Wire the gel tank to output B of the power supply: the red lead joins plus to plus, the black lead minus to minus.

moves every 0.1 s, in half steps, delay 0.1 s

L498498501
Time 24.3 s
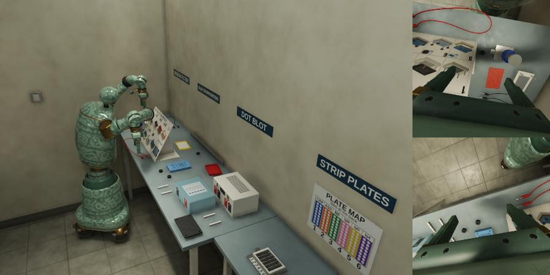C525 R390732700499600500465500594110e398696769 L376710842501600500463500593110e334671898

R497496499 L497496499
R496486500e496490497 L497486499e495488498
R496476500e492480497 L496474497e490474494
R497466499e488470499 L495464498e487464493
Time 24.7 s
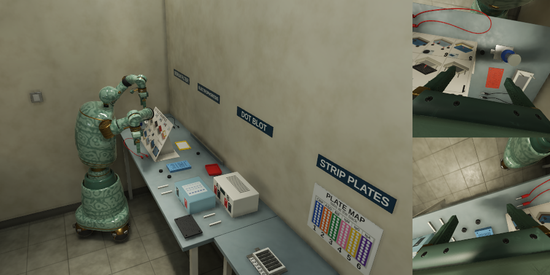C525 R390730700499600500465499594110e398695769 L376707842500600500463500593110e333670898

R497456499501500497500e486462498 L495456498501500497500e486458491
R497448499e483456498 L497450499e485452488
R497444499e483452498 L498446501500500500500e483450484
R500452500e484458499 L500450500e486454487
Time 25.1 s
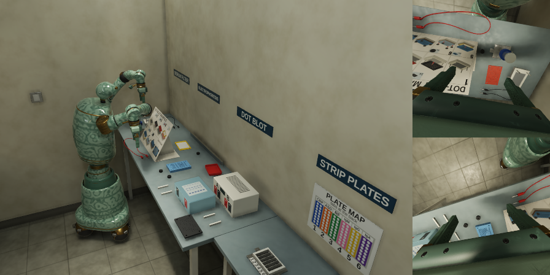C525 R389719700500600501465500594110e394686768 L375697841502600500463500593110e330661896

R500456500e487460500 L500454500e487456489
R500456500e487460500 L500456500e488458490
R498460501e488464499 L497460499e491460491
R498460501e488464499 L498460501e491460491
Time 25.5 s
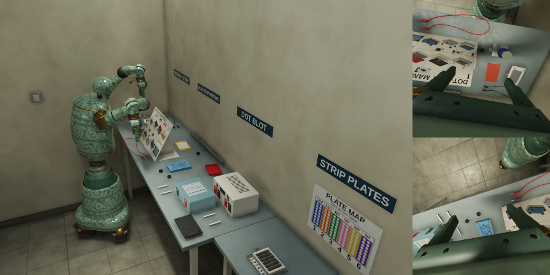C525 R389709700500600501465500594110e391677768 L375687841501600500463500593110e327651893

R500458500e488462499 L500458500e490460489
R500460500e488464499 L500460500e491462491
R498462501e491466500 L500464500e492462493
R498458501e488462499 L500460500e491460491
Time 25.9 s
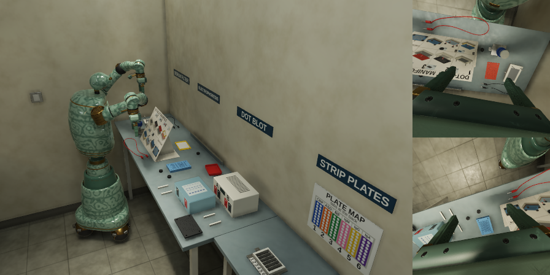C525 R389701700500600501465499594110e389669768 L375678841501600500463500593110e325642891

R500460500e490464498 L500462500e494462492
R500460500e490464498 L500460500e494462492
R500460500e490464498 L500458500e493460490
R500460500e491464500 L500460500e494460492
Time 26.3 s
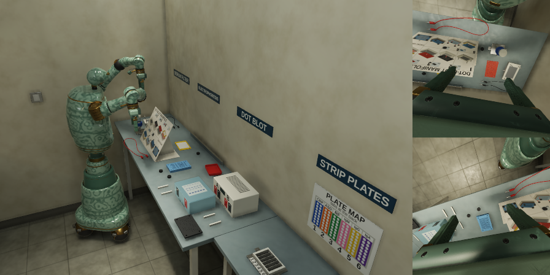C525 R389692700500600501465500594110e386661768 L375670841501600500463500593110e323633889

R500460500e491464500 L500462500e495460494
R500462500499500503500e493464499 L501462502e495460494
R500468500e494470501 L501468502e495464496
R501476502500500500500e497480499 L500478500e499472498
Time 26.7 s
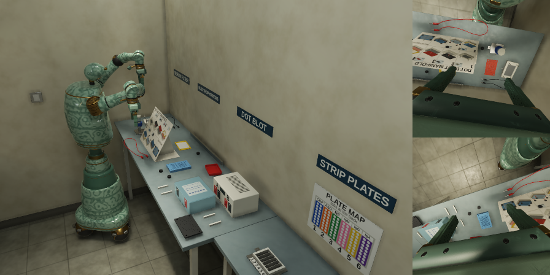C525 R389684700499600500465500594110e385653768 L376661842501600500463500593110e322625887

Re500490500 L500490500e500486500
L500496500498500501500
hold
L498498501500500500500
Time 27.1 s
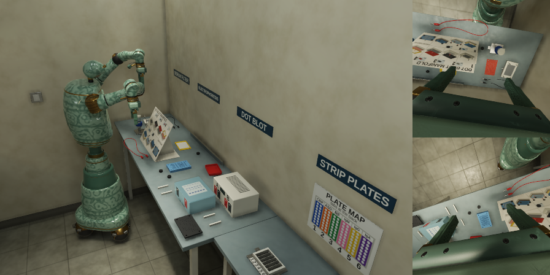C525 R390682700499600500465499594110e384650768 L376660842501600500463501593110e322621887

hold
hold
B500498499
L500498500 B500492496
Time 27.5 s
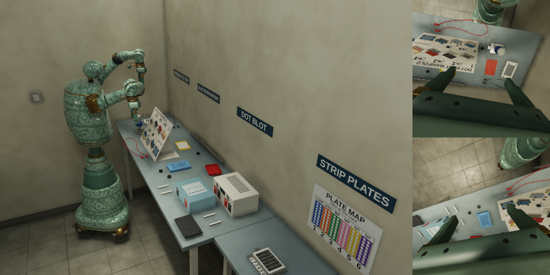C525 R390682700500600500465500594110e384650768 L376660842501600500463500593110e322621887

B501483493
B501474489
B501467486
B501462483
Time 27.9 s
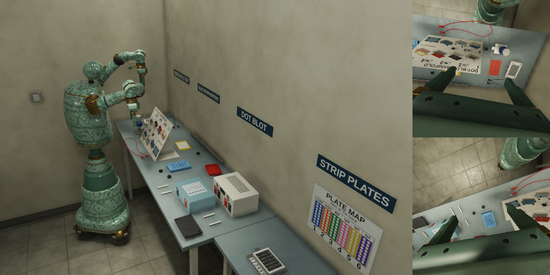C525 R390682687500600500468500595110e387650755 L381660829501600500466501594110e328621876

B501457481
B501454480
B501451479
B501450479
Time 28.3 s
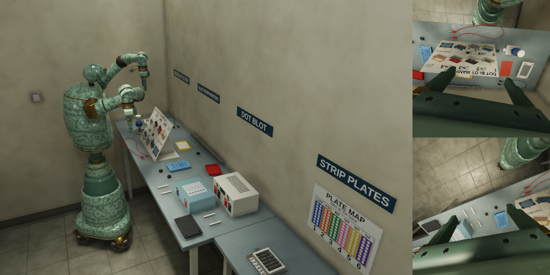C525 R390682662500600500473500596110e391650730 L390660804501600500472500596110e340621854

B501451479
B500455480
B500458482
B501464484
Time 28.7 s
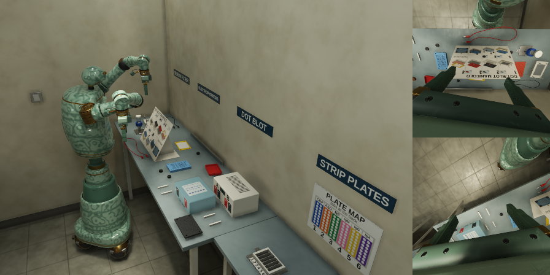C525 R389682638500600501479499598110e393650710 L396660781501600500477500597110e348621837

B501470487
B501477490
B501485494
B500494497
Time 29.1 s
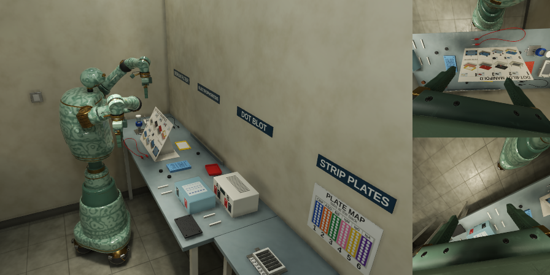C525 R387682623500600501482499598110e394650693 L399660765501600500481500598110e354621821

hold
hold
hold
hold
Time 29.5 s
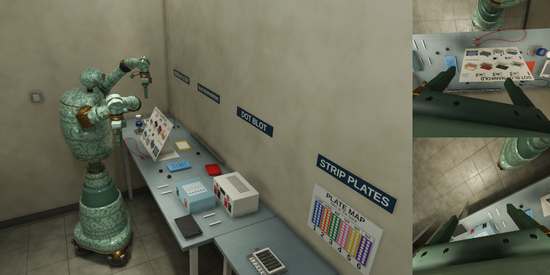C525 R386681623500600500483500598110e394650691 L399660765501600500481501598110e354621819

hold
hold
hold
hold
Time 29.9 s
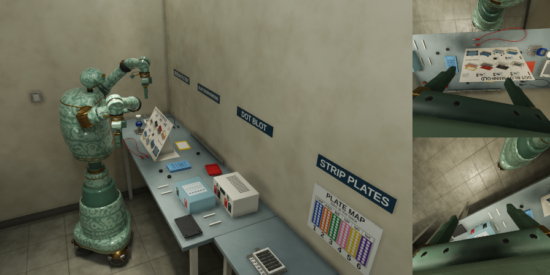C525 R387682623500600500483500598110e394650691 L399660765501600500481500598110e355621819

R496498500499500503500
R488498502498498505500
R478494505498496510500e502506504
R470490507499494516500e504512503
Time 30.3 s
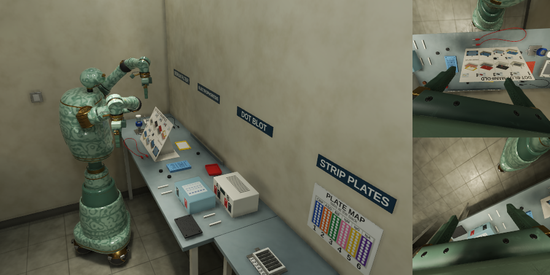C525 R385682623497600500482500598110e394650691 L399660765501600500481500598110e355621819

R463488508501492520500e504512503
R455486510500492522500e504512503
R447480514500492527500e505516504
R441474521503490532500e504514503
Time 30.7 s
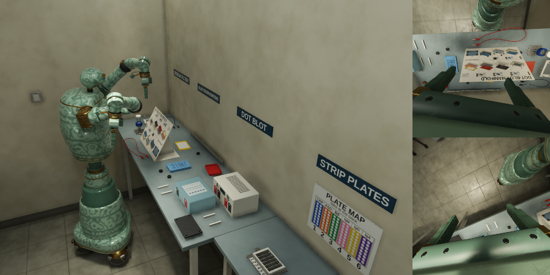C525 R376679625481598499476496597110e395653692 L399660765501600500481500598110e355621819

R437468526505490536500e505518504
R434460534507492539500e505522504
R434452541510494540500e505524506
R434448550512496541500e506528511
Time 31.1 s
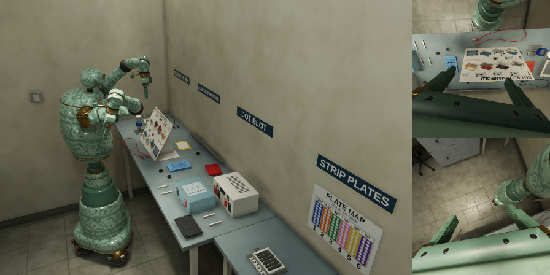C525 R363671632456590501472485595110e396657693 L399660765501600500481500598110e354621819

R437440562518498543500e505526509
R443434572520500544500e505530509
R452430581522504543500e505534509
R463428594526510541500e504536512
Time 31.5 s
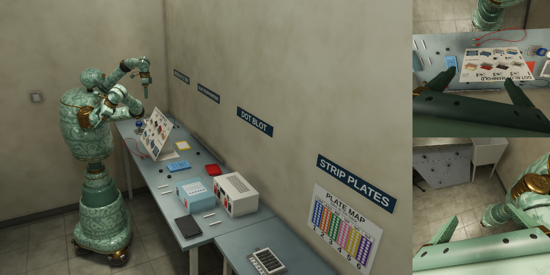C525 R350658646431571511478465591110e397663695 L399660765501600500481500598110e355621819

R474426606528514537500e503538510
R484430617530518532500e502538508
R499438624530524527500e501540506
R514444632530530523500e500544509
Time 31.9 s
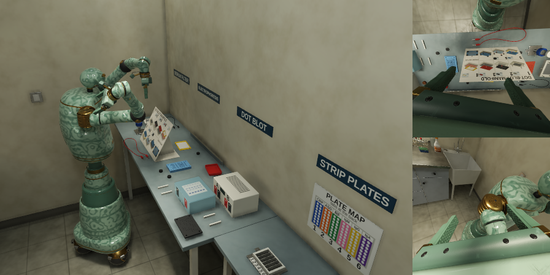C525 R346642670418548531499444583110e397671698 L399660765501600500481500598110e354621819

R527454639529534517500e498542510
R536468648521540510500e497542504
R530482653497546499500e499526489
R505498632469548487500e504490464
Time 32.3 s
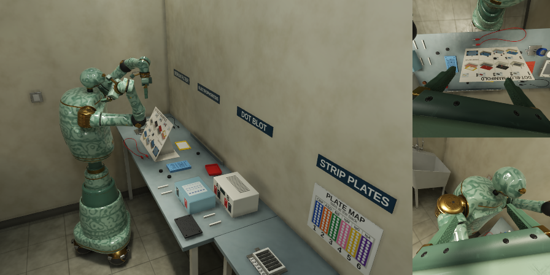C525 R353634705429536560527434570110e397680699 L399660765501600500481500598110e354621819

R479510603454546477500e505452441
R473520586457546468500e501430428
R484532578463546463500e494424427
R501542567467544463500e487428428
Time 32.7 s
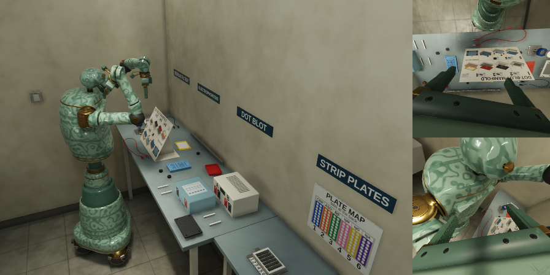C525 R350637723457565563538450578110e397672689 L399660765501600500481500598110e354621819

R517550554468542465500e481430429
R530554541470542468500e475436430
R538556525475540473500e470446430
R545558513477538473500e467452432
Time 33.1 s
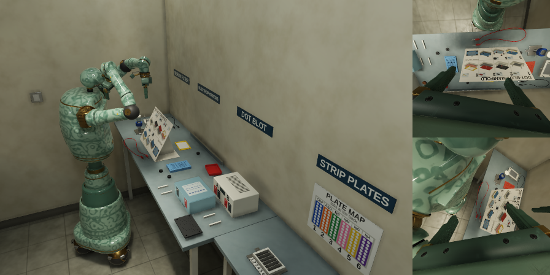C525 R354649734494585552550458576110e394657675 L399660765501600500481500598110e355621819

R551556498479536477500e463458433
R552552487481534481500e461464433
R552550478485532483500e458470436
R549546472486530487500e459476442
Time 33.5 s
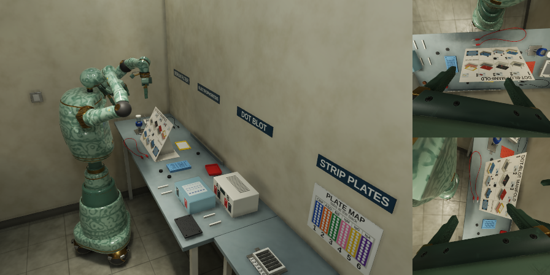C525 R367662733521592534563460567110e384646657 L399660765501600500481500598110e355621819

R543544466488526490500e459482447
R538540465490524494500e461486450
R534536462493522495500e461490455
R529532465494520497500e466494461
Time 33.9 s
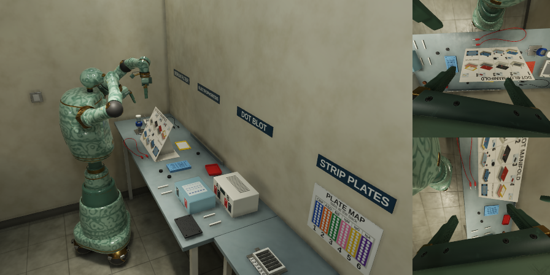C525 R375671726530592523572462559110e377643649 L399660765501600500481500598110e354621819

R523530466494516497500e468496465
R518528470496514497500e470498468
R513524473497512499500e475502474
R510520477498510501500e481504481
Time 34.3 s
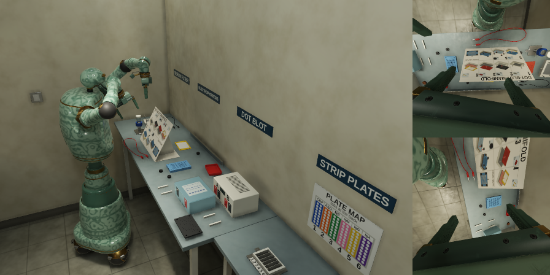C525 R380678719534593516577462551110e370643641 L399660765501600500481500598110e355621819

R509516482500508500500e485504483
R504512487500506500500e489504488
R502508490500504500500e489500492
Re495500496
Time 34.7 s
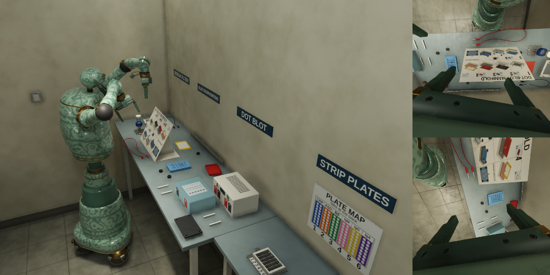C525 R381681715535593514580463547110e367644637 L399660765501600500481500598110e354621819

R499500498
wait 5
R498498501
hold
hold
hold
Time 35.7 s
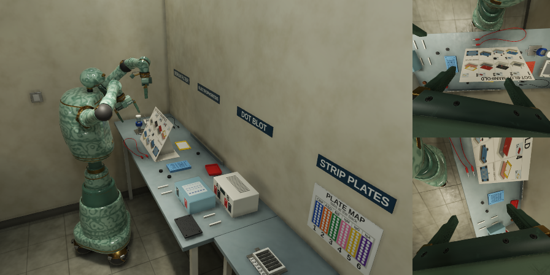C525 R381681715535593514580463546110e366644637 L399660765501600500481500598110e355621819

R512522496498504501460 L495526496500504500460
R527548491497510506460 L491556491499508498460
R542574485496520513460 L489582488501520497460
R552592482496530518470 L486602487500534496466
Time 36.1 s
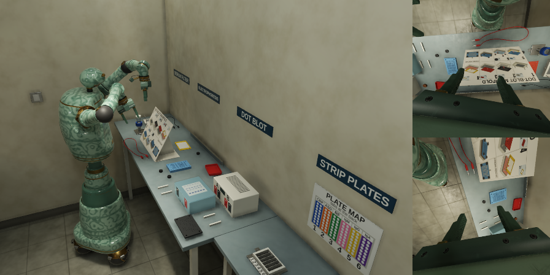C525 R385688714532594510584467543068e367646637 L398668763502600500486500599065e356623822

R555602480496534522500 L482614482499544494500
R555606480497536524500 L482618482499548494500
R553610486497536524500 L481620481499550494500
R551610489499536523500 L480622479497552495500
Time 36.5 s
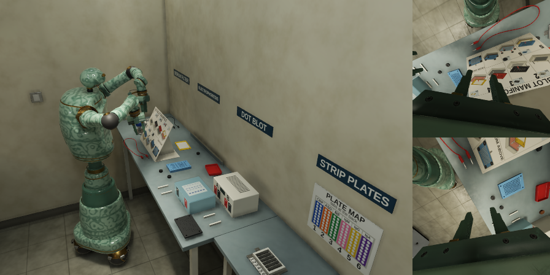C525 R397711710516599501597484520040e373656638 L395693760506600499520500598040e363634827

R546598494501532520500 L481620481495550494500
R538582496501526515500 L481620481495550494500
R526556498502514508500 L478620480495550494500
R515534499501506502500 L478620480495548494500
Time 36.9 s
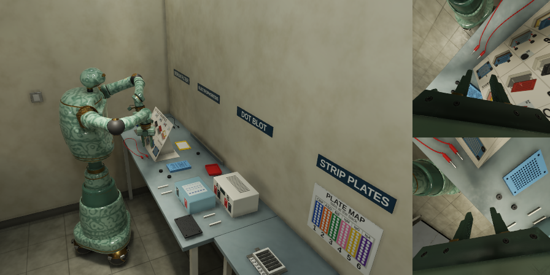C525 R406731708501600499600499498040e379667642 L391721755509599494556500583040e370649828

R507514501 L480620479495548494500
R503504501 L480620479495548496500
L483612484495540496500
L487602489496528497500e508572485
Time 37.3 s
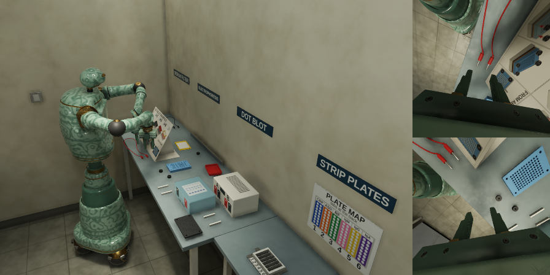C525 R408734708501600500600499497040e380669642 L387748751509599487582500558040e374664825

L495582494497514499500e503562494
Re499494498 L499560498499504498500
L500530500
hold
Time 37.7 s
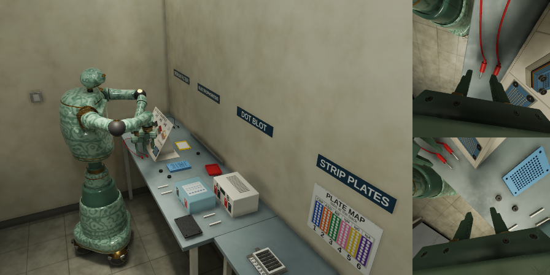C525 R408734708501600500600499497040e380669642 L385764749508599485587500550040e375677822

hold
hold
hold
L502520504500502500488
L504538507
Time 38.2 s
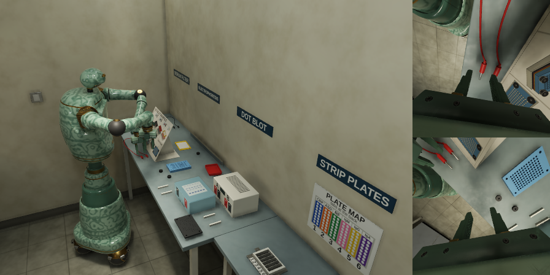C525 R408734708501600500600499497040e380668642 L386764749509598485587500550040e375678822

L501540506
L501532502
L499524498
L499516498
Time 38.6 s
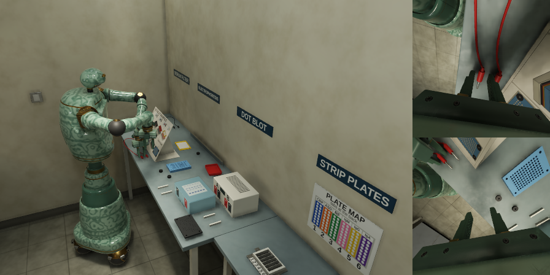C525 R408734708501600500600499497040e380668642 L386773750508599485587500549028e375683821

hold
L498500501
hold
hold
L498500501500500500472
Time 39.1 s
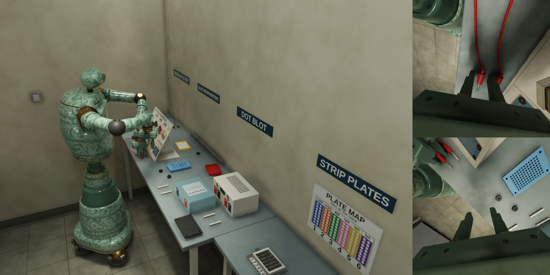C525 R408734708501600500600499497040e380668642 L386774750509599485587500549028e375684821

L500496500
R497500504 L500476500
R496504509500498500500 L497454504
R490514528498494501500 L482444527501498502500
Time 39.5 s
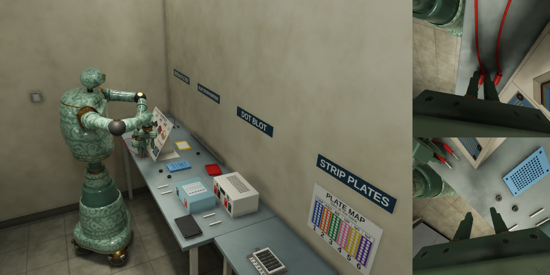C525 R408735709501600500600499497040e380668643 L386771750509598485587500549013e375683821

R484524551496488500500 L465442554505494504500
R477534573493478499500 L454444576507490505500
R472542584491470500500 L448446586510486506500
R468546591488466499500 L445446589511484508500
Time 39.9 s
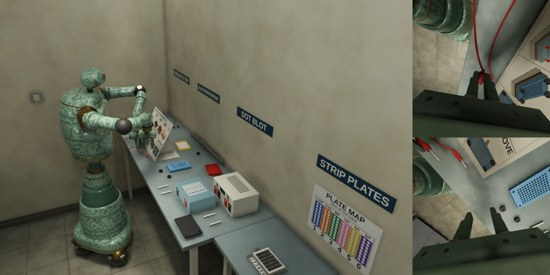C525 R404741721501600496600499510040e386670652 L379758763507599489584500554013e373672831

R468546595489464497500 L445446589511484508500
R468546595489462497500 L445446589511486508500e459456573
R470546594489464497500 L448450586511486508500
R473546586492470497500 L455456573508488507500
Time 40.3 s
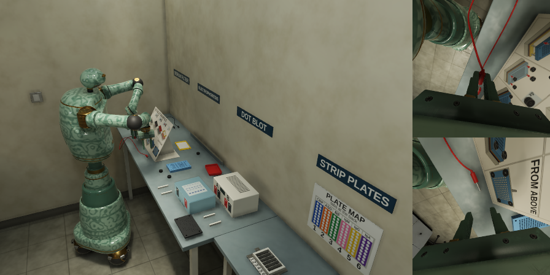C525 R397751741505599487593500537040e396674676 L367747782503600496578500563013e366661847

R477544573496478497500 L463464560505492506500
R486542543499488498500 L475478538505496504500
R494540514 L486488521
R500526500 L495494507
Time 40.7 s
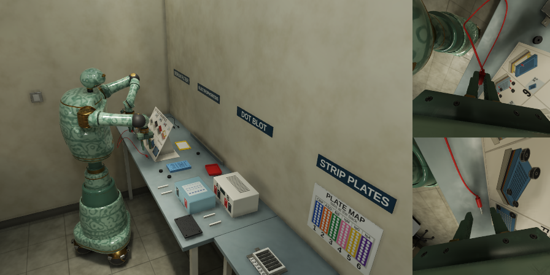C525 R393761755508598485587501549040e397680696 L360740793500600499574500567013e357655858

hold
hold
hold
R496522497499500498488
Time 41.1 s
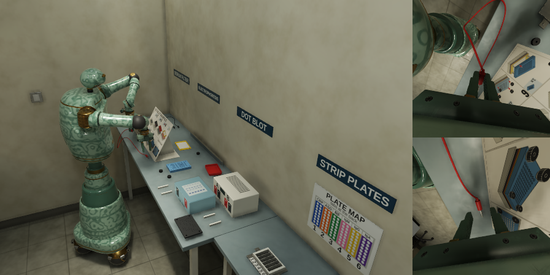C525 R393763754508599485587500549040e397682696 L360740793500600500574500567013e356655859

R491544496
R492546497
R497534499
R499524498
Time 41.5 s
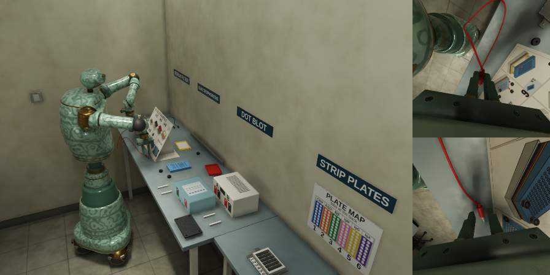C525 R392772754509598485587500549028e397686697 L360740793500600500574500567013e356655859

R500514500
R500506500
hold
hold
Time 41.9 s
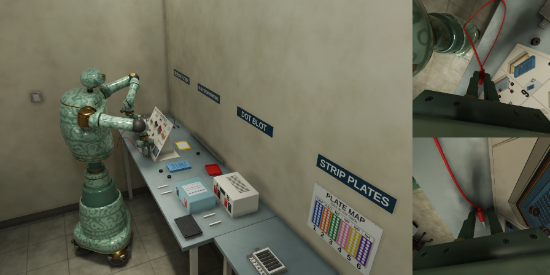C525 R392774754509598485587500549028e396689698 L360740793500600500574500567013e356655859

hold
R500498500500500500472
R500494500 L500496504500498500500
R500472500 L500482522501490502500
R500444496499498498500 L501464542501476502500
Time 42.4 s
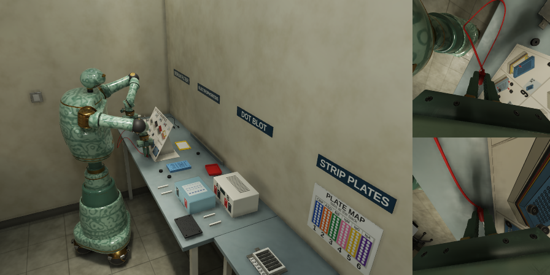C525 R393772754509598485587500549012e397687697 L360738795499600500572500569013e354654861

R504422473499490498500 L501446563502456504500
R509410448497480499500 L500436579503440505500
R514402432495468498500 L503430584503432505500
R518400425492458497500 L504428586504430507500
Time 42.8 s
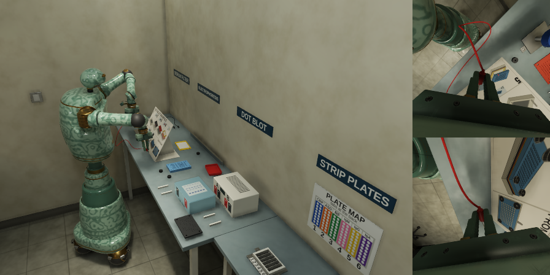C525 R394756746512598485581499559012e398676690 L361727809497600499544502590013e341651872

R519398423492454497500 L501432580504434507500
R519396423493452495500 L501440572503442505500
R519396423493452495500 L502456551502462504500
R517398424493452495500 L501472533503482501500
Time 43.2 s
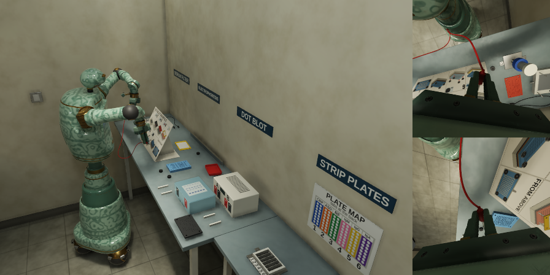C525 R398734730521597487556499583012e393656672 L361713825494600497500503600013e321650882

R517398424495452496500 L501486515503494501500
R519396423495452496500
R519396425495452494500 L500500500
R516398426496454493500
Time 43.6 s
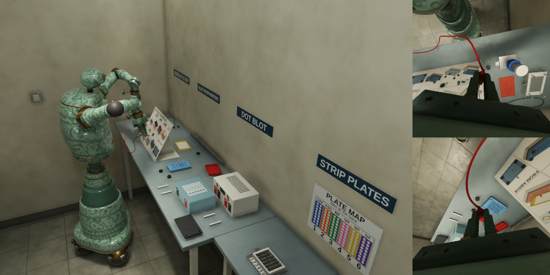C525 R402711714529596493523500597012e378644650 L362711828493600498495502600013e317651883

R513402430496458493500
R514412436497464495500
R513430451498478496500
R508450464499490498500
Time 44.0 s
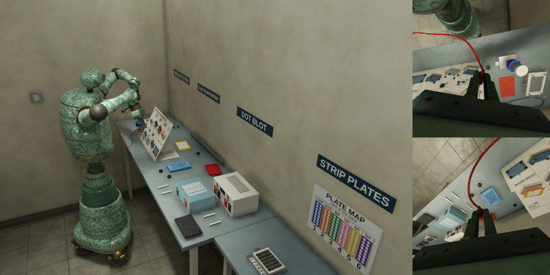C525 R405692700534594501494501600012e360643633 L361711828493600498495502600013e317651883

R505474479
R501490493500498500500
hold
R500500500
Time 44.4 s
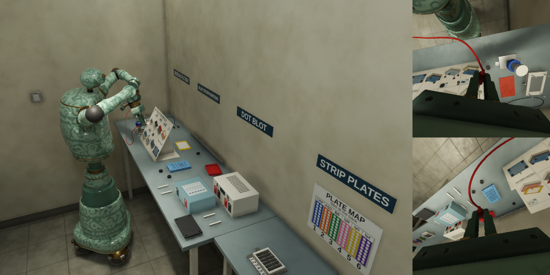C525 R406687696534594502490501600012e356644630 L362711828493600498495502600013e317651883

hold
hold
hold
hold
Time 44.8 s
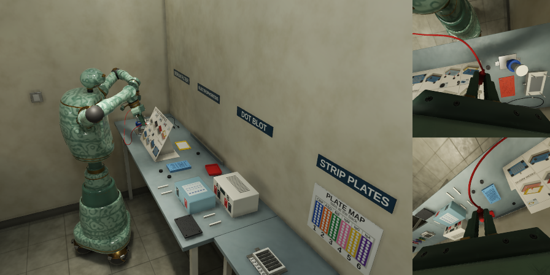C525 R406687696534594502491501600012e356644630 L362711828493600498496502600013e317651883

hold
hold
hold
hold
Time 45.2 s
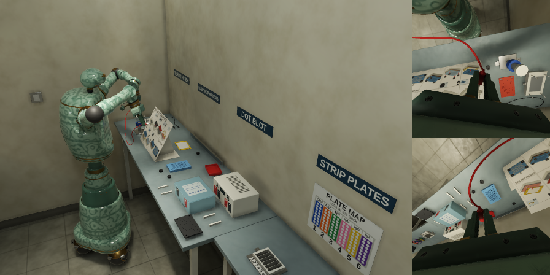C525 R406687696534594502491501600012e356644630 L362711828493600498496502600013e317651883

hold
hold
hold
hold
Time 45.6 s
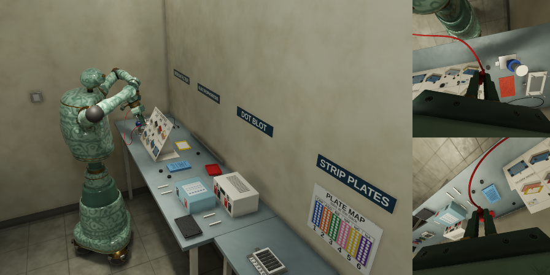C525 R406687696534594502491501600012e356644630 L362711828493600498496502600013e317651883

B500498500
B501494501
L499498498 B502489502
B502485503
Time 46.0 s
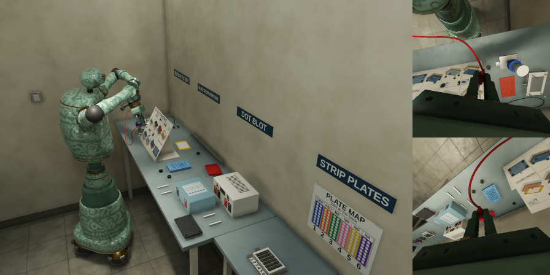C525 R406687695534594502490501600012e357644629 L362711827493600498495502600013e317651882

B502481503
B503477504
B504473505
B504469506
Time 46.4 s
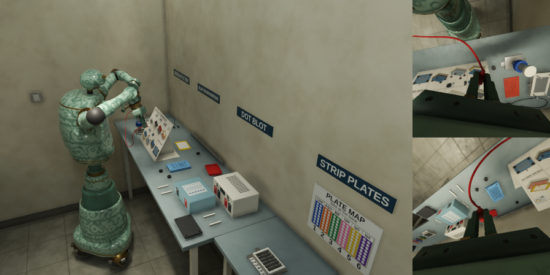C525 R410687686534594503489501599012e362644619 L364711818493600498494502600013e319651871

B505465506
B505461506
B506458507
B506455508
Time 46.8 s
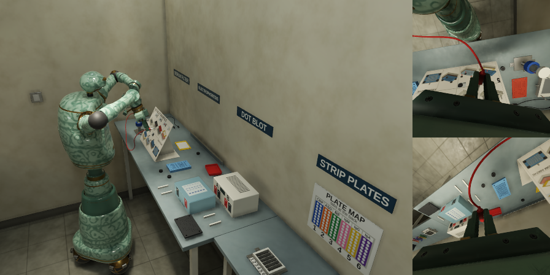C525 R416687674534594503487501599012e367644609 L367711805493600498492502600013e321651860

B507452509
B507449509
B507446509
B508444509
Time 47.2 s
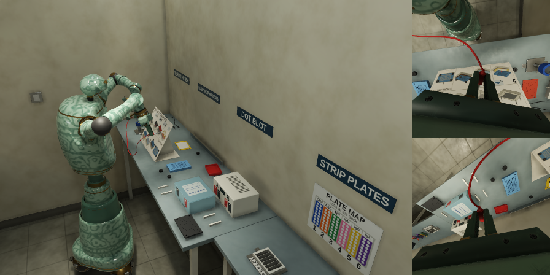C525 R425687657534594504485501599012e378644591 L373711786493600498490502599013e325651841

B508443510
B508441511
B508439511
B509438511
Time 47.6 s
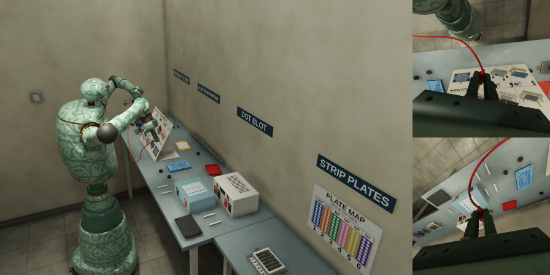C525 R436687637534594505482501598012e391644569 L380711764493600497487502599013e330651817

B509438511
B509437511
B509437511
B509437511
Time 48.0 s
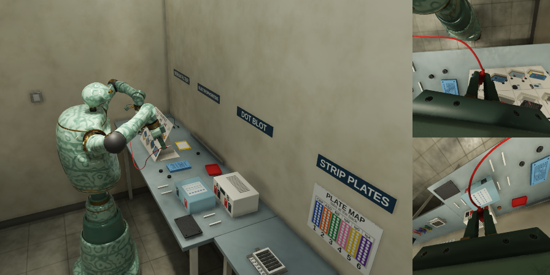C525 R449687615534594506478501598012e406644546 L388711741494600497483502599013e336651792

B508437511
B508439510
B509439510
B509440511
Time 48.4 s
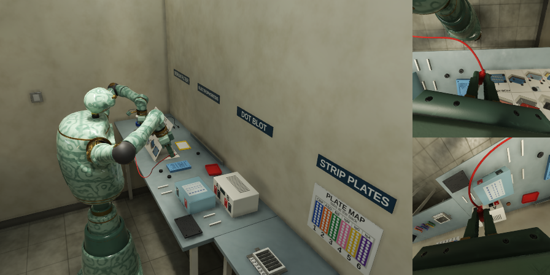C525 R462687594534594507475501597012e421644523 L397711717494600497480502598013e344651767

B508442511
B508444510
B507446509
B507448509
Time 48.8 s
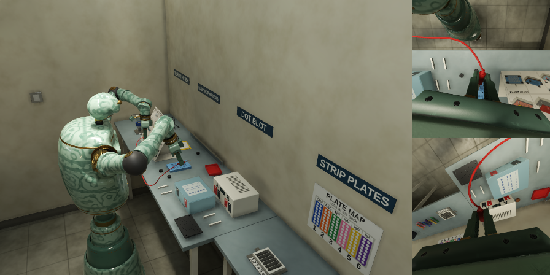C525 R475687575533594509472501596012e437644503 L407711696494600497477502597013e352651744

B507451508
B507454508
B506457507
B505461507
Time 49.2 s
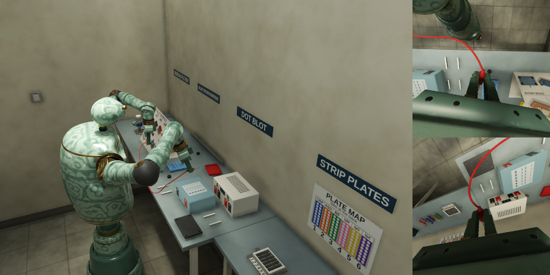C525 R486687559533594509470501595012e450644486 L415711679494600497474501597013e359651725

B505464506
B504468506
B504471505
B503476504
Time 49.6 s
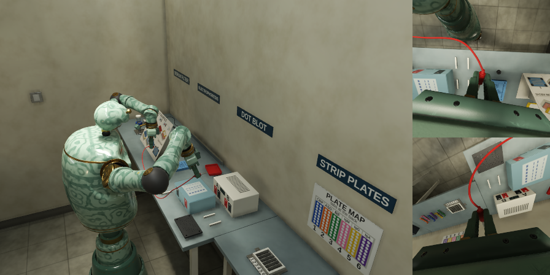C525 R495687548533594510468501595012e460644474 L421711666494600497473501596013e364651711

B503480503
B502484503
B501488503
B501492502
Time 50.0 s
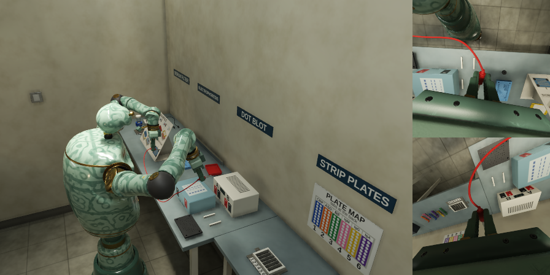C525 R499687542533594510467501594012e466644467 L424711660494600497472502596013e368651703

hold
hold
hold
hold
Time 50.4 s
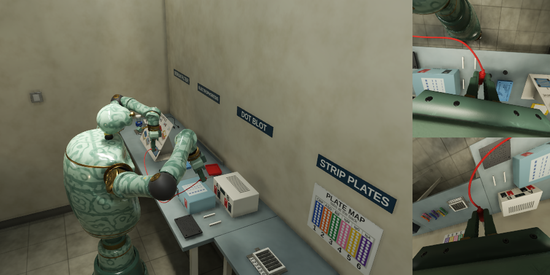C525 R500687541533594510467501594012e468644465 L425711659494600497472502596013e368651701

hold
hold
hold
hold
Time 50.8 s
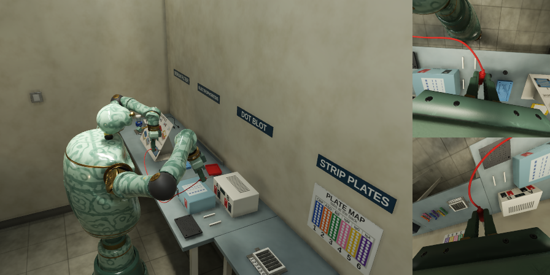C525 R500687541533594510467501594012e468644465 L425711659494600497471502596013e368651701

L521488493
L549474486497498499500
L576464477495492498500
L594456472489486497500
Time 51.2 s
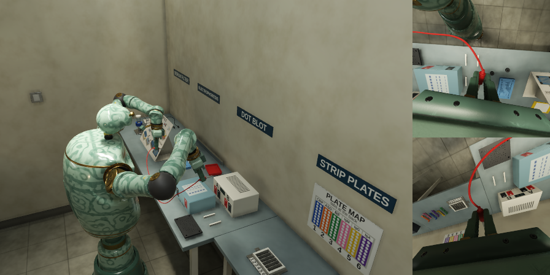C525 R500687541533594510467501594012e468644465 L432707657494600495470503595013e373648700

L605448468486482494500
L610446468482478491500
L613446466481474490500
L616446467481474490500
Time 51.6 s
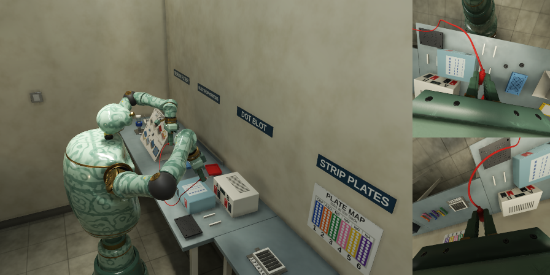C525 R500687541533594510467501594012e468644465 L455696650499599484457514589013e390643694

L619450470483476489500
L619456474484476486500e568492458
L623460477484474486500
R498500501 L625462480484474486500
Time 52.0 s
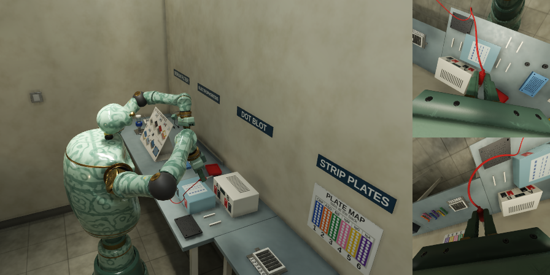C525 R500687541533594510467501594012e468644465 L481686644511595472443529577013e405641685

R502508508 L629468483485474485500
R506520520 L629478485485474483500
R512538541499498503500 L628502486486474482500
R518556561498496505500 L620532488486474482500
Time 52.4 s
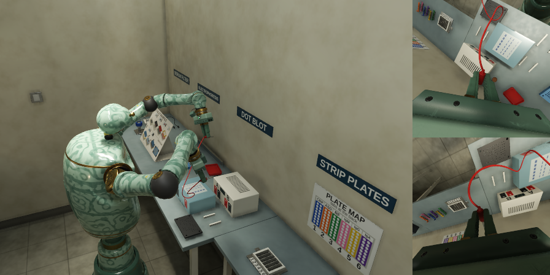C525 R501690544532594510467501594012e469643467 L508680639526590464434543561013e422643673

R522572577499496507500 L595570491488474481500
R524580585499496507500 L566600497488474481500
R524584589499494507500 L537614501488474481500
R524586589499494507500 L517618502488474481500
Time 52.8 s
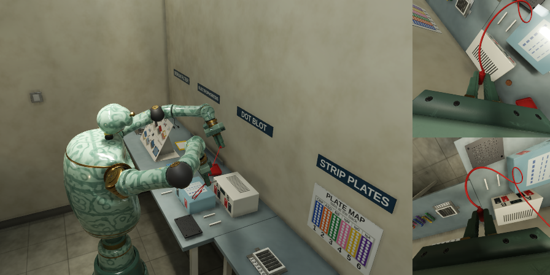C525 R506706561526596509464501593012e480643482 L527697637543583463430556544013e432656667

R525586586499496507500 L506620503491476482500
R524586585499496507500 L503620501493478483500
R523586583499494507500 L500614500494484488500
R524582580498494505500 L498602501495490491500e497552506
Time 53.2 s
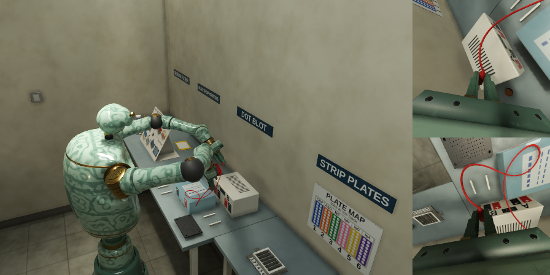C525 R511726579520598508461500592012e490651504 L529723637559574467431567528013e428671675

R520570569499496503500 L498582501
R515556555501498502500 L497558499
R510532533 L497532499
R506516515 L497520499
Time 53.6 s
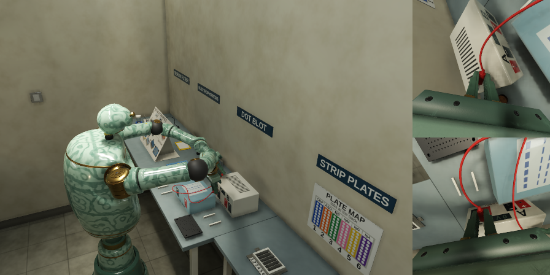C525 R515740593516598507458500591012e494661521 L529740638561572468432569525013e428681676

L497512499
L500510500500498500500
R500498500 L500510500
L500514500
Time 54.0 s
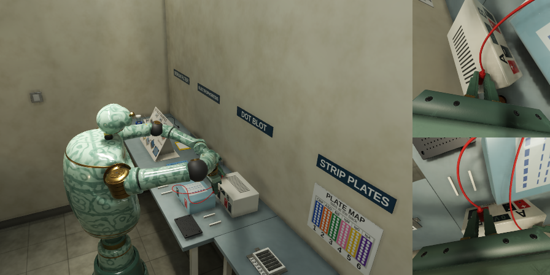C525 R516741594517598508458500591012e494663523 L529742638562572468433570525013e428683675

hold
hold
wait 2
R505502502
hold
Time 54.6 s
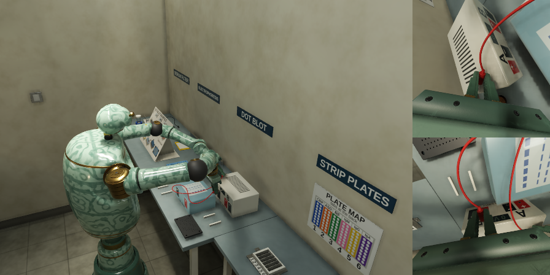C525 R516741594517598508458500591012e494663523 L529742638563571468433570525012e428683675

hold
hold
R504518503
R505540504
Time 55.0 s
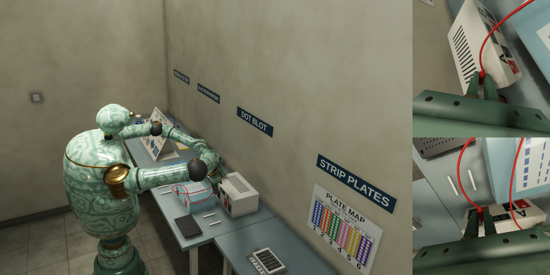C525 R516742594517598508458500591012e494663523 L529742638563571468433570525012e428683675

R505556504498500501500
R504564503
R503568501
R500566500
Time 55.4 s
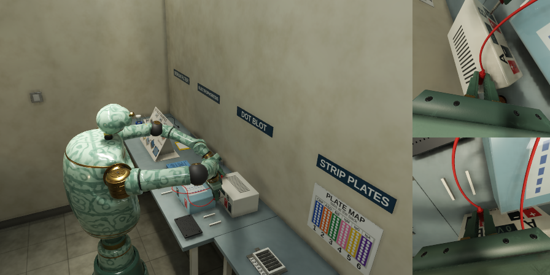C525 R517754595516598507458500591012e494670526 L529742638562571468433570525012e428683675

R502556499
R502544499500498500500
R503524501
hold
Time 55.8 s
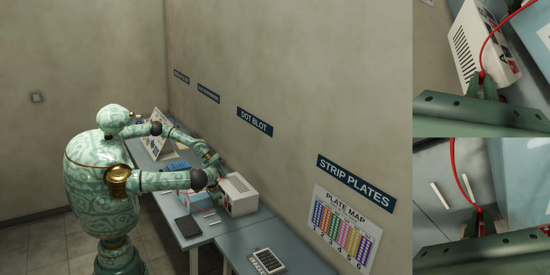C525 R516766595516598507458500591012e494677528 L529742638562571468433570525012e428683675

hold
R500498500
hold
R503500501
R509504504502502499500 L500516500
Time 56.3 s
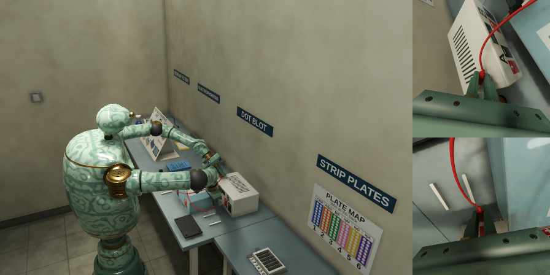C525 R516766595516598507458500591012e494678528 L529742638563571468433570525012e428683675

R515508508 L500518500
R516506510 L500520500
R514504509 L500522500
R513502507 L500524500
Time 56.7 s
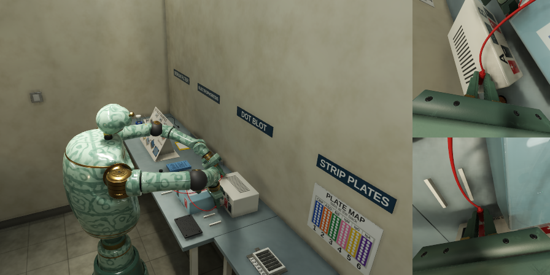C525 R519767596517598508458500591012e494679530 L529742638563571468433570525012e428683675

R513502504
L500526500
R505502502
hold
hold
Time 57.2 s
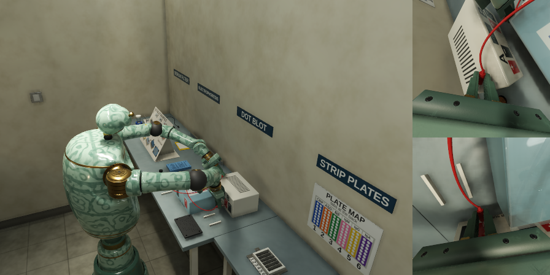C525 R521767597517598508458500591012e494680531 L528742638563571468434571525012e428683675

R514502506
R523500510
R524500512
R523500510
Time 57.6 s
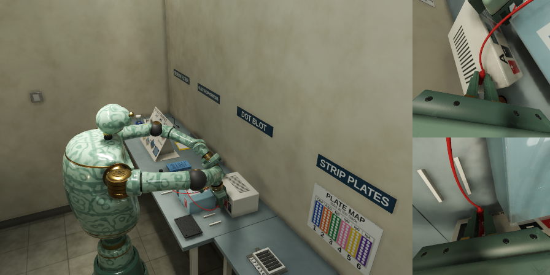C525 R524767598516598507458500591012e493681533 L528742638563571468434571525012e428683675

R521500510
R520502508
R521502510
R521502510
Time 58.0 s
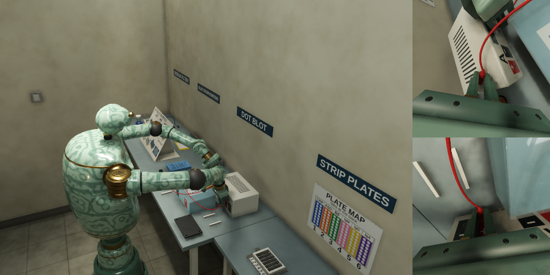C525 R526767599516598507458500591012e493682535 L528742638563571468434571525012e428684675

R520502508
R518502509
R520502508
hold
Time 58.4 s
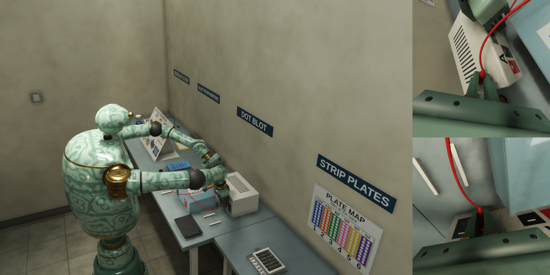C525 R527767600515599507459500591012e492683537 L528742638564570469434571525012e428684675

R520502508
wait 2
R512502505
R506502503
R503502501
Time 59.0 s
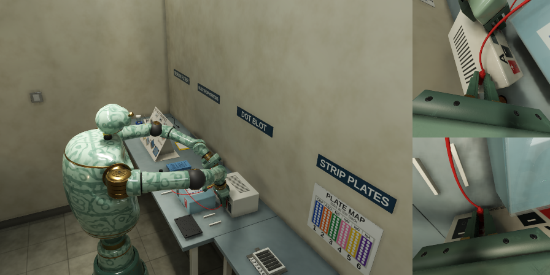C525 R527767600515599507459500591012e492682536 L528742638563571468434571525012e428684675

R500502500
hold
hold
R501502502500500500518
hold
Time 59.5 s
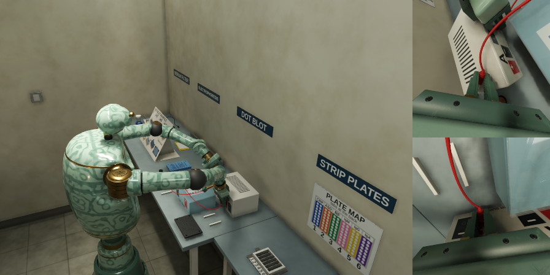C525 R527767600516598508458500591012e493682535 L529742638563571468434570525012e428683675

hold
hold
R503496501 L500518500
R503474501 L498486501499500503500
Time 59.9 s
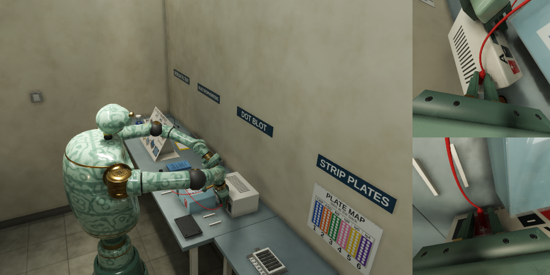C525 R526767600516598508458500591030e493682535 L529742638563571468434571525012e428683675

R503446501501504502500 L491454496501502502500
R499416498501518506500 L459450474504506503500
R494394497501534511500 L418478450509510509500
R492382497502548517500 L395502437515518517500
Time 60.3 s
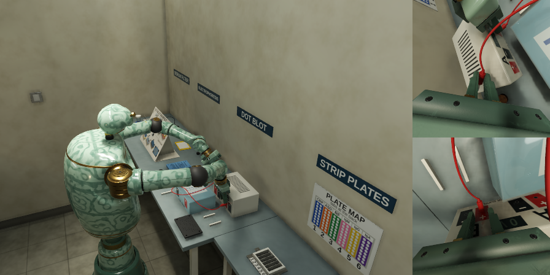C525 R527756600515599507464499593030e493675533 L525735636561572468433569527013e426677678

R490380503503560523500 L387514435522526525500
R477398516507564526500 L385518431525528527500
R459428535510566524500 L385516431526528525500
R444494549513566520500 L386514428530528523500
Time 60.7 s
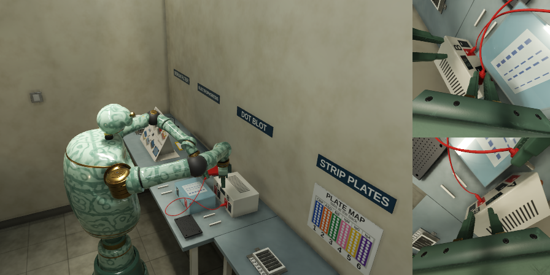C525 R525731601503600506506493600030e492663533 L502737622545584471430554547013e424666680

R436558560514562518500 L389512429531528520500
R440584558514552513500 L394514426531528520500e536450434
R447580550512540510500 L396516425532528517500
R466566531507522505500 L399524426532528515500
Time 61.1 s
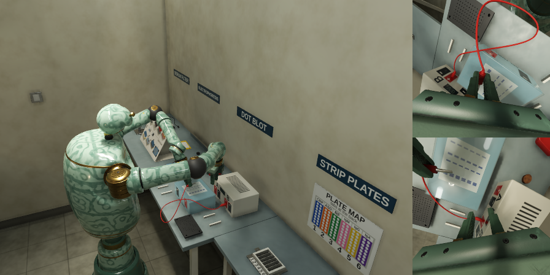C525 R512738613495599516550489586030e492669537 L479740606527595484436530570013e429655670

R486554512 L408540435534526514500
R496538502 L446568461530524509500
R500524500 L485590485522520507500
R501514502 L507584501512512505500
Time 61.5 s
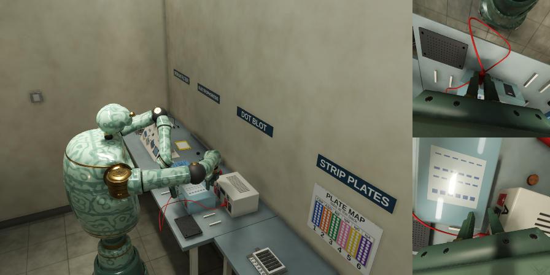C525 R508749617494598520559488580030e492677539 L461749593517599503449506586013e439653649

R498512501 L511564508
R497510499 L507536505
R499508498 L503516501
R499508498
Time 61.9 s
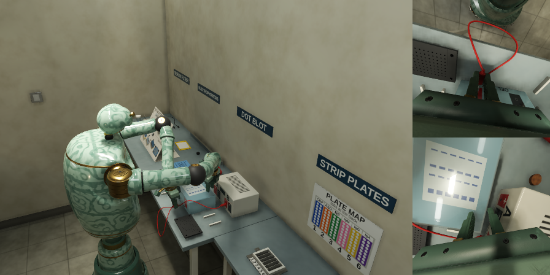C525 R508752617494598520559487580030e492678539 L463764594515599508454500589013e443662643

hold
hold
hold
hold
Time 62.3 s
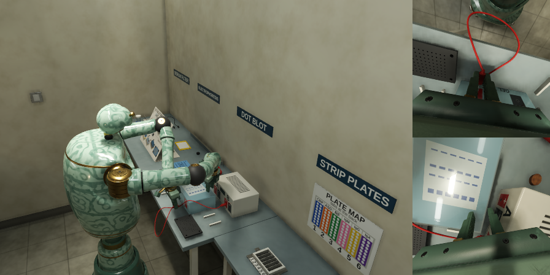C525 R508752617494598520559487580030e492678539 L463764594515599508454500589013e443663643

hold
R499510498 L506504503502500499500
L514508506
R499514498 L514508506
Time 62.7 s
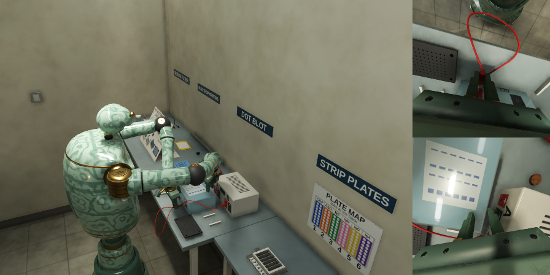C525 R508752617494598520559487580030e492679539 L464764594515599508454500589013e443663643

L514504506
R499516498 L512500505
R500518500 L512498505
hold
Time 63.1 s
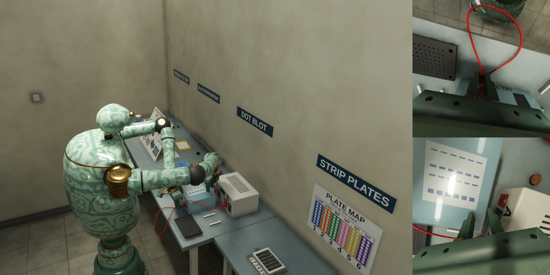C525 R508752617494598520559487580030e492679540 L466766595515598508454500589013e443664643

L503500501
hold
R499518498
hold
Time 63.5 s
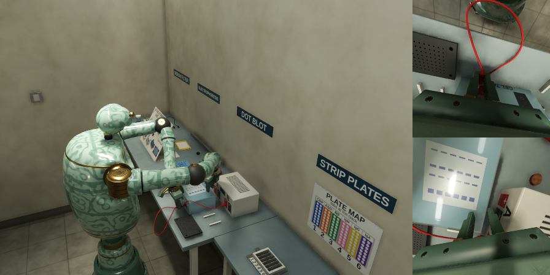C525 R508752617494598520559488580030e491679540 L467766596515598508454500589013e443664643

L503500501
L512498505
R500520500 L522498511
L524498512
R499522498 L522498511
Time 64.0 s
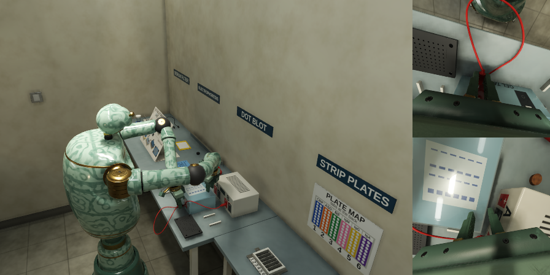C525 R508752617494598520559488580030e491679540 L469765597515599508454500589013e443664644

L522498511
L522498511
R500524500 L527498513
L531498516
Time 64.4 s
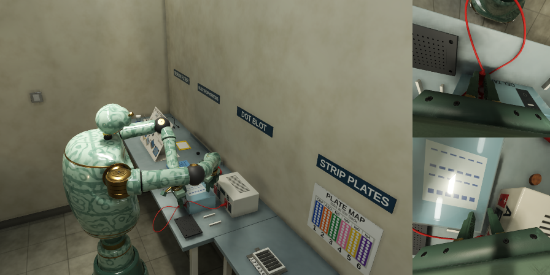C525 R508752617495598520559487580029e491679540 L470765597513599508454499589013e442665645

L530498514
L527498513
hold
hold
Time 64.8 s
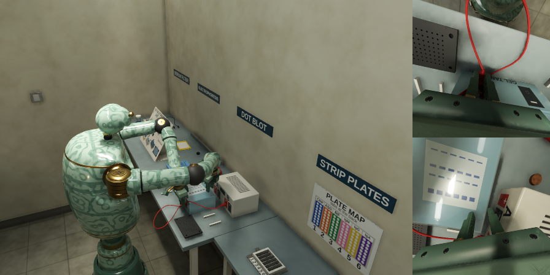C525 R508752617495598520559487580030e491679540 L473765599513599508454499589013e442666645

hold
L522498511
L523498513
hold
L524498512502500495500
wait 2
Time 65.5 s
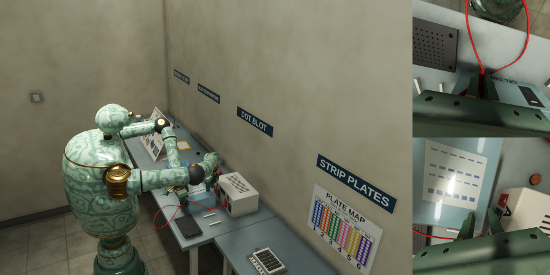C525 R508752617495598520559487580030e491679540 L473765599513599507454499589013e442666645

L524498512
hold
hold
hold
L525500514
hold
L525500514
hold
L527500513
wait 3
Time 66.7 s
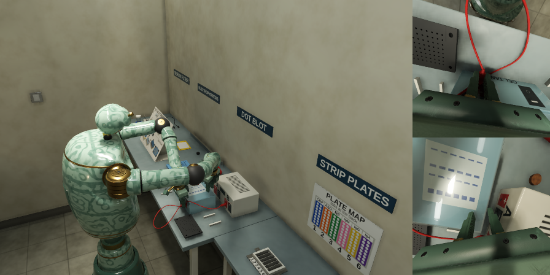C525 R508752617495598520559487580029e491679540 L473765599513599507454499589013e442666645

hold
L528500515
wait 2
R500526500 L528500515
hold
L528500515
hold
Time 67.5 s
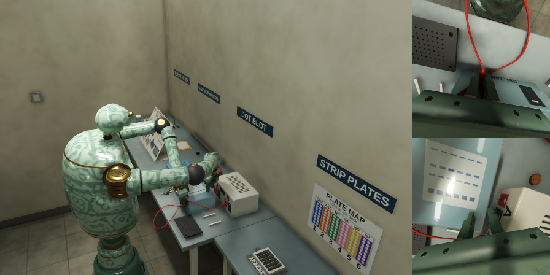C525 R508752617495598520559487580029e491679540 L473765599513599507455499589013e442666646

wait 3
L529500517
hold
L529500517
hold
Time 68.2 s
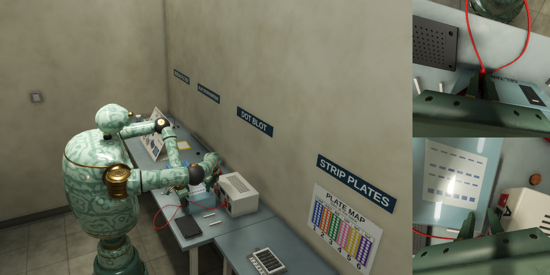C525 R508752617495598520559487580029e491679540 L474765599512599507455499589013e442666646

hold
hold
L515500508
L505498502
L500498500
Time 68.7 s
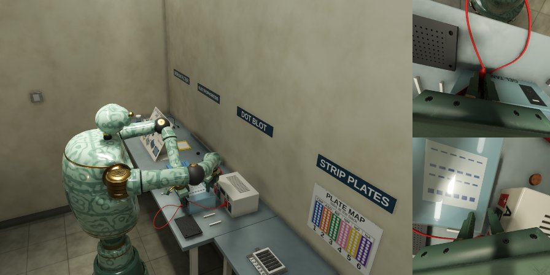C525 R508752617495598520559487580030e491679540 L474765599513599507455500589013e442666646

L496498497
L493498495
L490498494
hold
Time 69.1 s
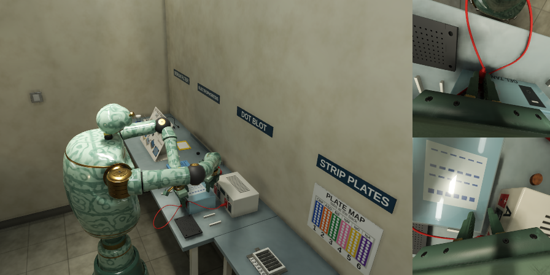C525 R508752617494598519559488580030e491679540 L473766599516598508454500589013e443665645

hold
hold
L500500500500500500500
hold
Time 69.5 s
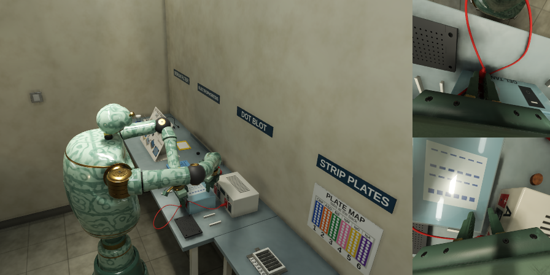C525 R508752617493598519559488580030e491679540 L473766599516598508454500589013e443665645

hold
hold
L503500501
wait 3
L503500501500500500510
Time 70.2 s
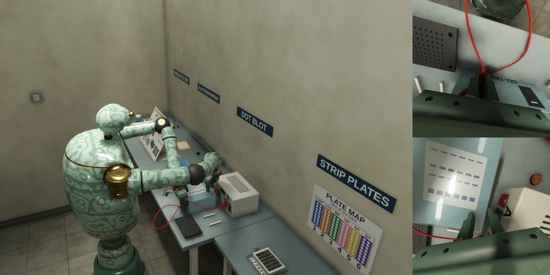C525 R508752617494598519559488580030e491679540 L473766599516598509454500589013e443665645

L503500501500500500509
hold
hold
L500498500
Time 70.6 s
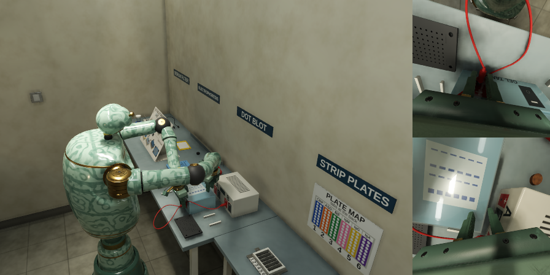C525 R508752617494598519559488580030e491679540 L473766599516598509454500589022e443665645

L495482498
L493466495
L499460498
L506464503
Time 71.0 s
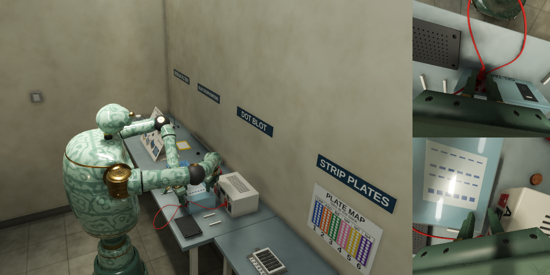C525 R508752617494598519559488580030e491679540 L472760598516598508454500589022e442662645

L513474507
L513488507
L509506504
L504520503
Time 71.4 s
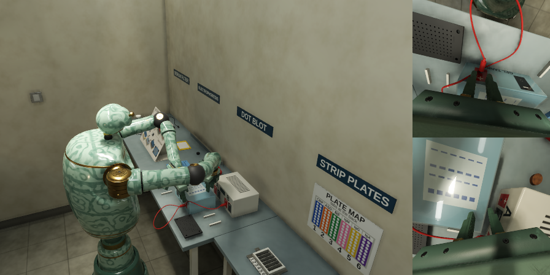C525 R508752617494598519559488580030e491679540 L474756599516598508454500589022e441658646

L503530501
L503534501
L503538501
L501538502
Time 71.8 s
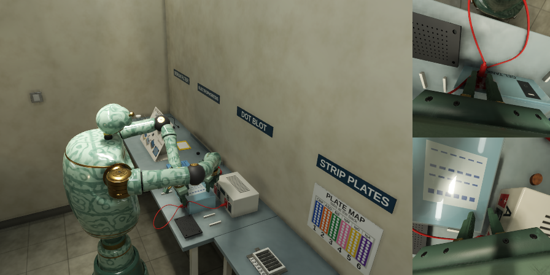C525 R508752617494598519559488580030e491679540 L474762599516598509454500589022e442662645

L503536501
L502530499
L495518498
L491504496
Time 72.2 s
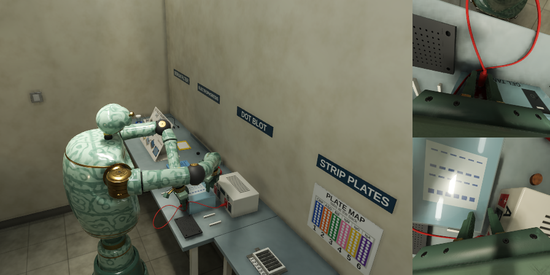C525 R508752617494598519559488580030e491679540 L474769599516598509454500589022e443668644

L491490496
L494480497
L498480501
L501484502
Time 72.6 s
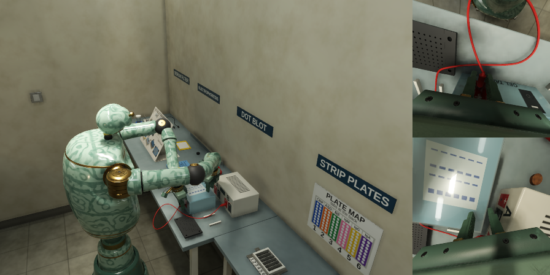C525 R508752617494598519559488580030e491679540 L472767598516598509454500589022e443666644

hold
L503498501
hold
hold
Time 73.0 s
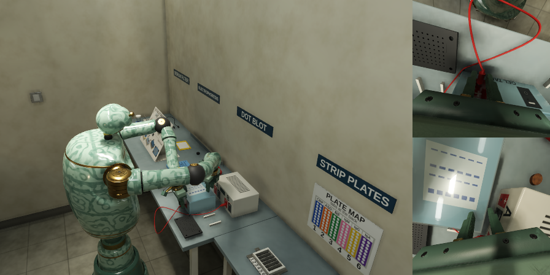C525 R508752617494598519559488580030e491679540 L472765598516598509454500589022e443664644

hold
hold
L504500500
L505502502
hold
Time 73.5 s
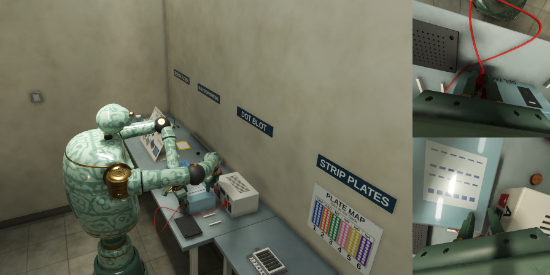C525 R508752617494598519559488580030e491679540 L472765598516598509454500589022e443664644

hold
L501500502498502501479
hold
L502500499500500500500
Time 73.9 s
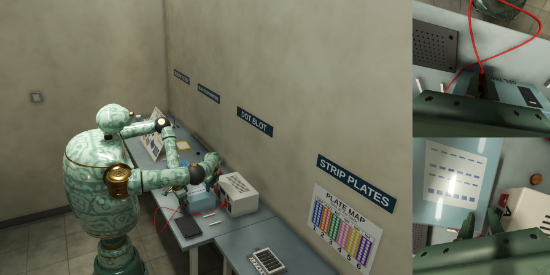C525 R508752617494598519559488580030e491679540 L472765598516598508455500589013e442665645

hold
hold
L503500501
L506500503498502501500
L511500503
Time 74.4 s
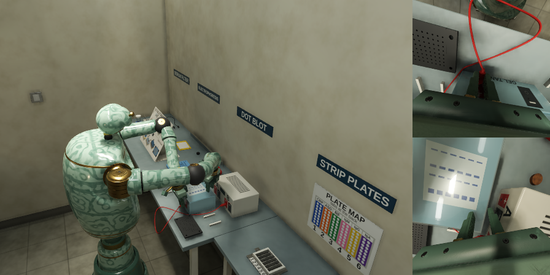C525 R508752617494598519559488580030e491679540 L472765598516598508454500589013e443665645

L514500506
L518502509
L521502510
L520502508
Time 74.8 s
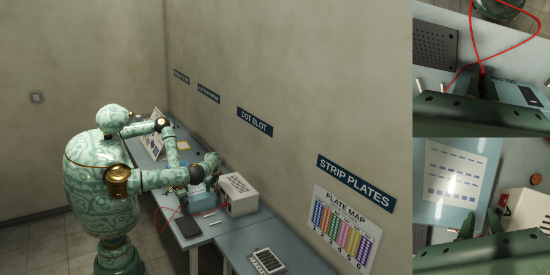C525 R508752617494598519559488580030e491679540 L473765599515599507455500589013e442665645

L518502509
L520502508499500498500
hold
hold
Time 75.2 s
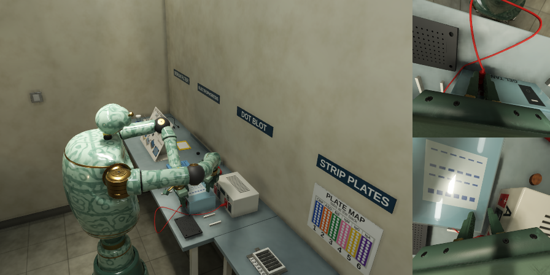C525 R508752617495598520559487580030e491679540 L473765599514599507455500589013e442665646

L512502505
L507502501
L503502501
L502500499
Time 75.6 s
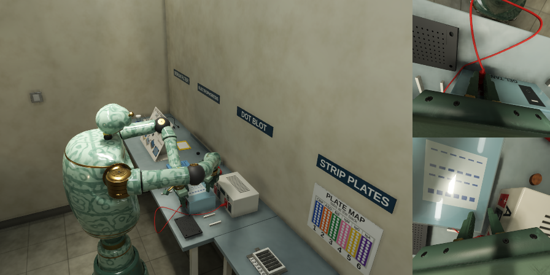C525 R508752617494598519559488580030e491679540 L473765599514599507454500589013e442665646

hold
L502500499
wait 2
L502500499500500500528
hold
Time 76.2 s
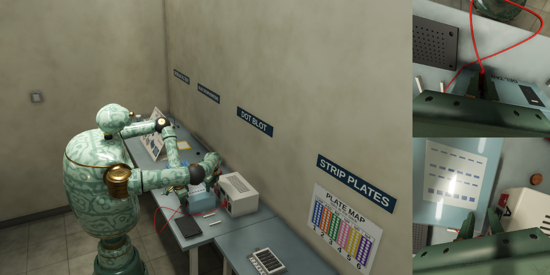C525 R508752617494598519559488580030e491679540 L473765599515599507454500589013e442665646

L500500500
hold
R500506500 L504488503
R500470500500500500500 L504464503
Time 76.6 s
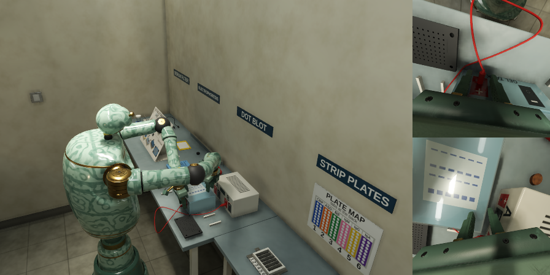C525 R508752617494598519559488580030e491679540 L473765599515599507454500589041e442665645

R495434491494502497500 L489442513497492504500
R481418472485506492500 L463432528497474506500
R472428463478508491500 L444428545493456508500
R474442464478508491500 L434426555491442509500
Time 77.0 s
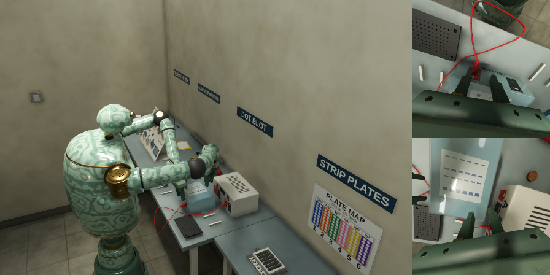C525 R506739613498599511561492579030e492670539 L469752603512599507443501582041e439657651

R482464473484504495500 L435430556489438510500
R491484487492502497500 L439434552488440508500
L449446545489452506500
L460460536493470504500
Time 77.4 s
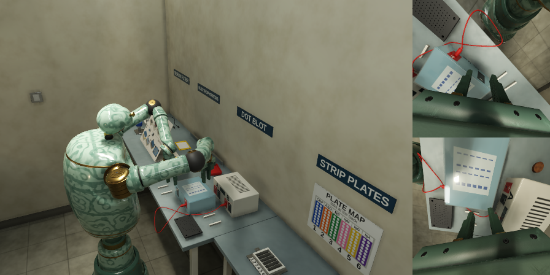C525 R503732609502600502563497578030e491661538 L454736616505600500412504547041e424645672

L475476522497484504500
L488488508
hold
hold
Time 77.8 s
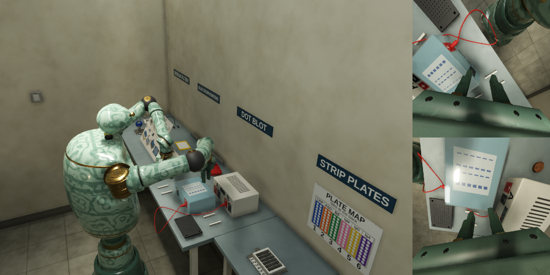C525 R503732609502600502563498578030e491661538 L451732619503600499409504541041e419644676

hold
hold
hold
R496498500 L497500499
hold
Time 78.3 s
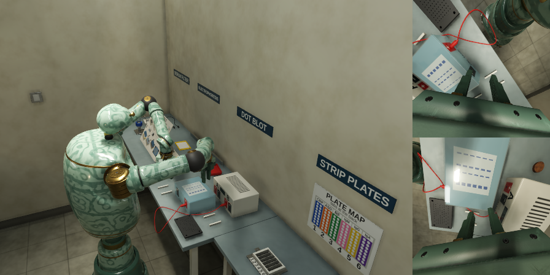C525 R503732609502600502563498578030e491661538 L451732619503600499409503541041e419644676

hold
hold
L499500498
B499502499
B498505498
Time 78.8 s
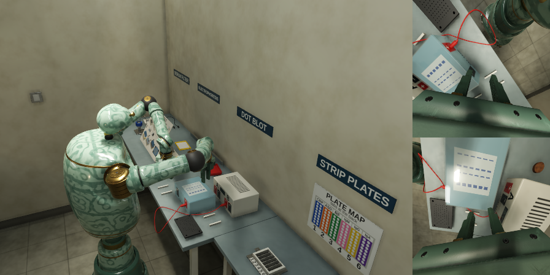C525 R502732609502600502563498578030e491661538 L451732618503600499409503541041e419644676

B497507497
B497509496
B496512495
B494515494
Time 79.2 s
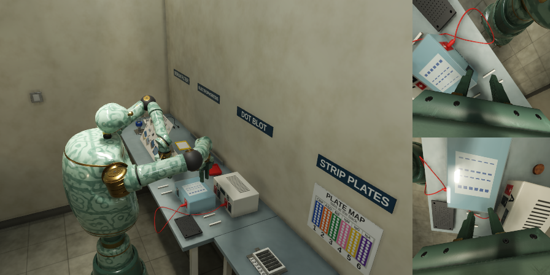C525 R500732610502600502564498577030e488661539 L449732620503600499409503542041e418644677

B493517493
B493518492
B493520491
B492523490
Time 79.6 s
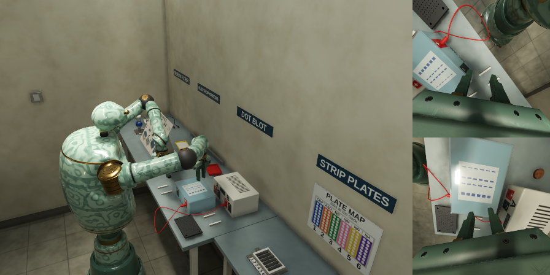C525 R495732614502600502566498575030e480661544 L443732625503600499410503544041e414644683

B490526489
L496498502 B489527489
B489529488
B489531487
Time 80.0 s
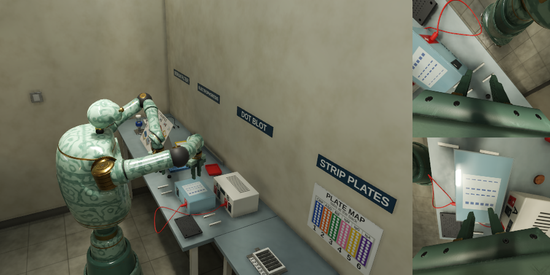C525 R488732618502600502568498573030e473661548 L437732631503600499412503547041e411644689

B488533486
B487535485
B486537485
B486539484
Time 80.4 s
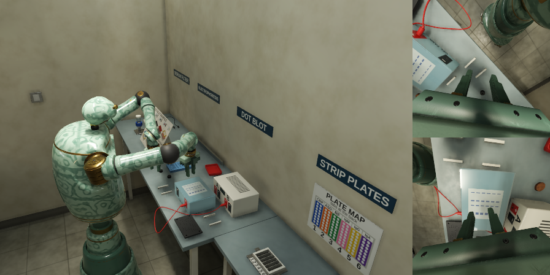C525 R480732625502600502571498570030e462661555 L429732640503600499414503551041e405644699

B485540483
B485542482
B484543482
B484544481
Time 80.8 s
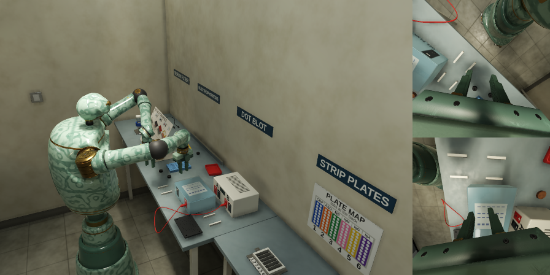C525 R469732633502600502575498566030e448661564 L420732651503600499417503555041e399644711

B483546481
B483547480
B483548480
B482549479
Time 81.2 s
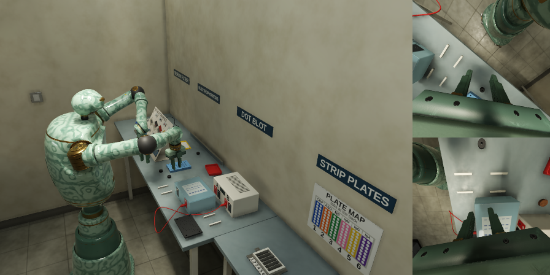C525 R458732643502600501578498562030e433661576 L410732664503600498420503560041e393644725

B482549479
B482550479
B481551479
B481551479
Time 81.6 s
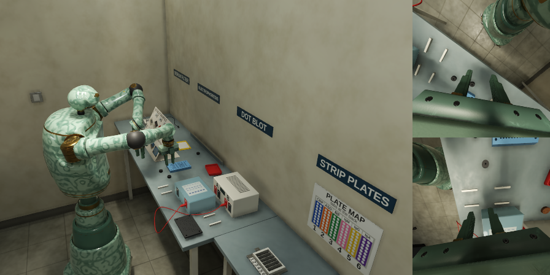C525 R447732655502600501582498557030e418661589 L400732679503600498424503565041e387644741

B481552478
B482552478
B481552478
B481552478
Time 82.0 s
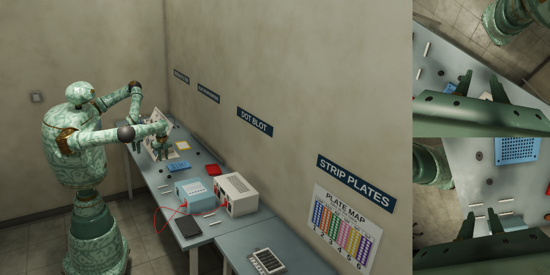C525 R436732668502600501586498551030e402661604 L391732695503600498429503570041e382644757

B481551478
B481551479
B482551479
B482551478
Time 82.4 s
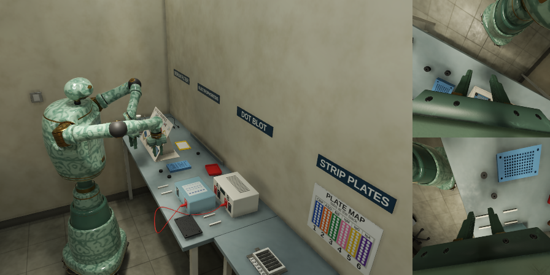C525 R425732684502600501589498545030e385661624 L382732714502600498434503575041e377644779

B482551478
B481550479
B482549480
B483548480
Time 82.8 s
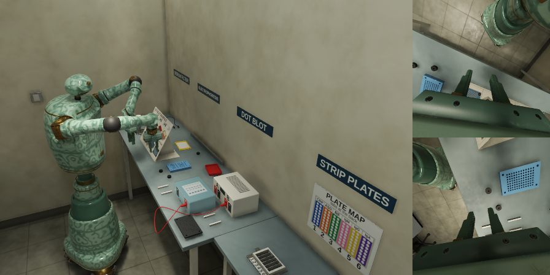C525 R417732696502600501592498539030e375661637 L376732728502600498438503579041e375644791

B483547480
B483546481
B483545481
B484544481
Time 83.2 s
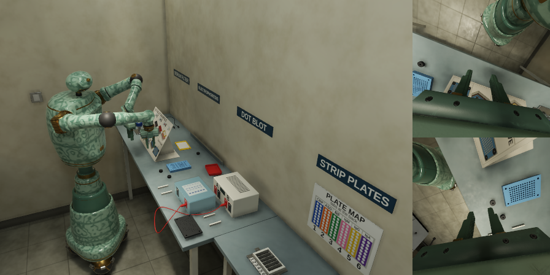C525 R410732709502600501594498534030e364661653 L371732744502600498443503582041e374644807

B485543482
B485541483
B485539484
B486537484
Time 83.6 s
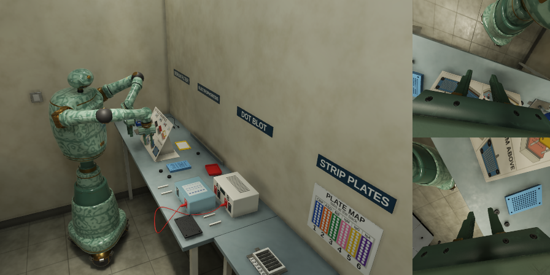C525 R404732722502600501596498529030e355661668 L367732759502600497448503585041e373644822

B487536485
B487534486
B488532486
B489530487
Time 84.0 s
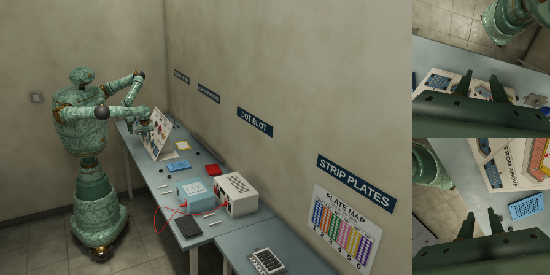C525 R399732733502600500597498524030e348661681 L364732771502600497452503587041e373644834

B490528488
B490526489
B491524490
B492522491
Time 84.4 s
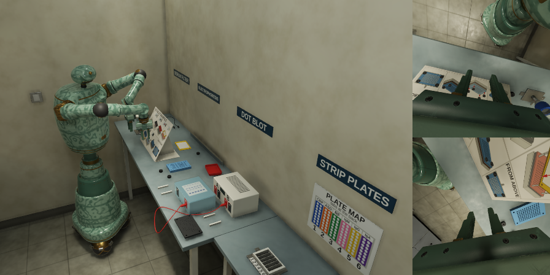C525 R396732741502600500598498521030e343661692 L362732781502600497455503589041e374644844

B493520492
B493517493
B494515494
B495513494
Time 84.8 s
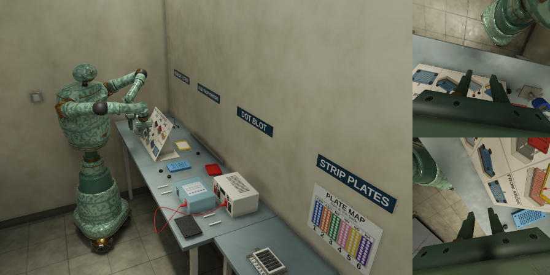C525 R394732747502600500598498518030e340661700 L361732787502600497457503590041e374644851

B496510495
B497508497
B498505498
B499503499
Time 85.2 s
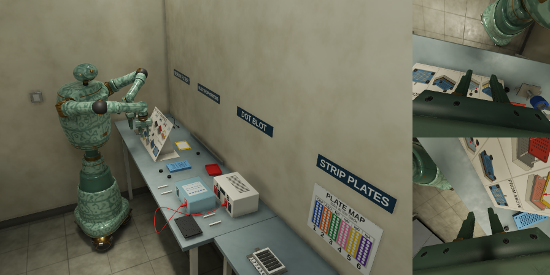C525 R393732750502600500598498517030e338661704 L361732791502600497458503591041e375644854

hold
hold
L505494527500496500500
L512488554500488500500
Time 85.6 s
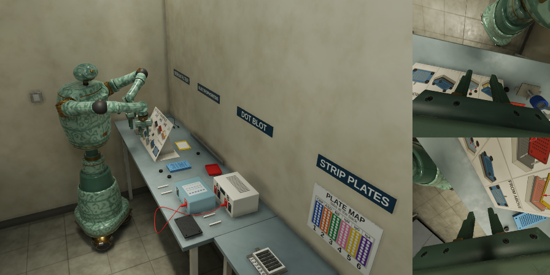C525 R393732750502600500598498517030e338661705 L361732792502600497458503591041e375644855

L518484578502468499500
L520482591504448498500
L518480587504434498500
L517482581504428498500
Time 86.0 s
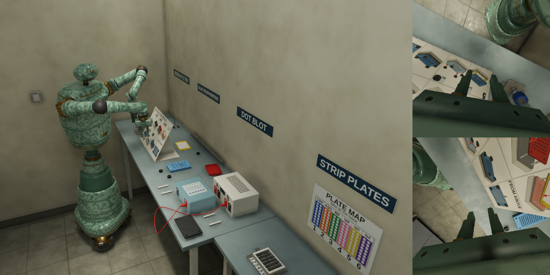C525 R393732750502600500598498517030e338661705 L365729809503600499434503575041e372642872

L517484577504426498500
L517484577504426498500e466520578
L517484577504426500500e465536581
L518484578504426500500e461540577
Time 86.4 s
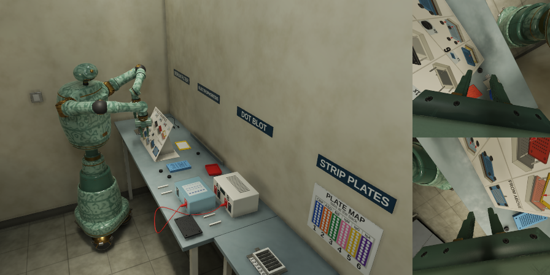C525 R393732750502600500598498517030e338660705 L369725826503600502404503529041e364644890

L517484577506426499500e460542570
L517484577506426499500e457544565
L523486574505426502500e458544558
L528486571504426503500e460542548
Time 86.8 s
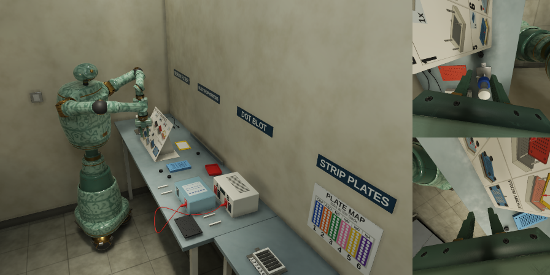C525 R393732750502600500598498517030e338661705 L373722843501600505403502474041e355654907

L535490567505426502500e467530535
L543492566505426502500e473520525
L549494560504426503500
L554496556504426503500
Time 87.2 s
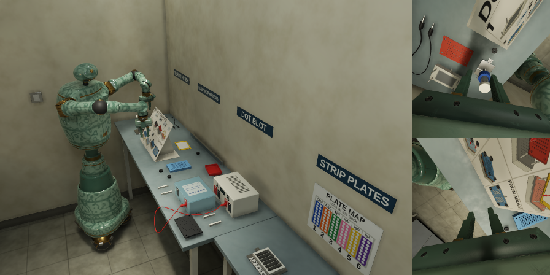C525 R393732750502600500598498517030e338661705 L381720857495600506432501427041e347661915

L556498552503426501500
L560498550503426501500
L561498547504426503500
L564498546501426502500
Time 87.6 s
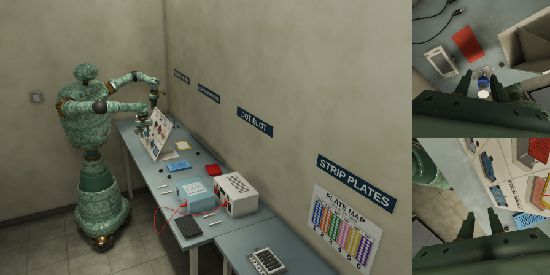C525 R393732750502600500598498517030e338661705 L395720870490599502488501401041e347664916

L565500543501428502500
L565504543501428502500
L566506540500426500500e524492481
L566510540500426500500
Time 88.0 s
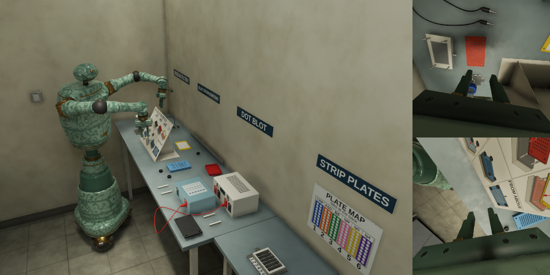C525 R393732750502600500598498517030e338661705 L409721879488599496542501409041e351663913

L565514538498426501500
L565522538498426501500
L561534536498426501500
L557544531498426501500
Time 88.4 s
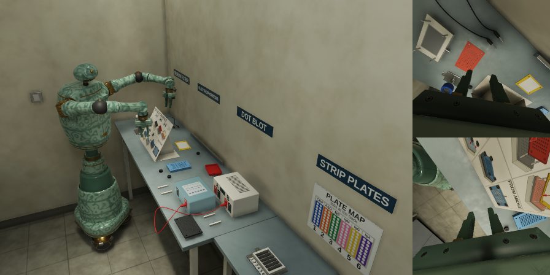C525 R393732750502600500598498517030e338661704 L421724886490599489579501439041e355664910

L545556526499426498500
L534566518499426498500
L521576510497428499500
L510584502497430499500
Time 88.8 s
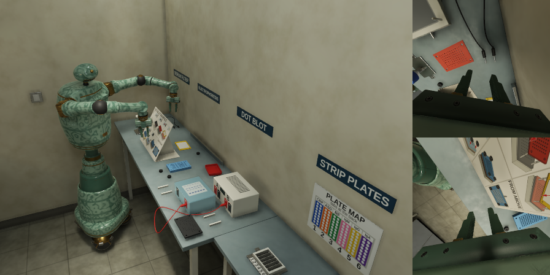C525 R393732750502600500598498517030e338661705 L430737892497599484600501490041e360670906

L504596500499440498500
L504600498499456498500
L501586497499476498500
L501562497
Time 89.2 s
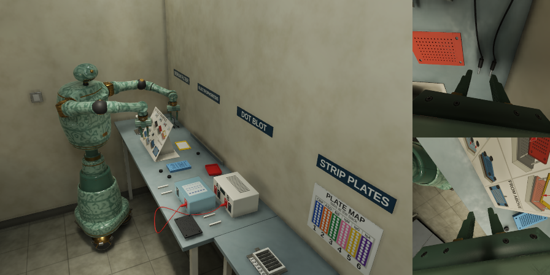C525 R393732750502600500598498517030e338661705 L431760892504599483595501530041e361681905

L499532498
L497510499
hold
hold
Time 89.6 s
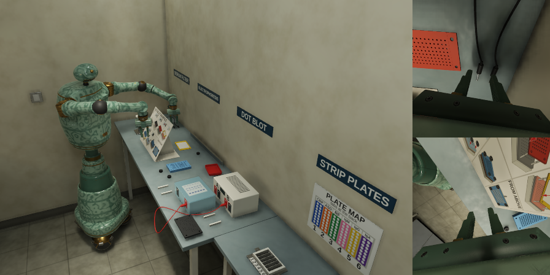C525 R393732750502600500598498517030e338661705 L431764892505599484595500530041e361683904

hold
hold
L499498498
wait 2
L497518495499498498488
L495538491499496498500
L495542496
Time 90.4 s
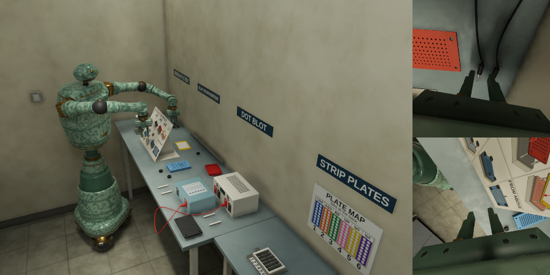C525 R393732750502600500598498517030e338661705 L430767891505598483595500531029e361683904

L497534499
L500524500
L500514500
L498506501
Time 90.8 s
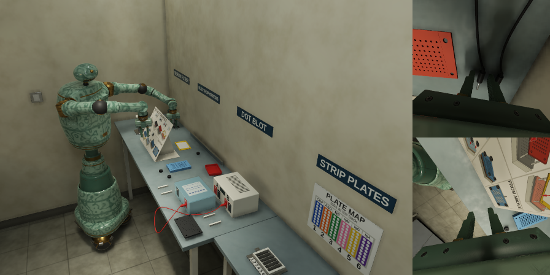C525 R393732750502600500598498517030e338661705 L430774891506598483595500532029e362687902

hold
hold
R483496480 L500500500500500500471
R463490458499502498500 L500494500
R449486441 L499468498
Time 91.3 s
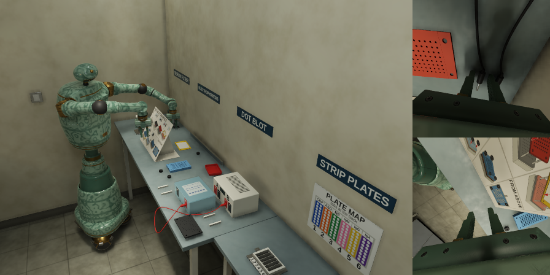C525 R392732749502600500598498517030e337660703 L430774891506598483595500532018e362688902

R444486435499504498500 L499434498e491462518
R440484432498504496500 L496406500499504498500e482448527
R440484432498504496500 L492386502499510498500
R440484432498504496500 L484376499501530497500
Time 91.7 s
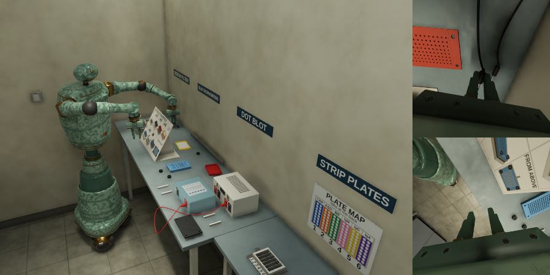C525 R380729735505600499599495515030e326656687 L430761890506598483595499531013e360680906

R441486429497506499500 L475374499500554496500
R441484429497506499500 L471378497500568491500
R442484431498504496500 L473384496499572489500
R440484432498504496500 L475396495501574488500
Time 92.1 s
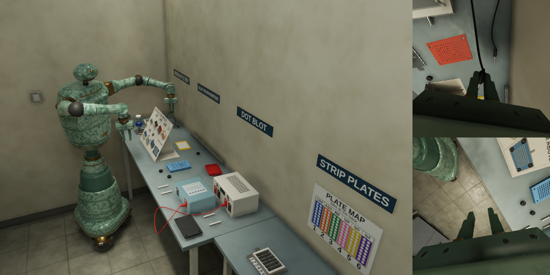C525 R368726720508600498599492511030e311654674 L426735890505598481600494497013e353671913

R443486433497504499500 L478408496503574487500
R451488444 L480416497506572486500
R465492458498502501500 L483422498507572483500
R480494474 L485424497506572481500
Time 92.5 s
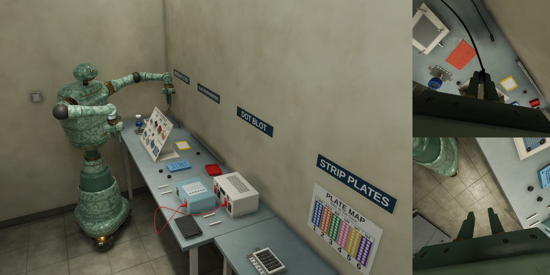C525 R356723707510599497599490509030e294655665 L421714889504598481583486445013e348666915

L485426497508572480500
L487424497511570478500e490476503
R498500501500500500500 L490422498513568477500e488472502
R498500501 L492414497514568475500
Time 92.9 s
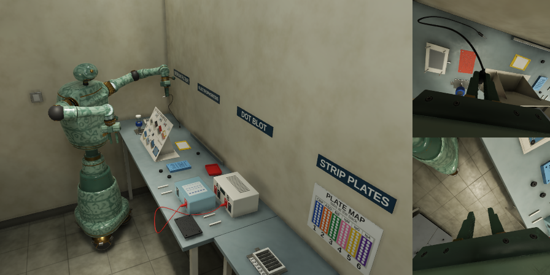C525 R353722704510599496599491509030e290655664 L418698889510598483540481410013e345662917

L494408497517566471500
L496404497518564466500
L498402496518562461500
L499400498520558460500
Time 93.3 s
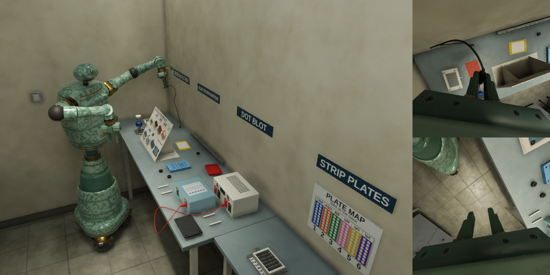C525 R353722704510599496599490509030e290655664 L417678888524596487488490401013e343657917

L501400497522554459500
L501398497525554458500
L500400496529552456500e494494501
L497402495530552458500e497494499
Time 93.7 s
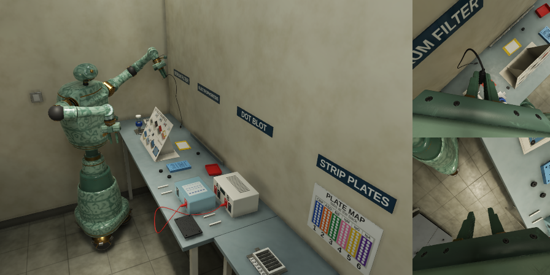C525 R353722704510599496599490509030e290655664 L417656888548587487448516416013e339653918

L496406493529554460500e499492498
L494408488521558462500
L491414482512564467500
L487414480503568471500
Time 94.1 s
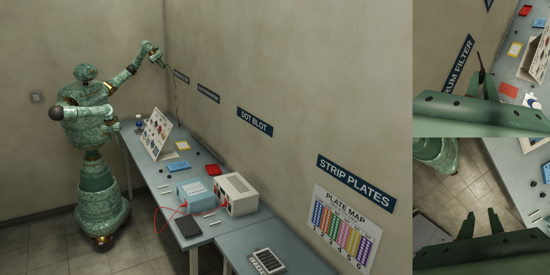C525 R353722704510599496599490509030e290655664 L416635886566572479430549448013e339651918

L484412479499568471500
L479402477494566467500
L473394474493560461500
L467382472496544448500
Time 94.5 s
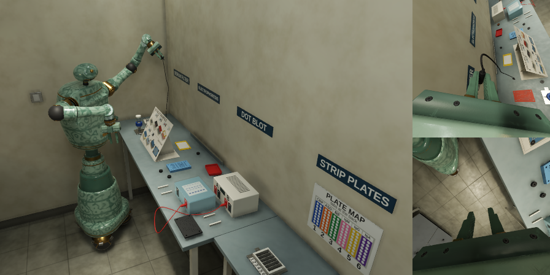C525 R353722704510599496599490509030e290655664 L413615881562557446426566486013e341645914

L461374473496528437500
L451374471496516432500
L441378470495508435500
L434384469493502438500
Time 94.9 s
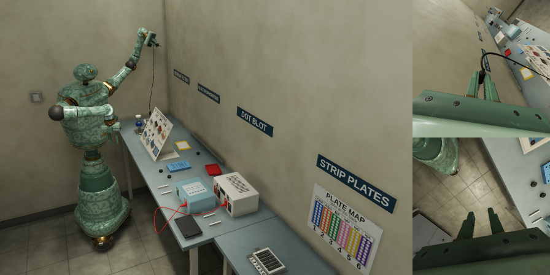C525 R353722704510599496599490509030e290655664 L404589875565528429460592500013e340640912

L431392466489498445500
L435408471488494455500
L441424474488490463500
L454444481491490473500
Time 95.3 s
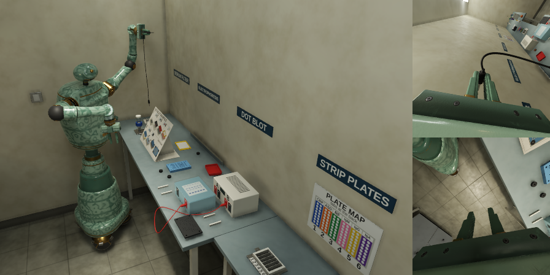C525 R353722704510599496599490509030e290655664 L389564868571493430503600492013e339639912

L469464487493494483500e504498495
L483482493e506500495
hold
hold
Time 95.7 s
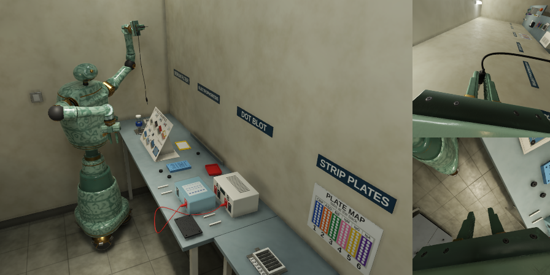C525 R353722704510599496599490509030e290655664 L383557865573482434514598489013e339638911

hold
hold
hold
hold
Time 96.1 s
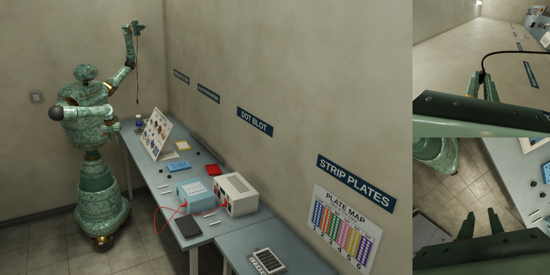C525 R353722704510599496599490509030e290655664 L383557866573482434514598489013e339638911

hold
L498498501
hold
hold
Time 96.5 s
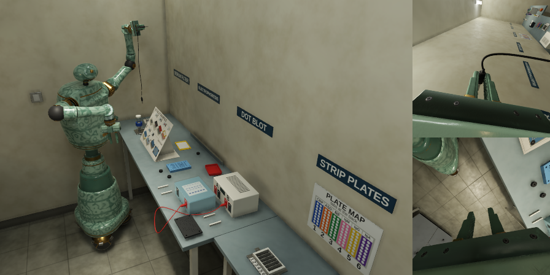C525 R353722704510599496599490509030e290655664 L383557866573482434514598489013e339638911

hold
hold
hold
hold
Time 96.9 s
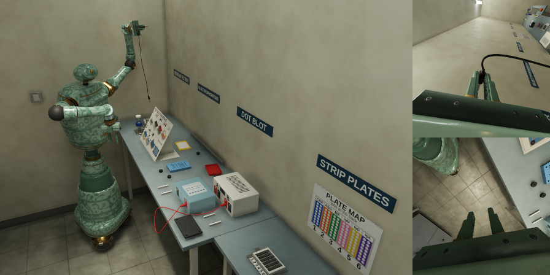C525 R353722704510599496599490509030e290655664 L383557866573482434514598489013e339638911

hold
hold
hold
hold
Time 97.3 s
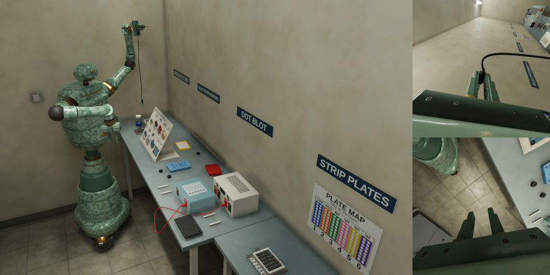C525 R353722704510599496599490509030e290655664 L383557866573482434514598489013e339638911

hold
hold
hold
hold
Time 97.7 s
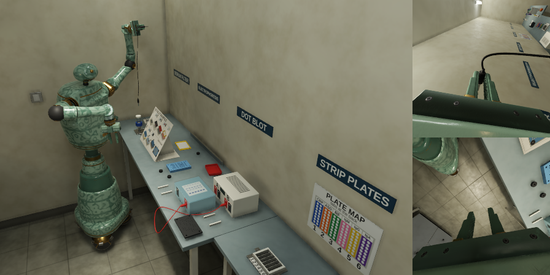C525 R353722704510599496599490509030e290655664 L383557866573482434514598489013e339638911

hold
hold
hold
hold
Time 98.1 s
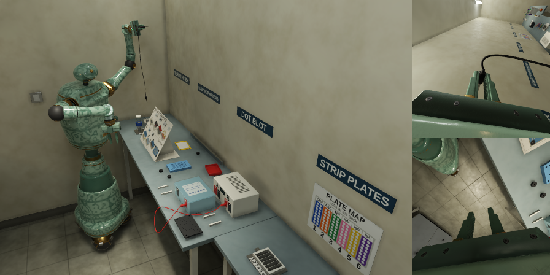C525 R353722704510599496599490509030e290655664 L383557866573482434514598489013e339638911

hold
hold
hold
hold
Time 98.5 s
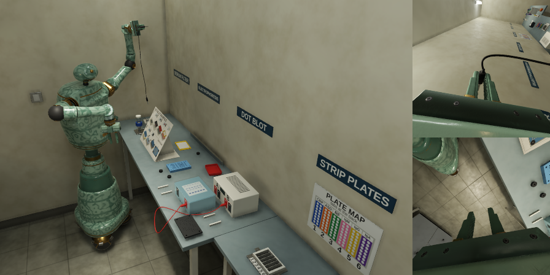C525 R353722704510599496599490509030e290655664 L383557866573482434514598489013e339638911

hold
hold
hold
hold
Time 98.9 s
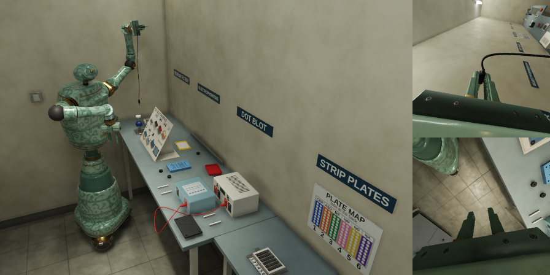C525 R353722704510599496599490509030e290655664 L383557866573482434514598489013e339638911

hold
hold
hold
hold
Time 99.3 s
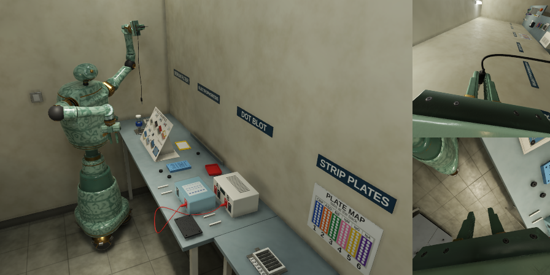C525 R353722704510599496599490509030e290655664 L383557866573482434514598489013e339638911

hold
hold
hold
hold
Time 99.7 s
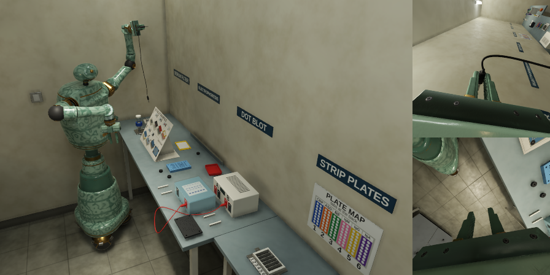C525 R353722704510599496599490509030e290655664 L383557866573482434514598489013e339638911

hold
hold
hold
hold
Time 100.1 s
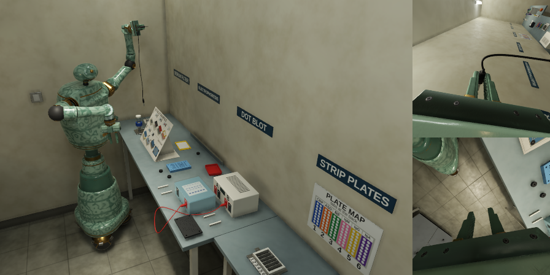C525 R353722704510599496599490509030e290655664 L383557866573482434514598489013e339638911

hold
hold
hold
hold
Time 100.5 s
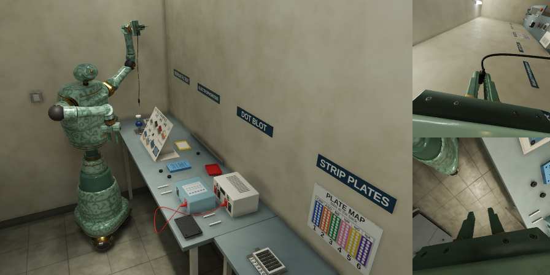C525 R353722704510599496599490509030e290655664 L383557866573482434514598489013e339638911

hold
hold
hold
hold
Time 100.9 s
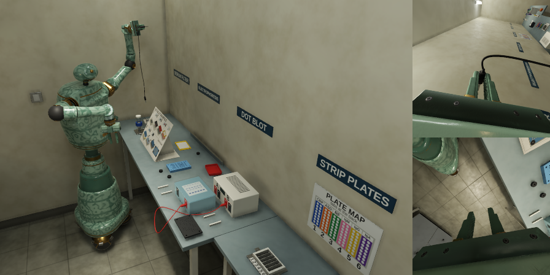C525 R353722704510599496599490509030e290655664 L383557866573482434514598489013e339638911

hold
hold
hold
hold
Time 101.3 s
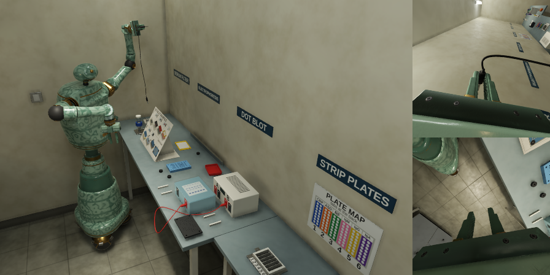C525 R353722704510599496599490509030e290655664 L383557866573482434514598489013e339638911

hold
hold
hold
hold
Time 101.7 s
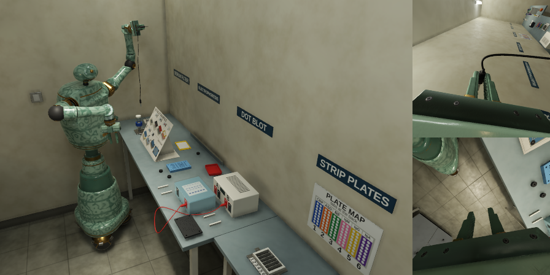C525 R353722704510599496599490509030e290655664 L383557866573482434514598489013e339638911

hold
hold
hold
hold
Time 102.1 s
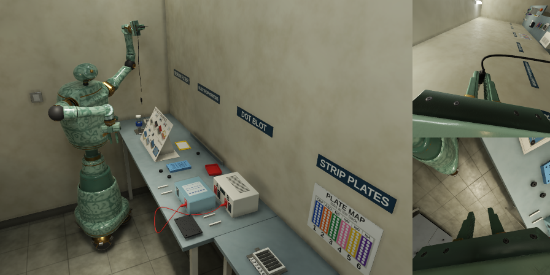C525 R353722704510599496599490509030e290655664 L383557866573482434514598489013e339638911

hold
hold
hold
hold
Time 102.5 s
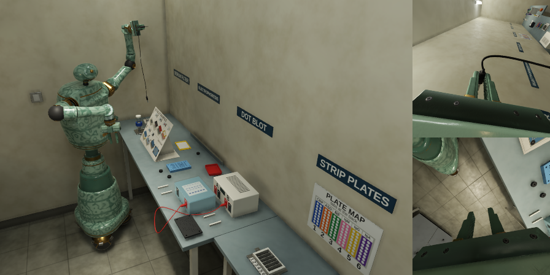C525 R353722704510599496599490509030e290655664 L383557866573482434514598489013e339638911

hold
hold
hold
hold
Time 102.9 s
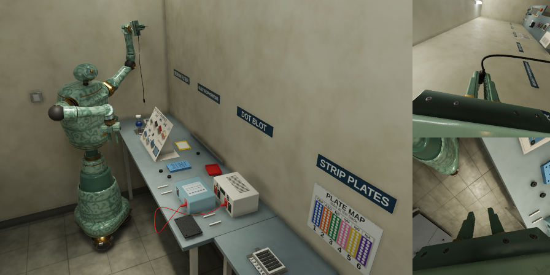C525 R353722704510599496599490509030e290655664 L383557866573482434514598489013e339638911

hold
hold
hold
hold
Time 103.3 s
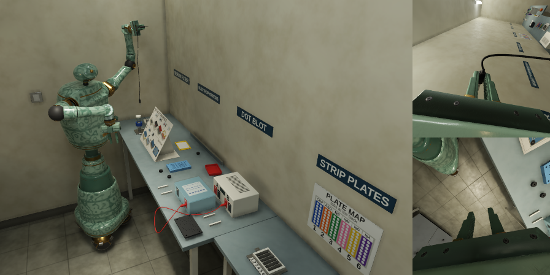C525 R353722704510599496599490509030e290655664 L383557866573482434514598489013e339638911

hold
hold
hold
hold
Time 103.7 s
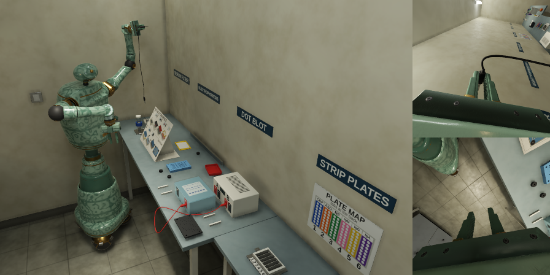C525 R353722704510599496599490509030e290655664 L383557866573482434514598489013e339638911

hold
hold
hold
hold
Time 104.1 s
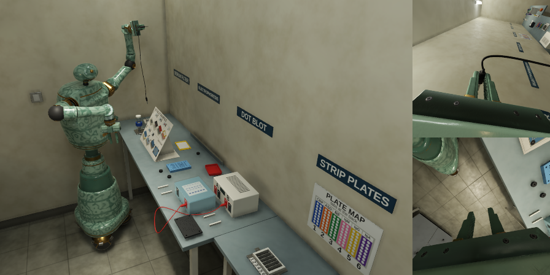C525 R353722704510599496599490509030e290655664 L383557866573482434514598489013e339638911

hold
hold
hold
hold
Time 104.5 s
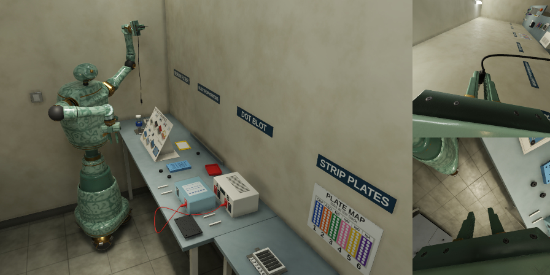C525 R353722704510599496599490509030e290655664 L383557866573482434514598489013e339638911

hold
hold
B501498501
B502494503
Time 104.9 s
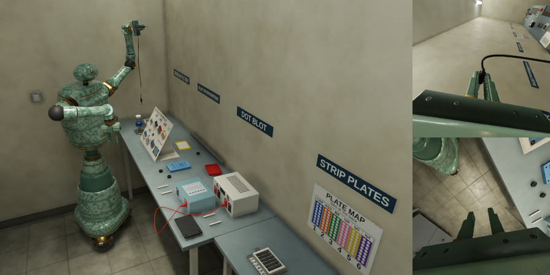C525 R353722704510599496599490509030e290655664 L383557866573482434514598489013e339638911

B504490504
B506486506
B507481508
B508477510
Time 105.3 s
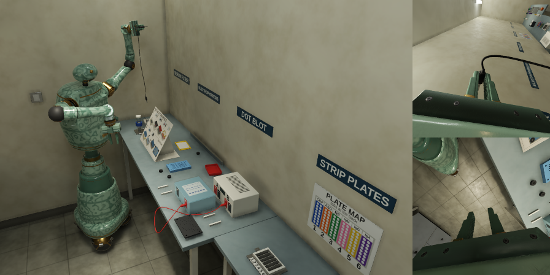C525 R355722700510599496599490510030e292655660 L383557863574482435514598489013e338638908

B510474511
B512470513
B513467515
B515463516
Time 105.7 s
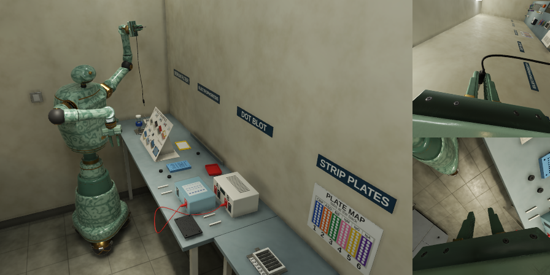C525 R359722691510599497599490513030e298655648 L381557855576482437514598489013e335638898

B516459518
B517456519
B519454520
B521450522
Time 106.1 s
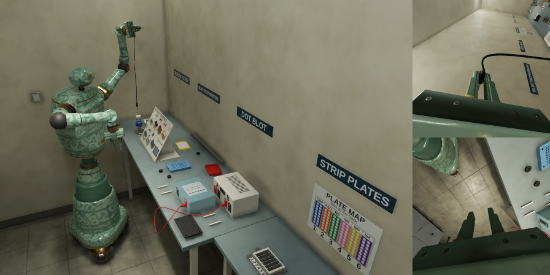C525 R366722677510599497598490518030e307655631 L380557841579482441515598490013e332638882

B521448523
B522445524
B523442525
B524440526
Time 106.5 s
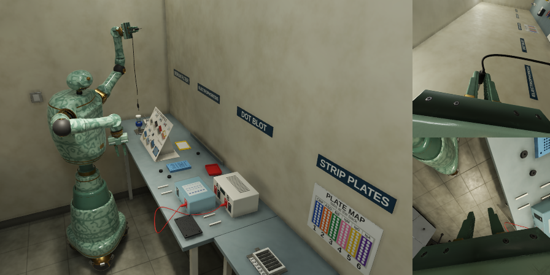C525 R377722659510599498596490525030e321655609 L379557824583482447515598491013e328638861

B525438527
B526437528
B527436528
B527434529
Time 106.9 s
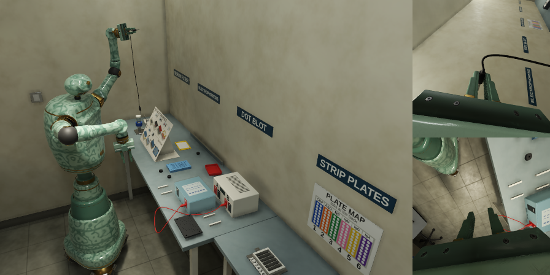C525 R391722639511599499594490533030e340655585 L380557803587482454516598493013e326638837

B527432530
B528431530
B529431530
B529431530
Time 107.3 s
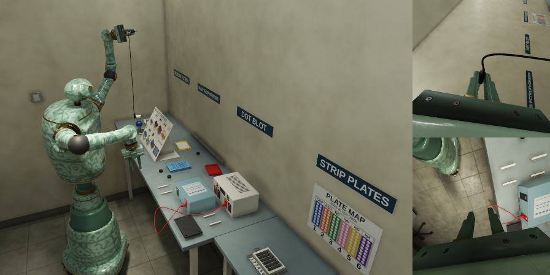C525 R408722619511599500591490541030e362655560 L382557781591482462517598494013e326638810

B528431530
B528431530
B528431530
B528431530
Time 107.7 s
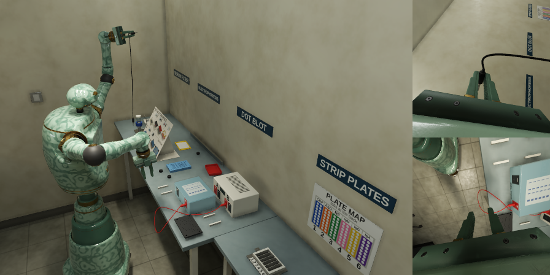C525 R428722599511599501586490549030e388655537 L387557759594482470517598496013e328638782

B528433530
B528433530
B527435529
B526436528
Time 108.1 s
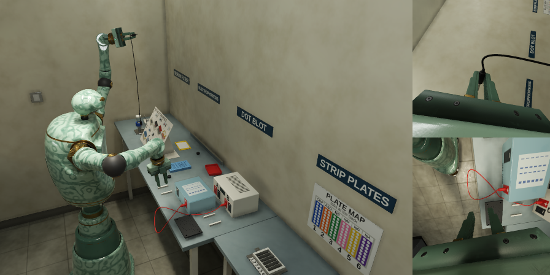C525 R450722582510599502581490557030e415655516 L394557737596482479517598497013e333638755

B525437527
B524439526
B524441525
B523444524
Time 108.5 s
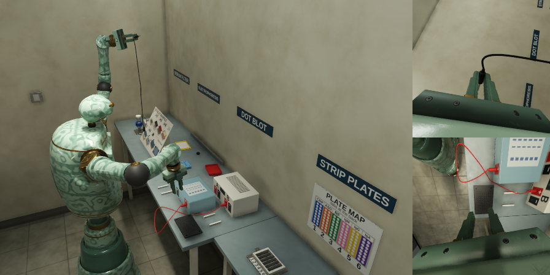C525 R470722568510599503576490564030e441655499 L402557718598482487518598499013e340638730

B522447524
B520450523
L496500502499500498500 B519452521
B518455519
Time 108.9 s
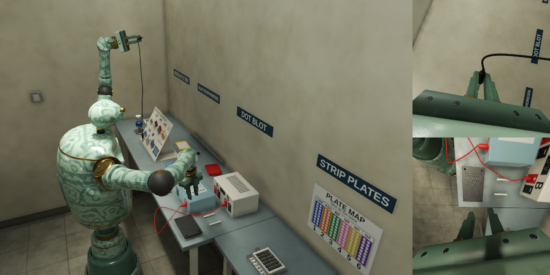C525 R489722557510599503572490569030e465655487 L410557702598482495518598500013e347638710

B517459518
B515462517
B513465515
B512468513
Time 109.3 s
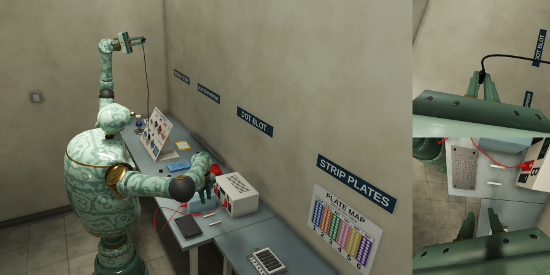C525 R505722550510599504567490573030e484655478 L418557690598482500518598501013e354639694

B511472512
B510476511
B508481509
B506485507
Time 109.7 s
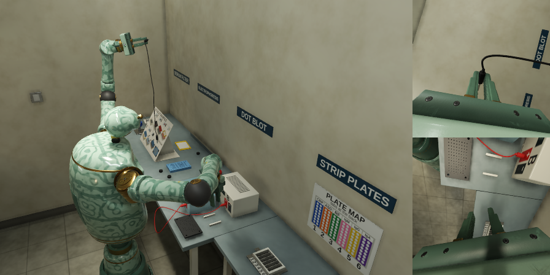C525 R515722545510599504565490576030e498655473 L423557681598482504518598502013e359639684

B504488505
B503492503
B501496501
L499500503
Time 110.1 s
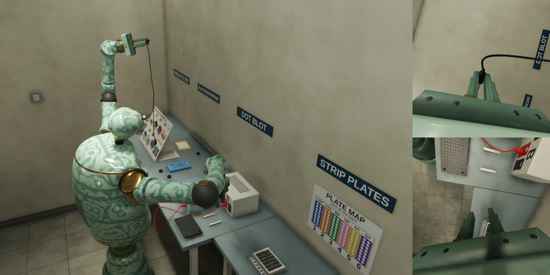C525 R519722544510599505563490577030e503655471 L425557678598482505518598502013e361639679

hold
hold
hold
hold
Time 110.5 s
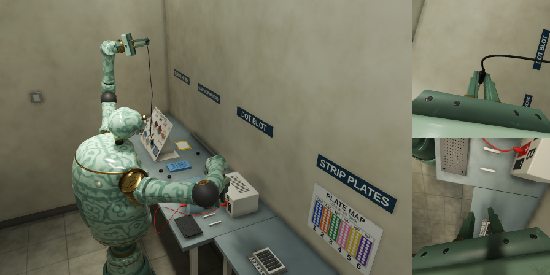C525 R519722544510599504563490577030e503655471 L425557679598482505518598502013e361639679

hold
hold
hold
hold
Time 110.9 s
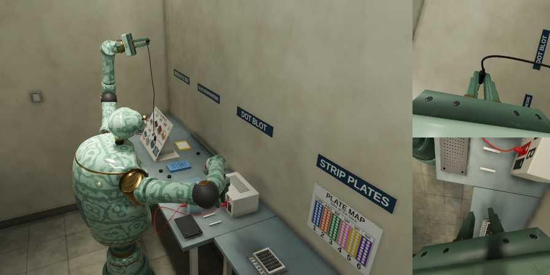C525 R519722544510599504563490577030e503655471 L425557678598482505518598502013e361639679

hold
hold
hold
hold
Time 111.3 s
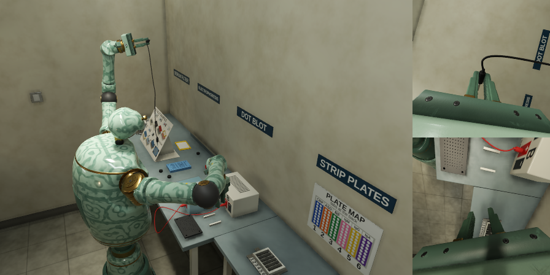C525 R520722544510599504563490577030e503655471 L425557678598482505518598502013e361639679

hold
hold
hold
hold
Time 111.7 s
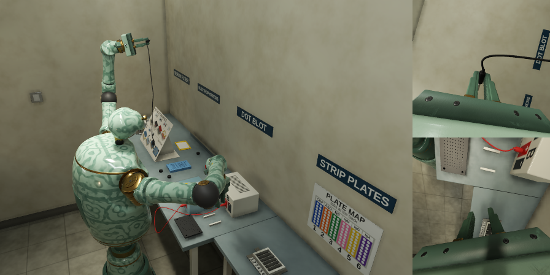C525 R519722544510599504563490577030e503655471 L425557678598482505518598502013e361639679

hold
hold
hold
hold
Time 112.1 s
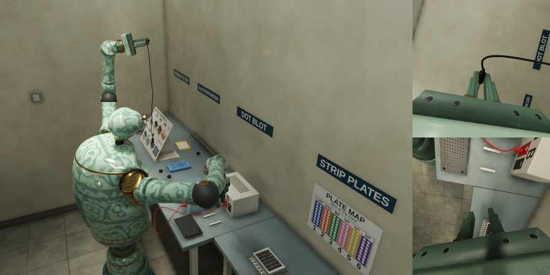C525 R519722544510599504563490577030e503655471 L425557678598482505518598502013e361639679

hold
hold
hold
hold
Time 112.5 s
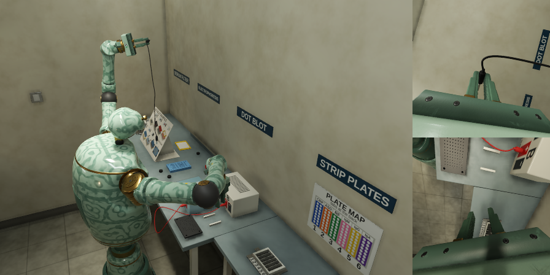C525 R519722544510599504563490577030e503655471 L425557678598482505518598502013e361639679

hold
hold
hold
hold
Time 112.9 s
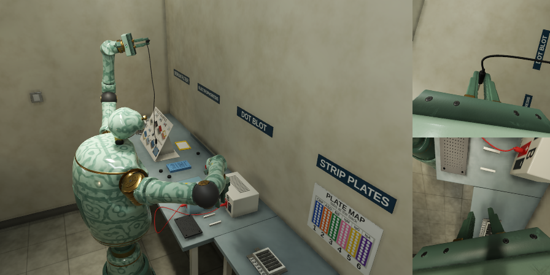C525 R519722544510599504563490577030e503655471 L425557678598482505518598502013e361639679

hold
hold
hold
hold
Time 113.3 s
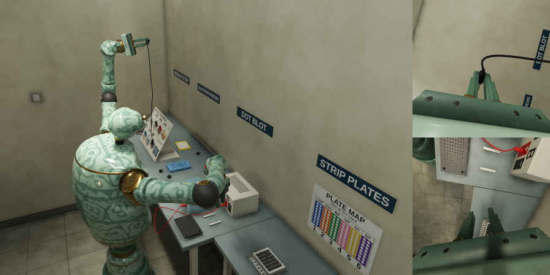C525 R519722544510599504563490577030e503655471 L425557678598482505518598502013e361639679

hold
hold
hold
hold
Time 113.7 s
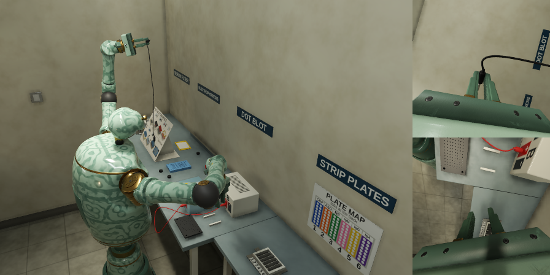C525 R519722544510599504563490577030e503655471 L425557678598482505518598502013e361639679

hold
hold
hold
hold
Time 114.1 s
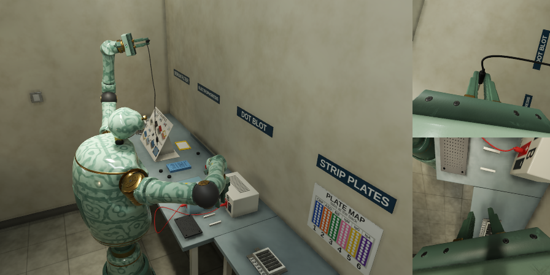C525 R519722544510599504563490577030e503655471 L425557678598482505518598502013e361639679

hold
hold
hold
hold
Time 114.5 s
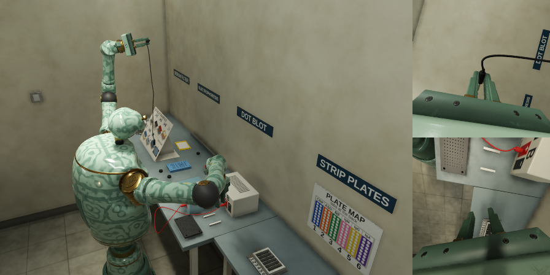C525 R519722544510599504563490577030e503655471 L425557678598482505518598502013e361639679

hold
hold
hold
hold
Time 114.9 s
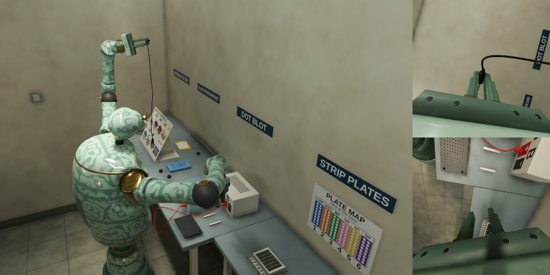C525 R519722544510599504563490577030e503655471 L425557678598482505518598502013e361639679

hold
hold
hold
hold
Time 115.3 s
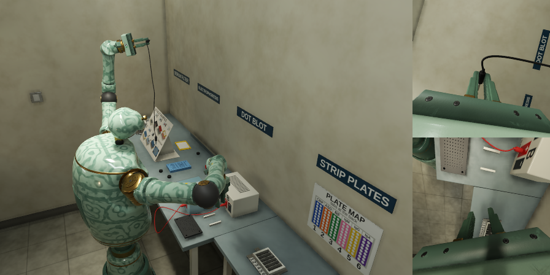C525 R519722544510599504563490577030e503655471 L425557678598482505518598502013e361639679

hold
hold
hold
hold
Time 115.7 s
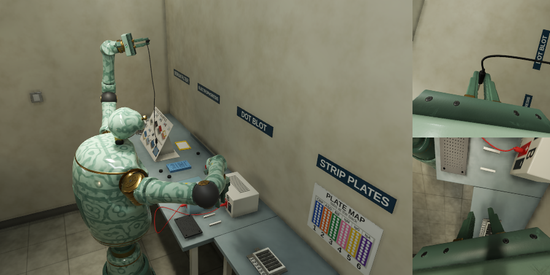C525 R519722544510599504563490577030e503655471 L425557678598482505518598502013e361639679

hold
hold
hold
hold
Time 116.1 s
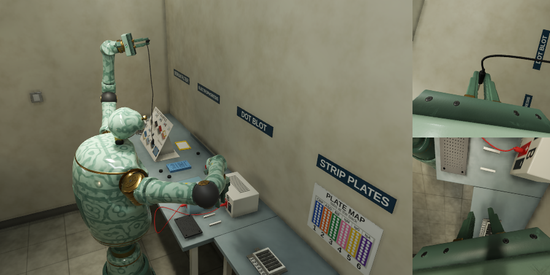C525 R519722544510599504563490577030e503655471 L425557678598482505518598502013e361639679

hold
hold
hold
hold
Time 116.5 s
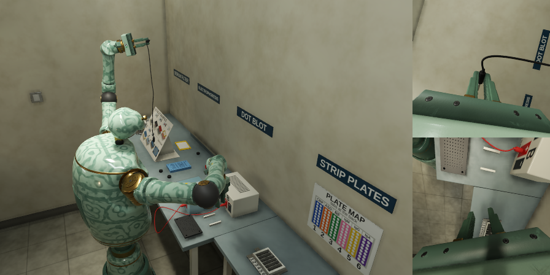C525 R519722544510599504563490577030e503655471 L425557678598482505518598502013e361639679

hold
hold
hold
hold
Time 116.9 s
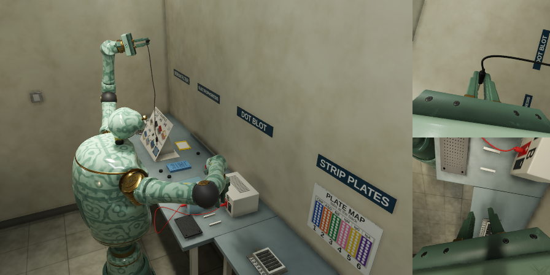C525 R519722544510599504563490577030e503655471 L425557678598482505518598502013e361639679

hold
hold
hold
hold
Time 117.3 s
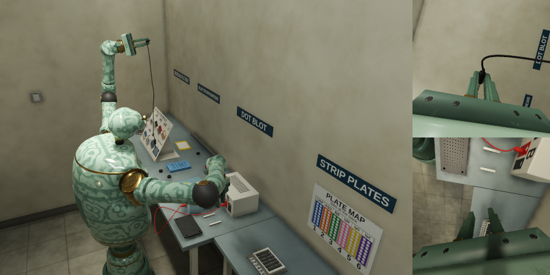C525 R519722544510599504563490577030e503655471 L425557678598482505518598502013e361639679

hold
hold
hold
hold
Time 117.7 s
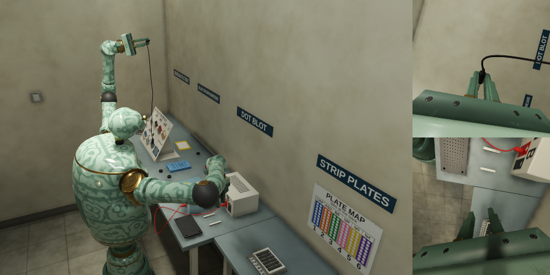C525 R519722544510599504563490577030e503655471 L425557678598482505518598502013e361639679

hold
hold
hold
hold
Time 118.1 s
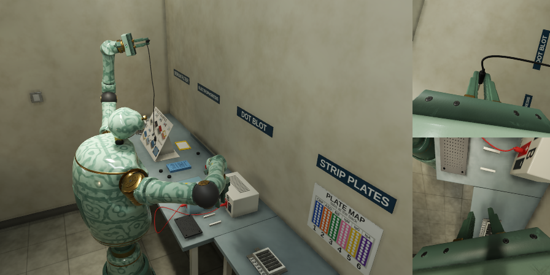C525 R519722544510599504563490577030e503655471 L425557678598482505518598502013e361639679

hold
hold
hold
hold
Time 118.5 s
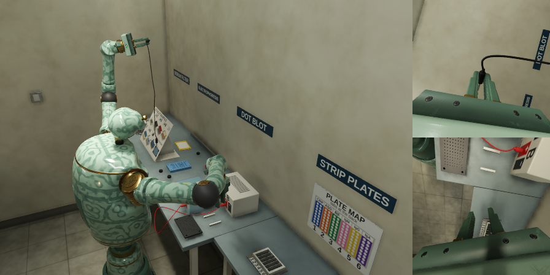C525 R519722544510599504563490577030e503655471 L425557678598482505518598502013e361639679

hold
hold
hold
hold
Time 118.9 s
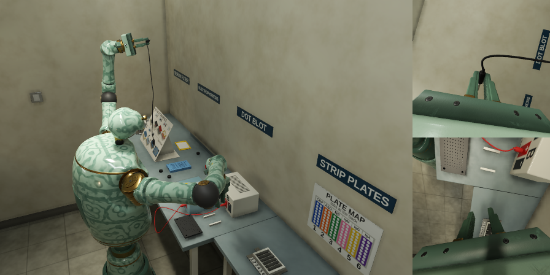C525 R519722544510599504563490577030e503655471 L425557678598482505518598502013e361639679

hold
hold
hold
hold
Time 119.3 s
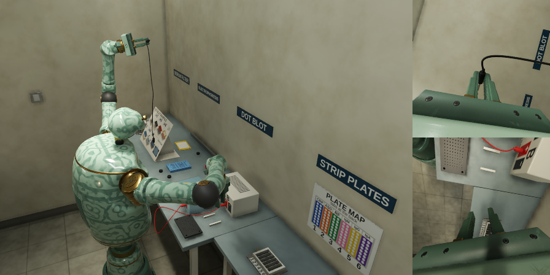C525 R519722544510599504563490577030e503655471 L425557678598482505518598502013e361639679

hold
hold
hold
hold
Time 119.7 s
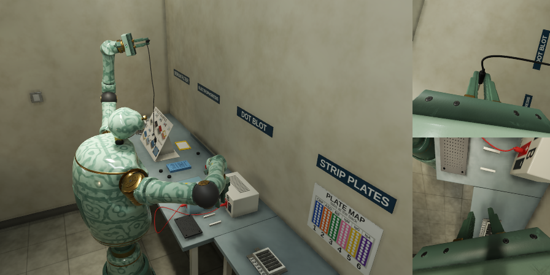C525 R519722544510599504563490577030e503655471 L425557678598482505518598502013e361639679

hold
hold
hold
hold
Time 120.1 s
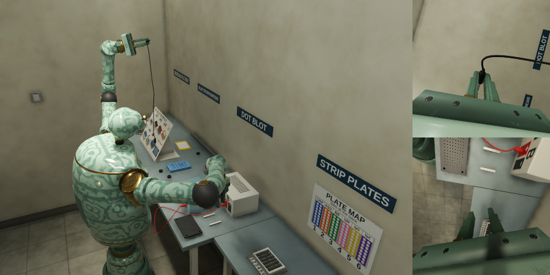C525 R519722544510599504563490577030e503655471 L425557678598482505518598502013e361639679

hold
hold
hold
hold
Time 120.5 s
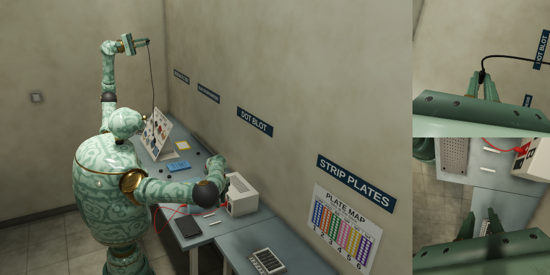C525 R519722544510599504563490577030e503655471 L425557678598482505518598502013e361639679

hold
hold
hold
R506502486500492500500 L507500492501502502500
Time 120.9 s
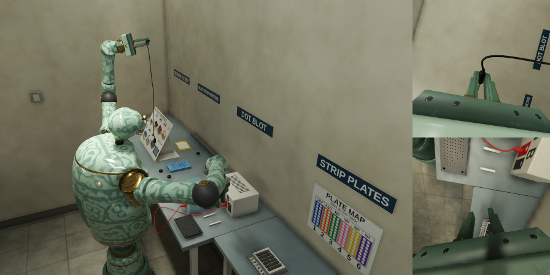C525 R519722544510599504563490577030e503655471 L425557678598482505518598502013e361639679

R511506474498484501500 L516500483500504504500
R512506471496478502500 L523500475500504504500
R511504474496476502500 L527502470500504504500
R510504477497476499500 L531504468501506506500
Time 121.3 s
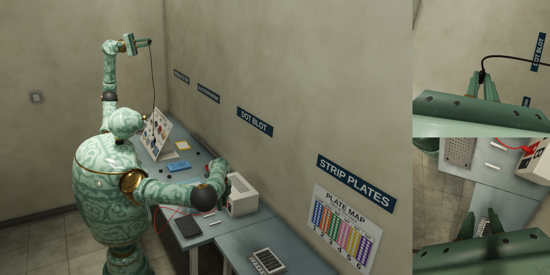C525 R522723539508600504553492584030e502656467 L429557674599484503516599502013e363637679

R510506479497476499500 L535506464501508506500
R510504479496474500500 L542506456500508509500
R510504477496474500500 L549506452500510509500
R512504476497476499500 L557508446500510509500
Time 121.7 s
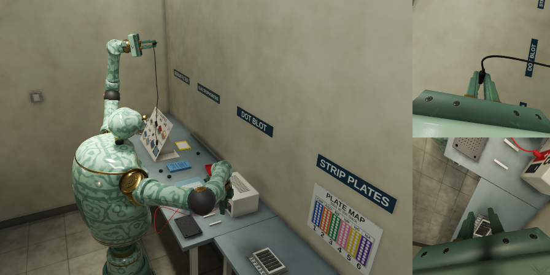C525 R524725533507600503534495594030e500658463 L439559665600491496509600501013e369633678

R510504477497476499500 L562512441500510509500
R510504477496476500500 L568514436498510510500
R511506478496476500500e495516487 L572518431497512513500
R511504478497476499500e494514489 L580520425497512513500
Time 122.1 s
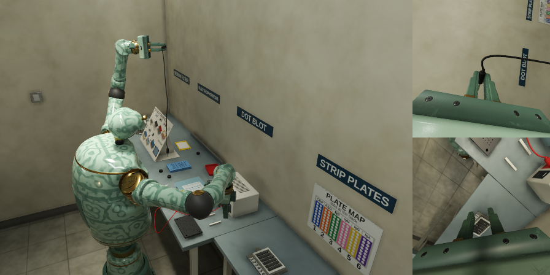C525 R526725529507600502518497598030e498659461 L452561653599498490502600500013e375630676

R510506477497476499500 L587522421497512511500
R511506474497478499500 L593526418496510509500
R511506474497482499500 L595526417494508510500
R507502483 L595528419492508511500
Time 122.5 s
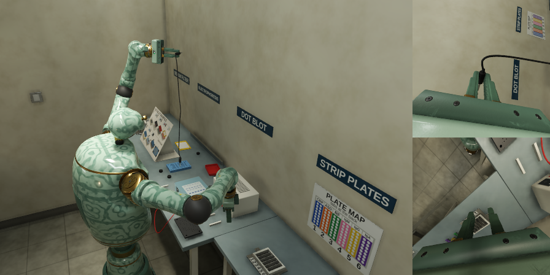C525 R529727524507600502501498600030e497661458 L471567635598506482494600498013e387625672

L597530418491508509500
R499500498500500500500 L596532421490506507500
L597534423488506508500
L599538422488504506500
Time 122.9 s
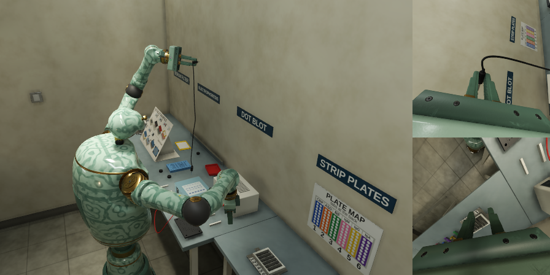C525 R530727522507600501498499600030e496662456 L493574617596512476485599491013e403622664

R500498500 L601542421486502507500
L602544423485502506500
L601548425484500504500
L596550430482500505500
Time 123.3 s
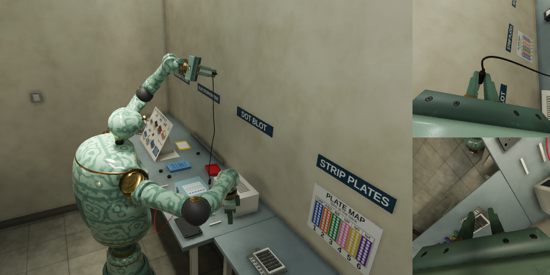C525 R530727522507600501498499600030e496662456 L516583600595515473480596481013e420622652

L590552435482500505500
L584556441483498502500
L578558446485496501500
L571566450485498501500
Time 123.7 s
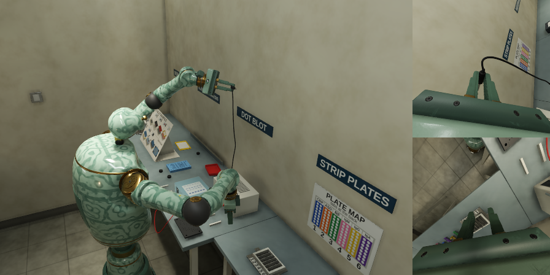C525 R530727522507600501498499600030e496662456 L536596586595514471477592469013e434627639

L565574455485498501500
L558578461488498502500
L552574466488498502500
L543562471489498501500
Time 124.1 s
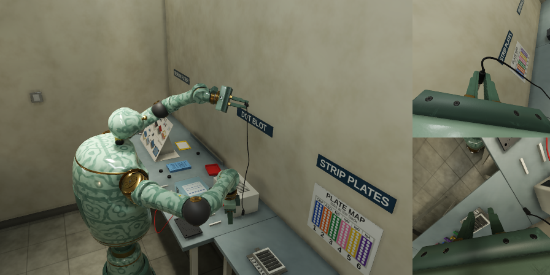C525 R530727522507600501498499600030e496662456 L550612576595513471475588460013e444636630

L536550474491498500500
L533538476491498500500
L528530481493498499500
L517516489496498500500
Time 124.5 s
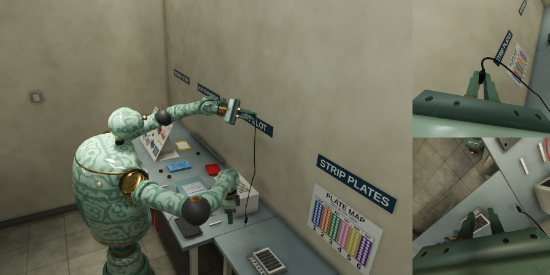C525 R530727522507600501498499600030e496662456 L559623570595512472476585453013e449643622

hold
hold
hold
hold
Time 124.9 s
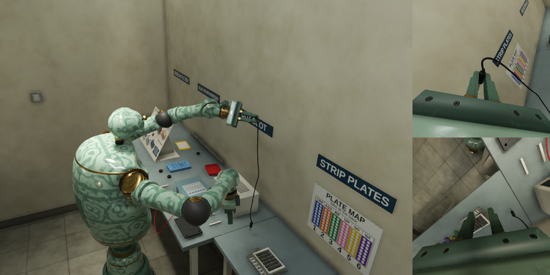C525 R530727522507600501498499600030e496662456 L560624570595511472476584452013e450645620

hold
hold
hold
hold
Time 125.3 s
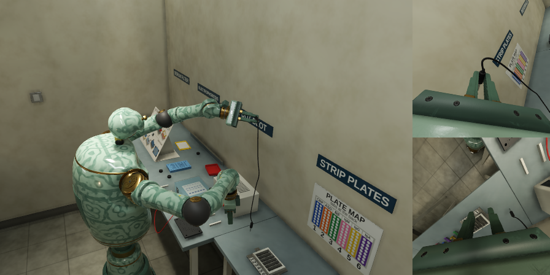C525 R530727522507600501498499600030e496662456 L560624569595511472476584452013e450645620

hold
hold
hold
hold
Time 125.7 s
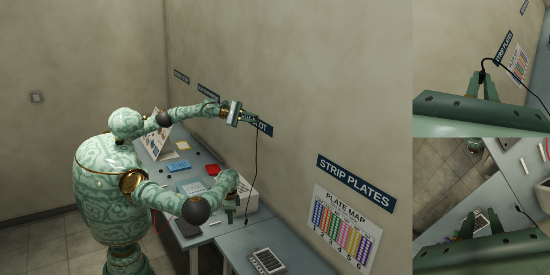C525 R530727522507600501498499600030e496662456 L560624570595511472476584452013e450645620

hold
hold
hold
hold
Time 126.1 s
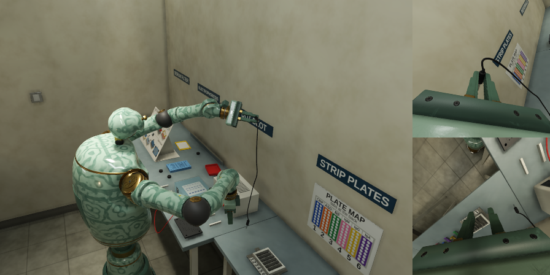C525 R530727522507600501498499600030e496662456 L560624570595511472476584452013e450645620

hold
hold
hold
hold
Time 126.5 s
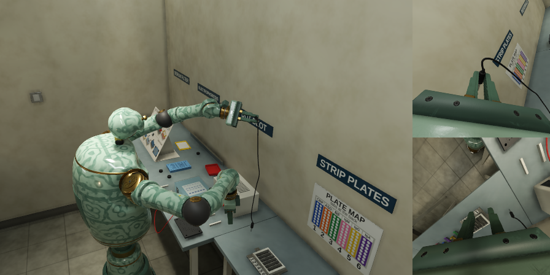C525 R530727522507600501498499600030e496662456 L560624570595511472476584452013e450645620

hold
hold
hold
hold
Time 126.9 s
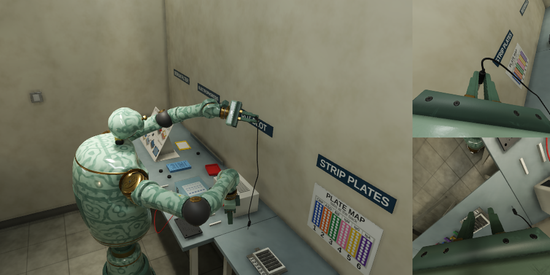C525 R530727522507600501498499600030e496662456 L560624570595511472476584452013e450645620

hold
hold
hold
R498500501500500500476 L478504505500504504500
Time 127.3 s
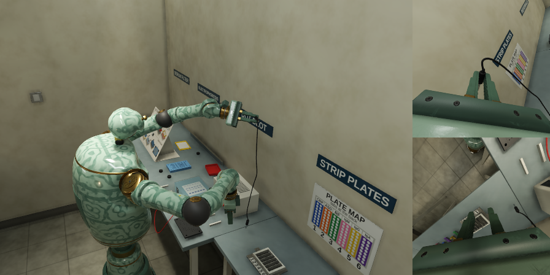C525 R530727522507600501498499600030e496662456 L560624570595511472476584452013e450645620

L457510509503508510500
R498498501 L440516515505510513500
L434524516505512518500
L428534517506514520500
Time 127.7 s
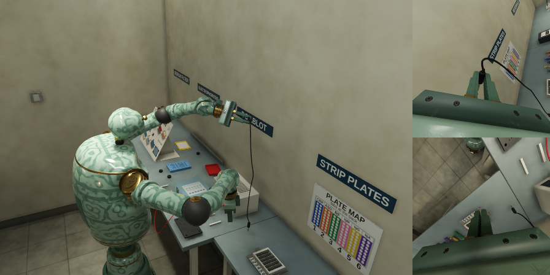C525 R530727522507600502498499600003e496662456 L551627572593519468467583455013e448644629

L422542518508514520500
L414554522512514523500
L411564524515516524500
L409574525519518524500
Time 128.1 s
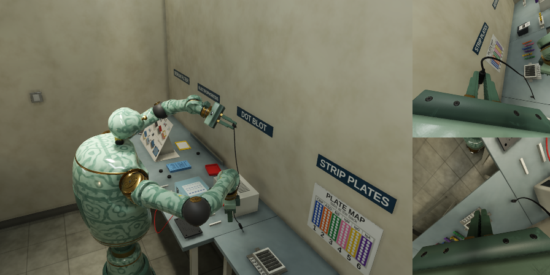C525 R530727522507600502498499600003e496662456 L534637576585535461451580465013e442643645

L411582524521518523500
L414588525523516522500
R497500504 L418592524524516521500
R490504523500498500500 L417592523528518519500
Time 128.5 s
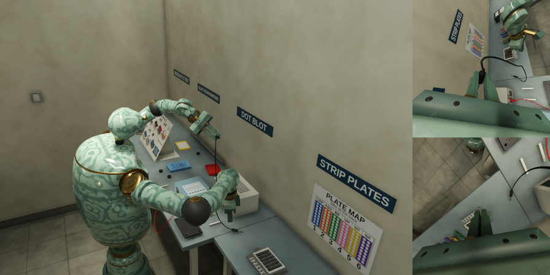C525 R529727522507600502498499600003e496662457 L513657582572556458435574486013e432645661

R483508549503496501500 L419592522531518516500
R474512576512492501500 L423592524531518513500
R467516598518488500500 L423596524531518513500
R462518610523482501500 L425596525533520512500
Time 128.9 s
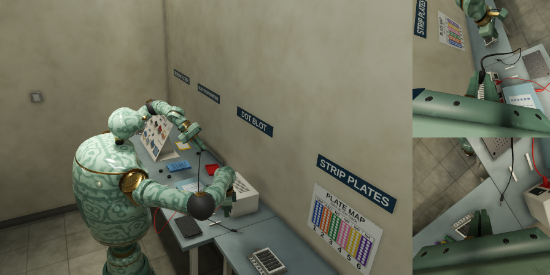C525 R525729535507600507494493600003e500661462 L499675587562569463428569509013e427646667

R460518618528480501500 L429596528532522510500
R457518621530480502500 L432598530532524510500
R456518620530478505500e530518561 L435598536532524510500e482504514
R456518620531478507500e527522565 L438598537531524513500
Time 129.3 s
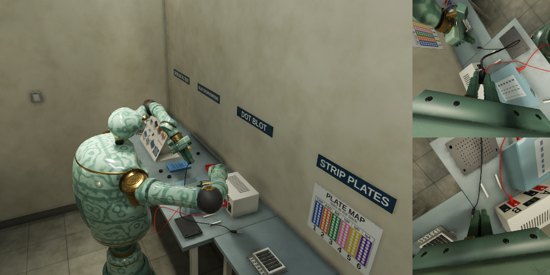C525 R517734560502596527480474595003e507663474 L484696593551581472427558537013e422649671

R456518620529480508500 L440596540531526516500
R456516620529480508500 L443596543532530517500
R456516620529480508500 L445598546535532520500
R454516621528478510500 L445598546538534521500
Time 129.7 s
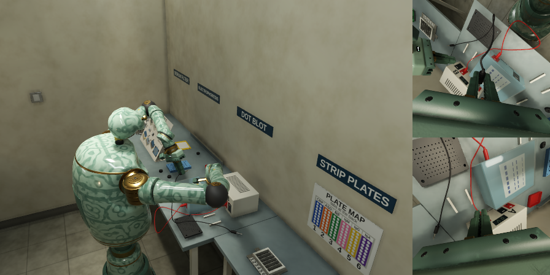C525 R507738586492589545468455583003e513669489 L471718602536592483433538563013e419651674

R455516618528478510500 L444596545536534522500
R457516617528480510500 L443594546532530519500
R457516612526482511500 L442592544528526515500
R462520601518486509500 L446586539519518510500
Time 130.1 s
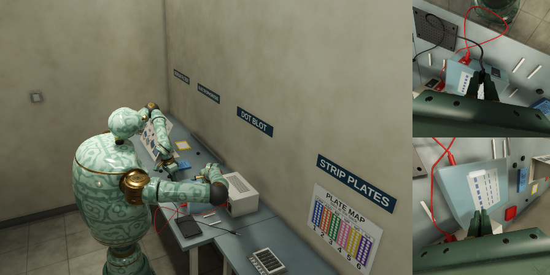C525 R498741612476578559461437567003e514681507 L459740613520598501447510584013e424653672

R470524581512492505500 L454582533513510507500
R484528547 L472574524506506503500
R495532516 L489564514
R502528499 L499548507
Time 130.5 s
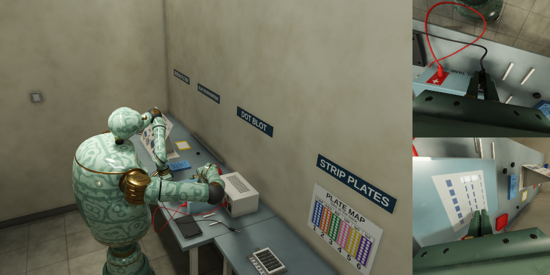C525 R492747626470572562460431561003e512690521 L451757619516598508454500589013e427662672

R501520497 L504534503
R502512499 L503516501
R500510500 L500504500
R500514500
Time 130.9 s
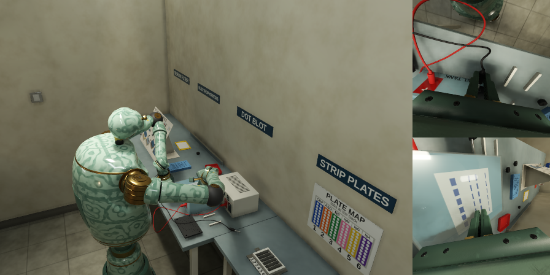C525 R493751626470572563460431560002e511693522 L452764620516598508454500589013e428668672

R498518501
hold
R498518501
hold
hold
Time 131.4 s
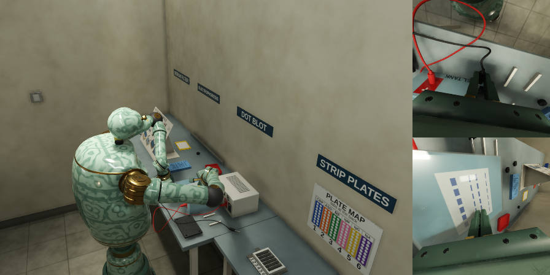C525 R493751626470571563460430560001e511693521 L452764620516598508454500589013e428668672

hold
hold
L502500504
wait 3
L498506505
L498512510
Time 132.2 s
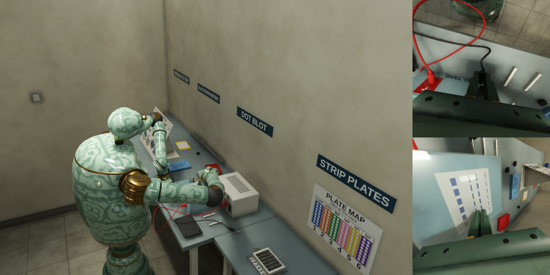C525 R493751626470571563460430560001e511693521 L452764620516598508454500589013e428668672

R498520501 L504510512
L508506512
L511502508
L510500506
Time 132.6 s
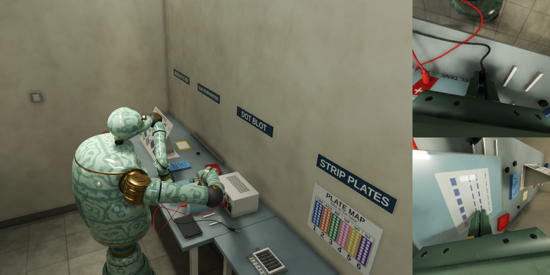C525 R493751626470571564460430560001e511693521 L452766622516598508454500589013e427669673

L507500505
L504500503
hold
hold
L511500508
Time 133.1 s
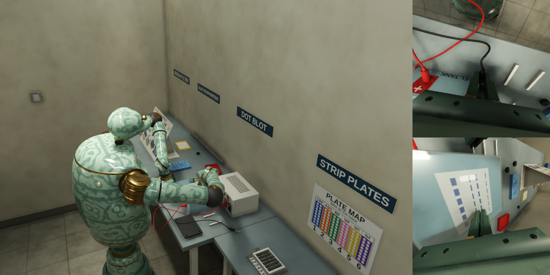C525 R493751626470571564461430560001e511693521 L454766623516598508454500589013e426668673

L522500511
L523500513
L522500511
L519500510
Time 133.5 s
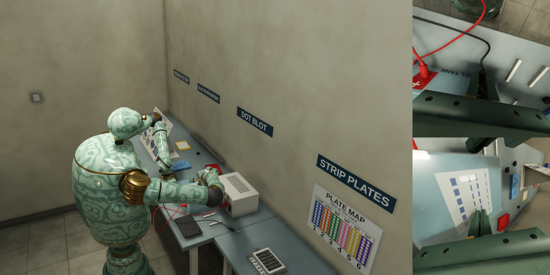C525 R493751626470571564460430560001e511693521 L457766625516598508454500589013e426668673

L517500511502500499500
L520502512
L522502511
L519500510
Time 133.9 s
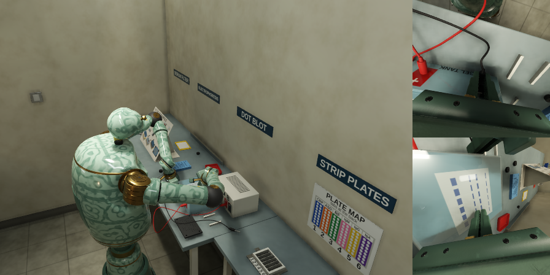C525 R493751626471571564460430560001e511693521 L459766626515598508454500589013e427668673

L519500510
hold
hold
L511500508
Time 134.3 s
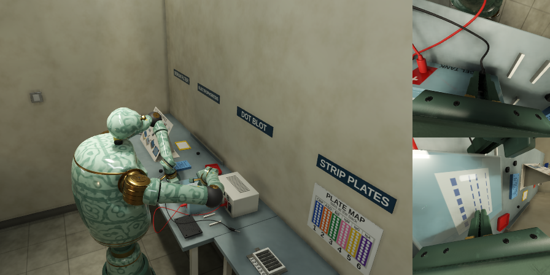C525 R493751626471571564460430560001e511693521 L460766626515599508454500589013e427667673

L506500503
L501500502
L500500500
hold
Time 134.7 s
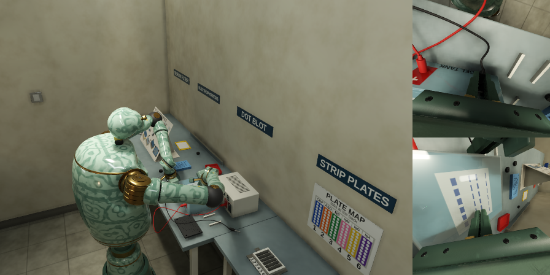C525 R493751626470571564461430560001e511693521 L460766626516598509454500589013e427667673

L500500500
hold
hold
R501500502500500500500
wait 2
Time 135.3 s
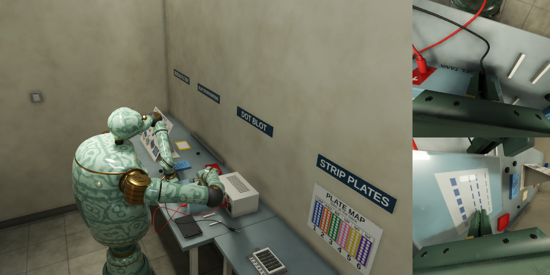C525 R493750626470571564461430560003e511693521 L460766626516598509454500589013e427668673

hold
R500502500500500500538 L498500501500500500528
hold
hold
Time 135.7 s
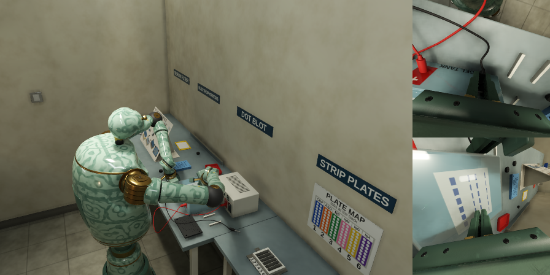C525 R493750626470571564461430559006e511693521 L460766626516598508454500589013e427668673

hold
R509526486
R508508485492500497500 L505482497
R507484483492500497500 L504454500
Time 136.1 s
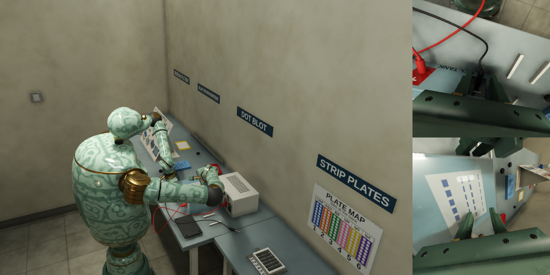C525 R492747628469569565461428558037e511693521 L459766626516598508454500589041e426668673

R521468467491508496500 L502426499499490503500
R540464443488520490500 L499404498494476505500
R557486419478532484500 L511402499487458509500
R569508403468544483500 L531408500481444512500
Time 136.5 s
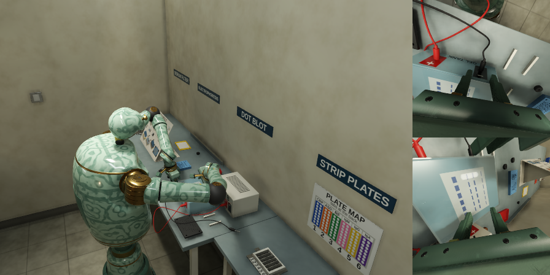C525 R497743620476574563464434565041e513686515 L460751626514599508447501585041e422658674

R577522392465550484500 L563430499479438511500
R580526389464550487500 L588456500477436507500
R579526387461552491500 L602476501475434504500
R576524386459552494500 L609486502475434499500
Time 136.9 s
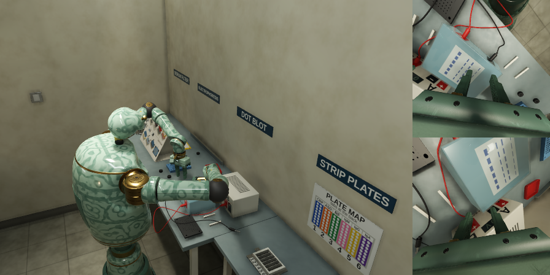C525 R513746598505589546484455588041e515674504 L472735626506600496415507553041e420654675

R572522386458552497500 L610492504476436497500
R571524384460552501500 L612494503477436494500
R566530392463548503500 L613496505478436489500
R559536402467542506500 L615496505479434486500
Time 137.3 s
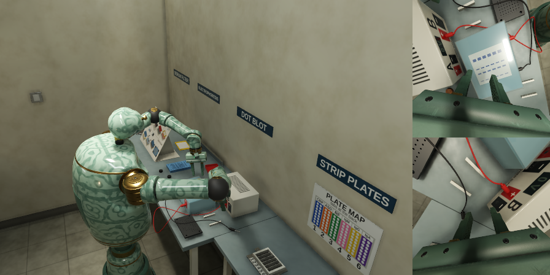C525 R530752570518598509524486596041e514669499 L499733627514597481401514499041e430664670

R538546433478528505500 L616494507480434483500
R515556472489512501500 L616494507484436481500
R501546493496504500500 L613496509488444481500
R499522498 L608500509492454484500
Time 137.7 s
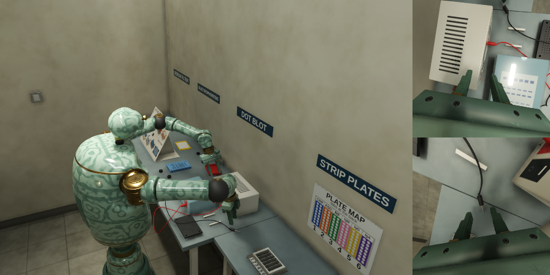C525 R537761559516599493540500592041e514673500 L521732628532592478412520456041e436669664

R500506500 L578514507494472489500
L538532503
L511530503
L502514504501498497500
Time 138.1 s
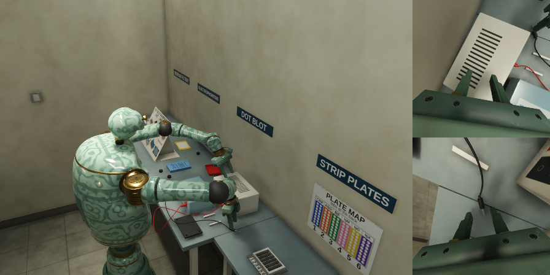C525 R537764559516599493541500591041e514674501 L537734629542589482426523437041e444675655

hold
L499500498502500499500
hold
R496516502
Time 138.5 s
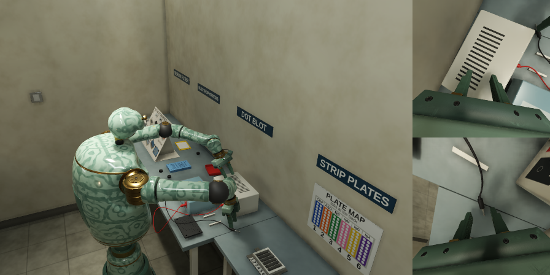C525 R537764559516598493541500591041e514674501 L537736629543588483426524437041e444676655

R495538503
R495544503
R499538503
R498526501
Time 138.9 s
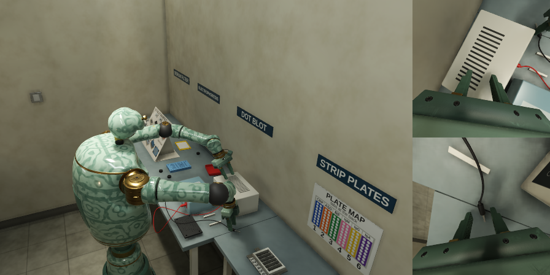C525 R536771559515599493541500591041e514678503 L537736629544588483426524437041e444676655

R497518499
R500508500
hold
hold
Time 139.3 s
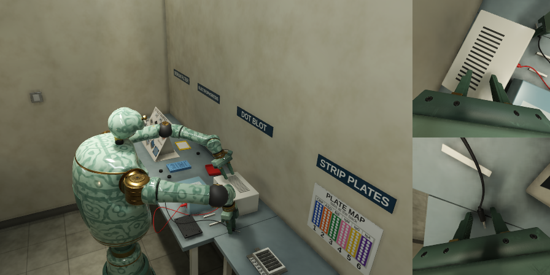C525 R536775560516598493541500591041e514681505 L537736629544588483426524437041e444676655

R499502498500500500460 L500500500500500500490
R499496498
R497478499
R498452501500498500500
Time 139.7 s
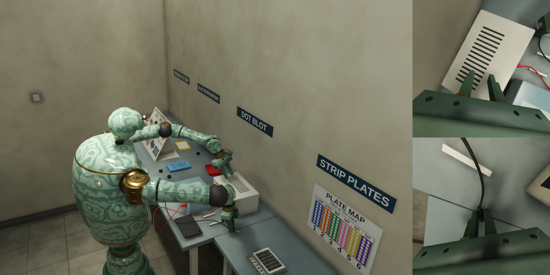C525 R536774559515599492541501591013e514680504 L537736629544588483426524437031e444676655

R495430507500486500500 L497504499
R489422513500472500500 L499512498
R478430527500458500500 L499516498
R467446544500448500500 L499516498
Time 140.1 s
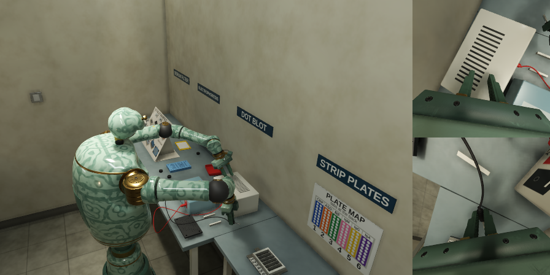C525 R535759562517598495527500596013e514670502 L537738629544588483426524437031e444677654

R457464556500444500500 L497516499
R451482562500444500500 L497514499
R450496564500444500500 L500512500
R453508562500446500500 L500510500
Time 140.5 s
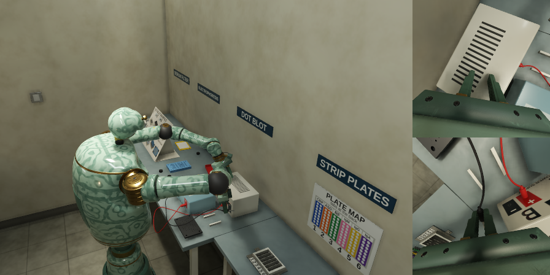C525 R527753572518598502490500600013e514666507 L537741629543588483426524437031e444679654

R466532551500458500500 L499510498
R484552535500474500500 L499512498
R505552522501488502500
R515540512 L499514498
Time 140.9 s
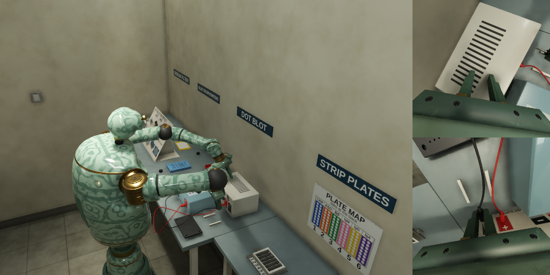C525 R519759583516598507459501591013e514670516 L537742629544588483426524437030e444679654

R514520506
hold
hold
R500500500
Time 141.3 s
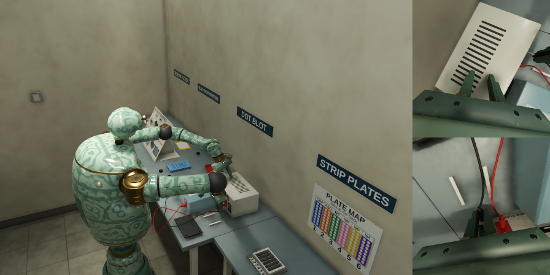C525 R522765585515599507458500591013e514674518 L537742629544588483426524437030e444679654

hold
hold
R502500499
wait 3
R505506502499498498500
R511512503 L500516500
R513510507 L500518500
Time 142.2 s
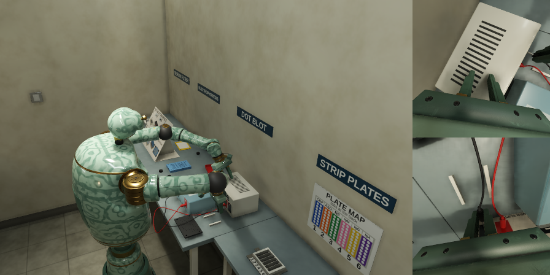C525 R522766585516598507458500591013e514675519 L537742629544588483426524437030e444679654

R513504507 L499520498
R513502507 L499522498
R512502505
R508500503 L500524500
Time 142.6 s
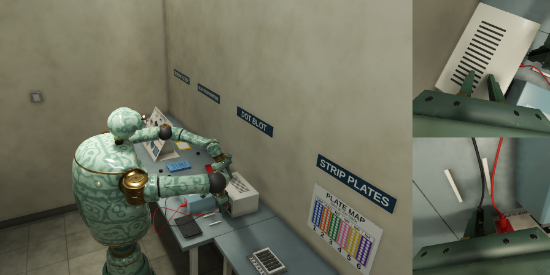C525 R525767587516598507458500591013e513676520 L537742629544588482426524437030e444679654

hold
L500524500501500502500
hold
hold
hold
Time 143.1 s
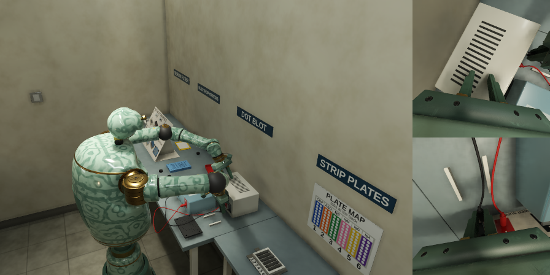C525 R525767587516598507458500591013e513676520 L537742629544588482426524437030e444680654

R513502507
R523500510
R524500512
R523500510
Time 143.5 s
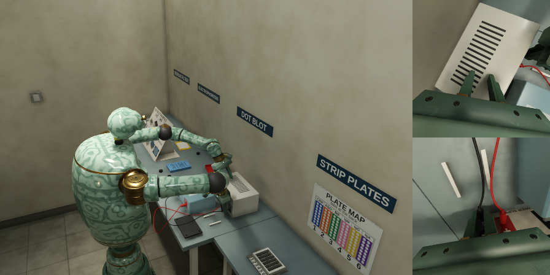C525 R528767588516599507458500591013e513677521 L537742629544588482426524437030e444680654

R519500510
R521500510
R523500510
R523500510
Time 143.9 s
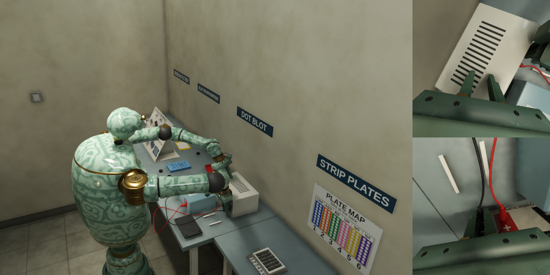C525 R530767589515599506458501591013e513677523 L537742629544588482426524437030e444680654

R522500511
R522500511
hold
hold
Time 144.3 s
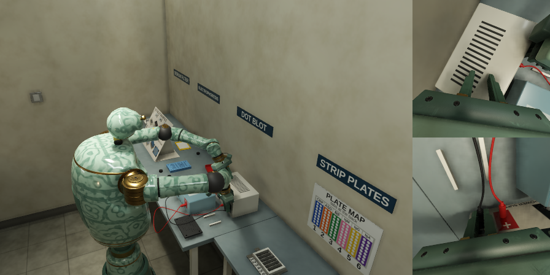C525 R531767589515599506458501591013e512678524 L537742629545588482427525437029e444680654

R513500507
R506500503
R504500503
R501500502
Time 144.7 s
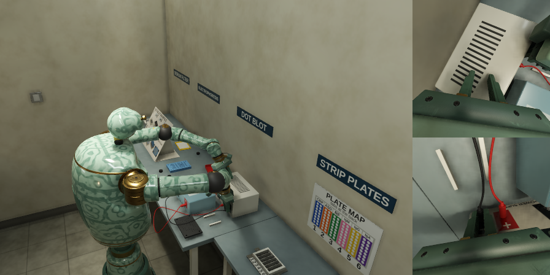C525 R531767589515599506458501591013e513678524 L537742629544588482426524437030e444680654

L500524500
R501500502
hold
hold
L503502501500500500500
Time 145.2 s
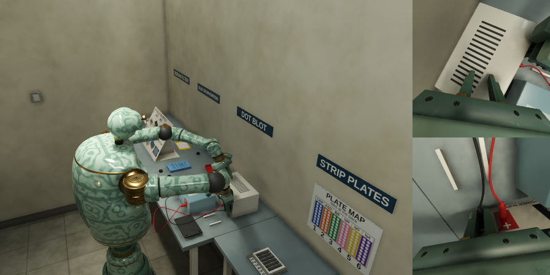C525 R531767589516598507458501591013e513677523 L537742629544588482426524437030e444680654

hold
hold
hold
L500500500500500500500
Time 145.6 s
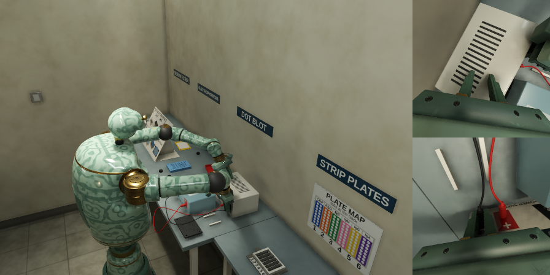C525 R531767589516599507458501591013e513677523 L538742629544588482426524437031e444680654

hold
hold
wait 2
R500500500500500500528 L500500500500500500510
hold
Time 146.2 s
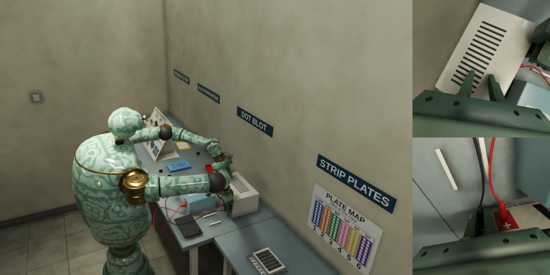C525 R532767589516599507458501591030e513677523 L538742630544588482426523437041e444679654

R498500501
hold
R500486500 L497488499
R502460499 L496462497
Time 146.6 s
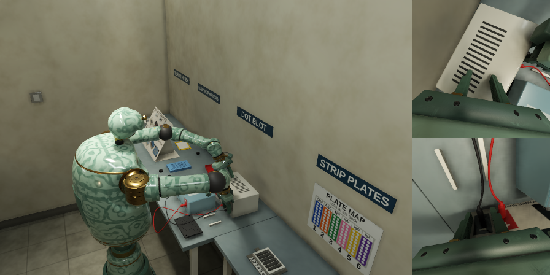C525 R532766590516599507458501591041e513677523 L538741629543588481426523437041e444679654

R489432492 L483436493
R467414483 L457424482
R450406478 L441426474
R447406476 L440436475
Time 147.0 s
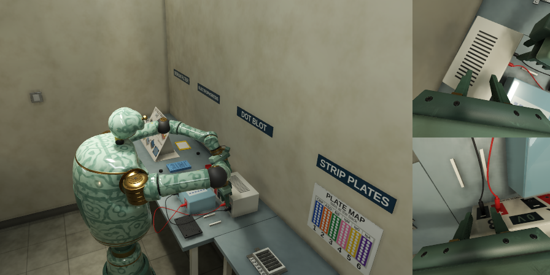C525 R527751587516598507458500591041e513668519 L532728627544588482426524437041e441671659

R455420478 L454456481
R465440484 L474476489
R478462491 L490490494
R491484496 L497496499
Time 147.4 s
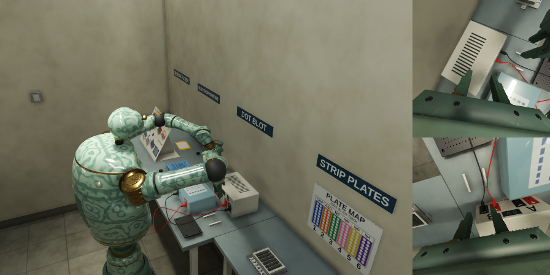C525 R519735584516598507458500591041e512656512 L524720623544588482427524436041e435663664

hold
hold
hold
L497498499
R497498499 L496498497
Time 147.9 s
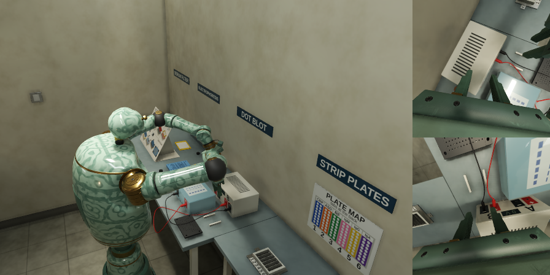C525 R518734583516598507458501591041e512655512 L524720623544588481426523436041e435663665

hold
L499500498
hold
hold
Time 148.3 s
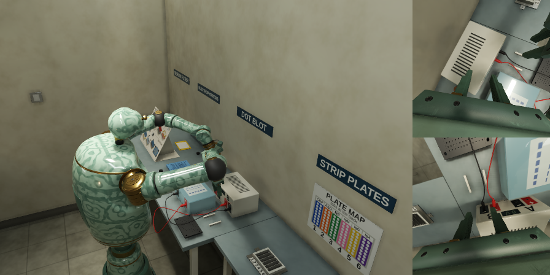C525 R518734583516598507458501591041e512655512 L524719623544588481426523436041e435663665

hold
hold
hold
hold
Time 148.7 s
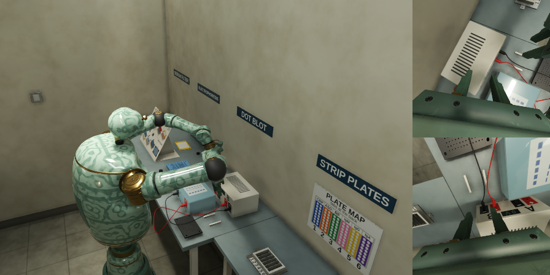C525 R518734583516598507458501591041e512655512 L524720623544588481426523436041e435663665

hold
hold
hold
hold
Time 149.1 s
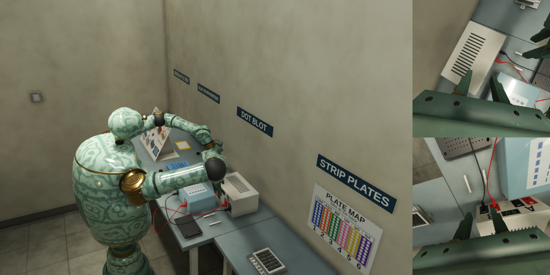C525 R518734583516598507458501591041e512655512 L524720623544588481426523436041e435663665

done
